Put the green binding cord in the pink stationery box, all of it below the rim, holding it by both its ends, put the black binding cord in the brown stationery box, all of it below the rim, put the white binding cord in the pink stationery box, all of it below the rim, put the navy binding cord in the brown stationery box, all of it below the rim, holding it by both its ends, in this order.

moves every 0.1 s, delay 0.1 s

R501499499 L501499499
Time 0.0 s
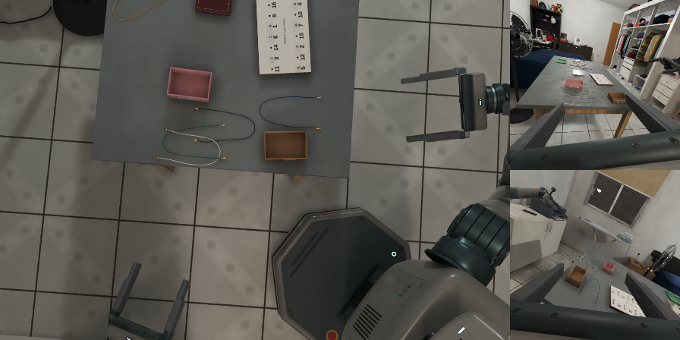C586 R591780305403523492485471594128e682825257 L446790211534522591590466475128e471806088

B501502497
B503507491
B506513482
B509520472
B512526463
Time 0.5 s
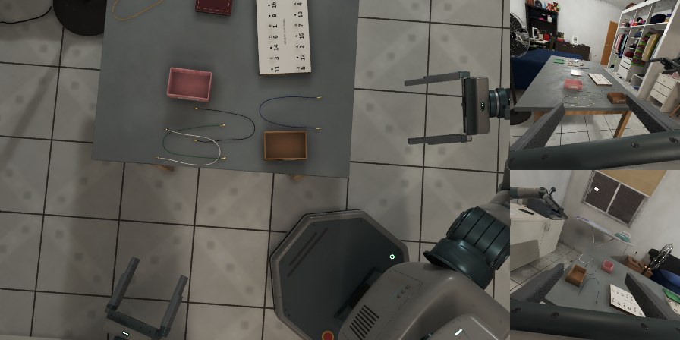C586 R593780304403523495488471595128e682824253 L444790215537522590589466471128e466806090

R499499499 L499500499 B515532455
B518537447
B521541440
B523545434
B525549429
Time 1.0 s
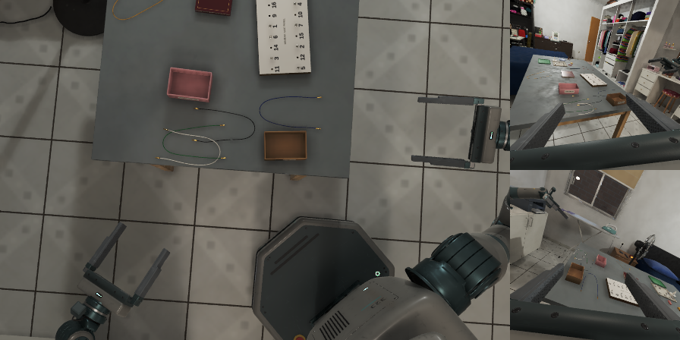C586 R597780293404523514507471595128e676824228 L434790235554522581582466455128e435806106

B527552424
B528554421
B529555419
B529555418
B529555419
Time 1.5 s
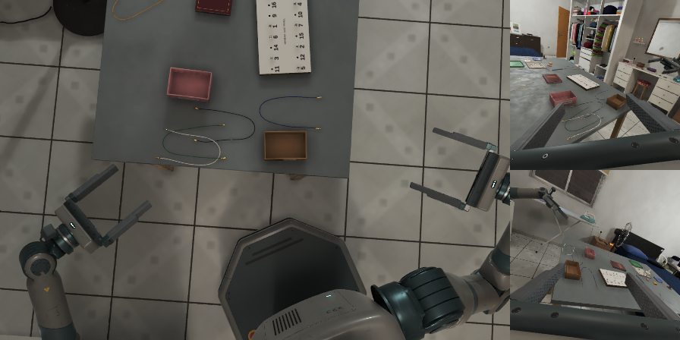C586 R601780276412523541534471589128e657824192 L427790267575522562565466433128e392806143

B528555420
B527553422
B526551426
B525548431
B522544436
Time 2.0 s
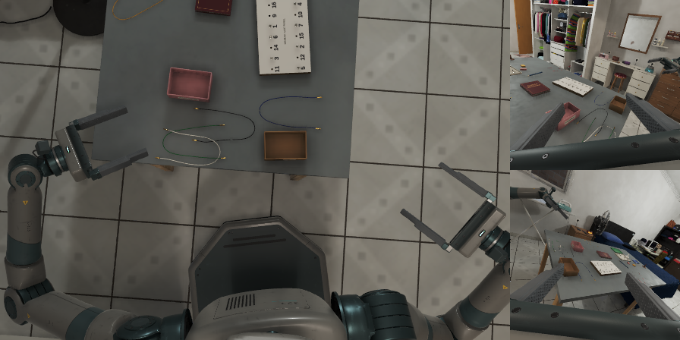C586 R599780258428523565559471576128e628824161 L430790300590522537543466417128e360806193

B520539442
B517535449
B514529457
B511523466
B508517476
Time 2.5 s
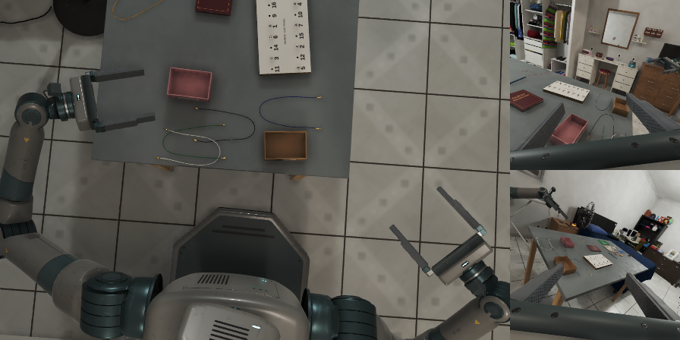C586 R595780248442523578572471563128e603824145 L438790321596522519526466410128e348806232

B505511485
B502505493
hold
hold
hold
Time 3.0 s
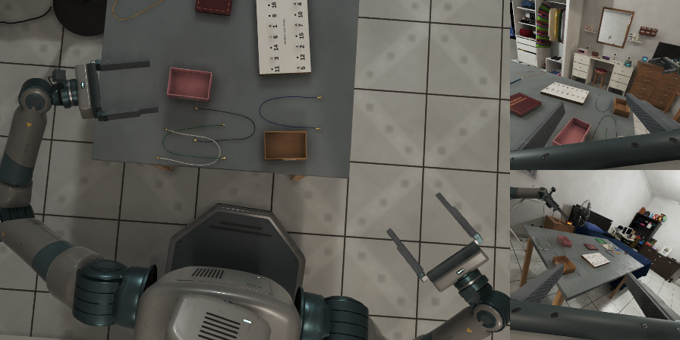C586 R594780245445523580575471560128e596824142 L440790325596522515523466409128e346806242

hold
hold
hold
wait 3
R500499501
R499498503
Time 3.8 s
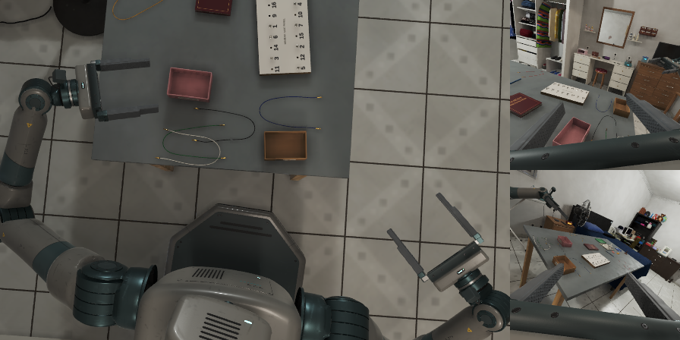C586 R594780245445523580574471560128e597824142 L440790325596522516523466409128e346806242

R498497506501499501500e503503509
R498497508e503505514
R498496510502498502500e503506517
R497495512502498502500e504506520
R496494515503497502500e506507523
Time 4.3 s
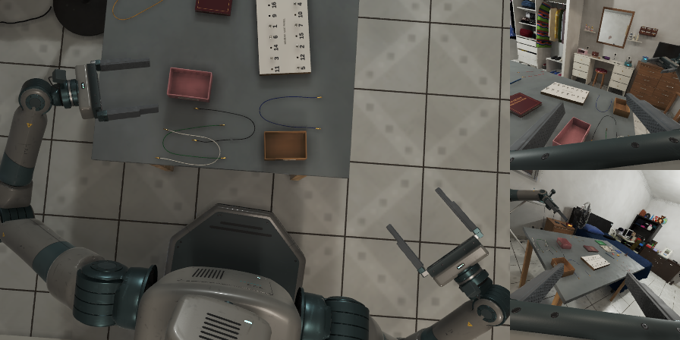C586 R593779249443521579574471561128e598826146 L440790325596522516523466409128e346806242

R495492518503497502500e507507527
R495491520503497502500e508506530
R494489522503497502500e508506533
R492488524503496502500e509505536
R491486526503496502500e510504540
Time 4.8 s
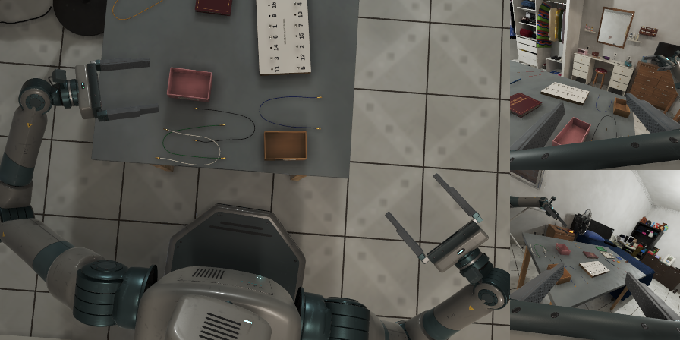C586 R591776257439516577572471563128e601828156 L440790325596522516523466409128e346806242

R491484527503495502500e511503543
R490482528503495501500e511502545
R488480529503495501500e511500547
R486478531503495501500e511498549
R483477531503494501500e511496551
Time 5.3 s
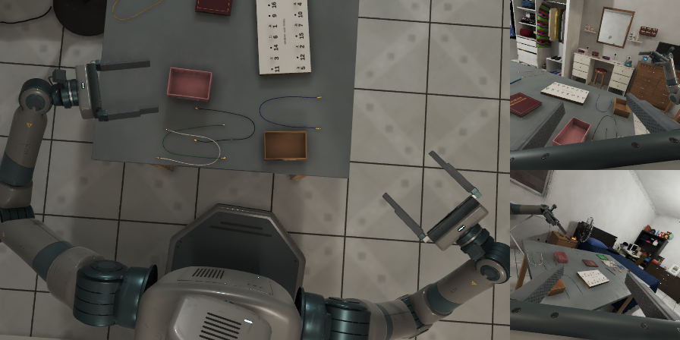C586 R588770269433512573568469567128e606829174 L440790325596522516523466409128e346806242

R477480533501493501500e508495553
R465489534498490503500e502497555
R452498534494488504500e494500556
R441505533491486504500e488501557
R434507530489484503500e485500557
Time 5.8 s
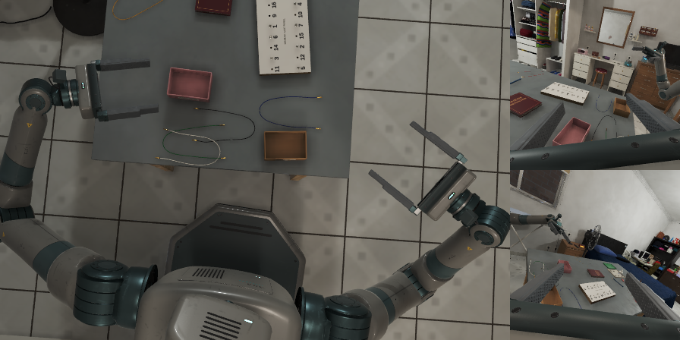C586 R575765283424511564559473576128e609828195 L440790325596522516523466409128e345806242

R429508526488484501500e483497558
R426507522488483499500e483495558
R423506518488483497500e482492558
R422505514489484496500e481489557
R422505509489484494500e481486557
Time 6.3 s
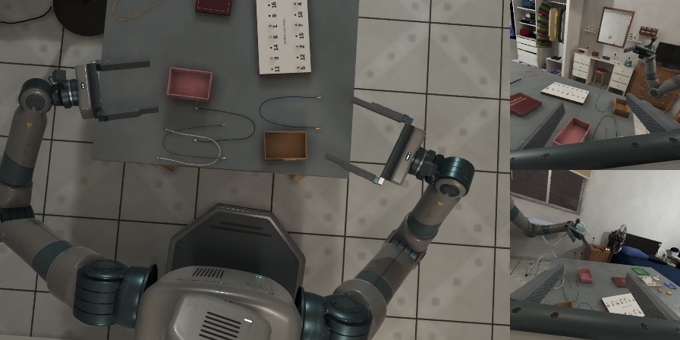C586 R546768295411519542540488591128e603827219 L440790325596522516523466409128e345806242

R423506504490485491500e480483556
R425507500490485489500e480480555
R428508496491486488500e480477553
R431510493492487487500e480475550
R435512490493488485500e480473548
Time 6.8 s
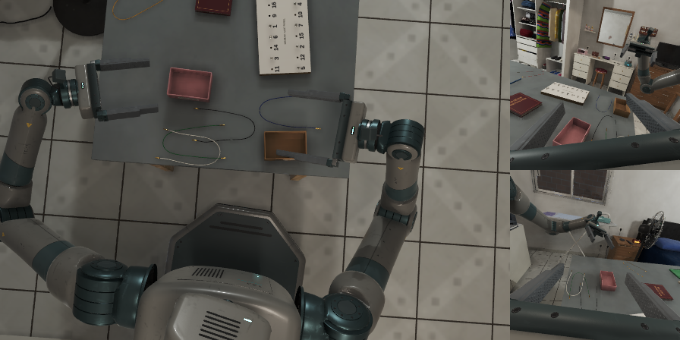C586 R515771297408535518519498598128e596820242 L440790325596522516523466409128e345806241

R439513487494489484500e479471546
R444515485495490483500e480470544
R450517484496492482500e480469541
R456519484497493482500e481468538
R461520484498494481500e481468535
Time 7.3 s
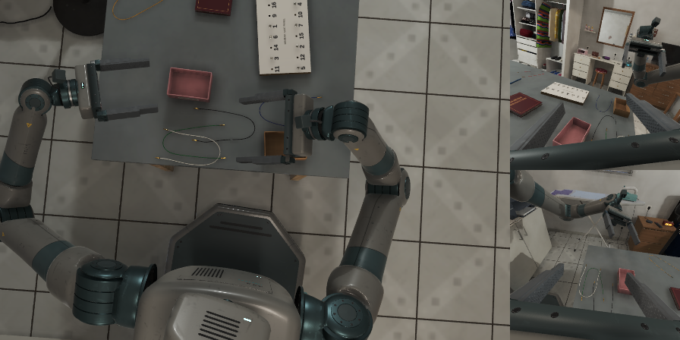C586 R491777293417556502505504600128e588808260 L440790325596522516523466409128e345806241

R467522485499495481500e481468532
R472522485500496482500e483469528
R478522487501497483500e484470525
R482521488501498483500e485471523
R486521490502498484500e486472521
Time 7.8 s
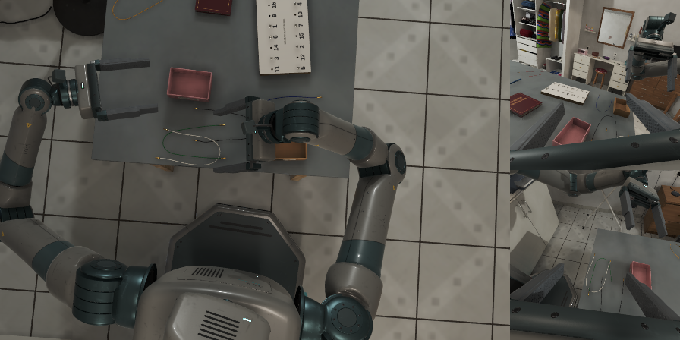C586 R478786288435576496500506600128e581795273 L440790325596522516523466409128e345806241

R490520492502499485500e487473518
R493518493503499486500e489476516
R495516494503500487500e489478514
R497515495503500489500e491479512
R499513497503500490500e492482510
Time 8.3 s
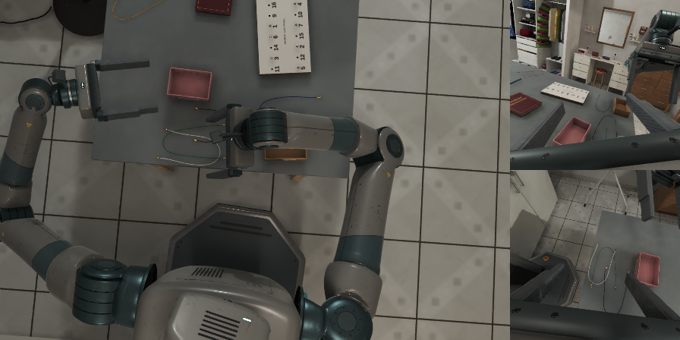C586 R474794286452588497499503600128e576785281 L440790325596522516523466409128e345806241

R500511498502500492500e493484508
R501508498502500493500e494488506
R501506498502500495500e496491504
R501504498e497495502
R501503499501500498500e498496502
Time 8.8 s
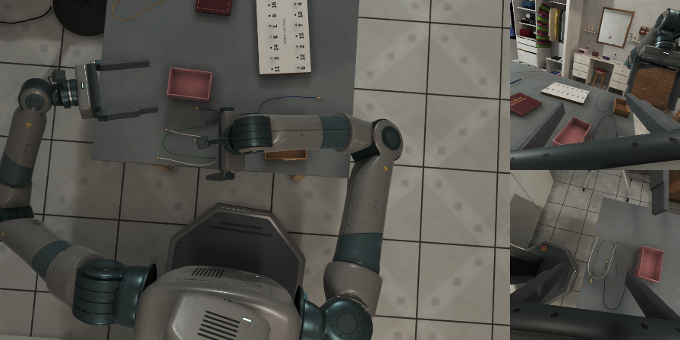C586 R474798285461592500500500600128e573778284 L440790325596522516523466409128e345806241

R501501499
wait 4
R501499498
R502498498
hold
hold
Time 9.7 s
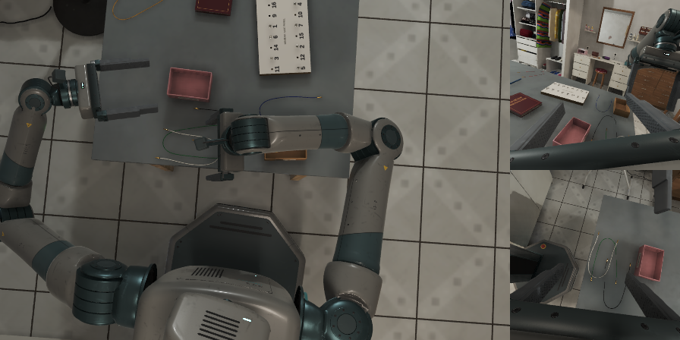C586 R474799285463593500500500600128e573777285 L440790325596522516523466409128e345806241

hold
R502506499500500500486 L504502497501501503494
R503514499500500500460 L508506495501501506471
R505528498500500500460 L515511491502503511500
R507539498500500500460 L521516488502504515477
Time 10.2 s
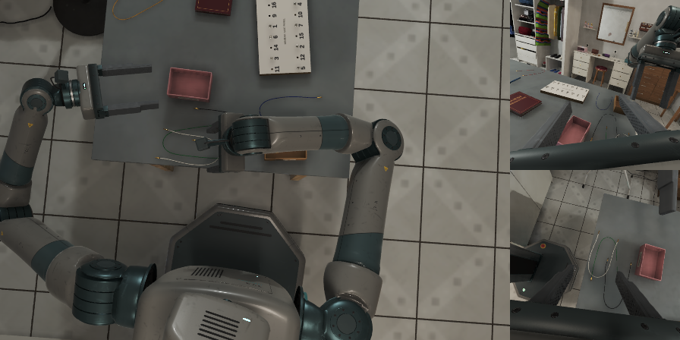C586 R475801285463593500500500600075e574778284 L441791324595526515523467408099e345805242

R508549498500501500460 L525521486503505518500
R509553499 L527523485504505521477
R509554499 L528525484504506522500
R509551499 L528525483504506522483
R508542499 L528525484504507522500
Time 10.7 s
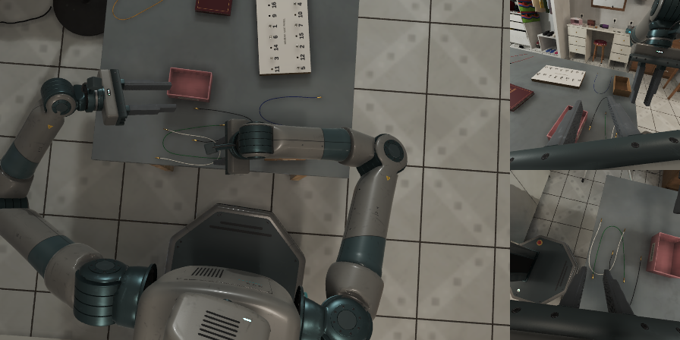C586 R477821285463593500500500600034e579791277 L451800319586549510524478405038e344800249

R506531499 L528525484504507522500
R504518499 L528525484503508522500
L528525484503508521500
L527526484503508521500
L526527486503508521500
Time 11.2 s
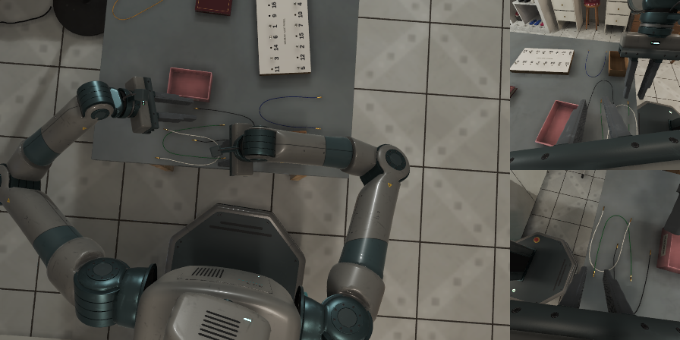C586 R479832285463593500500500600034e583798271 L463811312569572505518490402035e352798263

L524529489503509522500
L522531492503509521500
L519533495502509520500
L517534497502508517500
L514529498501506513500
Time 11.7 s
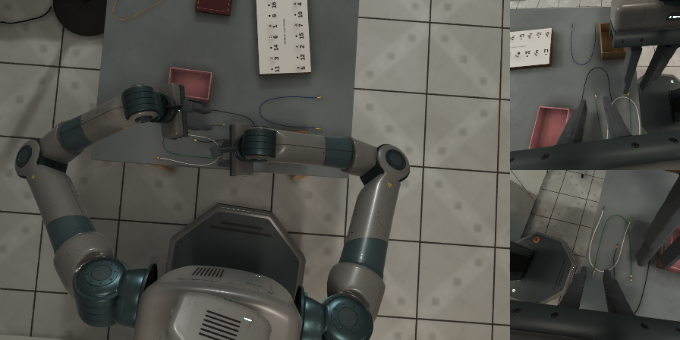C586 R479832285463593500500500600034e583798271 L471824309546589502508498400035e368800278

L510523499501504508500
L506514499
L503507499
hold
hold
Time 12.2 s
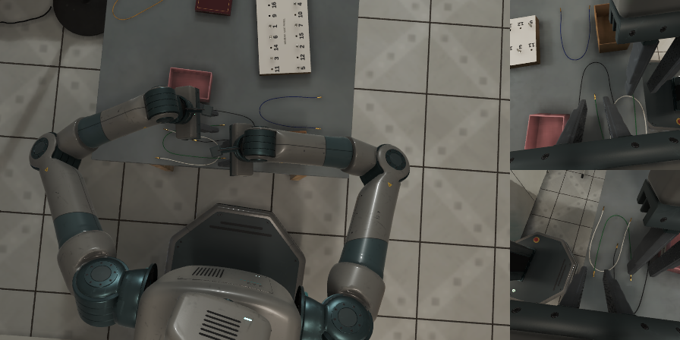C586 R479832285463593500500500600034e583798271 L475832309538593501503500400035e376802282

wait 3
L501498498
hold
L501498498
hold
hold
R498509499500500500487 L505508499500500501488
R495518499500500500480 L509517499500500501481
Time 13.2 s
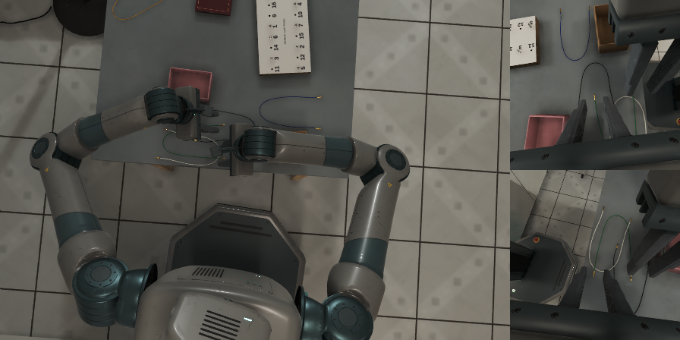C586 R479832285463593500500500600034e583798271 L475832308538593501503500400034e376802282

R492526498 L512525499
R492526498 L512527500
R492523498 L511523500
R494517499 L509518500
R496511499 L505510499
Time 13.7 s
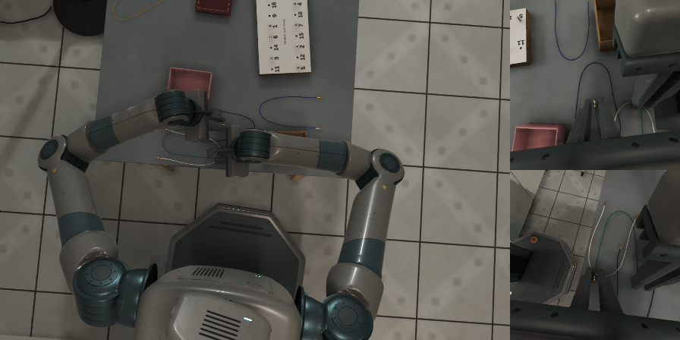C586 R476841285463593500500500600014e581802269 L479841309537593501503499400016e379806280

hold
L501501499
hold
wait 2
R500502499 L500501499
R500504499 L500503499
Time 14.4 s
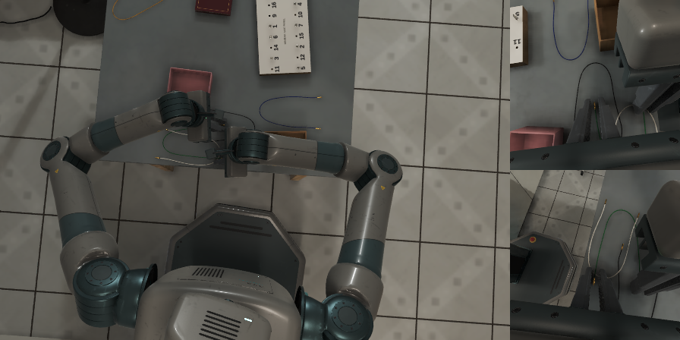C586 R475843285463593500500500600014e580804268 L480843309537593501503500400016e380808280

hold
hold
L500503499500500500500
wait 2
R500503499 L500502499
R500502499500500500485 L500501499500500500485
hold
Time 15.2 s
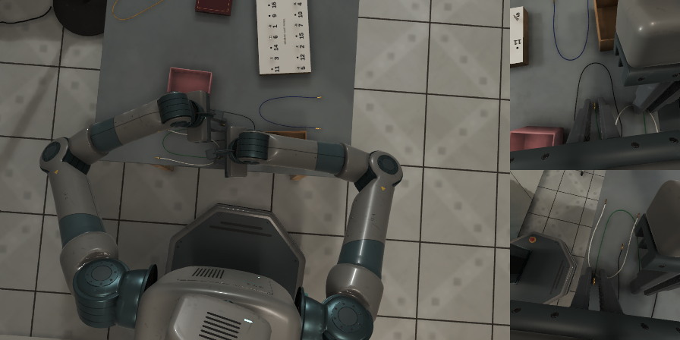C586 R475843285463593500500500600014e580804268 L480843308538593501503500400016e380808279

R500502500
hold
hold
hold
hold
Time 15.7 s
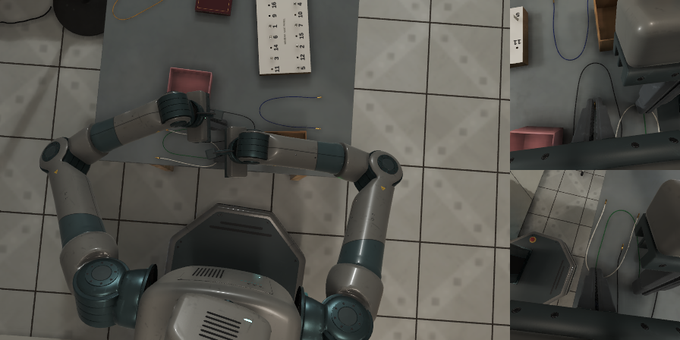C586 R475843285463593500500500600002e580804268 L480843308538593500503499400001e380808279

hold
R498500500 L498498500
R494497500 L494496500
R486494501 L486493501
R477490502 L478489502
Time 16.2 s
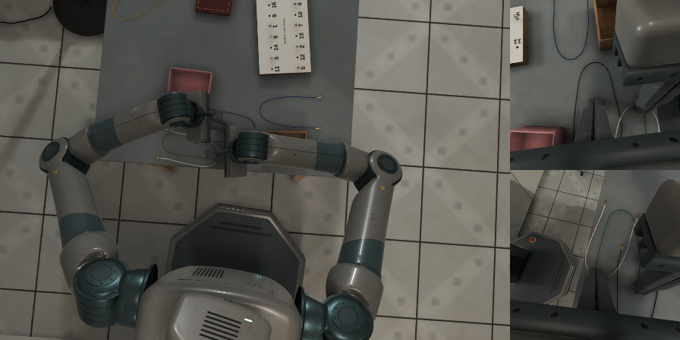C586 R475843285463593500500500600002e580804269 L480843309538593501503500400002e379808279

R466487502 L466487503e474488490
R456487503 L456487504
R449488505 L448488505
R444488506 L444489505
R442488506e442494512 L442489505
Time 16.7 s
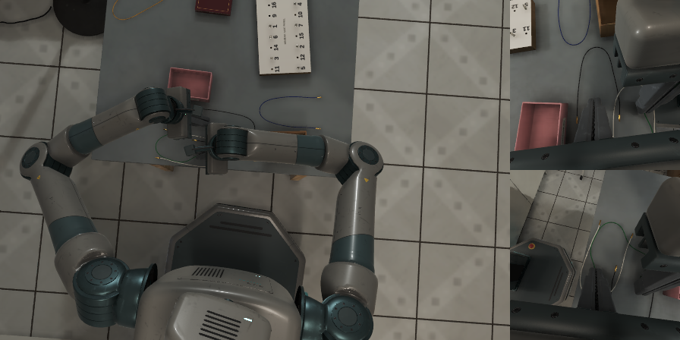C586 R461839287463593500500500600002e566802275 L466839311538593501503500400002e367803275

R442488505 L443489505
R446487505 L446487505499498501500
R452485505501501501500 L450486505498496501500
R461483504 L457483504497492501500
R470480504500502501500 L465481503496488501500
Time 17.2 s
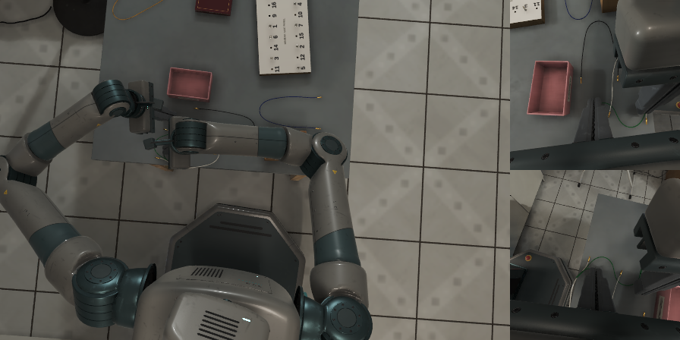C586 R438835290463593500500500600002e543798280 L443834314538593501505499400002e350792266

R480477503500503501500 L473477502494484501500
R487475503500504501500 L480475501493480501500
R492473503500504501500 L484473501492478501500
R494473503500504501500 L486473500492477501500
R495472503 L486473500491477501500
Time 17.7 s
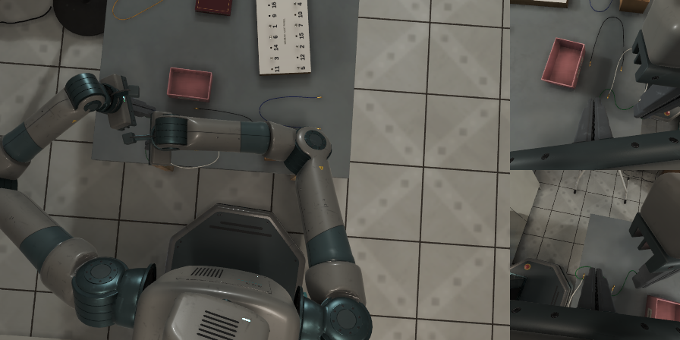C586 R429826292462593501504500600002e534793282 L431826315536593502527491404002e343784263

R495472503501503500500 L486473499492477501500
R495472503500504500500e488487505 L486473499492477501500
R495472503500504500500 L486473499492477501500
R494472503500504501500 L486473499492477501500
R494473504501504501500e493477508 L486473499492477501500
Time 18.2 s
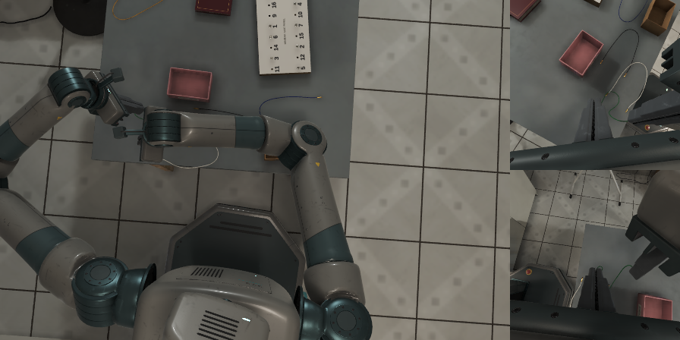C586 R427815294462592503510500600002e530787285 L425815316534594503556482419002e341779263

R494473504501504501500e496470511 L487472498492476501500
R495472504500504501500e496470510 L487473498492476501500
R494472503500503501500e494473508 L487473498492476501500
R495473503500503501500e494474507 L487475498493478501500
R496481502e496479506 L491481498495484501500
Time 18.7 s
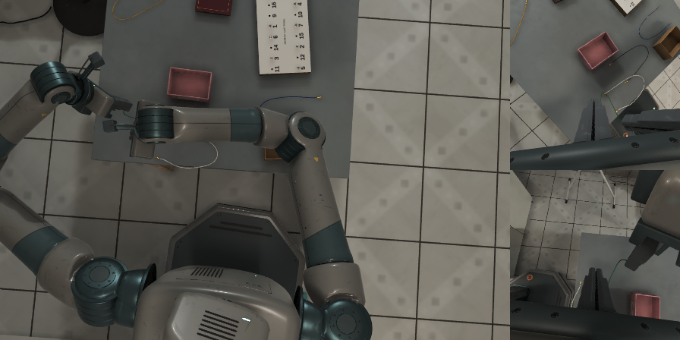C586 R424804296461592506515500599002e528776289 L419805316532595503580475445002e338772263

Re498486504
R500495500500501500500
hold
hold
hold
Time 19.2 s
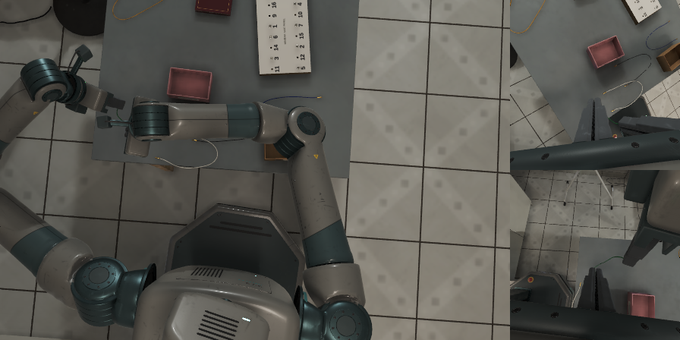C586 R423800297461592506517500599002e527771290 L417800315530595503587474458002e338770263

hold
hold
R499491500500501500500 L497491499498493500500
R498484503500502500500 L494484499495485500500
R500479506500503500500 L493479500494479500500
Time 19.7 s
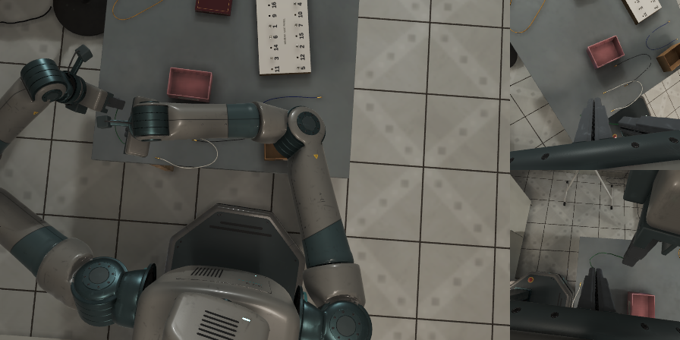C586 R423799297461592507517500599002e527770290 L417800315530595503587473459002e338770263

R503480508500504501500e503481505 L497480502493477501500
R509484511500504501500e511479507 L503484504493477501500e504489511
R515487515501504501500e517482507 L509488507493476501500e507489515
R520491518500504501500 L514491509493476501500
R522493518500503501500 L517494511494476500500e512494519
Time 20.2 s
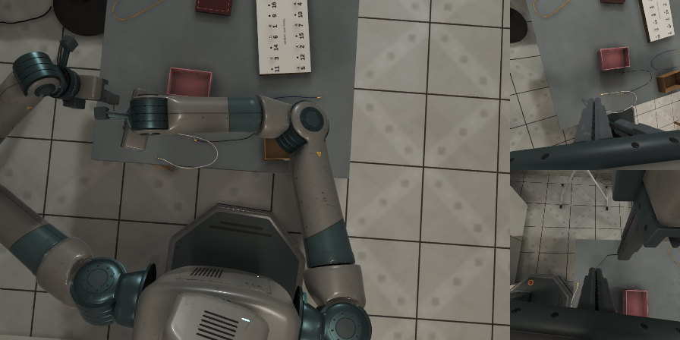C586 R425792301461592509522500598002e529763292 L416793317529596503595472491002e339766266

R523494519500503500500 L518495512494476500500e512492519
R524495519500504500500 L519496512494476500500e514494520
R524495520500504500500 L520495511494476500500e515495521
R524495520501504500500 L520495511494476501500e515493521
R524495520501504500500 L521495511494476501500e514490520
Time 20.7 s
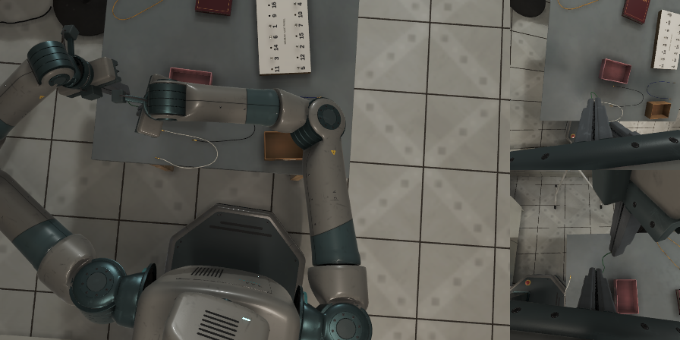C586 R434790309461591510527501596002e538762293 L423791322527596503593473526002e344763274

R524495520501504500500 L520495511494476501500e514491519
R524495519500504501500 L521496511495476500500
R524495520500504501500 L521496511495476500500
R523495520 L522496511495476500500e517491519
R523495520500503500500 L522495511495476501500e518488520
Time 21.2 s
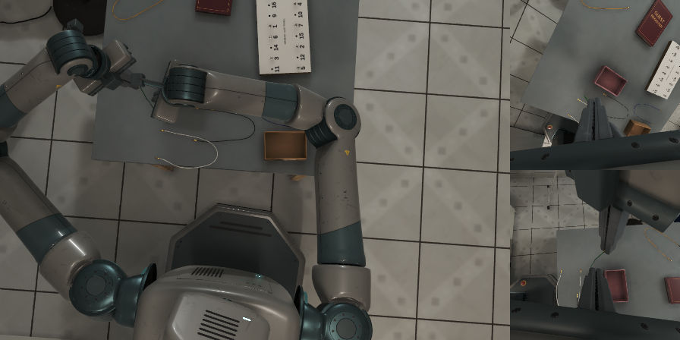C586 R443789317461591513532500595002e546761293 L431790326525597504579478557002e350760282

R523495519501504500500 L522495510494476501500e519489520
R523495519501504500500 L521495510495476500500e520494519
R523495519501504501500 L522495510495476500500e521496519
R522495519500504501500 L521495510495477500500e521496518
R520496517 L520496509496479500500e517492515
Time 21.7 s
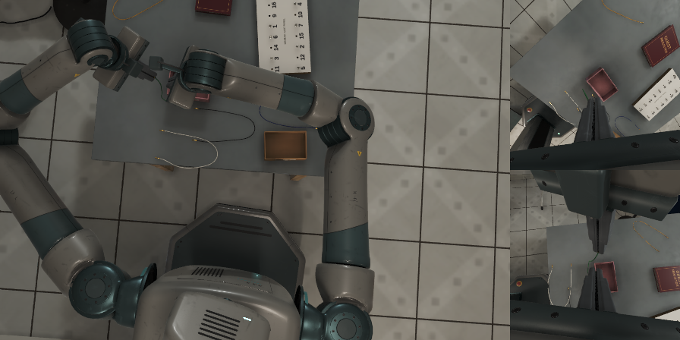C586 R453787325461591515537500593002e553760293 L440789331522597504555484582002e358757289

R517496514500503500500 L517496507496482500500e513487512
R513497510 L513497505497486500500e510489509
R509497506501502500500 L509497503498490500500e508492507
R506498503
hold
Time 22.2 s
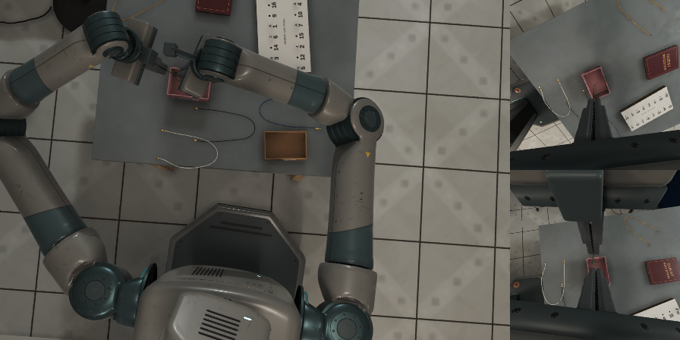C586 R459786331461591517540500592002e557759293 L446787334521598504534489594002e363753294

R502499500
L502498499
hold
hold
L501499499
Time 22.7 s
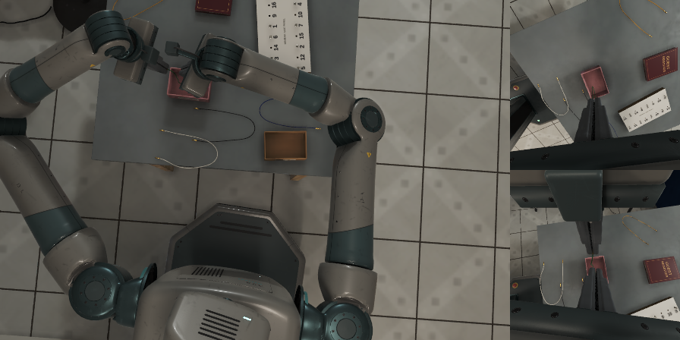C586 R460786332461591517541500591002e558760293 L447787335521598504531489594002e363752294

hold
hold
hold
hold
hold
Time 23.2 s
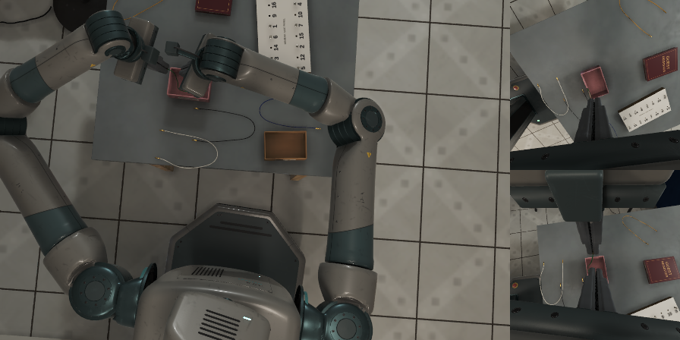C586 R460786332461591517541500591002e558760293 L447787335521598504532489594002e363752294

hold
hold
hold
hold
hold
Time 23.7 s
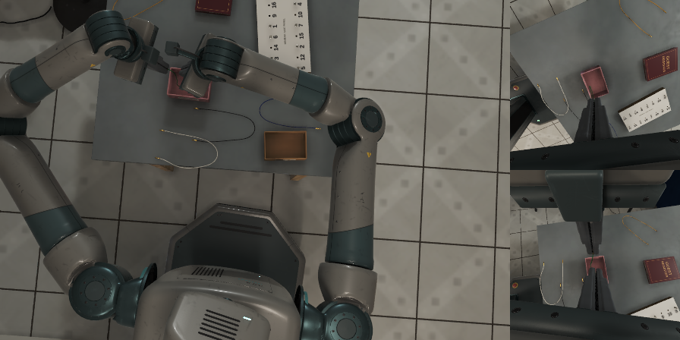C586 R460786332461591517541500591002e558760293 L447787335521598504532489594002e363752294

hold
hold
hold
hold
R501506499 L501506499
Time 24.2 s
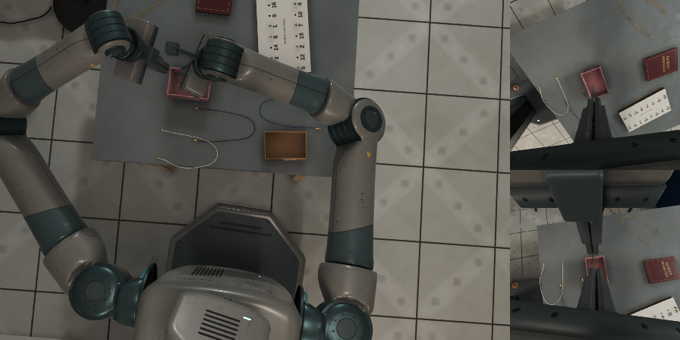C586 R460786332461591517541500591002e558760293 L447787335521598504532489594002e363752294

R501515499 L500515499
R500530501 L500530501
R499541504 L499542503
R499550508 L499550508
R499555512 L498554511
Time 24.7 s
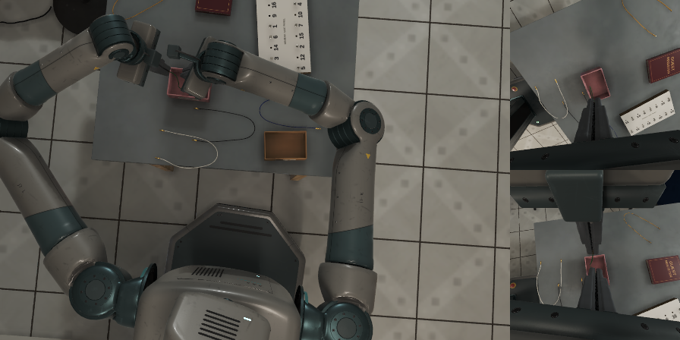C586 R459794332462591517541500591002e559764292 L447795335521598504532490594002e362756293

R500556513 L500556512
R502557511 L502557511
R503558507 L504558506
R503559503 L505559501
R502557499 L504557496
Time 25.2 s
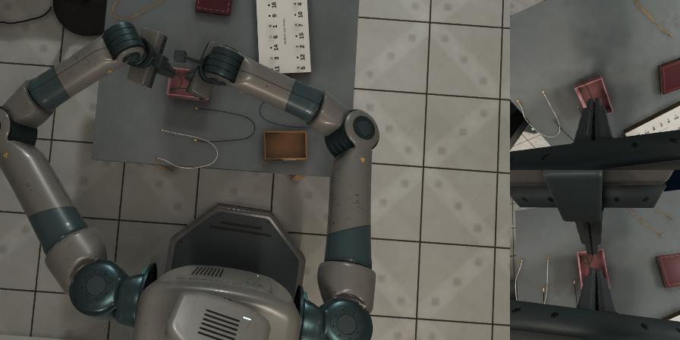C586 R459817337462591517541500591002e559777288 L447818340521598503532490594002e363767291

R500553497 L503553493
R498543496 L503543491
R498531496 L503530491
R499517496 L502517493
hold
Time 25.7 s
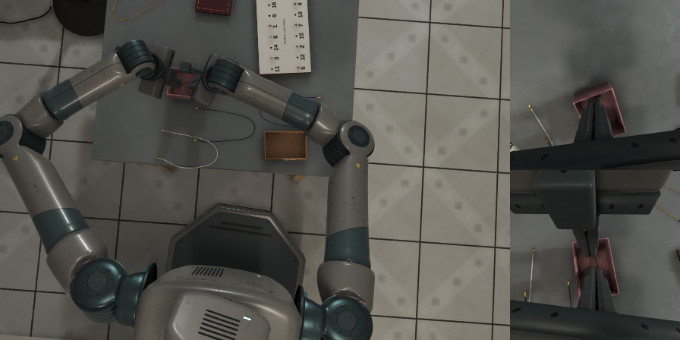C586 R459837337461591517541500591002e559788284 L448839338521598504532490594002e363777288

hold
hold
hold
R500499499500500500511 L501499499500500501511
hold
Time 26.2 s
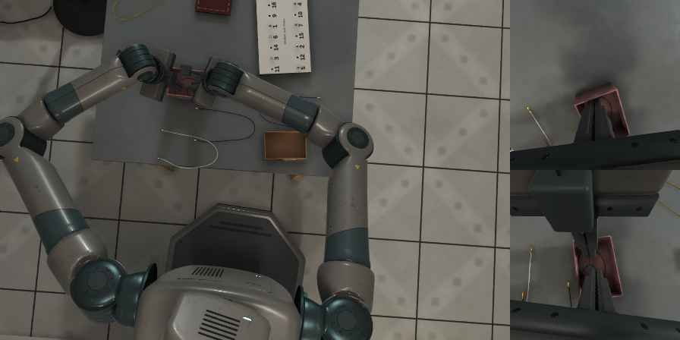C586 R459839336461591517541500591002e559789284 L448841337521598504532489594002e363778287

hold
R501498499 L501498499500500500500
R501496499 L501496499
R501486499e498496502 L500486499
R502474499e499491504 L499474499
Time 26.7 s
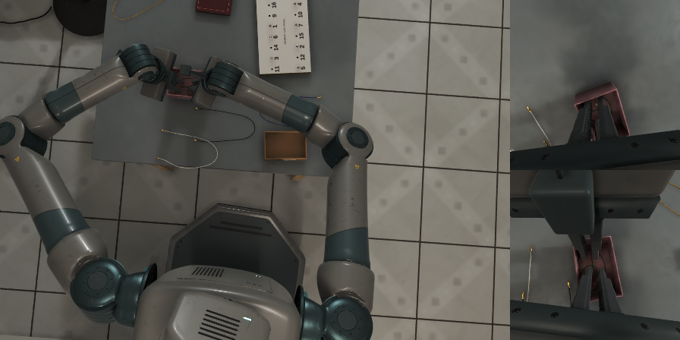C586 R459839336461591517541500591013e559789284 L448841337520598504532490594013e363778288

R507458498 L494458500
R513447497 L488448501e491473503
R519447497 L483446502
R521453496 L482453501
R515469496 L486469501
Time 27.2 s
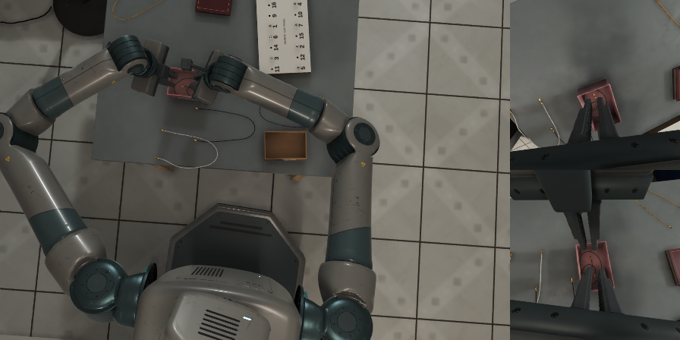C586 R462824336461591518541500591013e562782286 L445826338521598504531489594013e361770288

R509483498 L492483500
hold
hold
hold
hold
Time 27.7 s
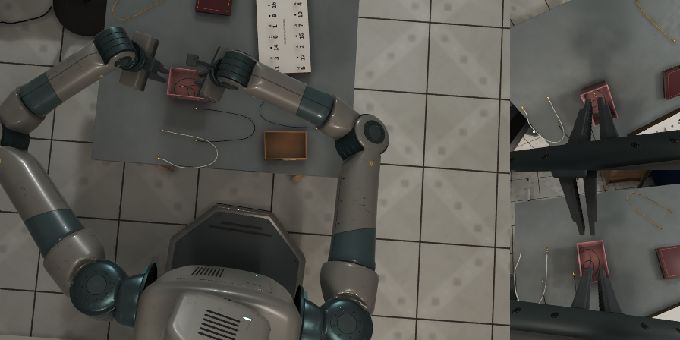C586 R466816335461591517541500591013e565778287 L441818338521598504532490594013e358766288

hold
hold
hold
hold
hold
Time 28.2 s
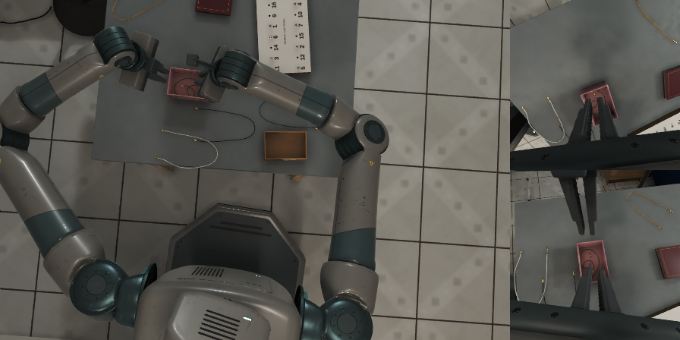C586 R466816335462591517541500591013e565778287 L441818338520598504532490594013e358766288

hold
hold
hold
hold
hold
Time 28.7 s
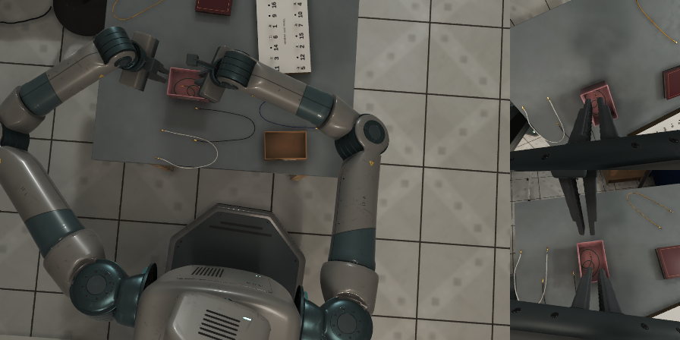C586 R466816335462591517541500591013e565778287 L441818338520598504532490594013e358766288

hold
hold
hold
hold
hold
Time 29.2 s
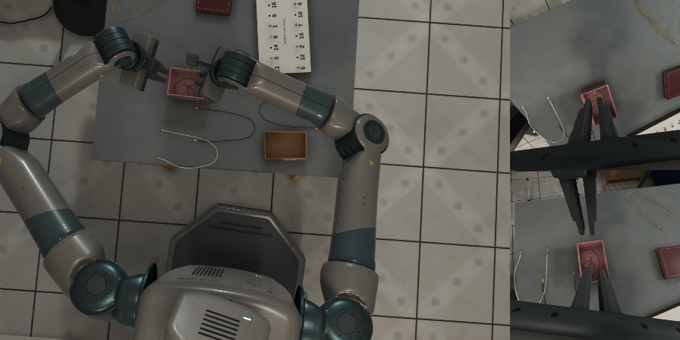C586 R466816335461591517541500591013e565778287 L441818338520598504532490594013e358766288

hold
hold
hold
hold
hold
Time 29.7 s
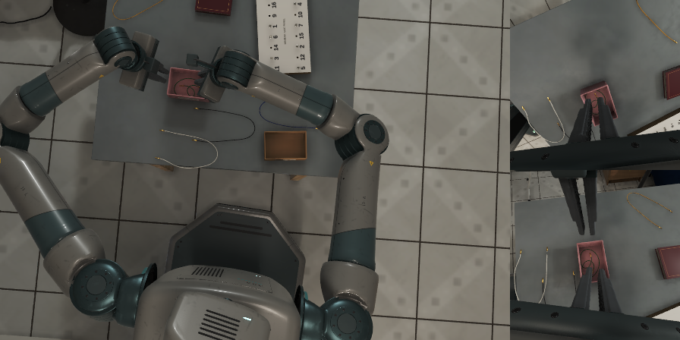C586 R466816335461591517541500591013e565778287 L441818338520598504532490594013e358766288

hold
hold
hold
hold
hold
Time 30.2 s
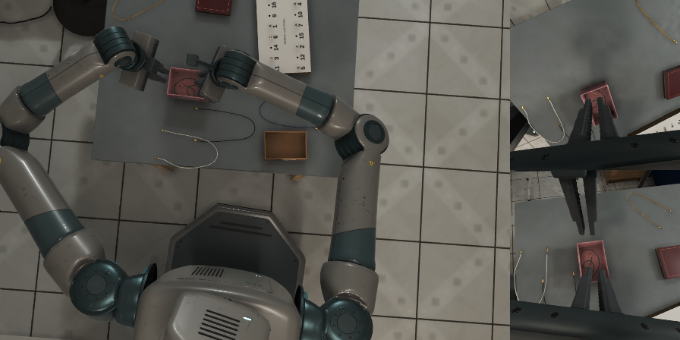C586 R466816335461591517541500591013e565778287 L441818338520598504532490594013e358766288

hold
hold
hold
hold
hold
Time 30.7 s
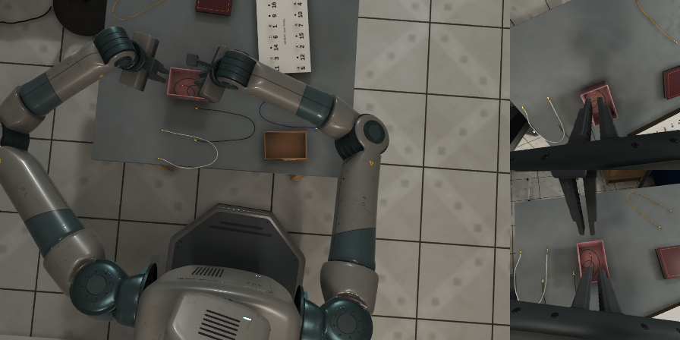C586 R466816335461591517541500591013e565778287 L441818338520598504532490594013e358766288

hold
hold
hold
hold
hold
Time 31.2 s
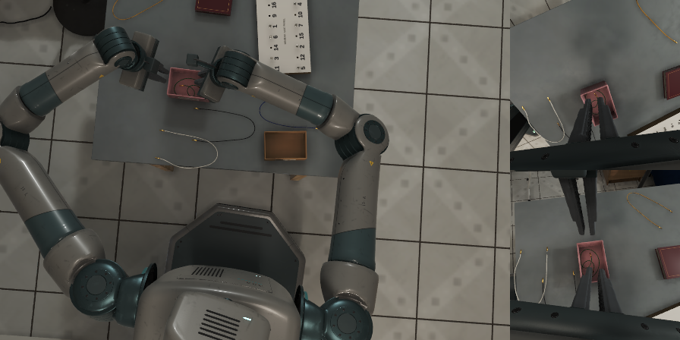C586 R466816335461591517541500591013e565778287 L441818338520598504532490594013e358766288

hold
hold
hold
hold
hold
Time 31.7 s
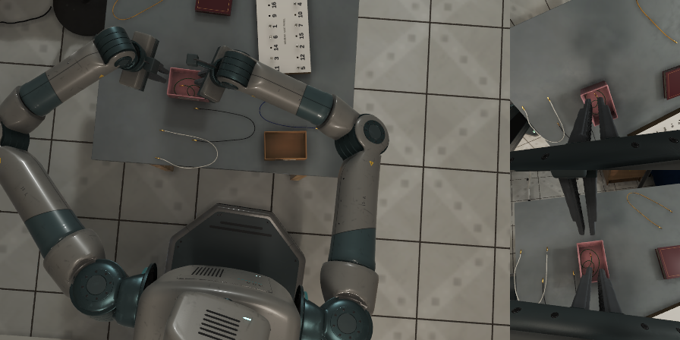C586 R466816335462591517541500591013e565778287 L441818338520598504532490594013e358766288

hold
hold
hold
hold
hold
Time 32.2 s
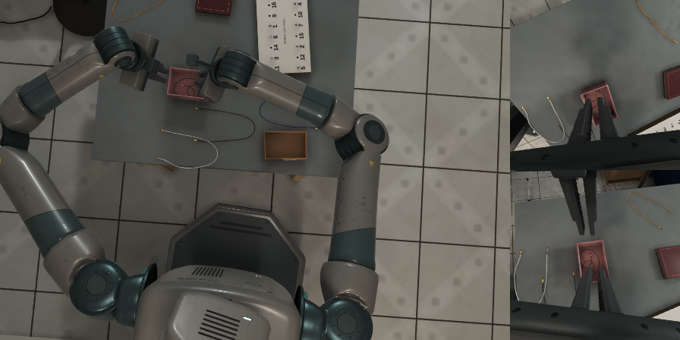C586 R466816335462591517541500591013e565778287 L441818338520598504532490594013e358766288

hold
hold
hold
hold
R500503495500498500500 L500498496501502500500
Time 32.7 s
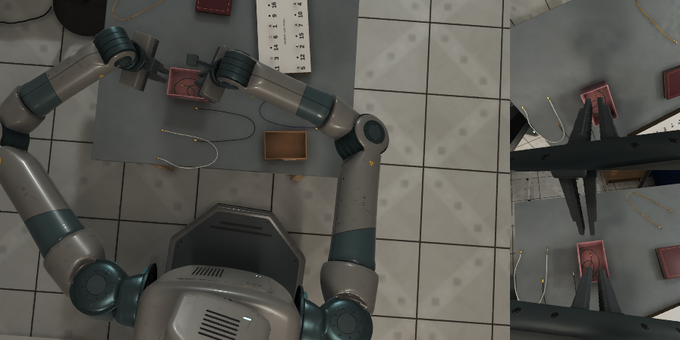C586 R466816335461591517541500591013e565778287 L441818338520598504532490594013e358766288

R500509489499495499500 L498497492501506500500
R499518480499490498500 L495496486503511500500
R498526473499486498500 L492495480504516500500
R497532468499484497500 L490494476505520500500
R497534467499483497500 L489493474506522500500
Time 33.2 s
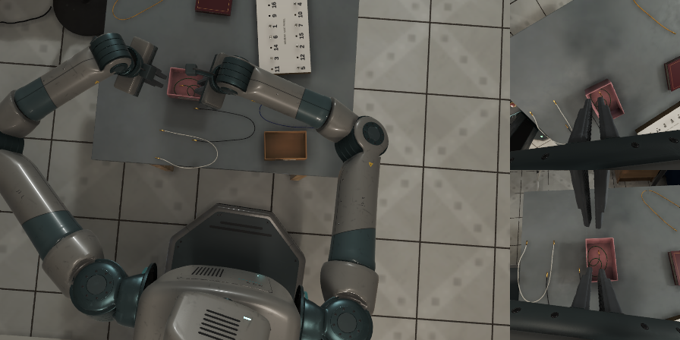C586 R465823329462592512531500595013e565780286 L439817334521598505543487589013e356765286

R498528472500485498500 L489493473506523499500
R499521478500489498500 L489493472506523499500
R500512487 L490493472505523500500
L491493474505522500500
L492494479504518500500
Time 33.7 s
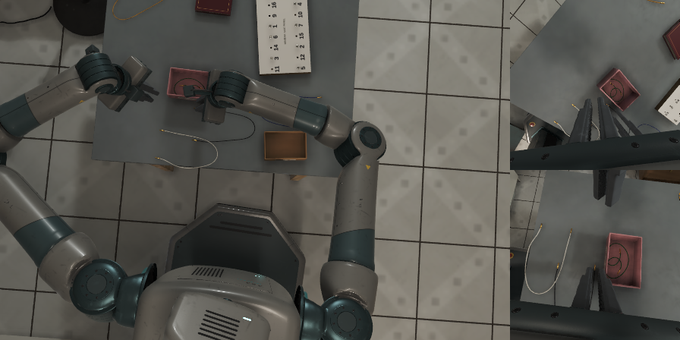C586 R464832320463593506515500599013e566786284 L434814324523597506569479570013e347763278

L494496484503513500500
L497497490
hold
hold
hold
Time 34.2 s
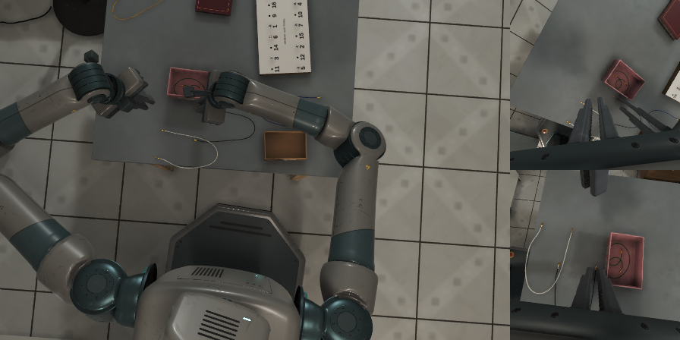C586 R464833320463593505514500599013e566786284 L432813319524597505578477558013e343762273

R499502499500498496500
R496506499499496491500
R493510500499493486500
R492513500499492483500
R492515500500492481500
R492515500500492481500
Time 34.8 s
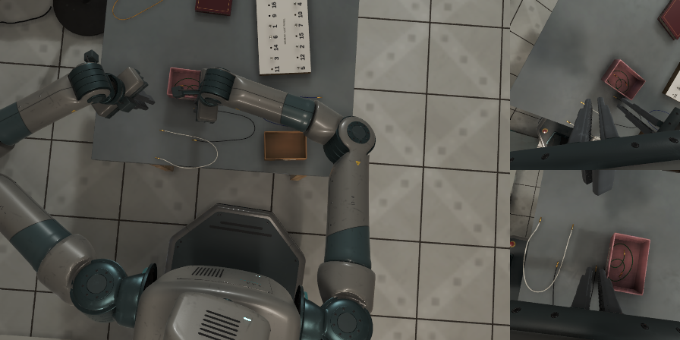C586 R462836321475597502508500600013e557782287 L432813319524597505578477558013e343762273

R494515500500494485500
R496515500500496489500
R499514500
R500512499
R501508499
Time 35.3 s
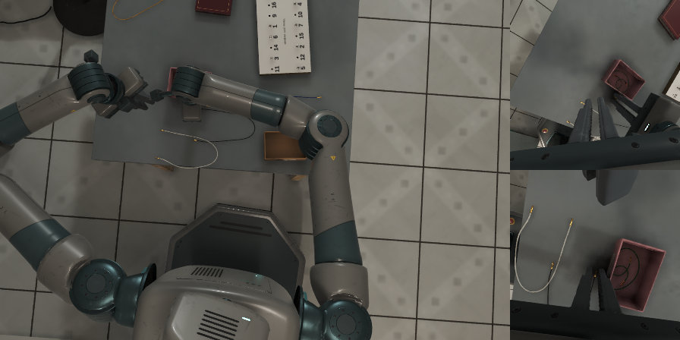C586 R459843321494600500500500600013e542778289 L432813319524597505578477558013e343762273

R500504499
hold
hold
hold
R500502499500500501487
hold
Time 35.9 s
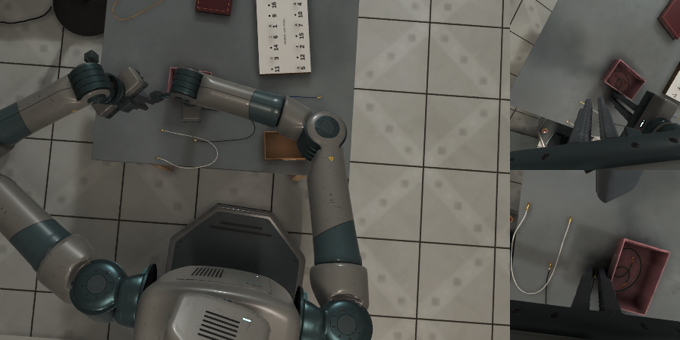C586 R459844321495600500500500600012e541778289 L432813319524597505578477558013e343762273

hold
hold
hold
hold
R503498497500501500500
R506494496500502500500
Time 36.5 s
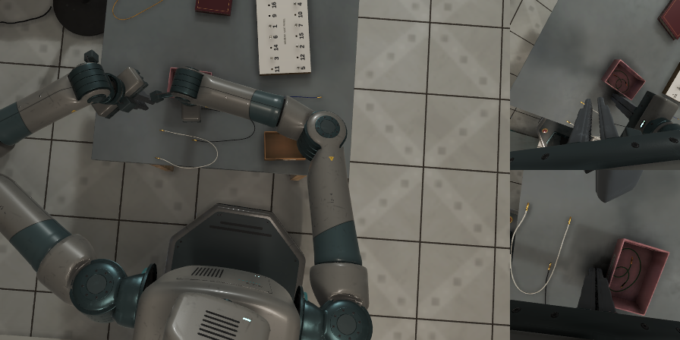C586 R459844321495600500500500600001e542779289 L432813319524597505578477558013e343762273

R514486495499506501500
R522477494499510501500 L501498499501501500500
R532470494499515501500 L501498499501502500500
R537468493499519501500e535495500 L501499499501503500500
R539468496498522501500 L501499499502506500500
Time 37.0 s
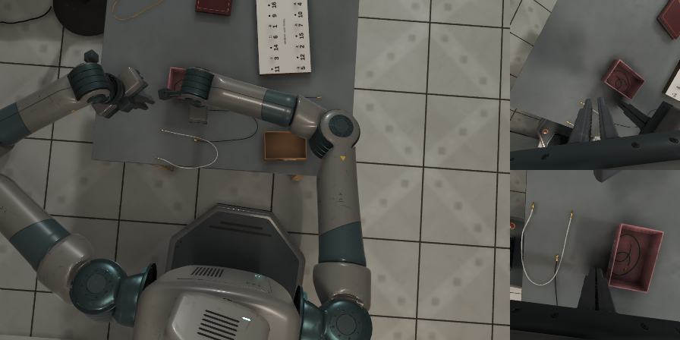C586 R467837319494600500512500599001e549777289 L432813319525597506579477557013e343762273

R538470499498523501500 L502499499503509500500
R535472503498524501500 L502499499504513500500
R532474506498524501500 L502498499505516500500
R531476507498524501500 L502498500505517500500
R530477508498524501500e525487499 L503498500506518501500
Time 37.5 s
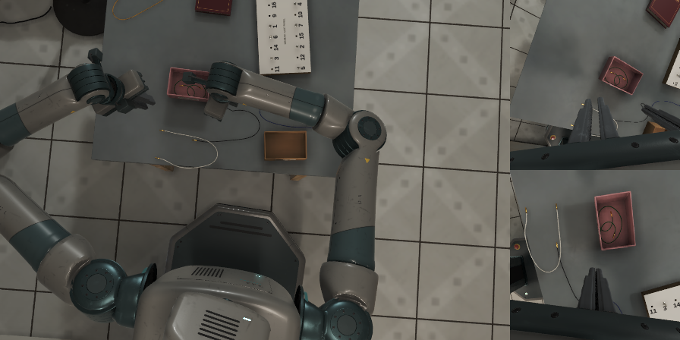C586 R481826320492600500544503590001e563775288 L432813319526596506587474543013e343762273

R530477508498524501500e526480500 L504499500506518501500
R530477508498524501500e525479500 L505499499506518500503
R530477508498524501500 L506499498506518500500
R530478508498524501500 L508499496506518500505
R531478507498524501500 L511500495506518501500
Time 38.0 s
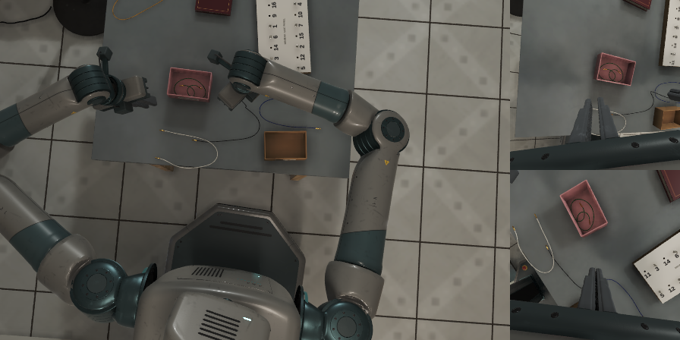C586 R493817323490600501571506570001e574768288 L434813319527596507594472518013e342762273

R531478507498524501500e525485495 L514501493506517501509
R531478507498524501500e524484495 L516501492506517501500
R530478507497524501500 L517501492506518500500
R531478507497524502500 L517501492506518500503
R531479507497524502500e523485493 L518502492506518500506e507502508
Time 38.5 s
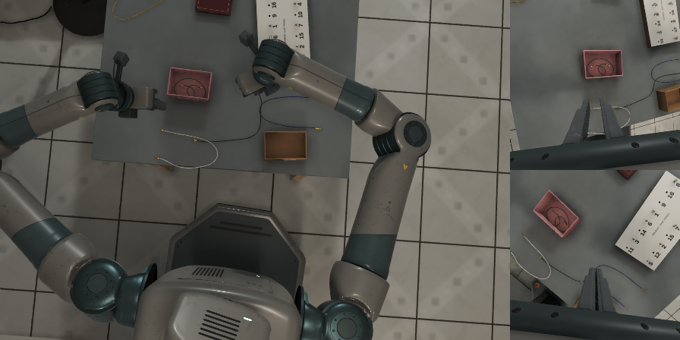C586 R505809326489599501590510542001e584763285 L439814316529595508596472491025e344763274

R531479507498524502500e523483493 L518502491506518501500
R531479507498524501500 L518501491506518501500
R531480506498524501500 L517501491506518501500
R531480506497524501500 L517501491506518501503
R531480506497524501500e522485490 L517501491507517501500
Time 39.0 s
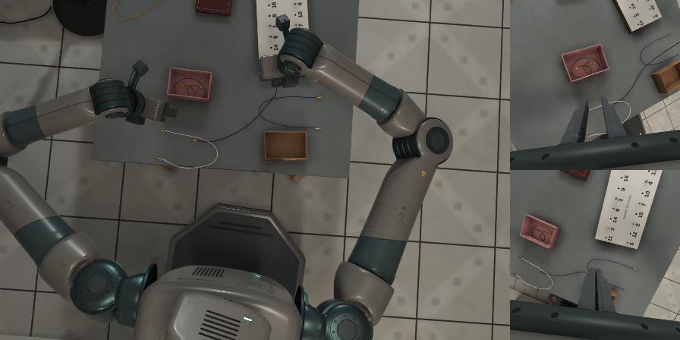C586 R517800329487599502599513509001e593757282 L446815313530595509590475465031e347764277

R531481506497524502500e522480490 L517501491507517501500
R531481506497524502500e521480490 L518501491507517500500
R531480506497524502500e519485490 L518501491507518500503
R531481505497524502500e519488489 L518501491506518501500
R531481505497524501500e515490491 L517502491506518501500
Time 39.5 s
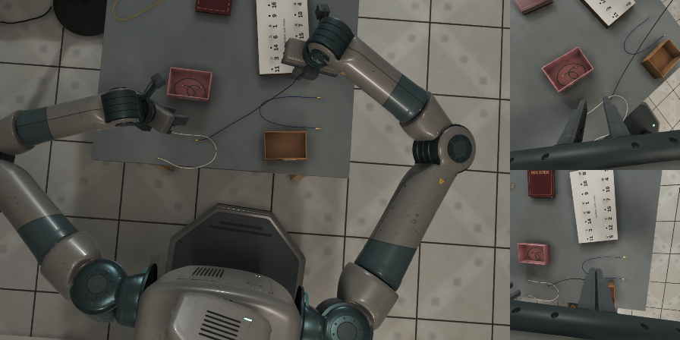C586 R530793332485599502596515475001e602750278 L453816310532594511579480442034e350766280

R530482505497524501500e514492491 L517501491507518501500
R530482505497524501500e515492490 L517502490507517501500
R529482504497524502500 L516501490507517501500
R529482504497524502500 L516502490507517501500
R529483504497524502500 L516501491507518501500e511502508
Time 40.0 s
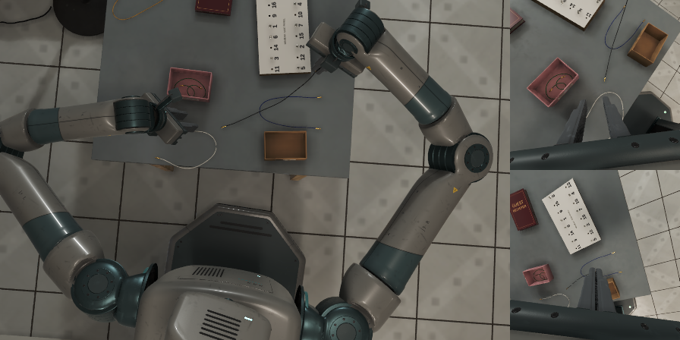C586 R542786334484599504581515444001e608746273 L459817306533594511562487423034e354768284

R528483504497524502500 L517502490507517501500
R527485503497524502500 L518503491507517501500
R524488502497524502500 L520505492507516501500
R519495500497524502500 L524509497506514501500
R511502498496523502500 L530514502505511501500
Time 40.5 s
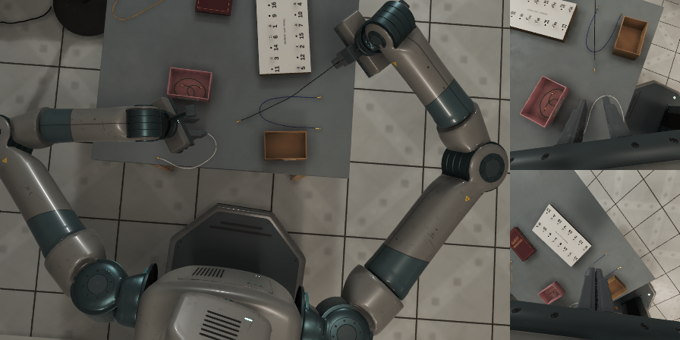C586 R553780335482598505557515419001e614742269 L466818303535593513542497409034e359770287

R501513495496522502500 L538521508503507501500
R493521492496522502500 L544525512
R488525491497520502500 L544527515
R487523490498518502500 L541525514
R489518491498514502500 L532520511
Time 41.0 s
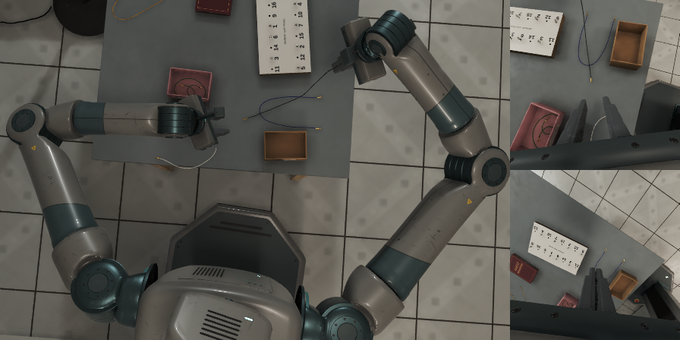C586 R552787333481598506529512405001e616745266 L482828307535593512535500406034e374778295

R491513493498510501500 L523514507
R495507496 L513508504
L506503502
Le501497502
hold
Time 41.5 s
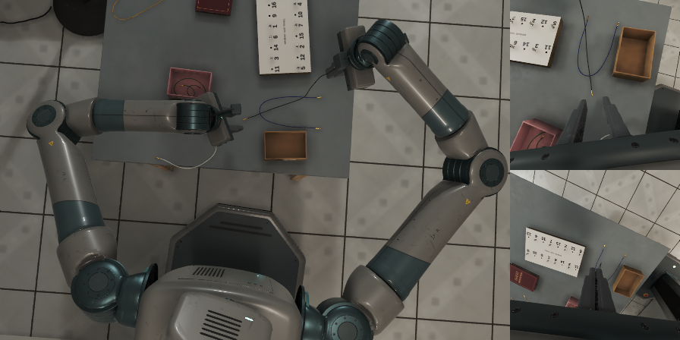C586 R550791332480598506518510402001e617749266 L490833309535593513535500406034e383782297

hold
hold
hold
hold
R499499499
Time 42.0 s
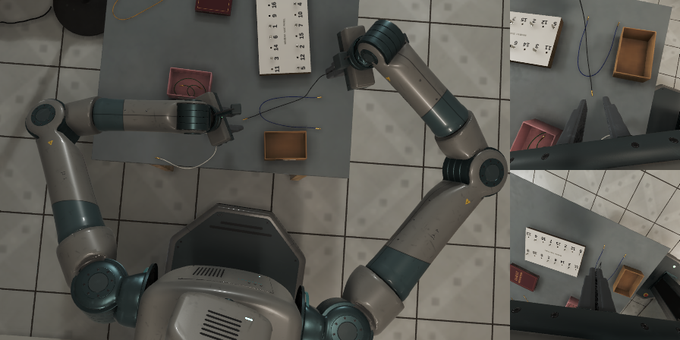C586 R550791332480598506518510402001e617749266 L490832309535593513535500406034e383781298

R498499499 L499499499
hold
hold
hold
hold
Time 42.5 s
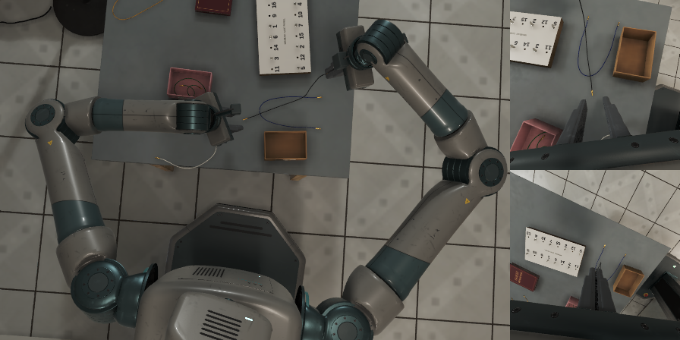C586 R549791332480598506518510402001e616749266 L490832309535593513535500406034e382781298

L506504503500501500493
L512510506500502500483
L519516510500503500500
L522519512500503500500
L520520511
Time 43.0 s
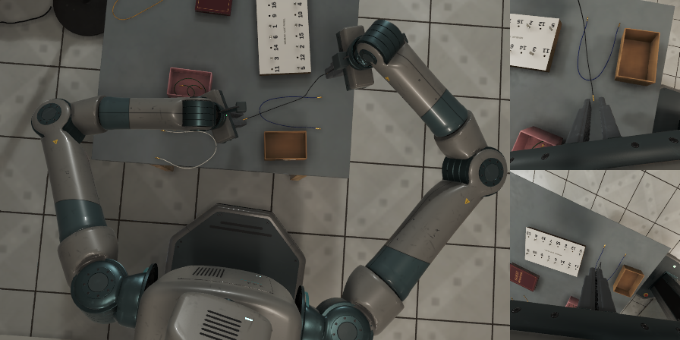C586 R549791332480598506518510402001e616749266 L494836312535593512533500405017e385783298

L516518507
L511516504
L506513502501501499497
L503508501501500499497
hold
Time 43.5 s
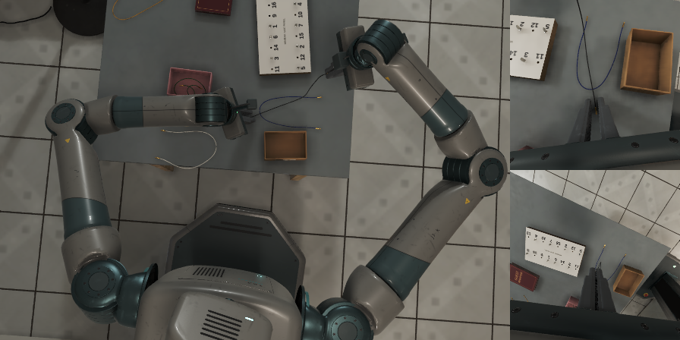C586 R549791332480598506518510402001e616749266 L500843314535593511531500405014e391787299

L501501499500500500500
hold
L501501499500500500486
hold
hold
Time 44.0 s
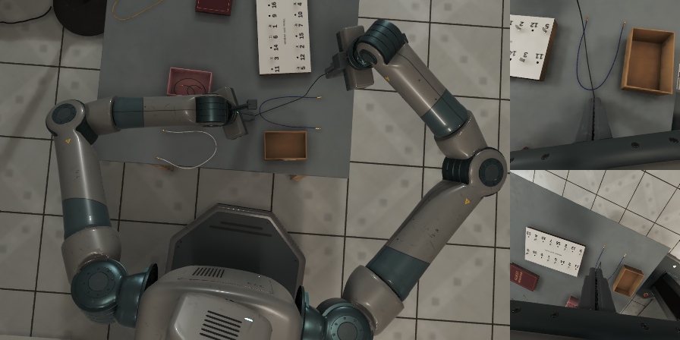C586 R549791332480598506518510402001e616749266 L500843315535593512531500405001e392787299

hold
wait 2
R499499498 L500497498
R499499497 L501491498
R498498494 L503481498
R496497492 L504470497
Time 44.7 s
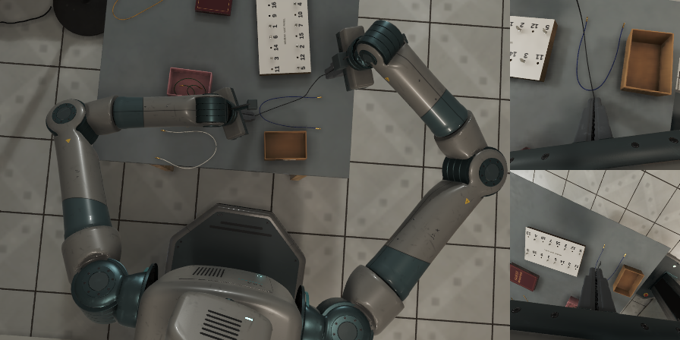C586 R549791331480598506518510402001e617749266 L500842314536593512531500405002e392787299

R494496488 L507459496500501500500
R492496485 L509450495
R491495482 L511444494500501499500
R490495481 L511441493
R490495480 L512440492500501499500
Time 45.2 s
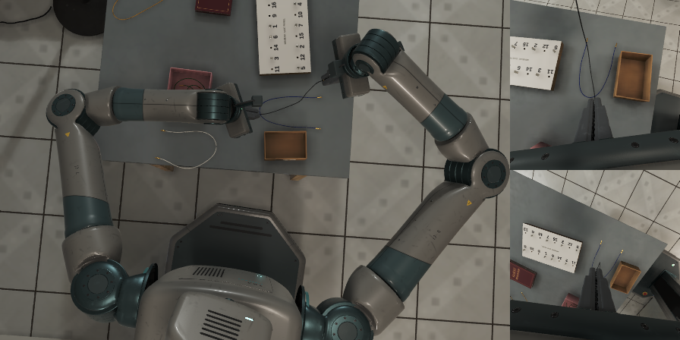C586 R546790326480598507518510402001e618749265 L503825313536592512530500405002e395780303

R489495479 L512440491
R489495476 L513443488500501499500e518466514
R489496472 L515447484e520468513
R489496464 L518453477501501499500e524472512
R488497457 L521459470501501499500e529476511
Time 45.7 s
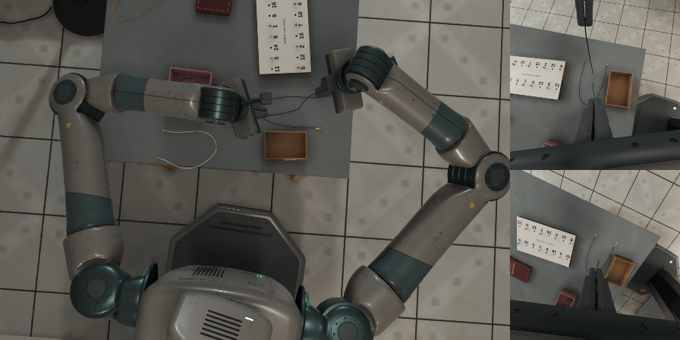C586 R542789317481598507518510402001e619748264 L509802309538592511529500404002e402766309

R488497450 L523465463501501498500e531479510
R488497446 L524470459
R489497448 L522476460
R490497454 L519480464500501499500
R493498465 L515485472
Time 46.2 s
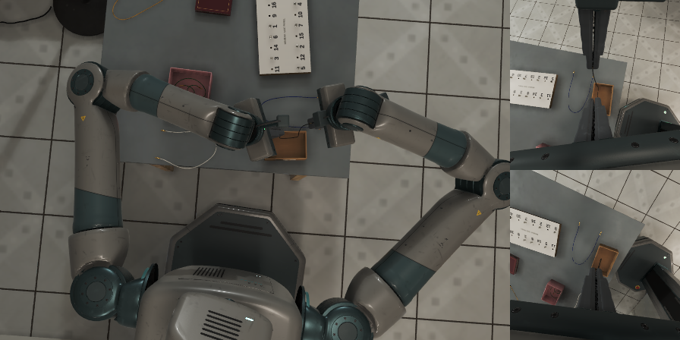C586 R537788298481598507518511402001e623748260 L518789294540591512529500404002e415757313

R494499474 L510490479500501499500
L506494488
R497499492 L502496494
R498499497500500500500
hold
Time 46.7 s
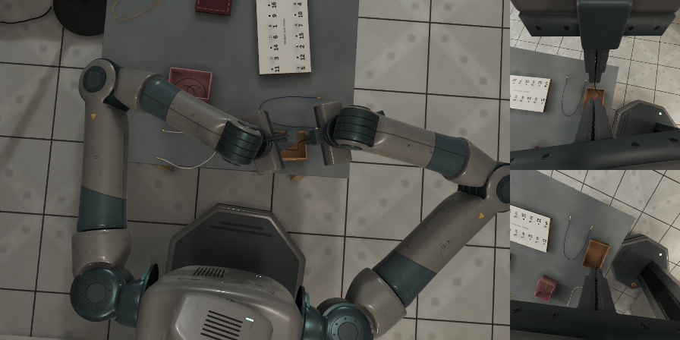C586 R535788290480598506518510402001e624747258 L521786287540591512528500404002e423754314

hold
hold
hold
hold
hold
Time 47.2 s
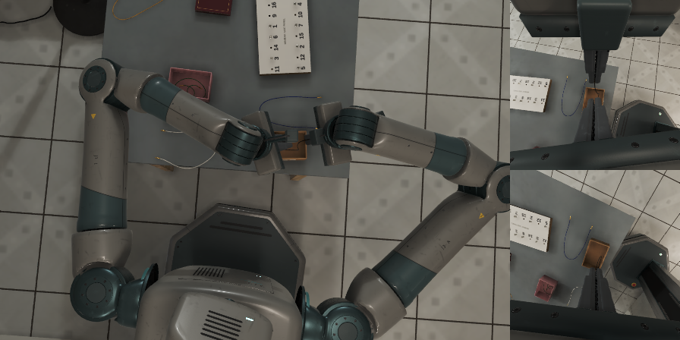C586 R535788290480598506518510402001e624747258 L521785287540591512528500404002e423754314

R499505499 L499505499
R500512499 L499513500
R500525500 L500526501
R500536502 L500536502
R499544505 L500544504
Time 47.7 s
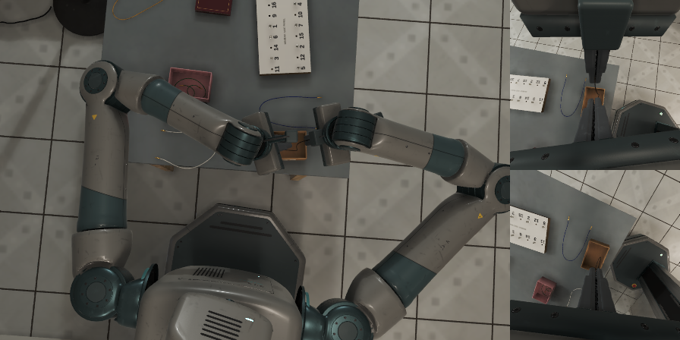C586 R535793290480598506518510402001e624750258 L522791288540591512528500404002e423756313

R498548508 L499548507
R497549511 L499549508
R495550512 L499550508
R495551510 L498551507
R495551507 L498551506
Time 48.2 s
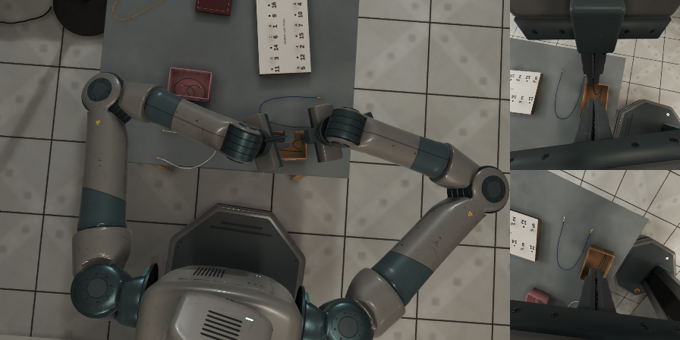C586 R535812294480598506518509402001e624762256 L522810291540591511528500404002e419770311

R495551503 L498551505
R496550500 L498550504
R496547494e498525491 L498547501
R496543489e499522490 L498543496
R496533486 L499533493
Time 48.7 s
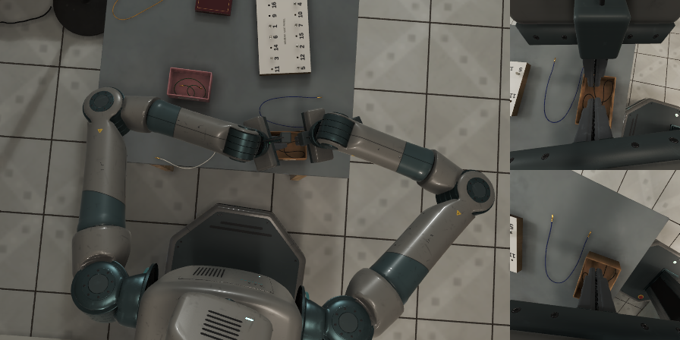C586 R533833295480598506518510402001e622774254 L522831293540591511527500404002e414784306

R496523486 L500524492
R497512490 L500513494
R498505495 L500506496
hold
hold
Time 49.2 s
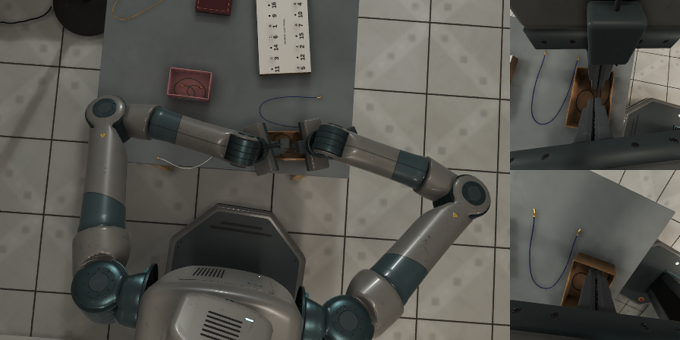C586 R532841291480598507518510402001e622779251 L522839291540591512528500404002e413791302

hold
R499499499500500500511 L499499499500500500511
hold
hold
hold
R500497499 L499497499
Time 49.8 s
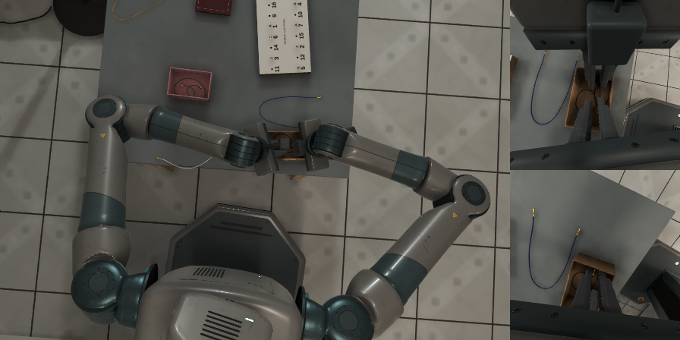C586 R532841291480598506518510402012e622779251 L522839290540591512528500404013e413791302

R500487499 L499487500
R501474499 L499474500e502483509
R505458499 L493458500e499472513
R512448498 L487448500
R517447497 L481447501
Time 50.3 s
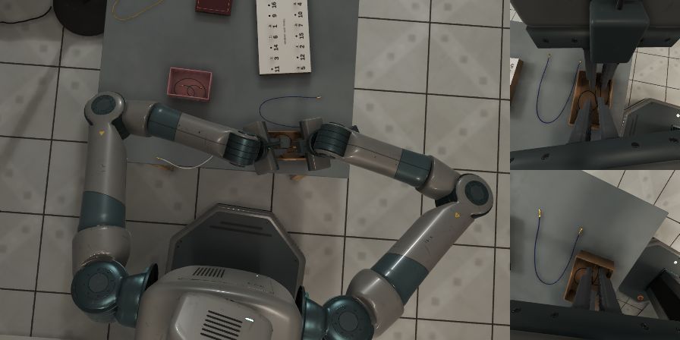C586 R533835291480598507518510402012e623776252 L521833291541591512528500404013e414786304

R519453496 L480454501
R514469497 L485469501
L491483500
R502494498
hold
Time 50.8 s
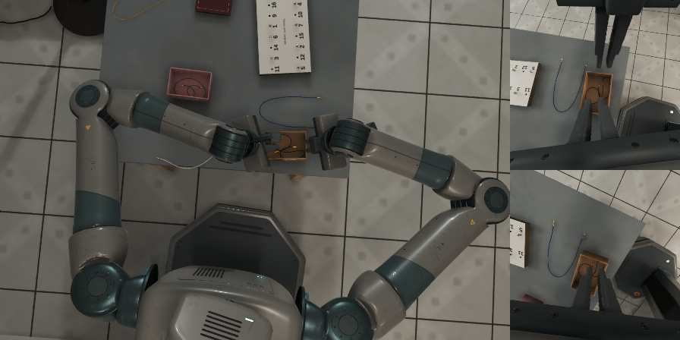C586 R539818290480598507518510402012e628766250 L515816291541591512528500404013e410776308

hold
hold
hold
hold
R499499500
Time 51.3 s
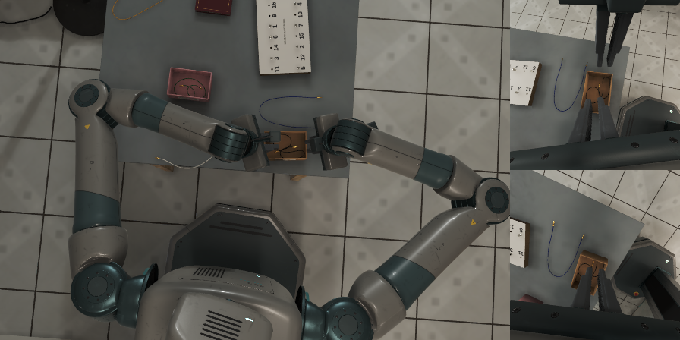C586 R539818290480598506518510402012e628766250 L515816292540591512528500404013e409776308

hold
hold
hold
hold
hold
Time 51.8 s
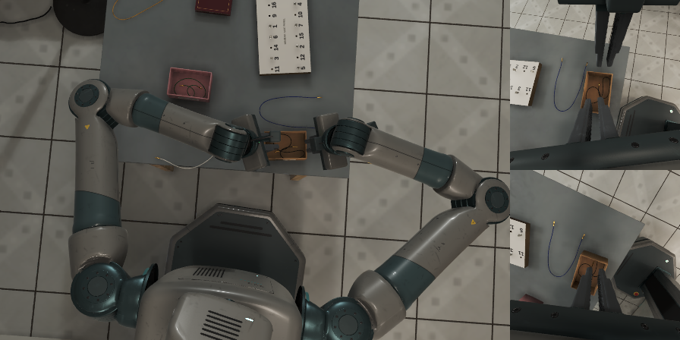C586 R539818290480598506518510402012e628766250 L515816292540591512528500404013e409776308

hold
hold
hold
hold
hold
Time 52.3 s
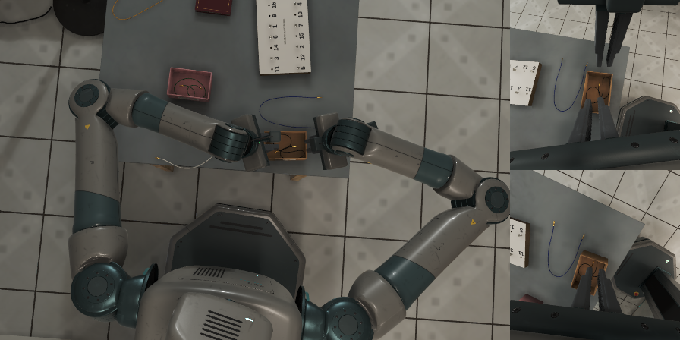C586 R539818290480598506518510402012e628766250 L515816292540591512528500404013e409776308

hold
hold
hold
hold
hold
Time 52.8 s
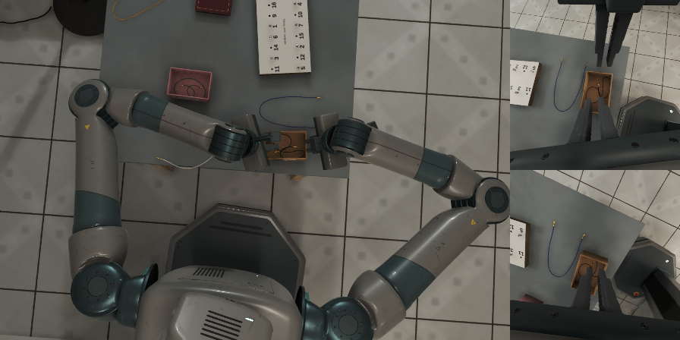C586 R539818290480598506518510402012e628766250 L515816292540591512528500404013e409776308

hold
hold
hold
hold
hold
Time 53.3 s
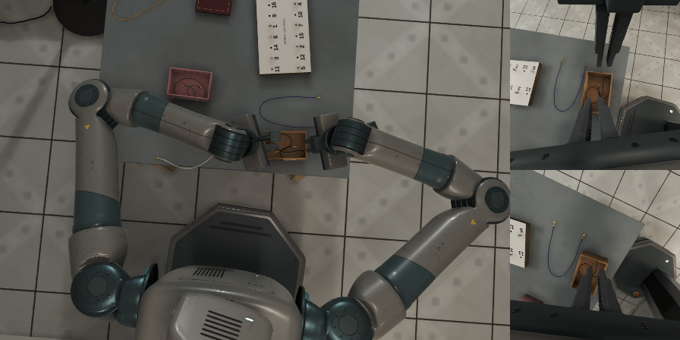C586 R539818290480598506518510402012e628766250 L515816292540591512528500404013e409776308

hold
hold
hold
hold
hold
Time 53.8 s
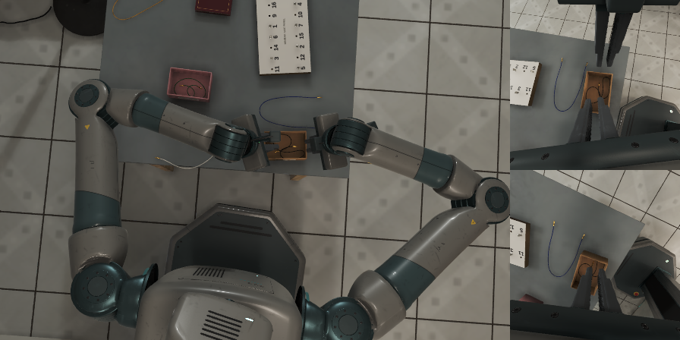C586 R539818290480598506518510402012e628766250 L515816292540591512528500404013e409776308

hold
hold
hold
hold
hold
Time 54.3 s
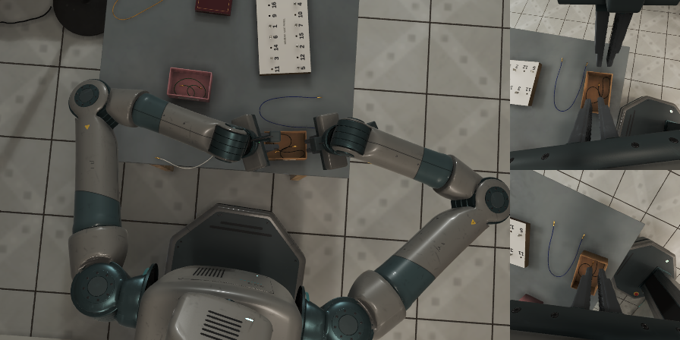C586 R539818290480598506518510402012e628766250 L515816292540591512528500404013e409776308

hold
hold
hold
hold
hold
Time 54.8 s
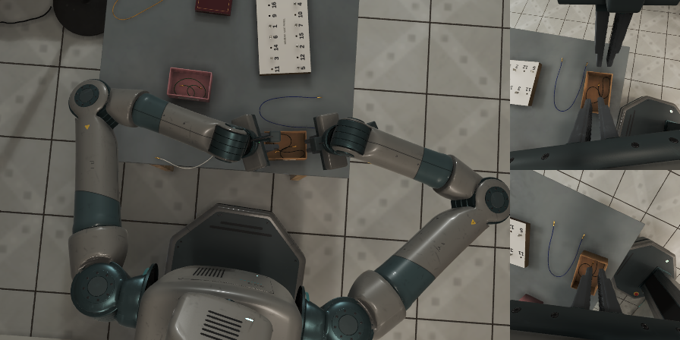C586 R539818290480598506518510402012e628766250 L515816292540591512528500404013e409776308

hold
hold
hold
hold
hold
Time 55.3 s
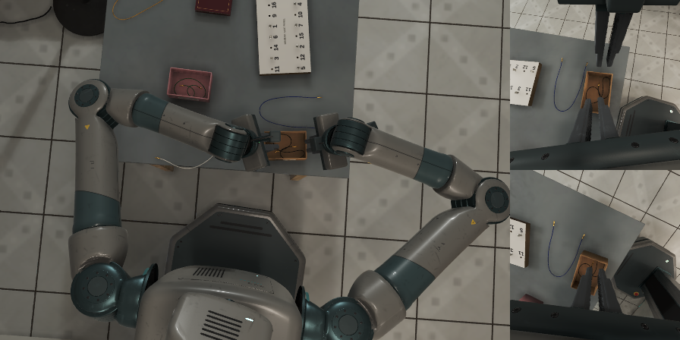C586 R539818290480598506518510402012e628766250 L515816292540591512528500404013e409776308

hold
hold
hold
hold
hold
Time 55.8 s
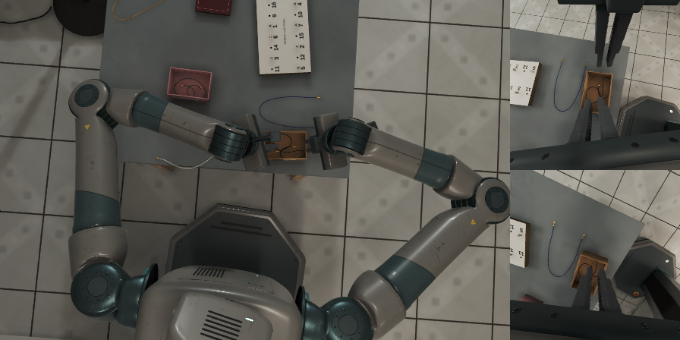C586 R539818290480598506518510402012e628766250 L515816292540591512528500404013e409776308

hold
hold
hold
hold
hold
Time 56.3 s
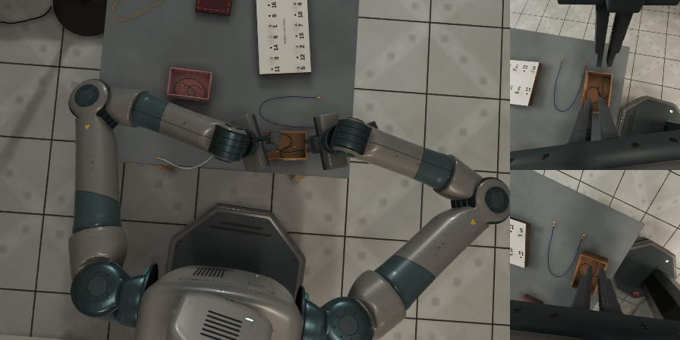C586 R539818290480598506518510402012e628766250 L515816292540591512528500404013e409776308

hold
hold
hold
hold
hold
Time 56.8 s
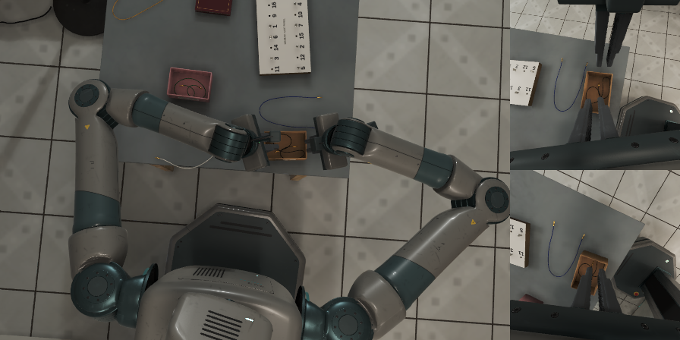C586 R539818290480598506518510402012e628766250 L515816292540591512528500404013e409776308

hold
hold
hold
hold
hold
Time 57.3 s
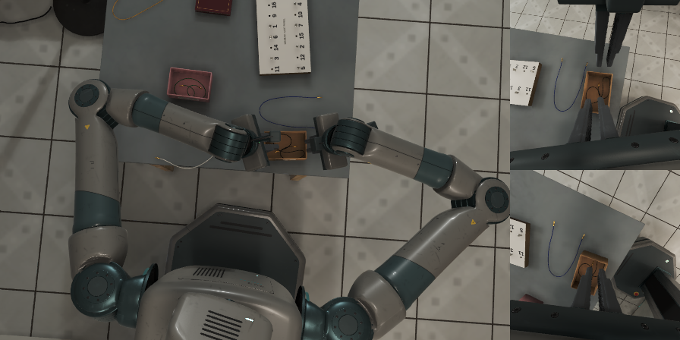C586 R539818290480598506518510402012e628766250 L515816292540591512528500404013e409776308

hold
hold
hold
hold
hold
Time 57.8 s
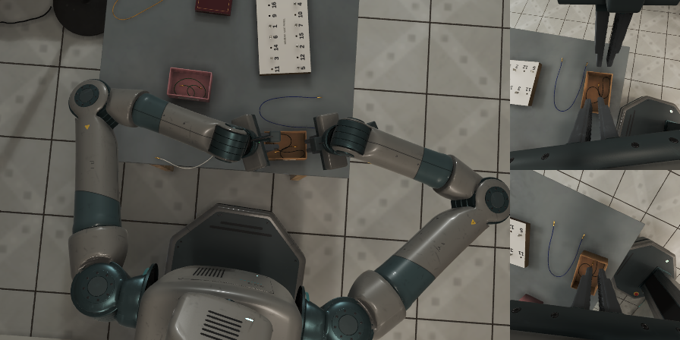C586 R539818290480598506518510402012e628766250 L515816292540591512528500404013e409776308

hold
hold
hold
hold
hold
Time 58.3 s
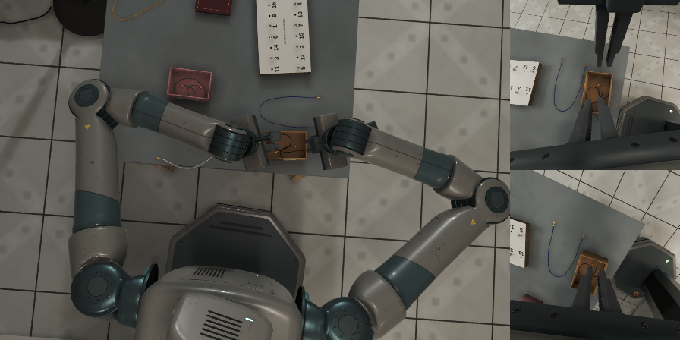C586 R539818290480598506518510402012e628766250 L515816292540591512528500404013e409776308

hold
hold
hold
hold
hold
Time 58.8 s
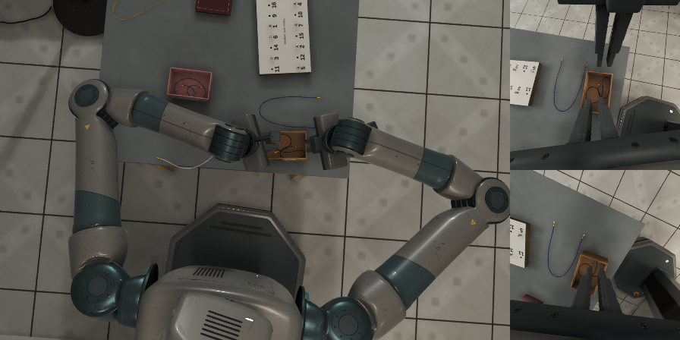C586 R539818290480598506518510402012e628766250 L515816292540591512528500404013e409776308

hold
hold
hold
hold
hold
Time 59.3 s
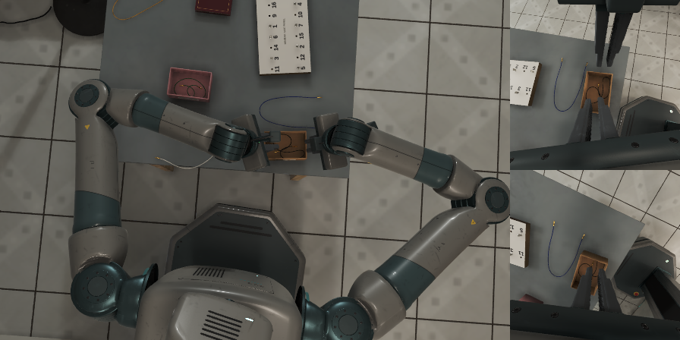C586 R539818290480598506518510402012e628766250 L515816292540591512528500404013e409776308

hold
hold
hold
hold
hold
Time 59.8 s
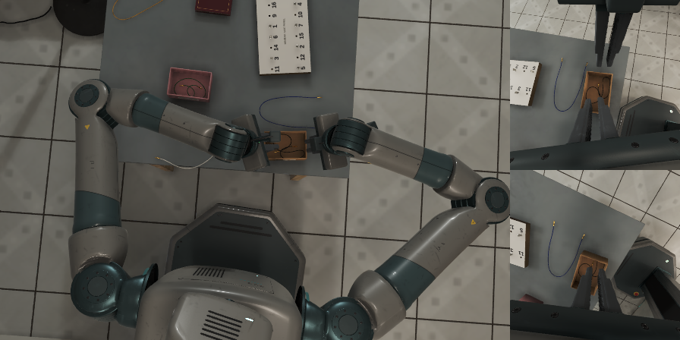C586 R539818290480598506518510402012e628766250 L515816292540591512528500404013e409776308

hold
hold
hold
hold
hold
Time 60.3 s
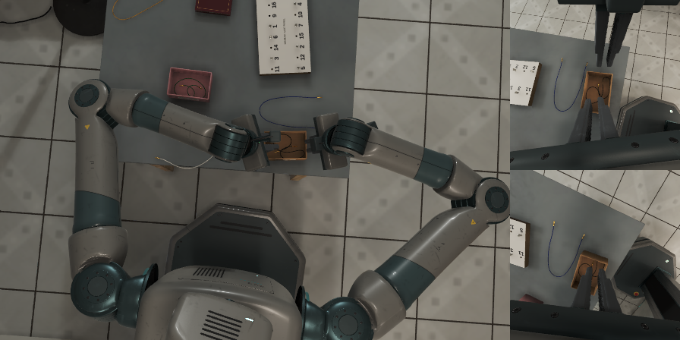C586 R539818290480598506518510402012e628766250 L515816292540591512528500404013e409776308

hold
hold
hold
hold
hold
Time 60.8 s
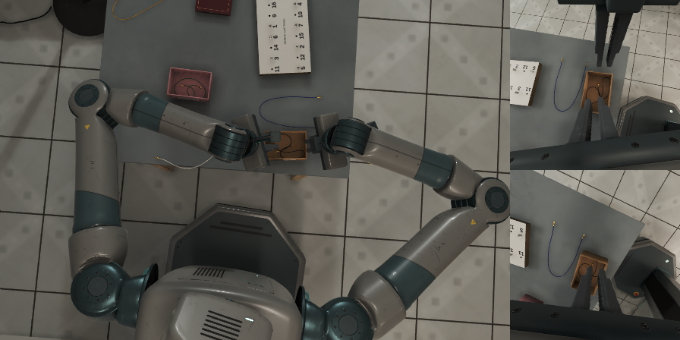C586 R539818290480598506518510402012e628766250 L515816292540591512528500404013e409776308

hold
hold
hold
hold
hold
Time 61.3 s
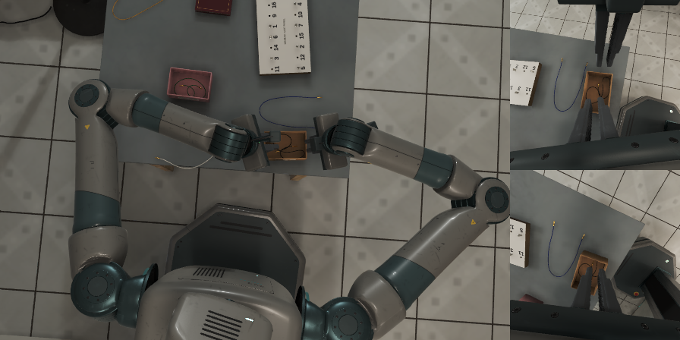C586 R539818290480598506518510402012e628766250 L515816292540591512528500404013e409776308

hold
hold
hold
hold
hold
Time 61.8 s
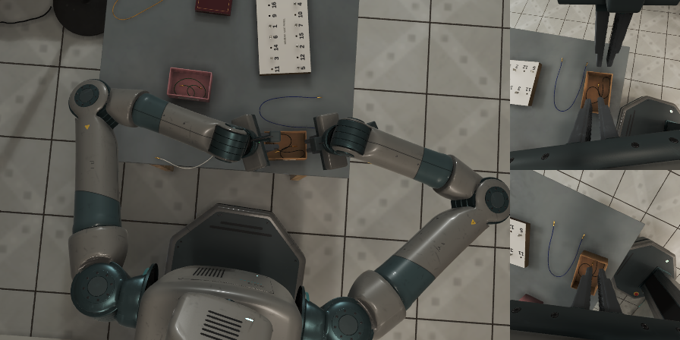C586 R539818290480598506518510402012e628766250 L515816292540591512528500404013e409776308

hold
hold
hold
hold
hold
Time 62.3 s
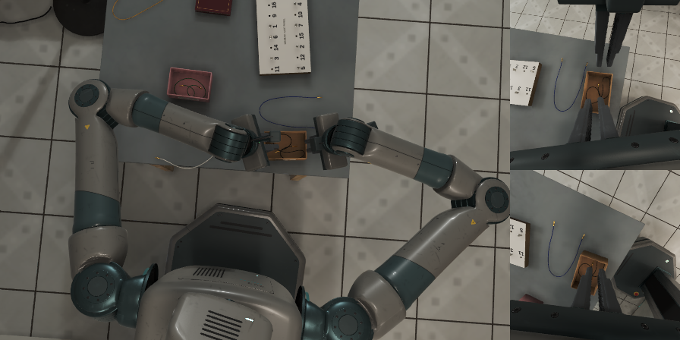C586 R539818290480598506518510402012e628766250 L515816292540591512528500404013e409776308

hold
hold
hold
hold
hold
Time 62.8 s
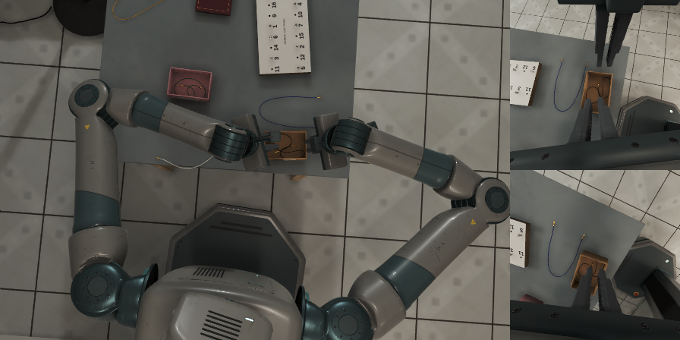C586 R539818290480598506518510402012e628766250 L515816292540591512528500404013e409776308

hold
hold
hold
hold
hold
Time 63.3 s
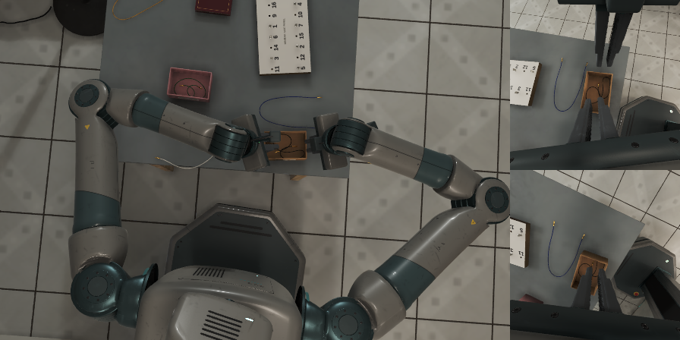C586 R539818290480598506518510402012e628766250 L515816292540591512528500404013e409776308

hold
hold
hold
hold
hold
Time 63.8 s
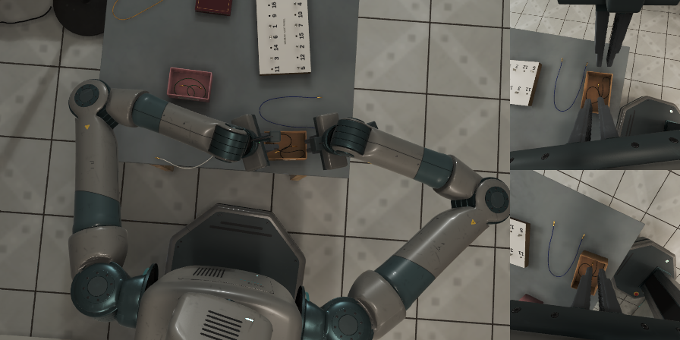C586 R539818290480598506518510402012e628766250 L515816292540591512528500404013e409776308

hold
hold
hold
hold
hold
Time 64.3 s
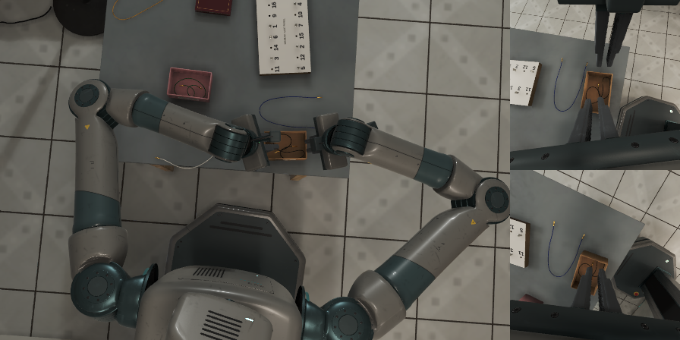C586 R539818290480598506518510402012e628766250 L515816292540591512528500404013e409776308

hold
hold
hold
hold
hold
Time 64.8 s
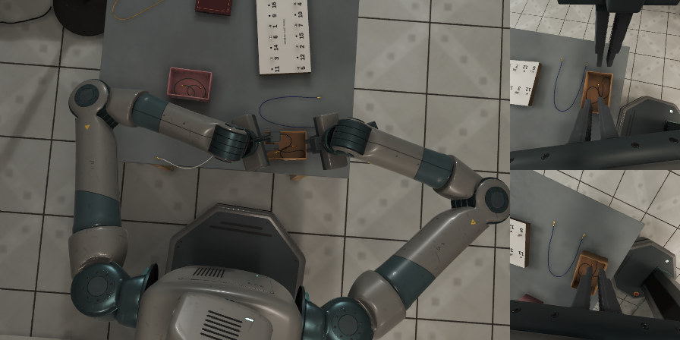C586 R539818290480598506518510402012e628766250 L515816292540591512528500404013e409776308

hold
hold
hold
hold
hold
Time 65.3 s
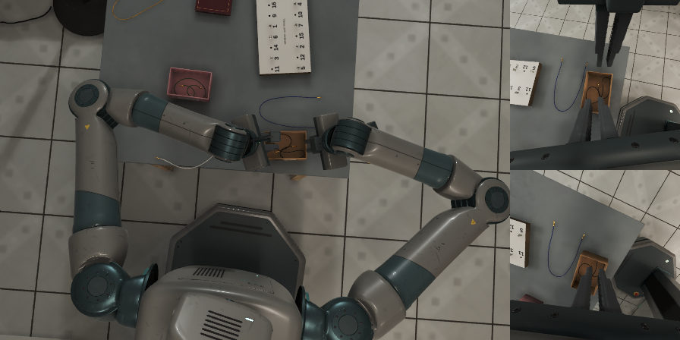C586 R539818290480598506518510402012e628766250 L515816292540591512528500404013e409776308

hold
hold
hold
hold
hold
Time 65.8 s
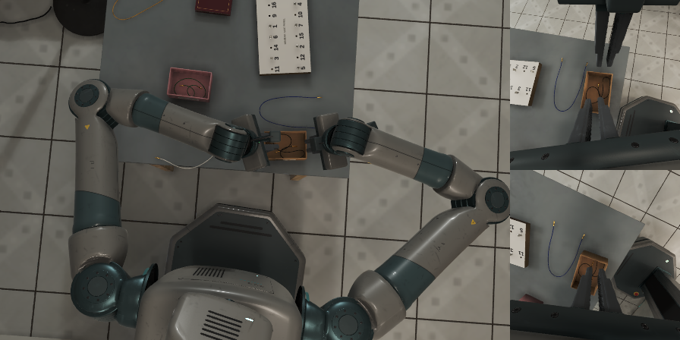C586 R539818290480598506518510402012e628766250 L515816292540591512528500404013e409776308

hold
hold
hold
hold
hold
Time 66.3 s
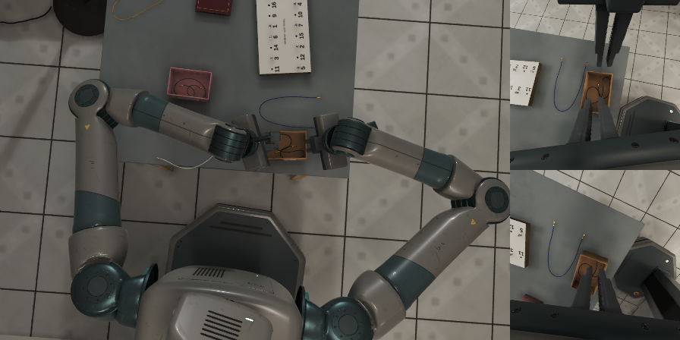C586 R539818290480598506518510402012e628766250 L515816292540591512528500404013e409776308

hold
hold
hold
hold
hold
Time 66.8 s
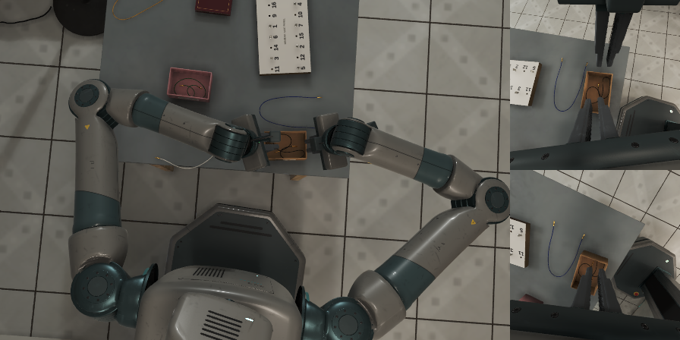C586 R539818290480598506518510402012e628766250 L515816292540591512528500404013e409776308

hold
hold
hold
hold
hold
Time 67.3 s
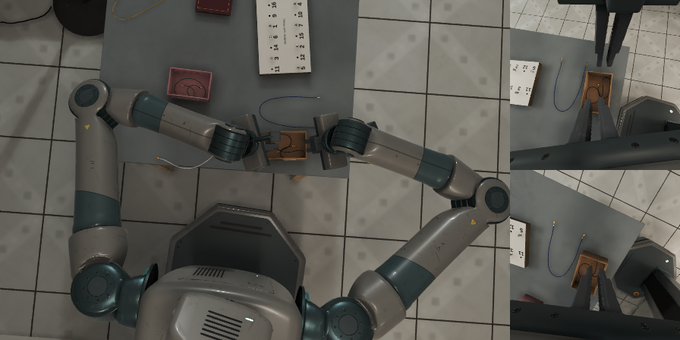C586 R539818290480598506518510402012e628766250 L515816292540591512528500404013e409776308

hold
hold
hold
hold
hold
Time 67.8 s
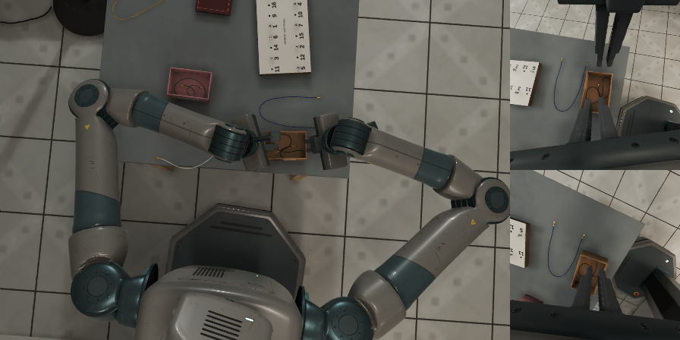C586 R539818290480598506518510402012e628766250 L515816292540591512528500404013e409776308

hold
hold
hold
hold
hold
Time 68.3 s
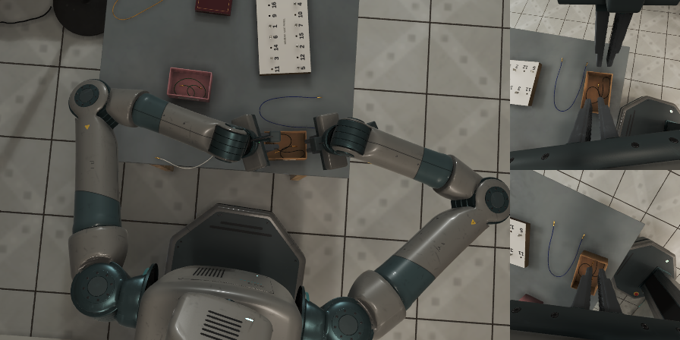C586 R539818290480598506518510402012e628766250 L515816292540591512528500404013e409776308

hold
hold
hold
hold
hold
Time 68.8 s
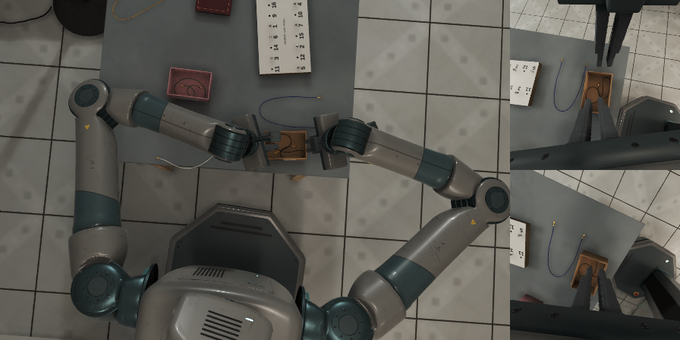C586 R539818290480598506518510402012e628766250 L515816292540591512528500404013e409776308

hold
R496499500501498500500 L492499499500501500500
R492499500502494500503 L482500498500503500503
R484499502503489500500e490499512 L466500497500505500500
R477499503504484500500 L452500496500507500503
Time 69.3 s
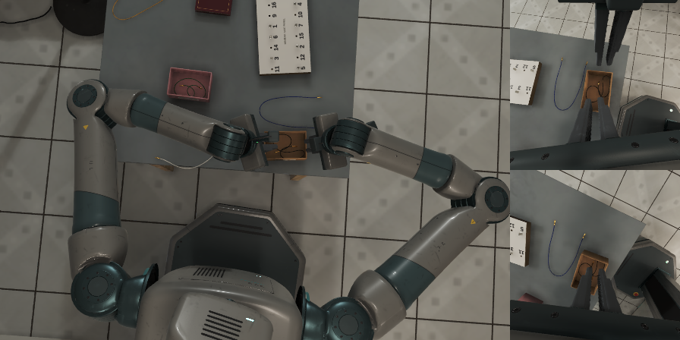C586 R539818290480598507520511403016e627766250 L513816292540591511527500404014e407775308

R472499505505480500500 L441500495500508500500
R469499505506478500504 L435501494500510500500
R468500505506477500500 L433501493500510501500e423488469
R468500504506476500500 L432501493500511501504
R469500505506476500500 L432501493499510501500
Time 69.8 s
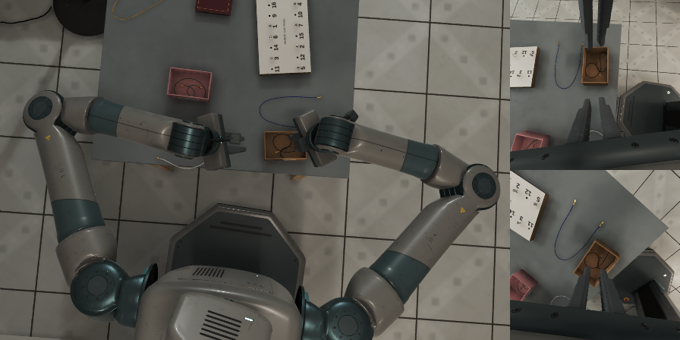C586 R528818292478597508545517412019e621767258 L491817291541591507515500401017e381773300

R469499505506476500504 L432501493499510501500
R468499505506476500500 L432501493499510501500
R468499505506476500503 L432501493500511501500
R468499504506477500500 L432501493500511501500
R469499504507477500500 L432501493500511501500
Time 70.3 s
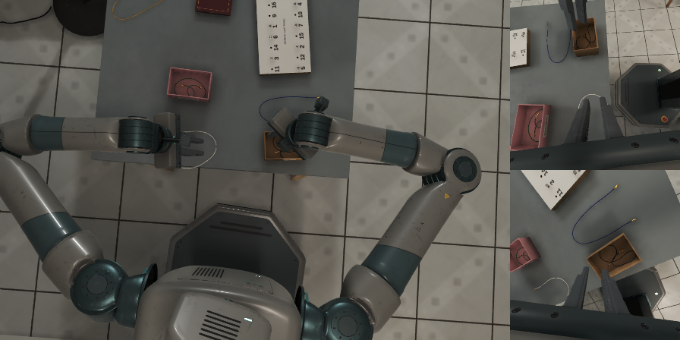C586 R515818295476597507572523434026e611768267 L463817289541591500501500400021e352767281

R468499503507477501500e477499517 L432500494500510501500
R469499504507477501504 L434501494500510501500
R469499504507477501500 L441506493500510501500
R469500504507476500500 L453513493500510501500
R468500504507476500500 L473525493500509501500
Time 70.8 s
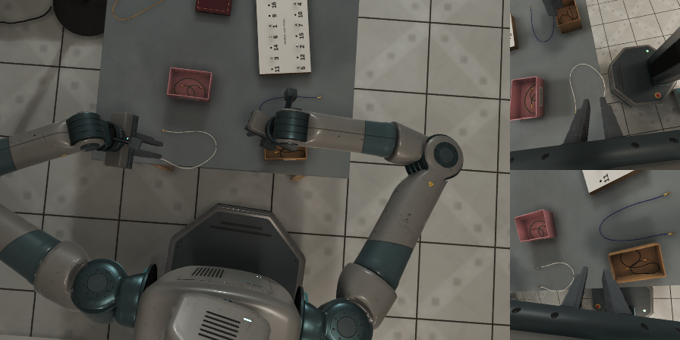C586 R502818297474596508589528463030e602768274 L436818287540591495486500401021e331757257

R469499504507477500503 L492535494500507501500e499506497
R469499503507477500500 L504535495500505501500
R469499503507477501500 L508529496
R468499502508477501500 L507517497
R468499502508477501500
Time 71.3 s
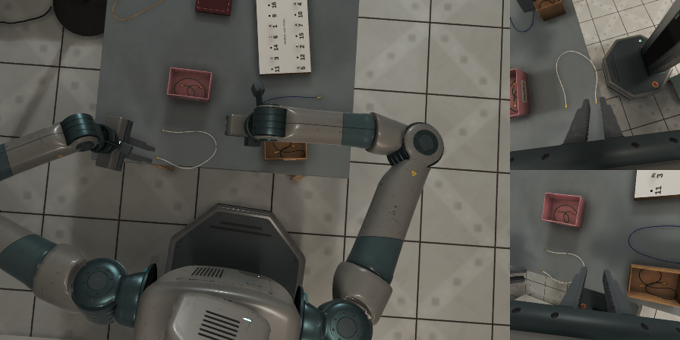C586 R489818300471596508596529497033e591767281 L430830286539592491477500403021e329758253

R468499502508477500500
R469499502508477500500
R469499502508477500500
R469499502508477501500
R469498502508477501500e474494509
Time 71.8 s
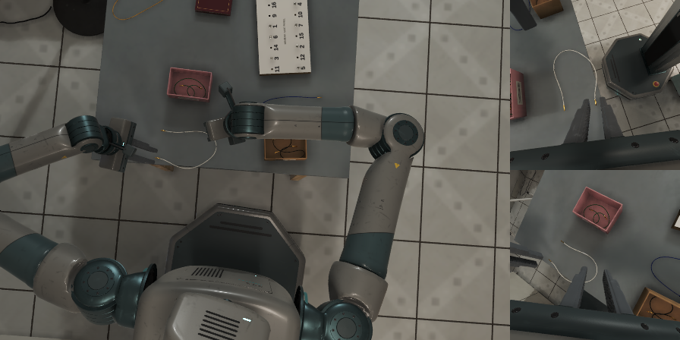C586 R476819301469595508591527531033e580767286 L431832285538592491477500403021e330759254

R469498502508477501500
R469498502509477500500
R469500501509477500500
R469499501509477500500
R469499501509477501500
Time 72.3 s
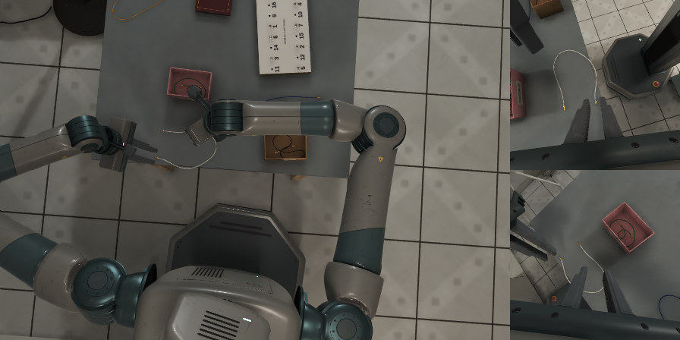C586 R463818303466594508576522561033e570764290 L431832285538592491477500403021e330759254

R469499501509477501500
R470499501509478501500
R471501501509478500500
R473504500509478500500
R477510500509477500500
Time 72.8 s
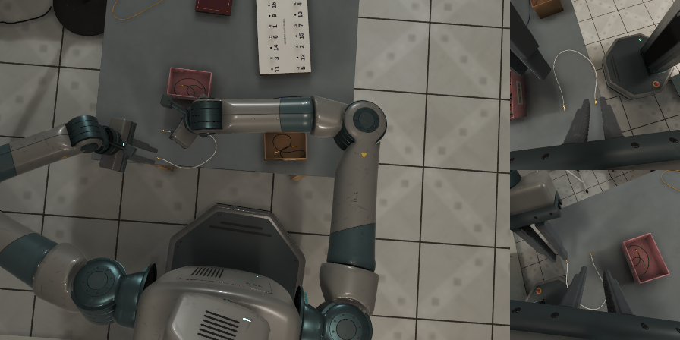C586 R451819304464593508552513584033e559763292 L431832285538592491477500403021e330759254

R481516499509478501500
R484524499508481501500
R485529499507484501500
R487529500
R489524500503494500500
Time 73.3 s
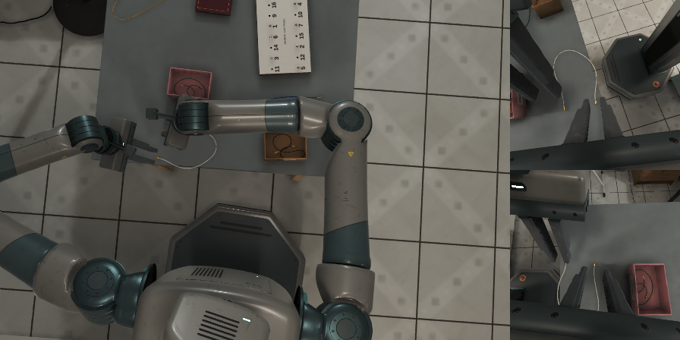C586 R442826304462592508526502597033e553766292 L431832285538592491477500403021e330759254

R493515500
hold
hold
R501500499
hold
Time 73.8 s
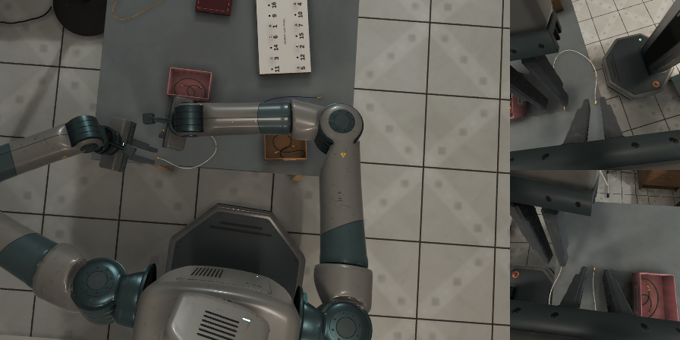C586 R439833305461592508520500598033e550770291 L431832285538592491477500403021e330759254

hold
hold
hold
R502499499 L501500499
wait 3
R498508500500498500488 L505508498500500500496
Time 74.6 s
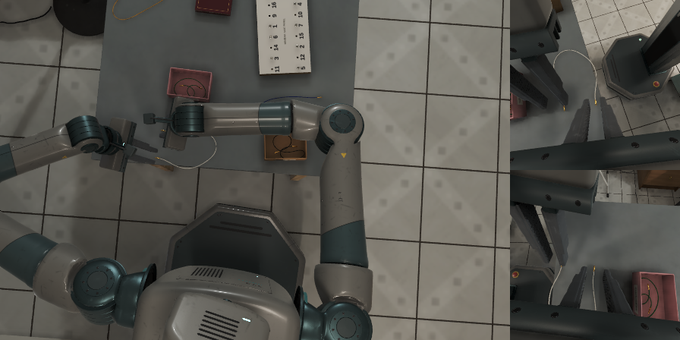C586 R439833305461592508521500598033e550770291 L431833285538592491477500403021e330759254

R494517500500497500481 L509516497500501500494
R491524501500496500500 L512523496
R490525501 L512525496
R492521500500498501500 L511522496
R494516499 L508517497
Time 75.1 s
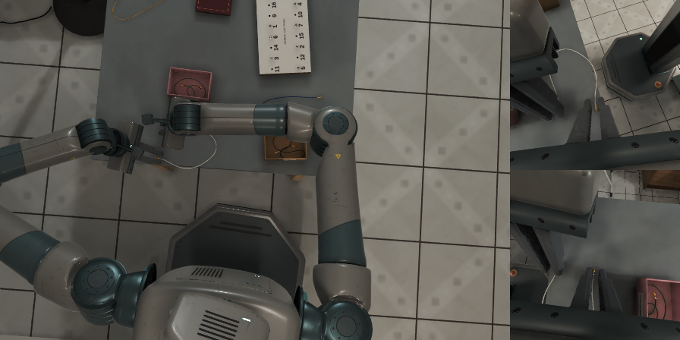C586 R436841305461592506517500599014e547773291 L434840285538592490476500403015e332763256

R497509500 L506510498
hold
hold
hold
hold
R500502499500500500485 L501501499500500499485
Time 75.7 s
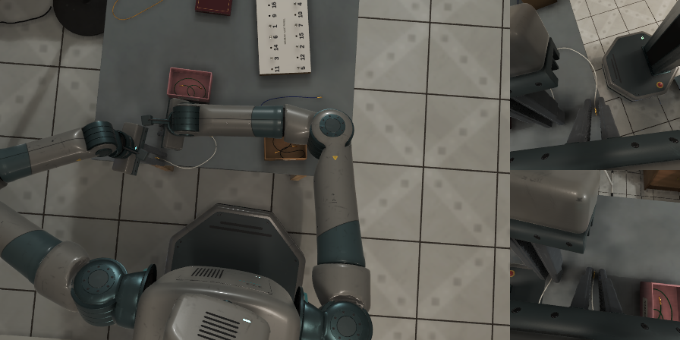C586 R435843306461592506516500599014e546776290 L436843284538592490476500403015e334766258

hold
hold
L501501499500500500500
hold
hold
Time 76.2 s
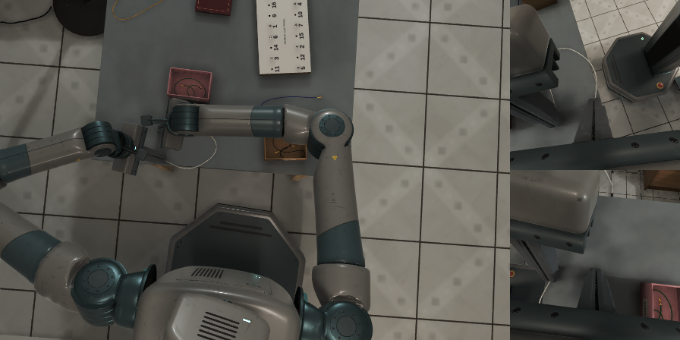C586 R435843306460592506516500599002e546776290 L436843284539592490476500403002e333766257

R501499500 L501498500
R502495500499502500500 L501495500
R503490502498506499500 L501489502500499500500
R504484503496510500500 L502483504500498500500
R506479505494514500500 L502478506500497500500
R508476506493518500500 L502476508500496500500
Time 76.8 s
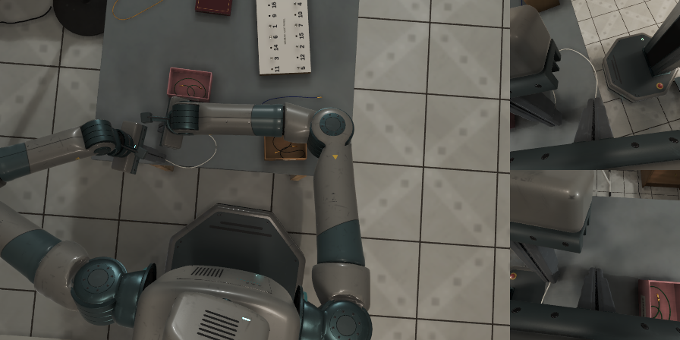C586 R436841306461592506521502598002e546775290 L436841285539592491477500403002e333765258

R509475508492520499500 L502475510500496500500
R509475509491522499500 L502476511500495500500
R509476509491523499500 L502476512500495500500
R509476509491524500500 L502475512500495500500
R509476508492524500500 L502475512500496500500
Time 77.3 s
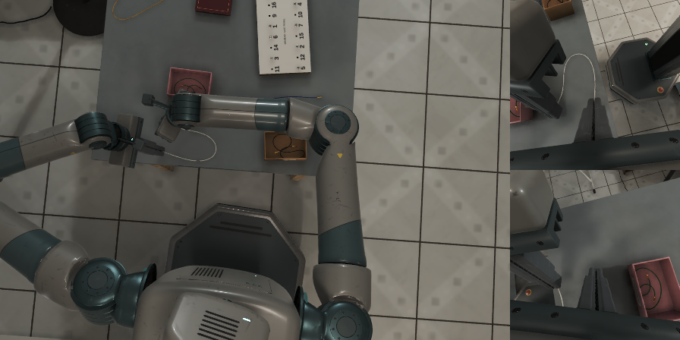C586 R439832310463593506547513587002e547771291 L437832289540592493483500402002e333762259

R510475508492524500500 L502475511500496500500
R510475508492523499500 L503475512500495500500
R509476508491523499500 L503476512500495500500
R509476508491523499500 L503475512500495499500
R509476508492524500500 L503475512500495499500
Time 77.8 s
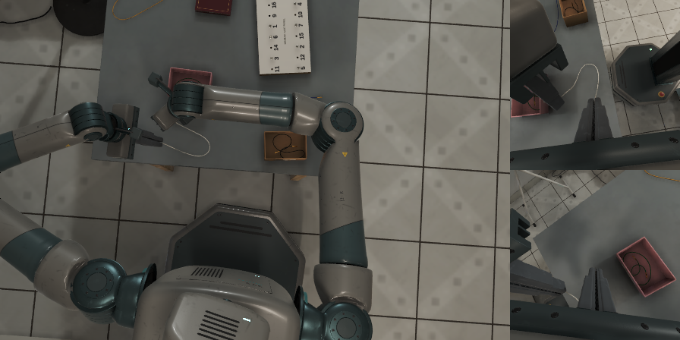C586 R443822314466594507573522565002e549767292 L437822294540592495489500401002e334760261

R510476508492524500500e502485503 L503475511500495500500e502490507
R510476507492524500500 L503475512501495500500
R510476507492524500500 L503475512501496500500
R510476507492524500500 L503476512500496500500
R509476506492524499500 L503475512500496500500
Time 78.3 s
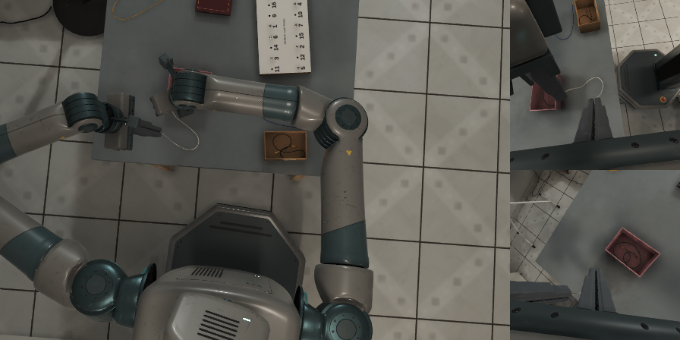C586 R446813317468594507590528534002e550761293 L438812300541591498496500400002e335756264

R509476506493524499500 L504475512500495500500
R509476506493524499500 L504475512500495500500
R509476505493524500500 L504476512500495500500
R510476505493524500500 L504475513500495500500
R510476506493524500500 L504476513500495500500
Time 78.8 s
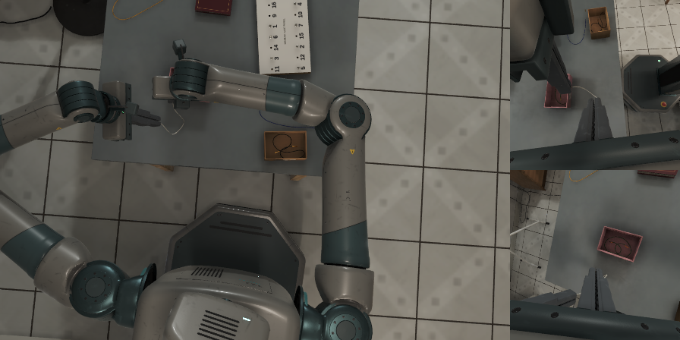C586 R450804320471595507596529499002e550756294 L440802305541591501503500400002e337754267

R510477507493524500500 L504476513500495500500
R510479507493524500500 L505478515501495500500
R510482509493524500500 L506481517501496499500
R511485511493524500500 L507484519501496499500
R512488514493524500500 L508488522500495500500
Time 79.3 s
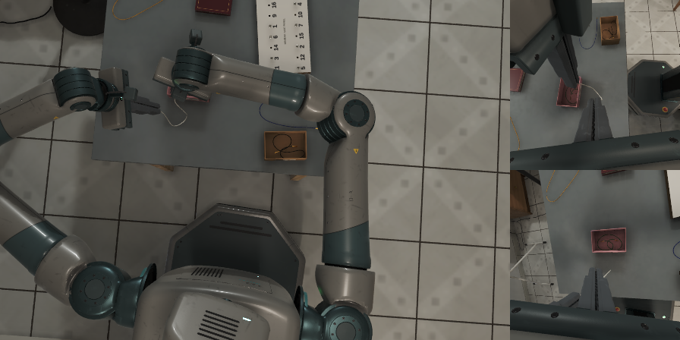C586 R453795323473596507589528464002e551751294 L441793311541591504509500400002e340751272

R512491516494524499500 L509490524500495500500
R513493517494525499500 L510492525500495500500
R512493518495525500500 L510493525501495500500
R512493518495525500500 L510493526501495500500e513497516
R513493517495524500500 L510493526501495500500
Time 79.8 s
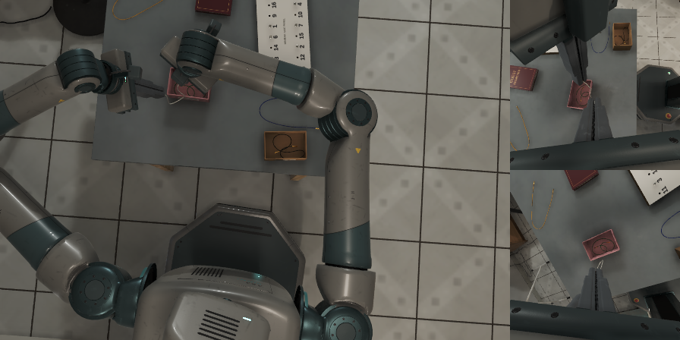C586 R458792330476597507571523433002e551748295 L445790321541591506516499401002e345751278

R513494517494524500500 L510493526501495500500
R512494517494524500500 L510493526501495500500
R511494517494525500500 L510493526501495500500
R511494517495524499500 L510494525500495500500
R510494515496522499500 L509494523500496500500
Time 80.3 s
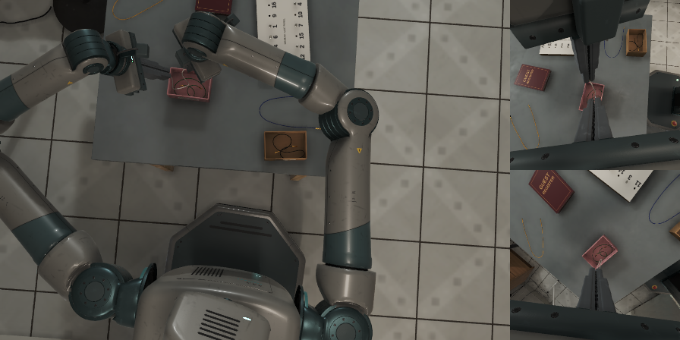C586 R463789337478597507544516412002e551746295 L449787332541591509522500403002e351750284

R509494513497519500500 L508495519500496500500
R507495509497514500500 L506495514
R505496506498510500500 L505496510501498500500
R503498503499506500500
hold
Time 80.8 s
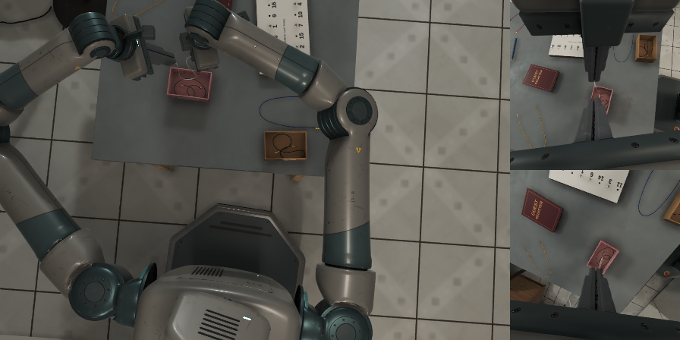C586 R466788343480598507520511403002e550744295 L452786340540591511527500404002e356749289

R501499499
hold
L501499499
hold
hold
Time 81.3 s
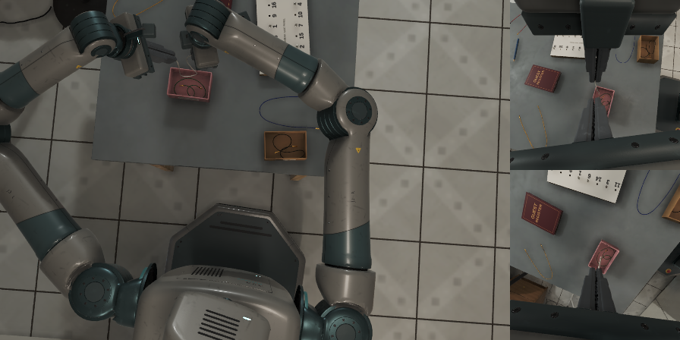C586 R466788343480598507518511402002e550744295 L452786341540591512528500404002e356749289

hold
hold
hold
hold
hold
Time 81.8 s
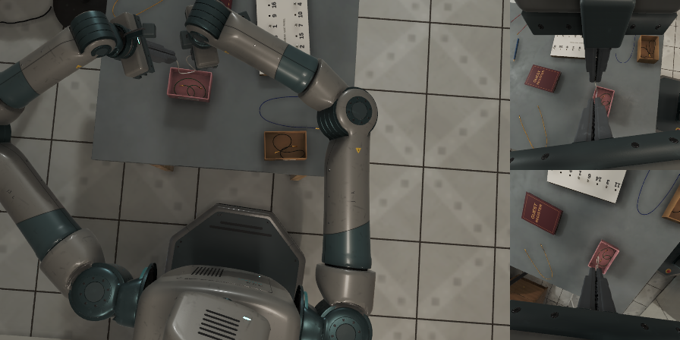C586 R466788343480598507518511402002e550744295 L452786341540591512528500404002e356749289

hold
hold
hold
hold
hold
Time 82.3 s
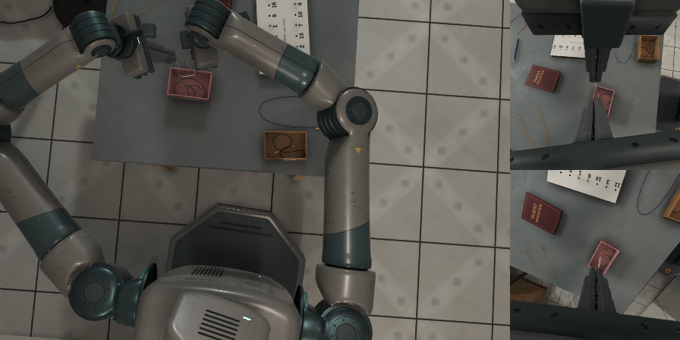C586 R466788343480598507518511402002e550744295 L452786341540591512528500404002e356749289

hold
hold
hold
hold
hold
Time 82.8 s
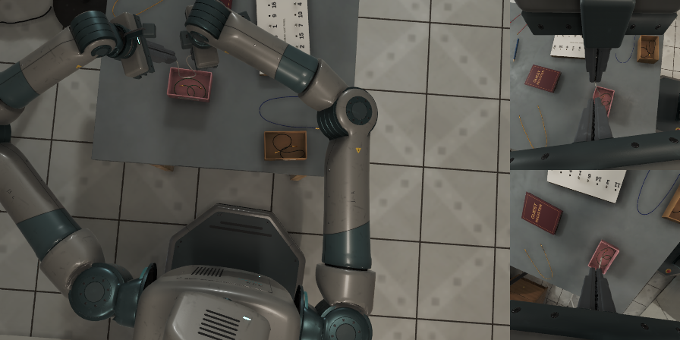C586 R466788343480598507518511402002e550744295 L452786341540591512528500404002e356749289

R501506499 L501506499
R501514499 L501514499
R502529499 L502529499
R503541498 L503541498
R503551495 L504551496
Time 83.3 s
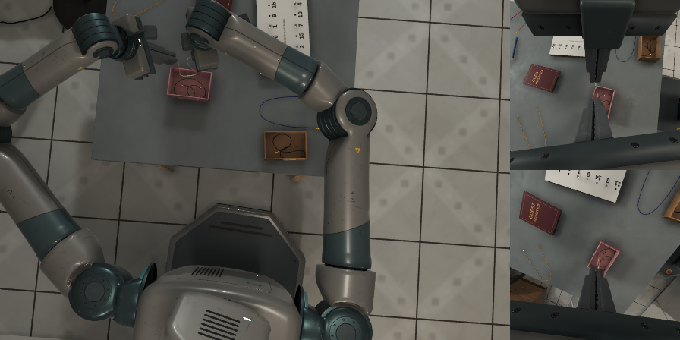C586 R466792343480598507518511402002e550746295 L452790341540591512528500404002e356751289

R503556492 L504555494
R503557489 L504557491e496524492
R501558487 L503558490
R499558489 L501558491
R497558492 L499559494
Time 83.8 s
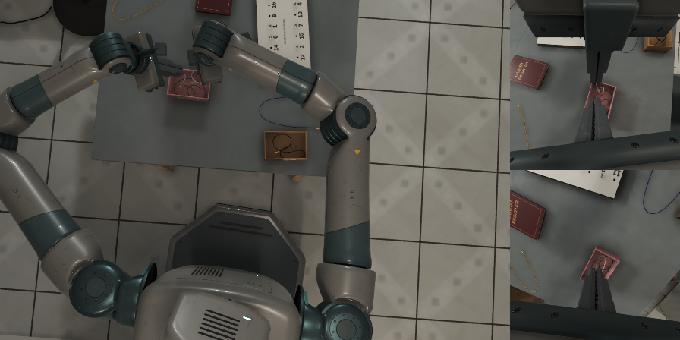C586 R467814340480598507518511402002e553760293 L453812339540591512528500404002e355761286

R495557497 L498557499
R494553500 L498553503
R494542502 L499542506
R496530502 L500530506
R498517501 L501517504
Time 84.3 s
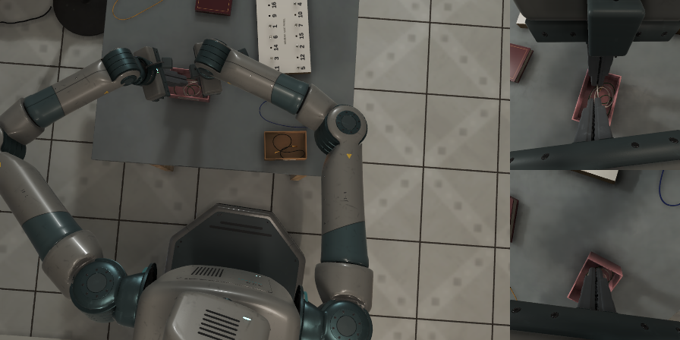C586 R465837339480598507518510402002e551772291 L453835339541591511527500404002e355771283

hold
R500502499
hold
hold
hold
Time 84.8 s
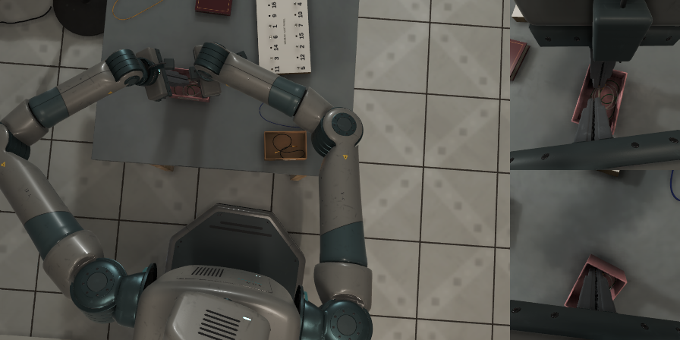C586 R464841340480598507518511402002e550775290 L453839340540591512528500404002e356773283

R501499499500500500511 L500499499500500500511
hold
hold
hold
R501492499 L501492499
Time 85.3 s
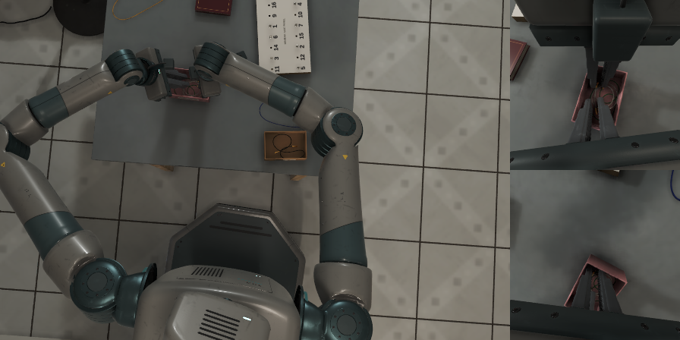C586 R464841340480598507518511402013e550775290 L453839340541591512528500404013e356773283

R501480499 L501481499
R504465498 L498465499
R510451497 L491451500
R516446497 L485446501
R521449496 L481448501e489474497
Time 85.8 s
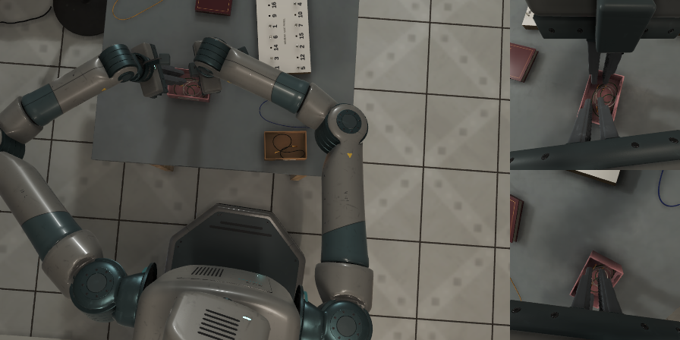C586 R466830340480598507518511402013e552770291 L451828340541591512528500404013e355769283

R518460496 L484461501
R513476497499500500500 L489476501
L496489500
hold
hold
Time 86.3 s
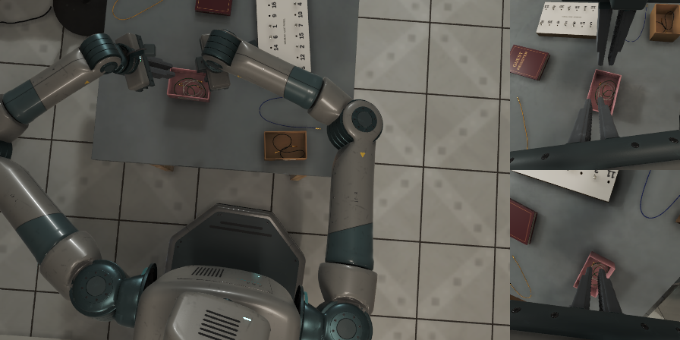C586 R471818339480598507518510402013e558763292 L446816341541591512528500404013e351762282

hold
hold
hold
hold
hold
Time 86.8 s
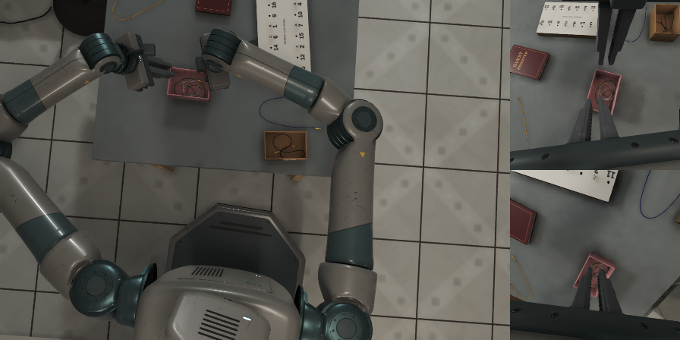C586 R471818339480598507518510402013e558763292 L446816341541591512528500404013e351762282

hold
hold
hold
hold
hold
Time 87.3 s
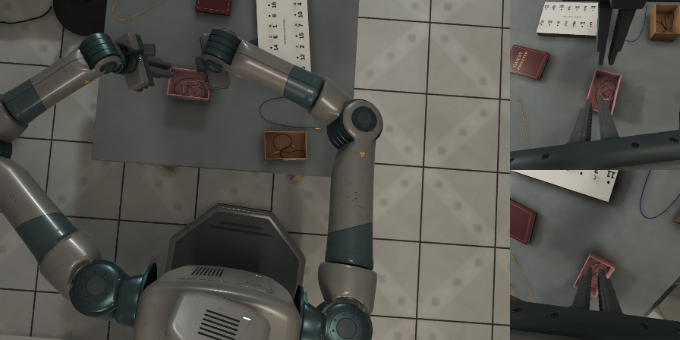C586 R471818339480598507518510402013e558763292 L446816341541591512528500404013e351762282

hold
hold
hold
hold
hold
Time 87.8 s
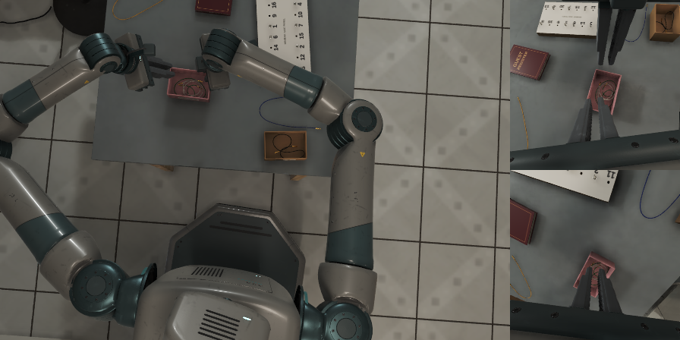C586 R471818339480598507518510402013e558763292 L446816341541591512528500404013e351762282

hold
hold
hold
hold
hold
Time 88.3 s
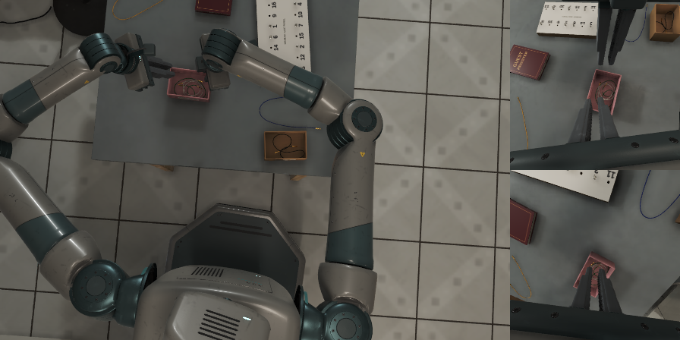C586 R471818339480598507518510402013e558763292 L446816341541591512528500404013e351762282

hold
hold
hold
hold
hold
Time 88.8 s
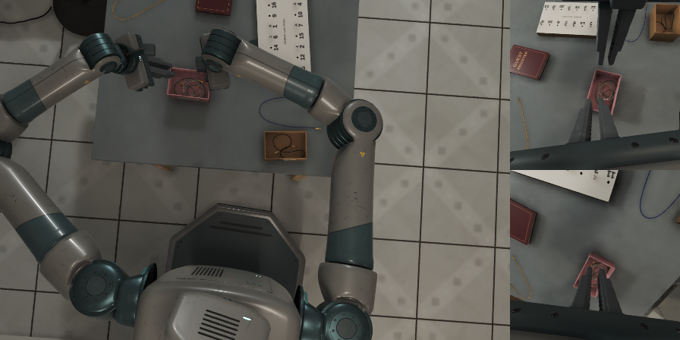C586 R471818339480598507518510402013e558763292 L446816341541591512528500404013e351762282

hold
hold
hold
hold
hold
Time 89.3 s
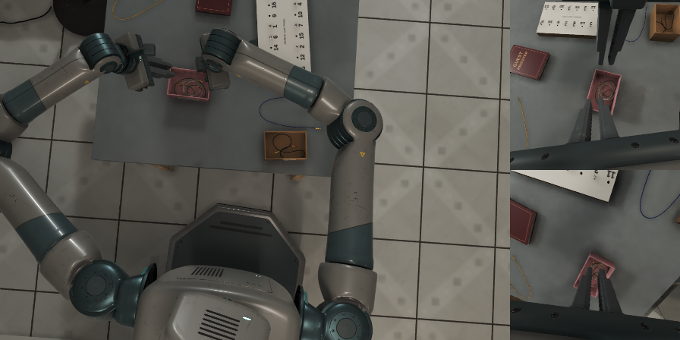C586 R471818339480598507518510402013e558763292 L446816341541591512528500404013e351762282

hold
hold
hold
hold
hold
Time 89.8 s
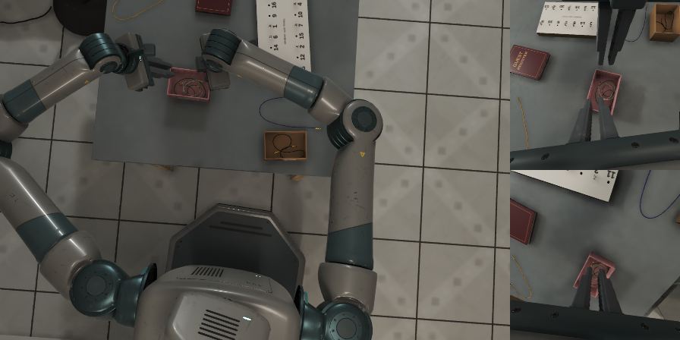C586 R471818339480598507518510402013e558763292 L446816341541591512528500404013e351762282

hold
hold
hold
hold
hold
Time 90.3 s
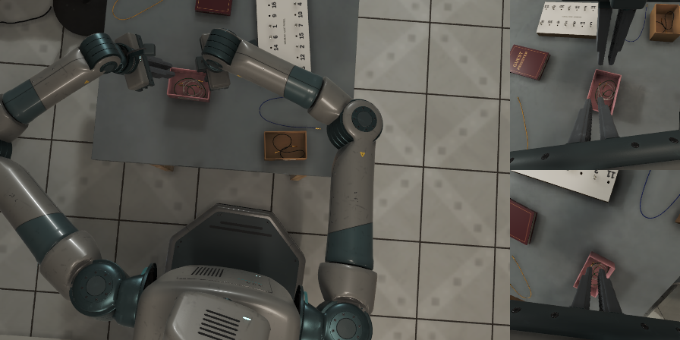C586 R471818339480598507518510402013e558763292 L446816341541591512528500404013e351762282

hold
hold
hold
hold
hold
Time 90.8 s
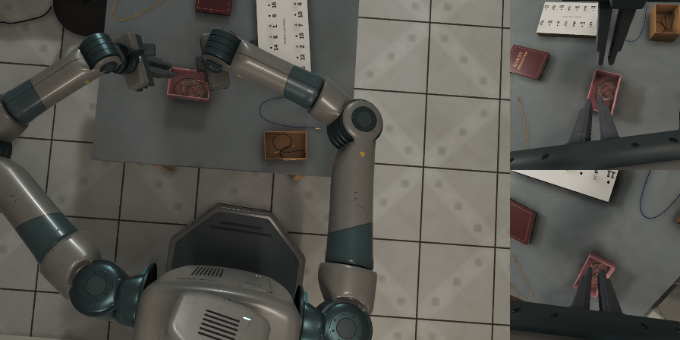C586 R471818339480598507518510402013e558763292 L446816341541591512528500404013e351762282

hold
hold
hold
hold
hold
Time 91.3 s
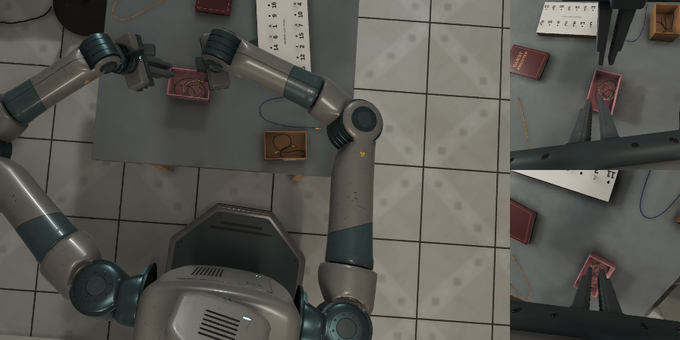C586 R471818339480598507518510402013e558763292 L446816341541591512528500404013e351762282

hold
hold
hold
hold
hold
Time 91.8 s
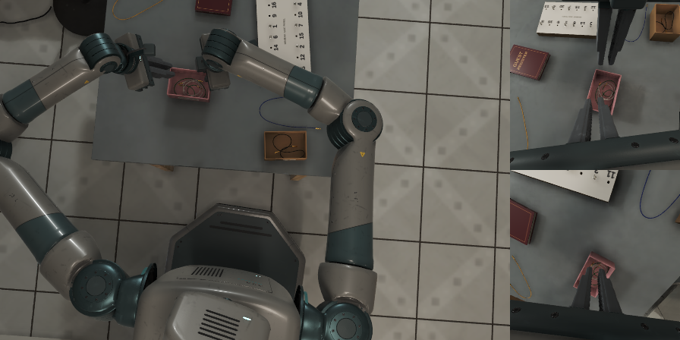C586 R471818339480598507518510402013e558763292 L446816341541591512528500404013e351762282

R504499498501497500500 L505499499
R508499497502494500503 L509499498
R515499495503488500500 L512499498500501500500
R521499493504483500500 L514499497500501500504
R525499491504479500500 L520499497500502500500
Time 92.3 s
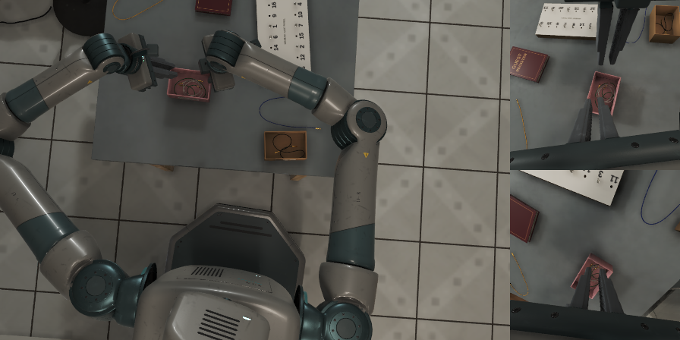C586 R474818338480598507526512404016e560763292 L448816341541591511527500404014e352762283

R528499491505477500504 L526499496
R529499490505476500500 L531499495500502501500
R530500490505476500500 L533499495500502501505
R529500490505476500500 L534499495500503501500
R529499490505476500504 L535500495500503500500
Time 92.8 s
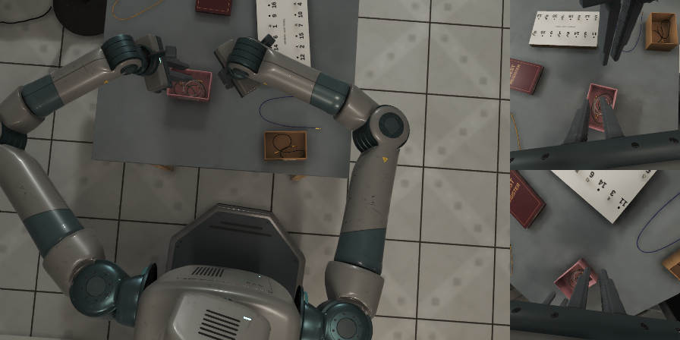C586 R485818334478597507555518419020e572763289 L459816339540591510524500403022e358763288

R529499490506476500500 L536500495500503500500
R529499490506476500500 L536500495500503500504
R529499490506476500500 L537499495500503501500
R529499490506475500504 L537500494
R529499489506475500500 L537500494500503501500e529500518
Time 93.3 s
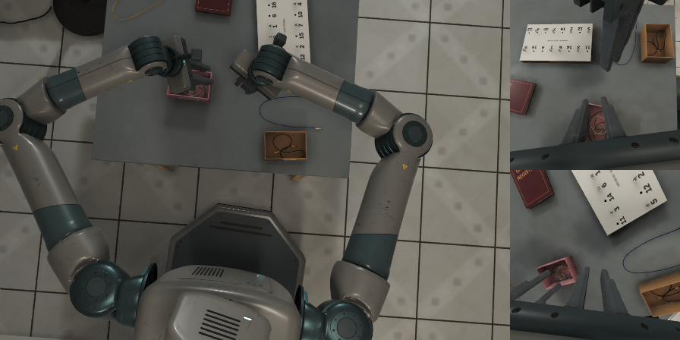C586 R496818331476597508579524443028e585764285 L473817338540591508520500402026e368765295

R529499489506476500503 L537500495500503500505
R528499489506476500500 L537499495500503500500
R528499489506476500500 L537499495
R528500489506476500500 L536499495500502501500
R529499489506476500503 L536499495500503501500
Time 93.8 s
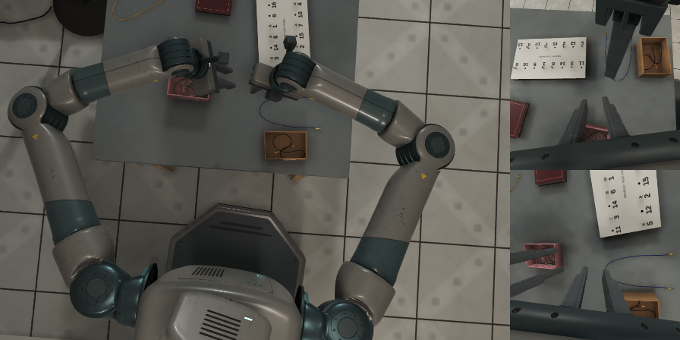C586 R507818326474596507593527476031e597763279 L488817335540592506517500401031e380766302

R529499488506476500500 L536500495
R528499488507476500500 L536500495501503500503
R528499488507476500500 L536500495501503500500
R528499488507476500500 L536500494500503500500
R528499488507476500500 L536500494500503500500
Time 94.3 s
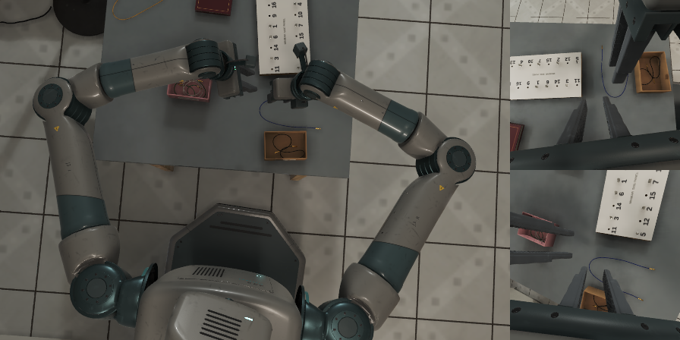C586 R519818322471596507595528511034e608764271 L502817333539592505513500401034e393766307

R528499487507476500500 L536499495500503500500
R528499487507476501500 L536499495
R528499487507476501500 L536499495500502501500
R528499487507476500500 L536500495500503501500
R527499487507476500500 L536499495
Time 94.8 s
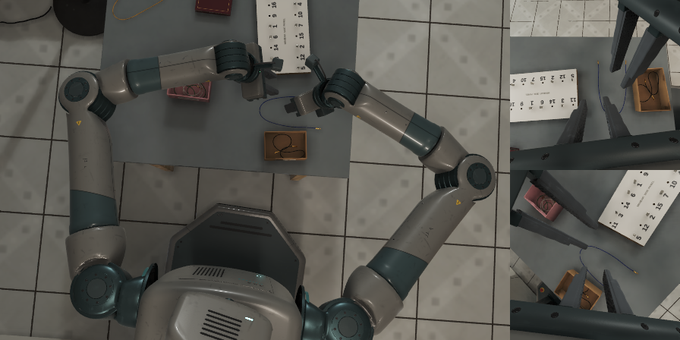C586 R530818317469595507586525545034e618763262 L517818331538592503509499400034e407767310

R527499487508476500500 L535500495501503500500
R527499488508476500500 L534500495501503500500
R528499487508476500500 L533502495
R528499486508477500500 L532505496500503500500
R528500486508477500500 L530507496
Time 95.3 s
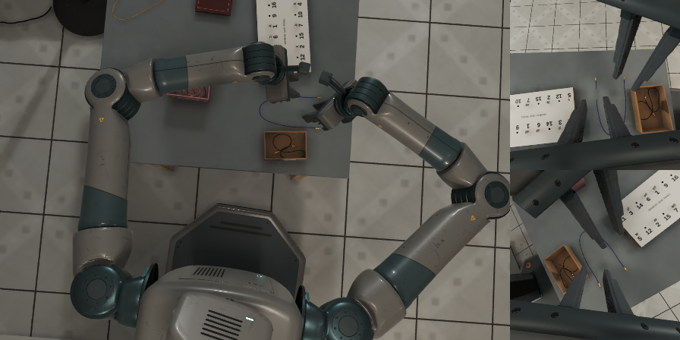C586 R542818311467594506565519573034e627763252 L531818329538593502505500400034e422766312

R528500486508476500500 L529508496500503500500
R525501487508476500500 L525512496
R522503488508476500500 L520517498501502500500
R514509490508477500500 L517521498
R506515493508477501500 L515522499500502500500
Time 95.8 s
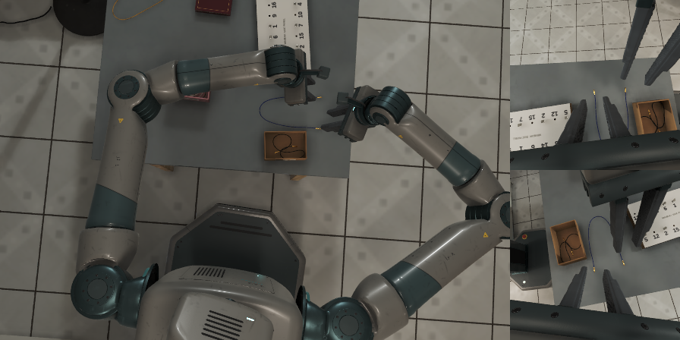C586 R552819306465593506537509592034e634763242 L542824328537593500502500400034e433768311

R496524496507480501500 L511519499500501500500
R490530498506484500500 L508515499
R487530499504489500500e493513506 L505513499
R488525499 L503511499
R492516499 L502507499
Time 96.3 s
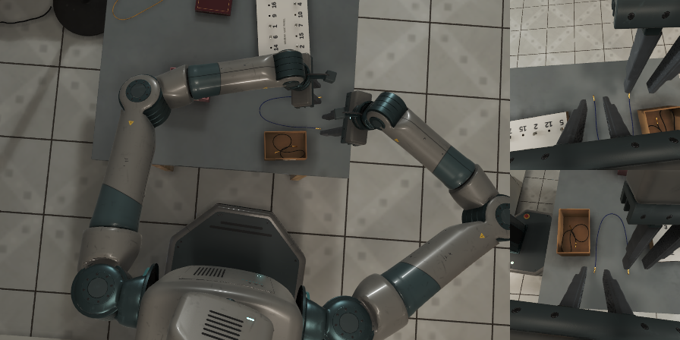C586 R551830305463593504514501599034e634767240 L547831328537593500500499400034e438772310

L501503499
hold
hold
hold
hold
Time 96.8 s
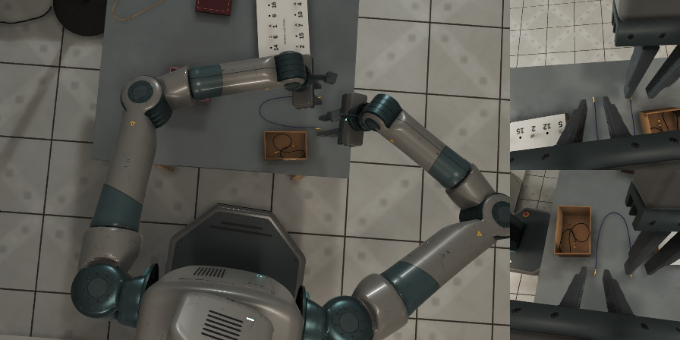C586 R549833305463593505513500599034e633769241 L547833328537593500500500400034e439773309

hold
R497499499 L498498499
hold
hold
L498499499
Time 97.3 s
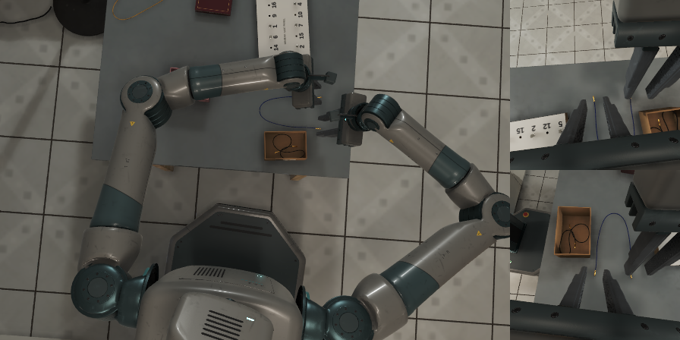C586 R549833305463593505513500599034e633769241 L547832328537593500500500400034e439773309

hold
hold
R495508501500501500488 L502508500500499500488
R492517503500502500481 L505517502500498500481
R490524503 L508524502500497500500
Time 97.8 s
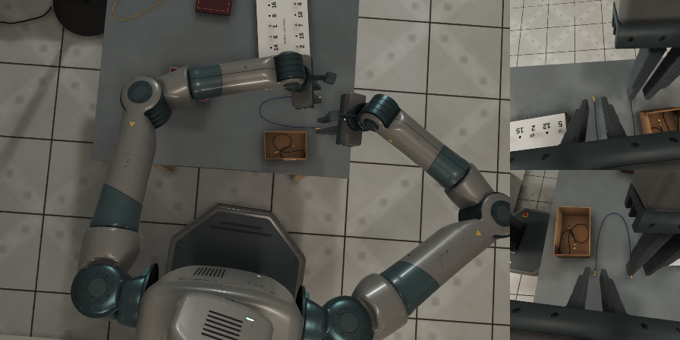C586 R548834305463593505514500599014e633769241 L547834328537593500501500400015e439773309

R490525503 L508526501
R491522502 L507522500
R492517501501501500500 L506516500
R494510500 L503510500
hold
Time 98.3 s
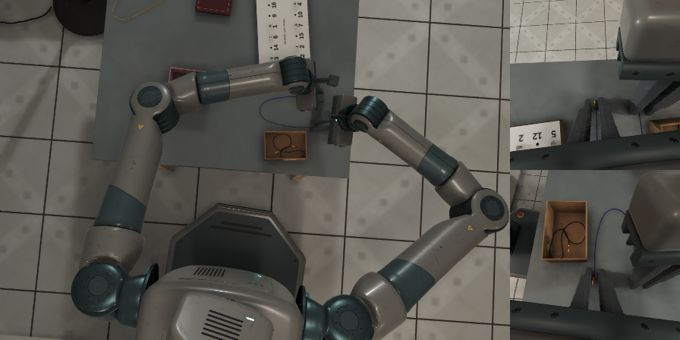C586 R545843307462593505515500599015e630775243 L551843329537593501503500400015e443778307

R498502499
hold
R498502499500500500485 L500501499500500500485
hold
hold
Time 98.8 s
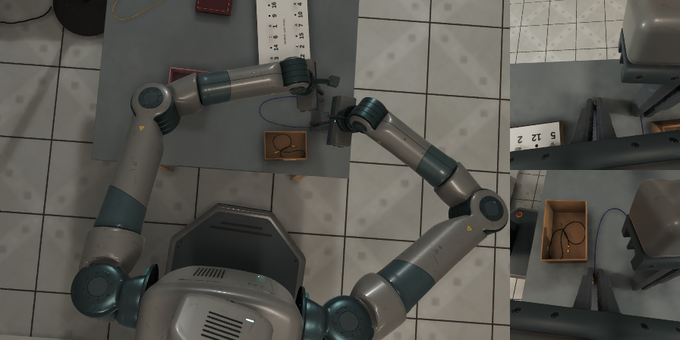C586 R545843307463593506516500599002e630775243 L551843329537593501503500400000e443779307

L500503499
hold
hold
hold
L500502499500500500515
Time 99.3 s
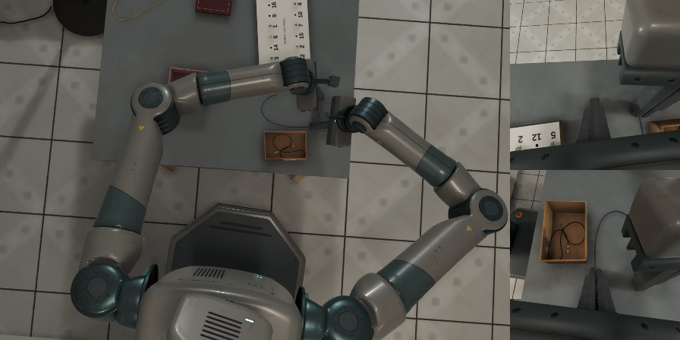C586 R544843307463593506516500599001e630775243 L551843329537593501503500400000e443778307

hold
hold
hold
hold
hold
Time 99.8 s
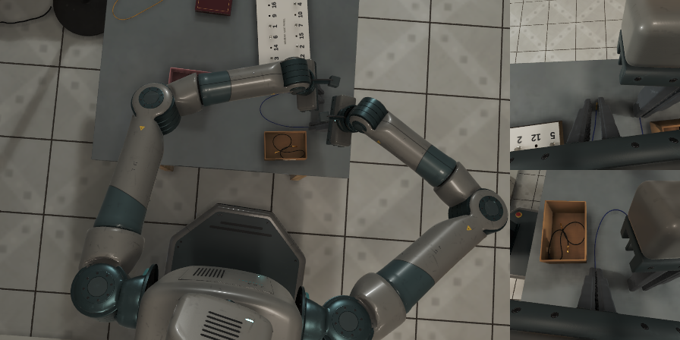C586 R544843307463593506516500599002e630775243 L551843329537593501503500400015e444778307

hold
hold
hold
hold
hold
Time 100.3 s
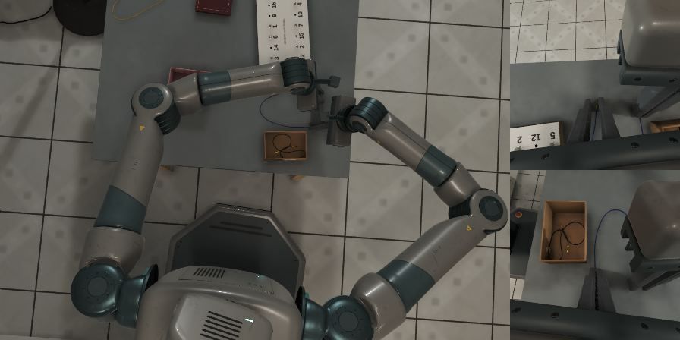C586 R544843307463593506516500599002e630775243 L551843329537593501503500400015e444778307

hold
hold
hold
hold
hold
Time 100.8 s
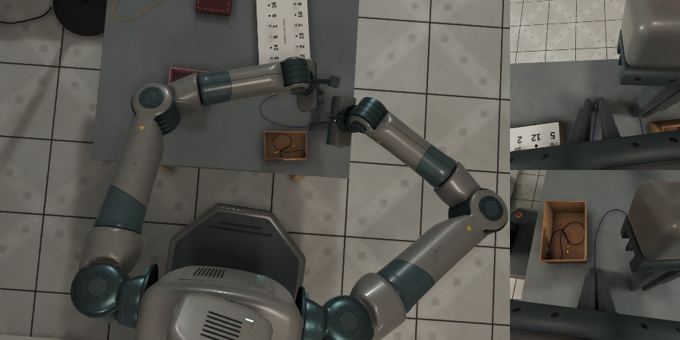C586 R544843307463593506516500599002e630775243 L551843329537593501503500400015e444778307

hold
hold
hold
hold
hold
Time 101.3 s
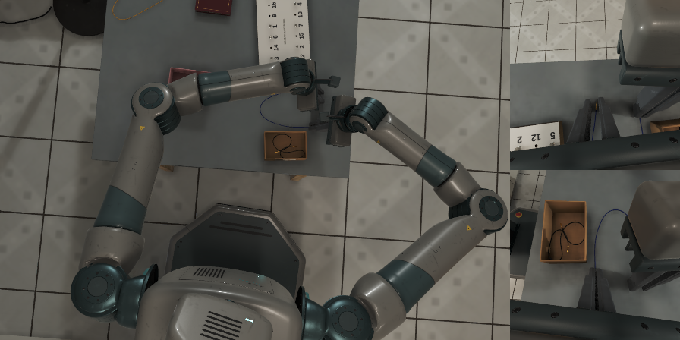C586 R544843307463593506516500599002e630775243 L551843329537593501503500400015e444778307

hold
hold
L500501499
L500501498500500499485
hold
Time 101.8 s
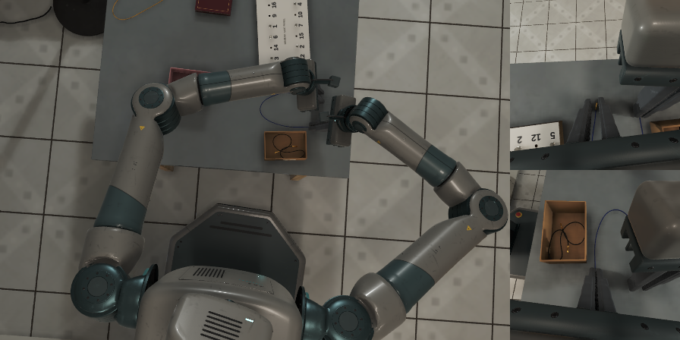C586 R544843307463593506516500599002e630775243 L551843329537593501503500400015e444778307

hold
hold
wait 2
R500499499 L499499499499499500500
R499496498 L498496498499497500500
R499491498500501500500 L496491497498494500500
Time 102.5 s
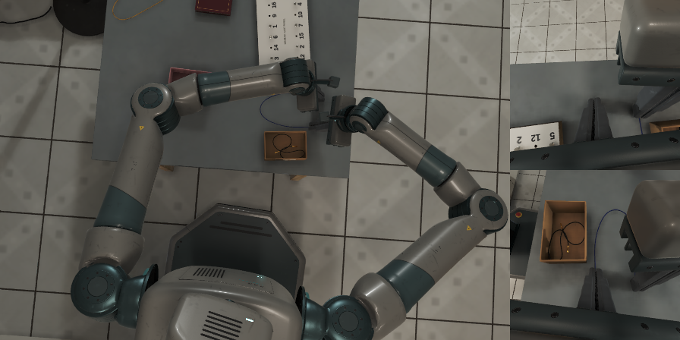C586 R544843307463593506516500599002e630775243 L551843328537593501504500400002e443779307

R499485497500502500500 L495485496497491500500
R498480496500503500500 L493480496495487501500
R497477495500504500500 L491478495493484501500
R497477495500504500500 L490477494492481501500
R497477495500505500500 L489477493491479501500
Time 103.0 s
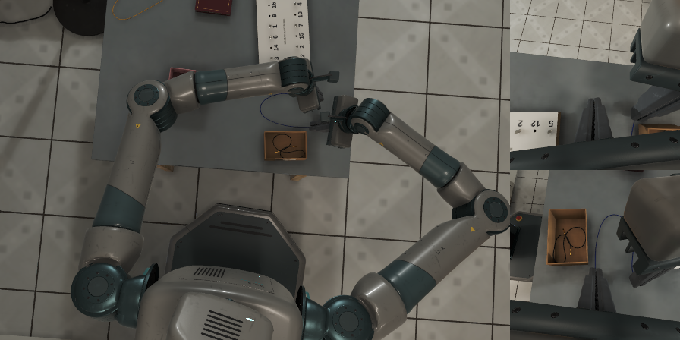C586 R544837306463593507519500598002e631773242 L549837327536593501520494402002e442777308

R497477495499505500500 L488477493491478501500
R497477495500505501500 L488477492491478501500
R497477495500505501500 L488477492491478501500
R496477495500505501500 L488478492491478502500
R496477495500505500500 L488478492491478502500
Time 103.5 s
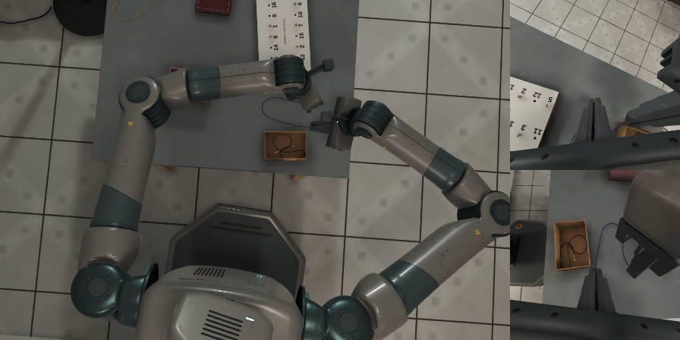C586 R543828304463592510526500597002e632769242 L545828324534594501548483414002e438774309

R496477495500505500500 L488478492492477502500
R496477495500505500500 L488478492492477501500
R496477495500505501500 L488477491492477501500
R496477495500505501500 L488477491492478501500
R496477496500505501500e500489503 L488478490492478502500
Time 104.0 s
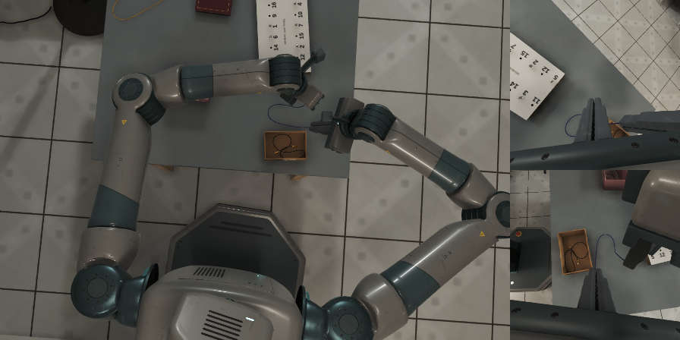C586 R542819302463592513533500594002e633766242 L540819322532595500573475437002e435771310

R495477495500504500500e500488504 L488478491492477502500
R495477495500505500500e500488504 L488478491492477502500
R495477496500505500500 L488478491492477502500
R495477495500505500500 L488478490492477502500
R495477496500505501500 L488477489493477502500
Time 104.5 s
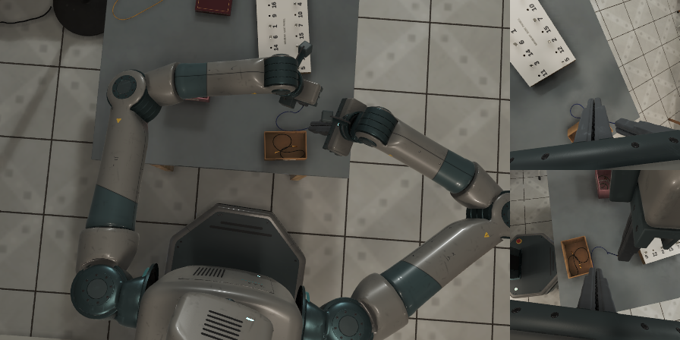C586 R541810301464592516540500592002e634761243 L535811318530596500590472466002e433768311

R495477496500505501500 L489478489493477502500
R495477496500505500500 L489478489493478501500
R495477496500505500500 L489478489493477501500
R494477496500505500500 L489478489493477502500
R494477495500505500500 L488478489493477502500
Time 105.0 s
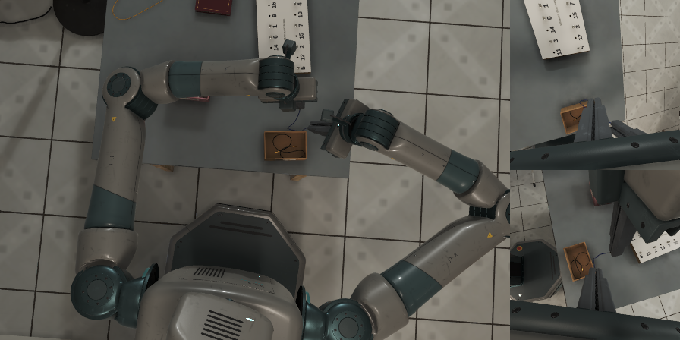C586 R539801300464592518546500589002e634757244 L531802314528596500596472500002e432764312

R494478495501505500500 L488478488493477502500
R493479494501505501500 L488480486493477502500
R492481492500505501500 L487482485493477502500
R491483490500504501500 L486484483494477502500e494486502
R489486488500504500500 L485487480494477502500e488480503
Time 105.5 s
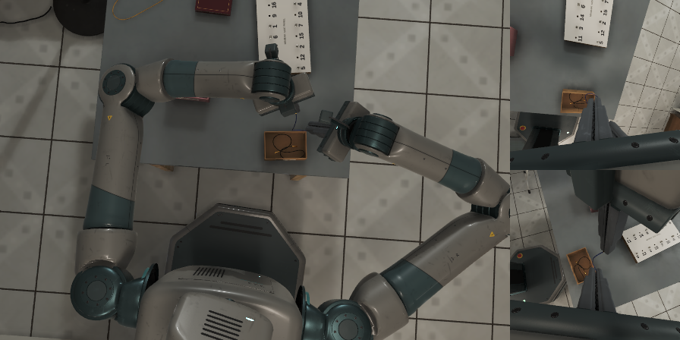C586 R537793298465591521552500585002e633753246 L527794310525597499591477533002e431761313

R488488487500505500500 L484489478494477502500e487480503
R487490485500505500500 L484490476494477502500e488488502
R487491485500505500500 L484491477494477502500
R486491484500505501500 L484491477494477502500
R487491485500505501500 L484491477494477502500e491488501
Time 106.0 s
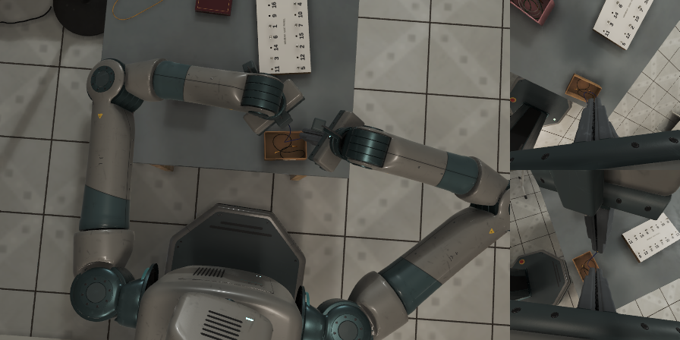C586 R532789293466591524558500581002e632750249 L520790301523597499576483563002e427754314

R488492486500504500500 L486492478494480502500e490481501
R490493488500503500500 L487493481495483501500e489482501
R491494490500503500500e497495506 L490495485496487501500
R493496493e498496504 L492497490498490501500
L496497494
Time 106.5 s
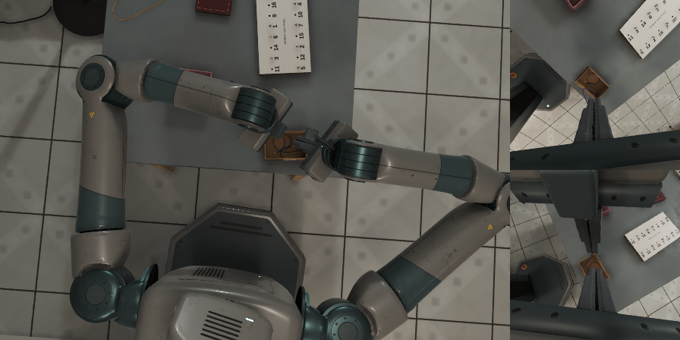C586 R528786288467591526562501578002e629748252 L515788294521598499558489581002e423749314

hold
hold
hold
hold
hold
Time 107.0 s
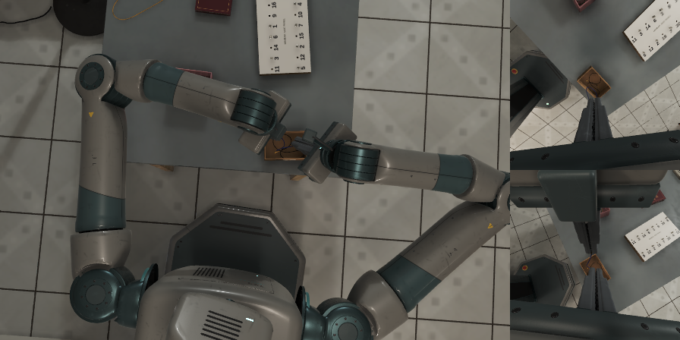C586 R527786287467591526563501578002e629746252 L515787293520598499555490583002e423747314

hold
hold
hold
hold
hold
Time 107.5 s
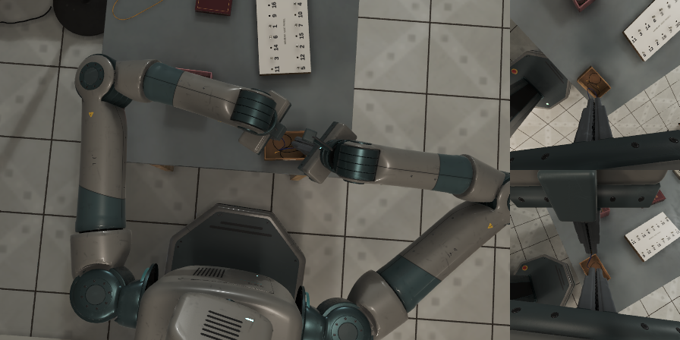C586 R527786287467591526563501578002e629746252 L515787293520598499555490583002e423747314

hold
hold
hold
hold
hold
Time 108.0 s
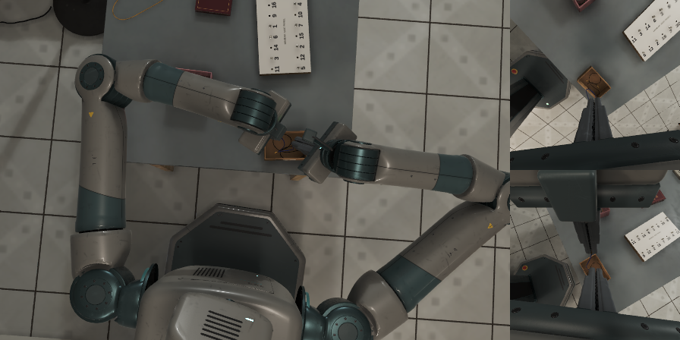C586 R527786287467591526563501578002e629746252 L515787293520598499555490583002e423747314

hold
hold
hold
hold
hold
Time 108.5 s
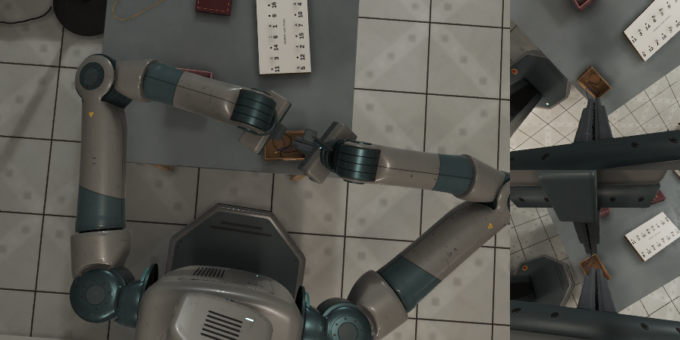C586 R527786287467591526563501578002e629746252 L515787293520598499555490583002e423747314

hold
hold
hold
hold
hold
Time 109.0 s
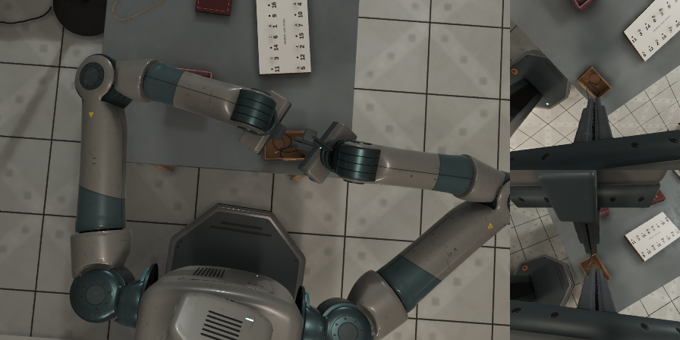C586 R527786287467591526563501578002e629746252 L515787293520598499555490583002e423747314

hold
hold
hold
hold
hold
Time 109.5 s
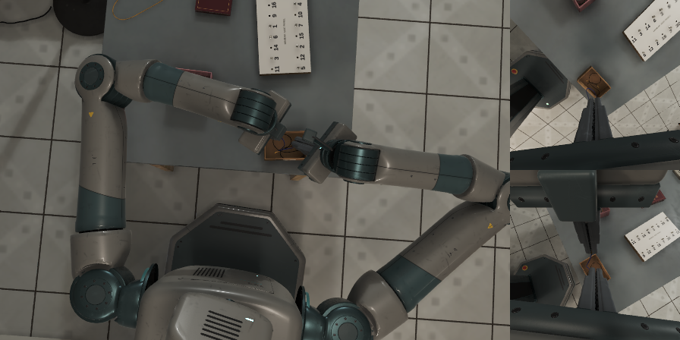C586 R527786287467591526563501578002e629746252 L515787293520598499555490583002e423747314

hold
hold
hold
hold
R499500499 L499500499
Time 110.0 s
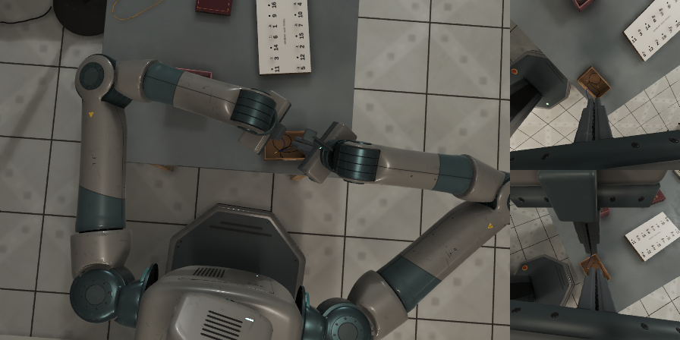C586 R527786287467591526563501578002e629746252 L515787293520598499555490583002e423747314

R499506499 L499506499
R499515499 L499515499
R499529501 L499529501
R500541503 L499541502
R502550507 L501550506
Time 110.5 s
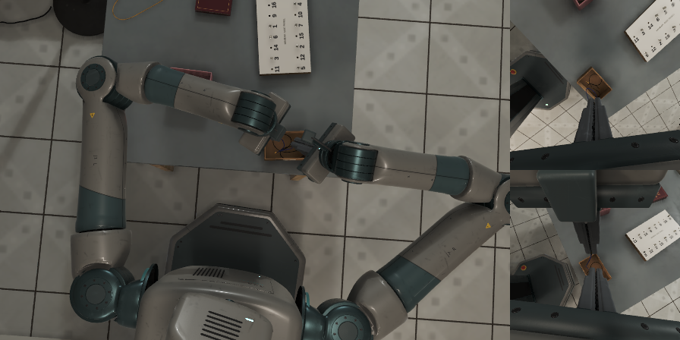C586 R527792288467591526563501578002e629749252 L515793293520598499555490583002e423750314

R503555511501500500500 L502554508
R503557512e502535488 L502557509
R501558512 L501558507
R499558509 L499559503
R497559505 L498559498
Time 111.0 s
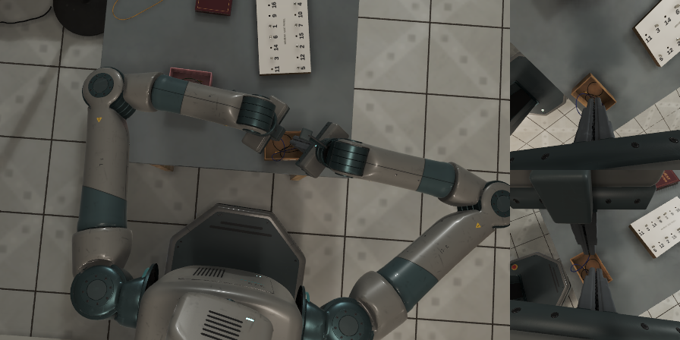C586 R529814292467591526563501578002e630764248 L516816297520598498555490583002e421765312

R497557502 L500557493500500499500
R498554499 L502553490
R498543498e497523492 L504543490
R499531497 L504531492
R499517498 L503518495
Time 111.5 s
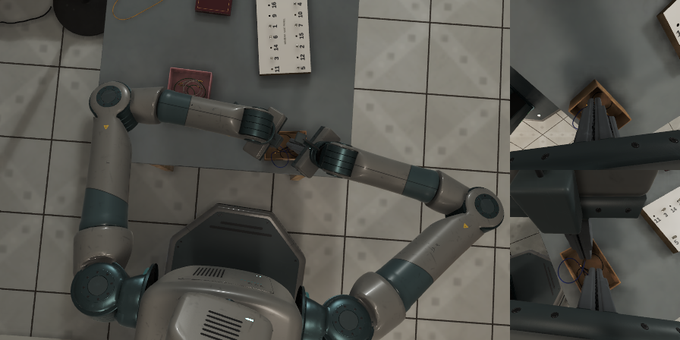C586 R528836293467591526563501578002e628777244 L517837294521598498555490583002e419779308

L501508497
R499502499
hold
hold
hold
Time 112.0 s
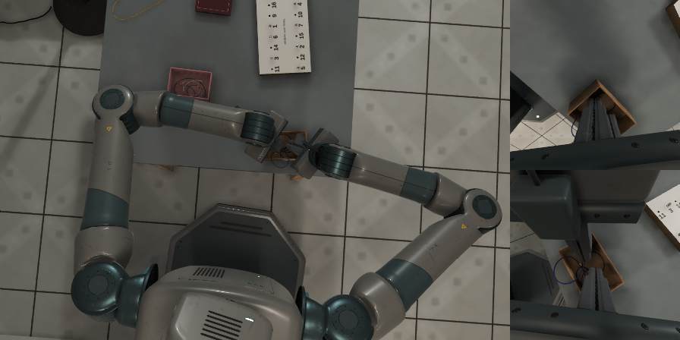C586 R528839293467591527563500578002e628779243 L517841293521598498555490583002e420783307

hold
hold
hold
hold
hold
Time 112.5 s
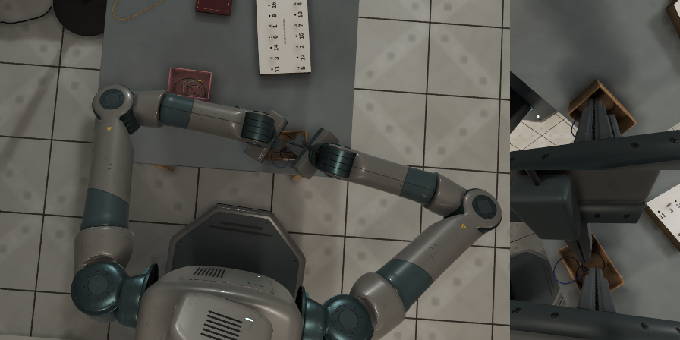C586 R528839293467591526563500578002e628779243 L518841293521598498555490583002e420783307

R499492499 L499492500
R499484499 L499484500
R499470499 L499470501e502480507
R499458500 L499458502
R499448500 L498448502
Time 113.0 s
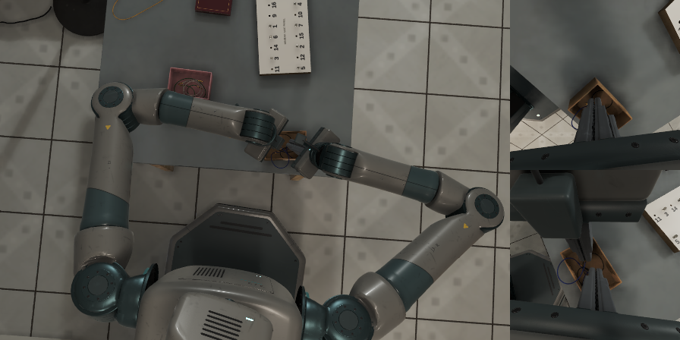C586 R528834293467590527563500578002e629777243 L518835294521598499555489583002e420780308

R499443500 L497443503
R499440499e499464515 L497440504
R499440499e499464514 L497440504
R499440499e499462513 L496439504
R499440500 L496440504
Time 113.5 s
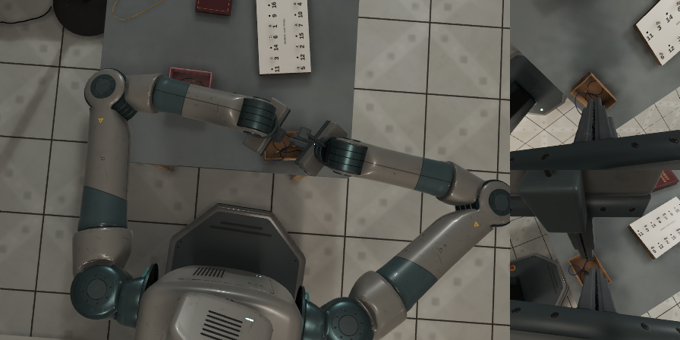C586 R528811293467590527563500578002e629765248 L517812296521598499555489583002e421766312

R499441500 L496441504
R499445499 L497445504
R499455499 L497455503
R499467499 L498467502
R499480499 L498480500
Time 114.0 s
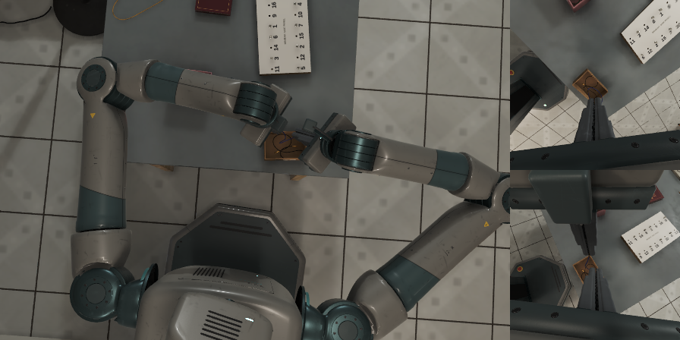C586 R528789293467590527563500578002e629751252 L516791298521598498555490583002e423752314

hold
hold
hold
hold
hold
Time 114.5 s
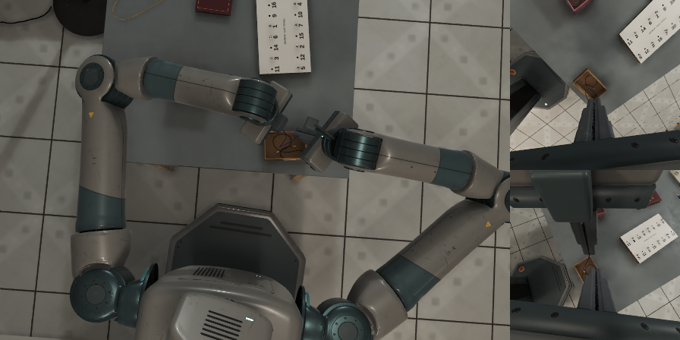C586 R528786293467591526563500578002e628748253 L516787298521598498555490583002e423748314

hold
hold
hold
hold
hold
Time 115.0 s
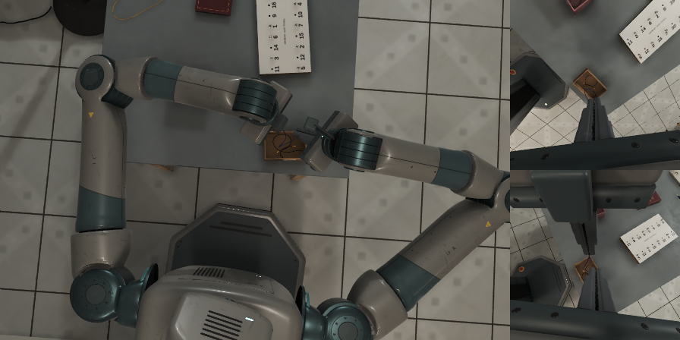C586 R528786293467591526563500578002e628748253 L516787298521598498555490583002e423748314

hold
hold
hold
hold
hold
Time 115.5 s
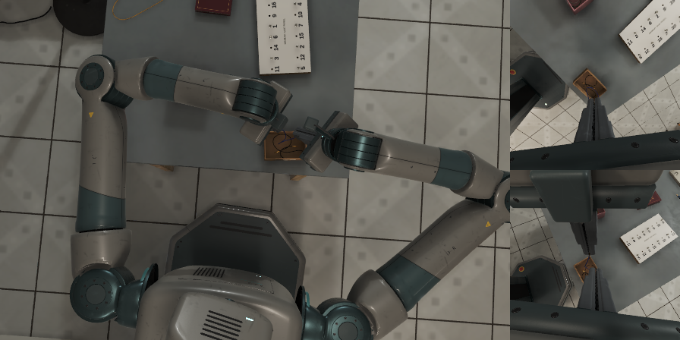C586 R528786293467591526563500578002e628748253 L516787298521598498555490583002e423748314

hold
hold
hold
hold
hold
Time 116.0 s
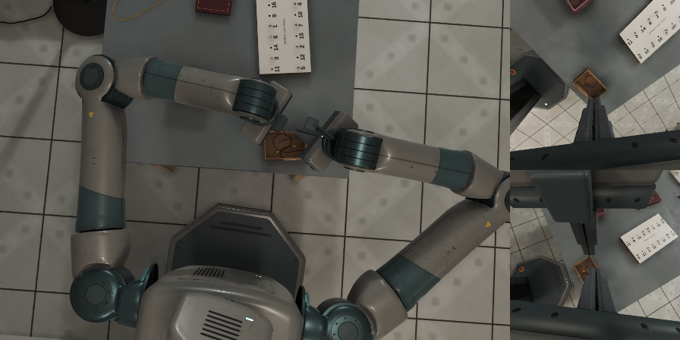C586 R528786293467591526563500578002e628748253 L516787298521598498555490583002e423748314

hold
hold
hold
hold
hold
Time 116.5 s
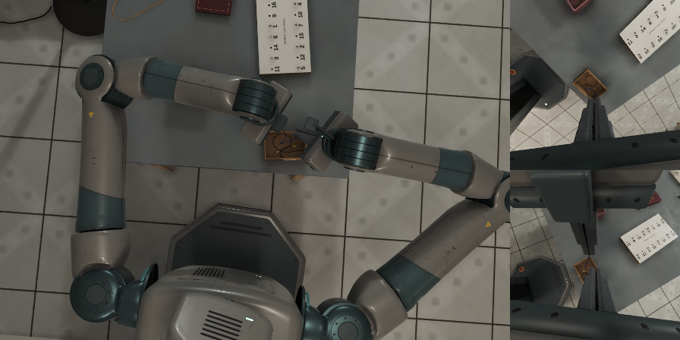C586 R528786293467591526563500578002e628748253 L516787298521598498555490583002e423748314

hold
R497504499 L499504502
R496511498 L498511506
R493522496 L497523512
R491532494 L496533515
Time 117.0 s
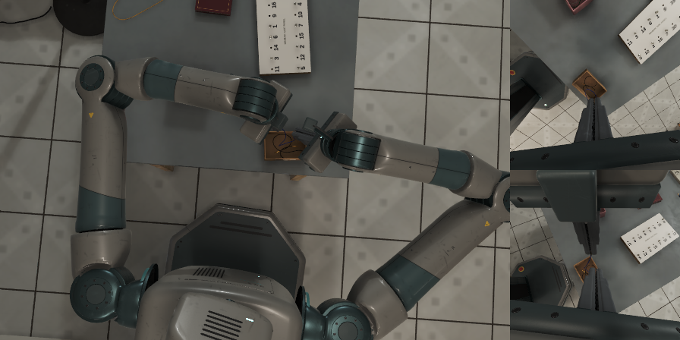C586 R528788293467591526563500578002e628749253 L516789299521598498555490583002e423749314

R492541491e498525498 L497541513
R495545490e500528494 L498545507
R499548489e503528489 L500548497
R502549488 L502549490
R503551490 L502550486
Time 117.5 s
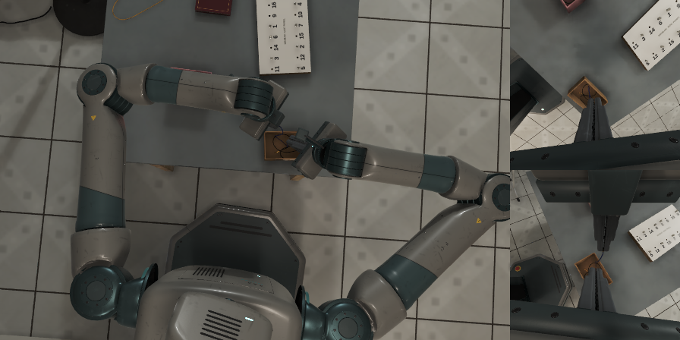C586 R526805290467591526563500578002e628758252 L515807303521598498555490583002e420760313

R503552493 L501551485
R502552499 L500552486
R502552504 L500552488e497531491
R502549510 L501549489
R504545513 L503545491
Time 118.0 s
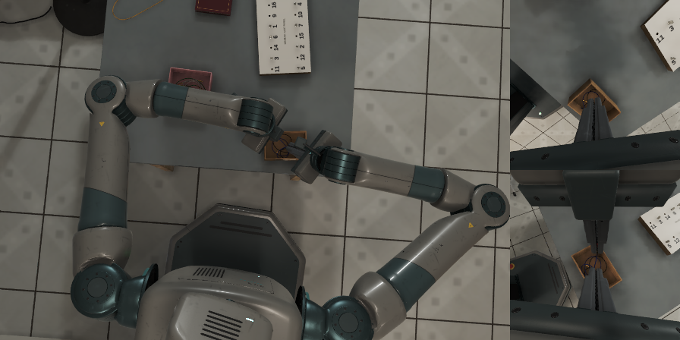C586 R527826290467591526563501578002e629772246 L516828297521598498555490583002e419773310

R504536513 L503536493
R503526511 L503526495
R502515506e499504499 L502515497
hold
hold
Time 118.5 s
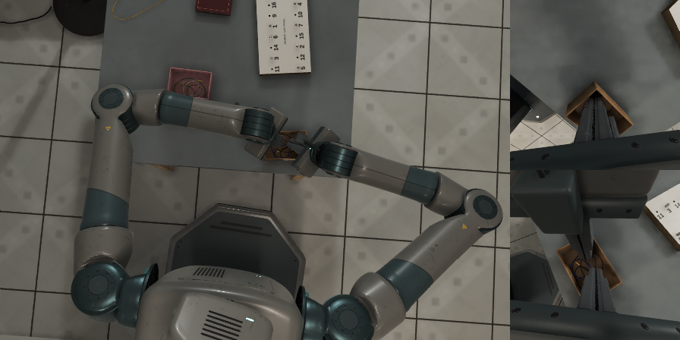C586 R529839294467591526563501578002e629779242 L517841295521598498555490583002e420782307

hold
hold
R499499500500500500511 L499499499500500500511
hold
hold
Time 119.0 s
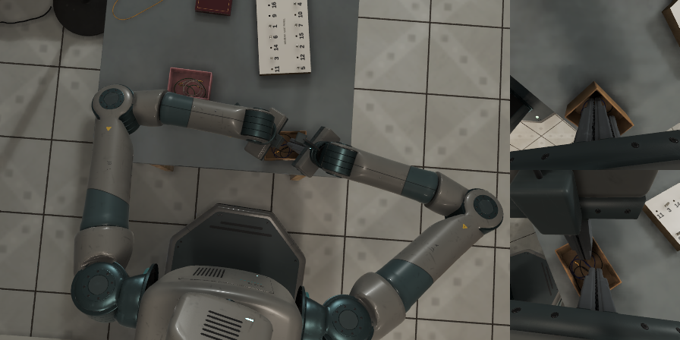C586 R529839294467591526563500578013e629778243 L518841295521598498555490583013e420782307

R499499499
R499493499 L499493499
R499482499 L499482499
R502468499 L496468500
R507455498 L491455501
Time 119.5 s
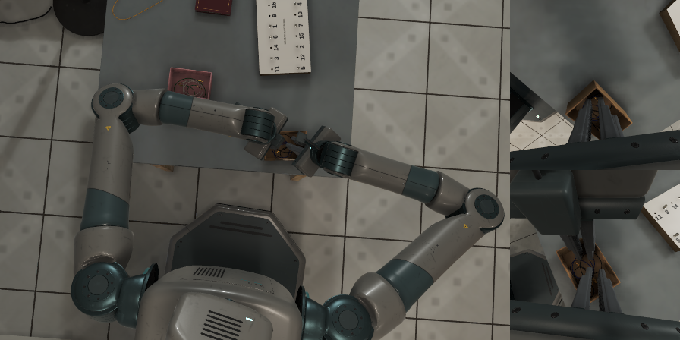C586 R529836294467590526563500578013e629778243 L518838295521598498555490583013e420782307

R515448496 L482449502
R525446495 L473446502e477465508
R536452492 L461453502
R548462489 L449462502
R556471486500500500509e533468445 L441471502500500500509
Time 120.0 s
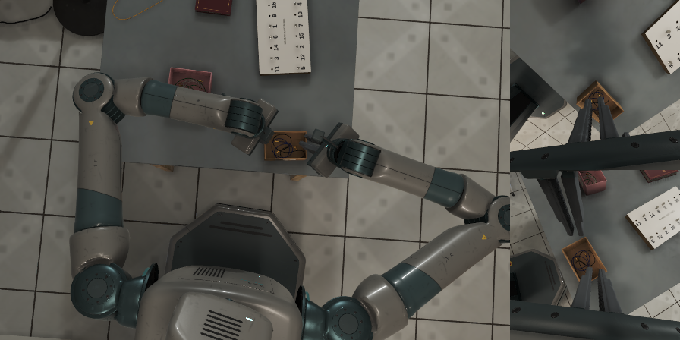C586 R538817292467590527563500578013e635766239 L508819297521598499555489583013e414770310

R560476485 L436476501
R561478484500500500534 L435478501500500500529
R562479484 L434480501
R558480485499500499520 L438481502499500501520
R551483487 L445484502
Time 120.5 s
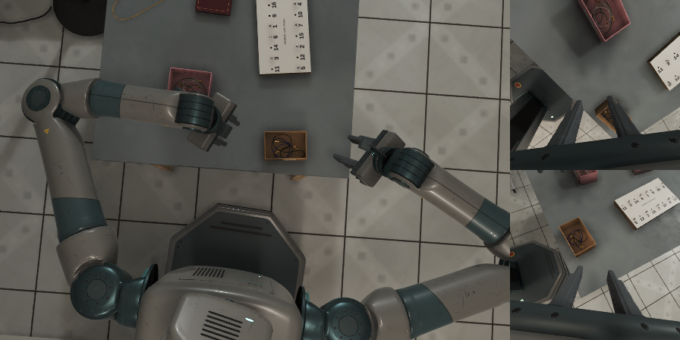C586 R563808286467590527563500578065e647754214 L483809298522598499555489583065e389763306

R537487490 L459488501
R522493494500500500500 L476493500
hold
hold
hold
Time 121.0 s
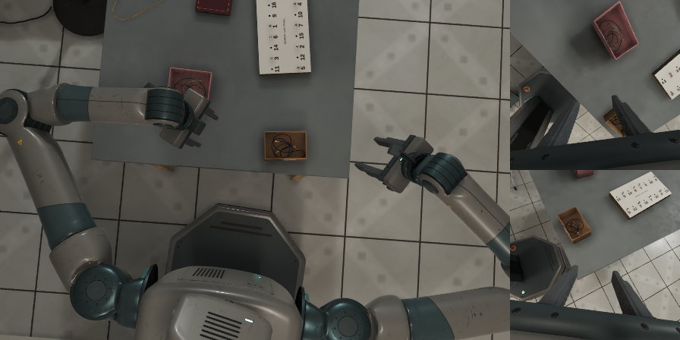C586 R575804283467590526563500578070e650749199 L470805299521598498555490583070e374760300

L499499499
hold
hold
hold
hold
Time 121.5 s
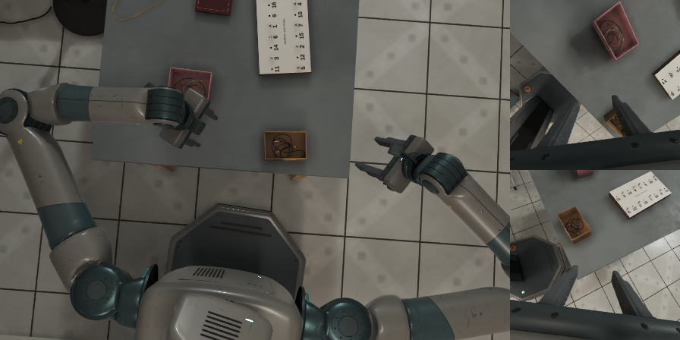C586 R575804283467591526563500578070e650749199 L470805299521598498555490583070e374760300

hold
hold
hold
hold
hold
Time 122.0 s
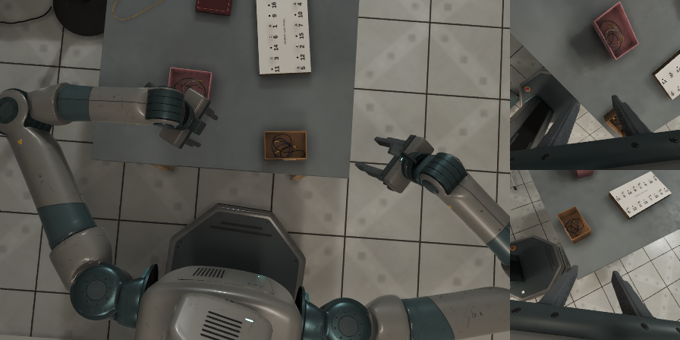C586 R575804283467591526563500578070e650749199 L470805299521598498555490583070e374760300

hold
hold
hold
hold
hold
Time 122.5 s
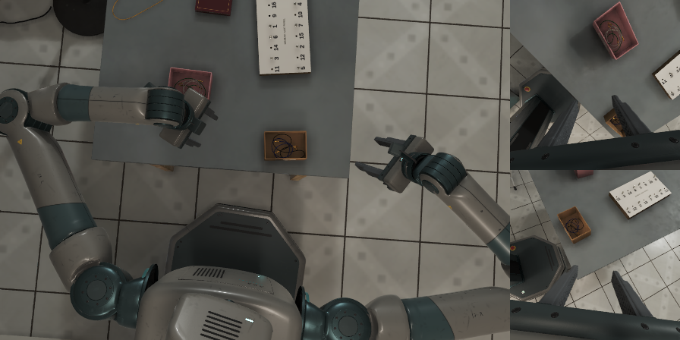C586 R575804283467591526563500578070e650749199 L470805299521598498555490583070e374760300

hold
hold
hold
hold
hold
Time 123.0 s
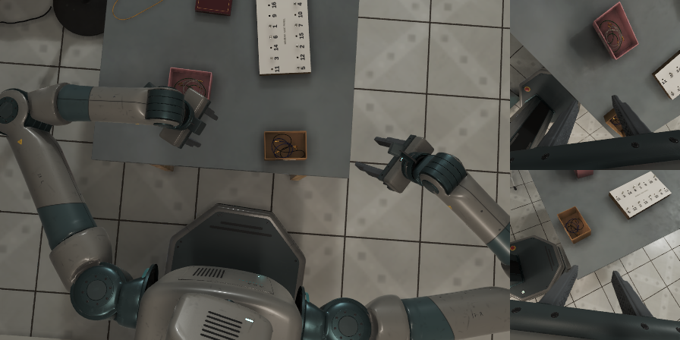C586 R575804283467591526563500578070e650749199 L470805299521598498555490583070e374760300

hold
hold
hold
hold
hold
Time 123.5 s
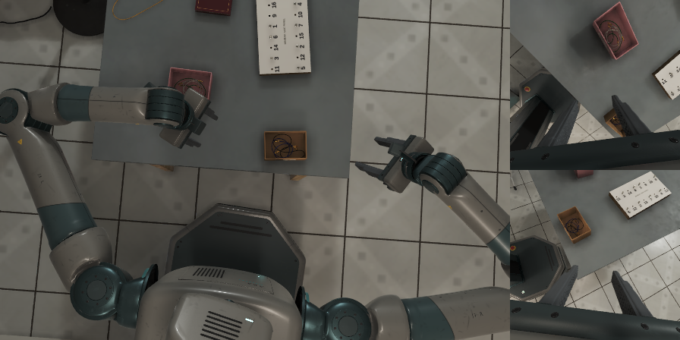C586 R575804283467591526563500578070e650749199 L470805299521598498555490583070e374760300

hold
hold
hold
hold
hold
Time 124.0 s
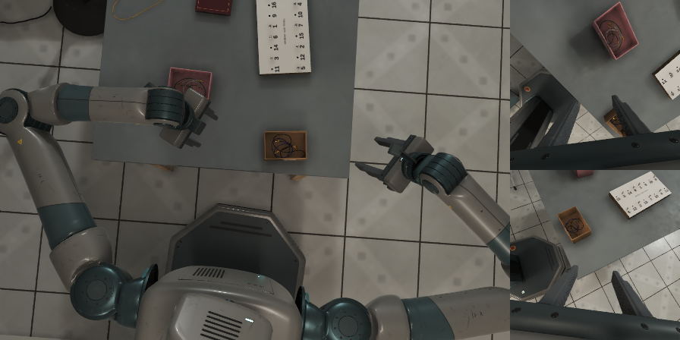C586 R575804283467591526563500578070e650749199 L470805299521598498555490583070e374760300

hold
hold
hold
hold
hold
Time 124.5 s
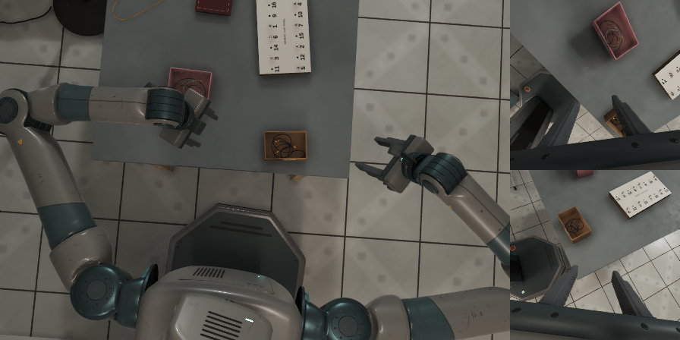C586 R575804283467591526563500578070e650749199 L470805299521598498555490583070e374760300

hold
hold
hold
hold
hold
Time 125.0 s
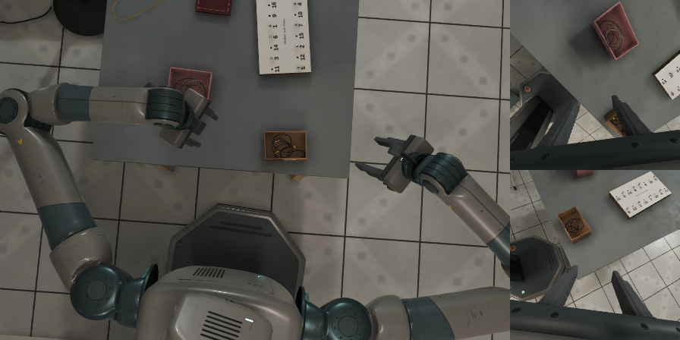C586 R575804283467591526563500578070e650749199 L470805299521598498555490583070e374760300

done
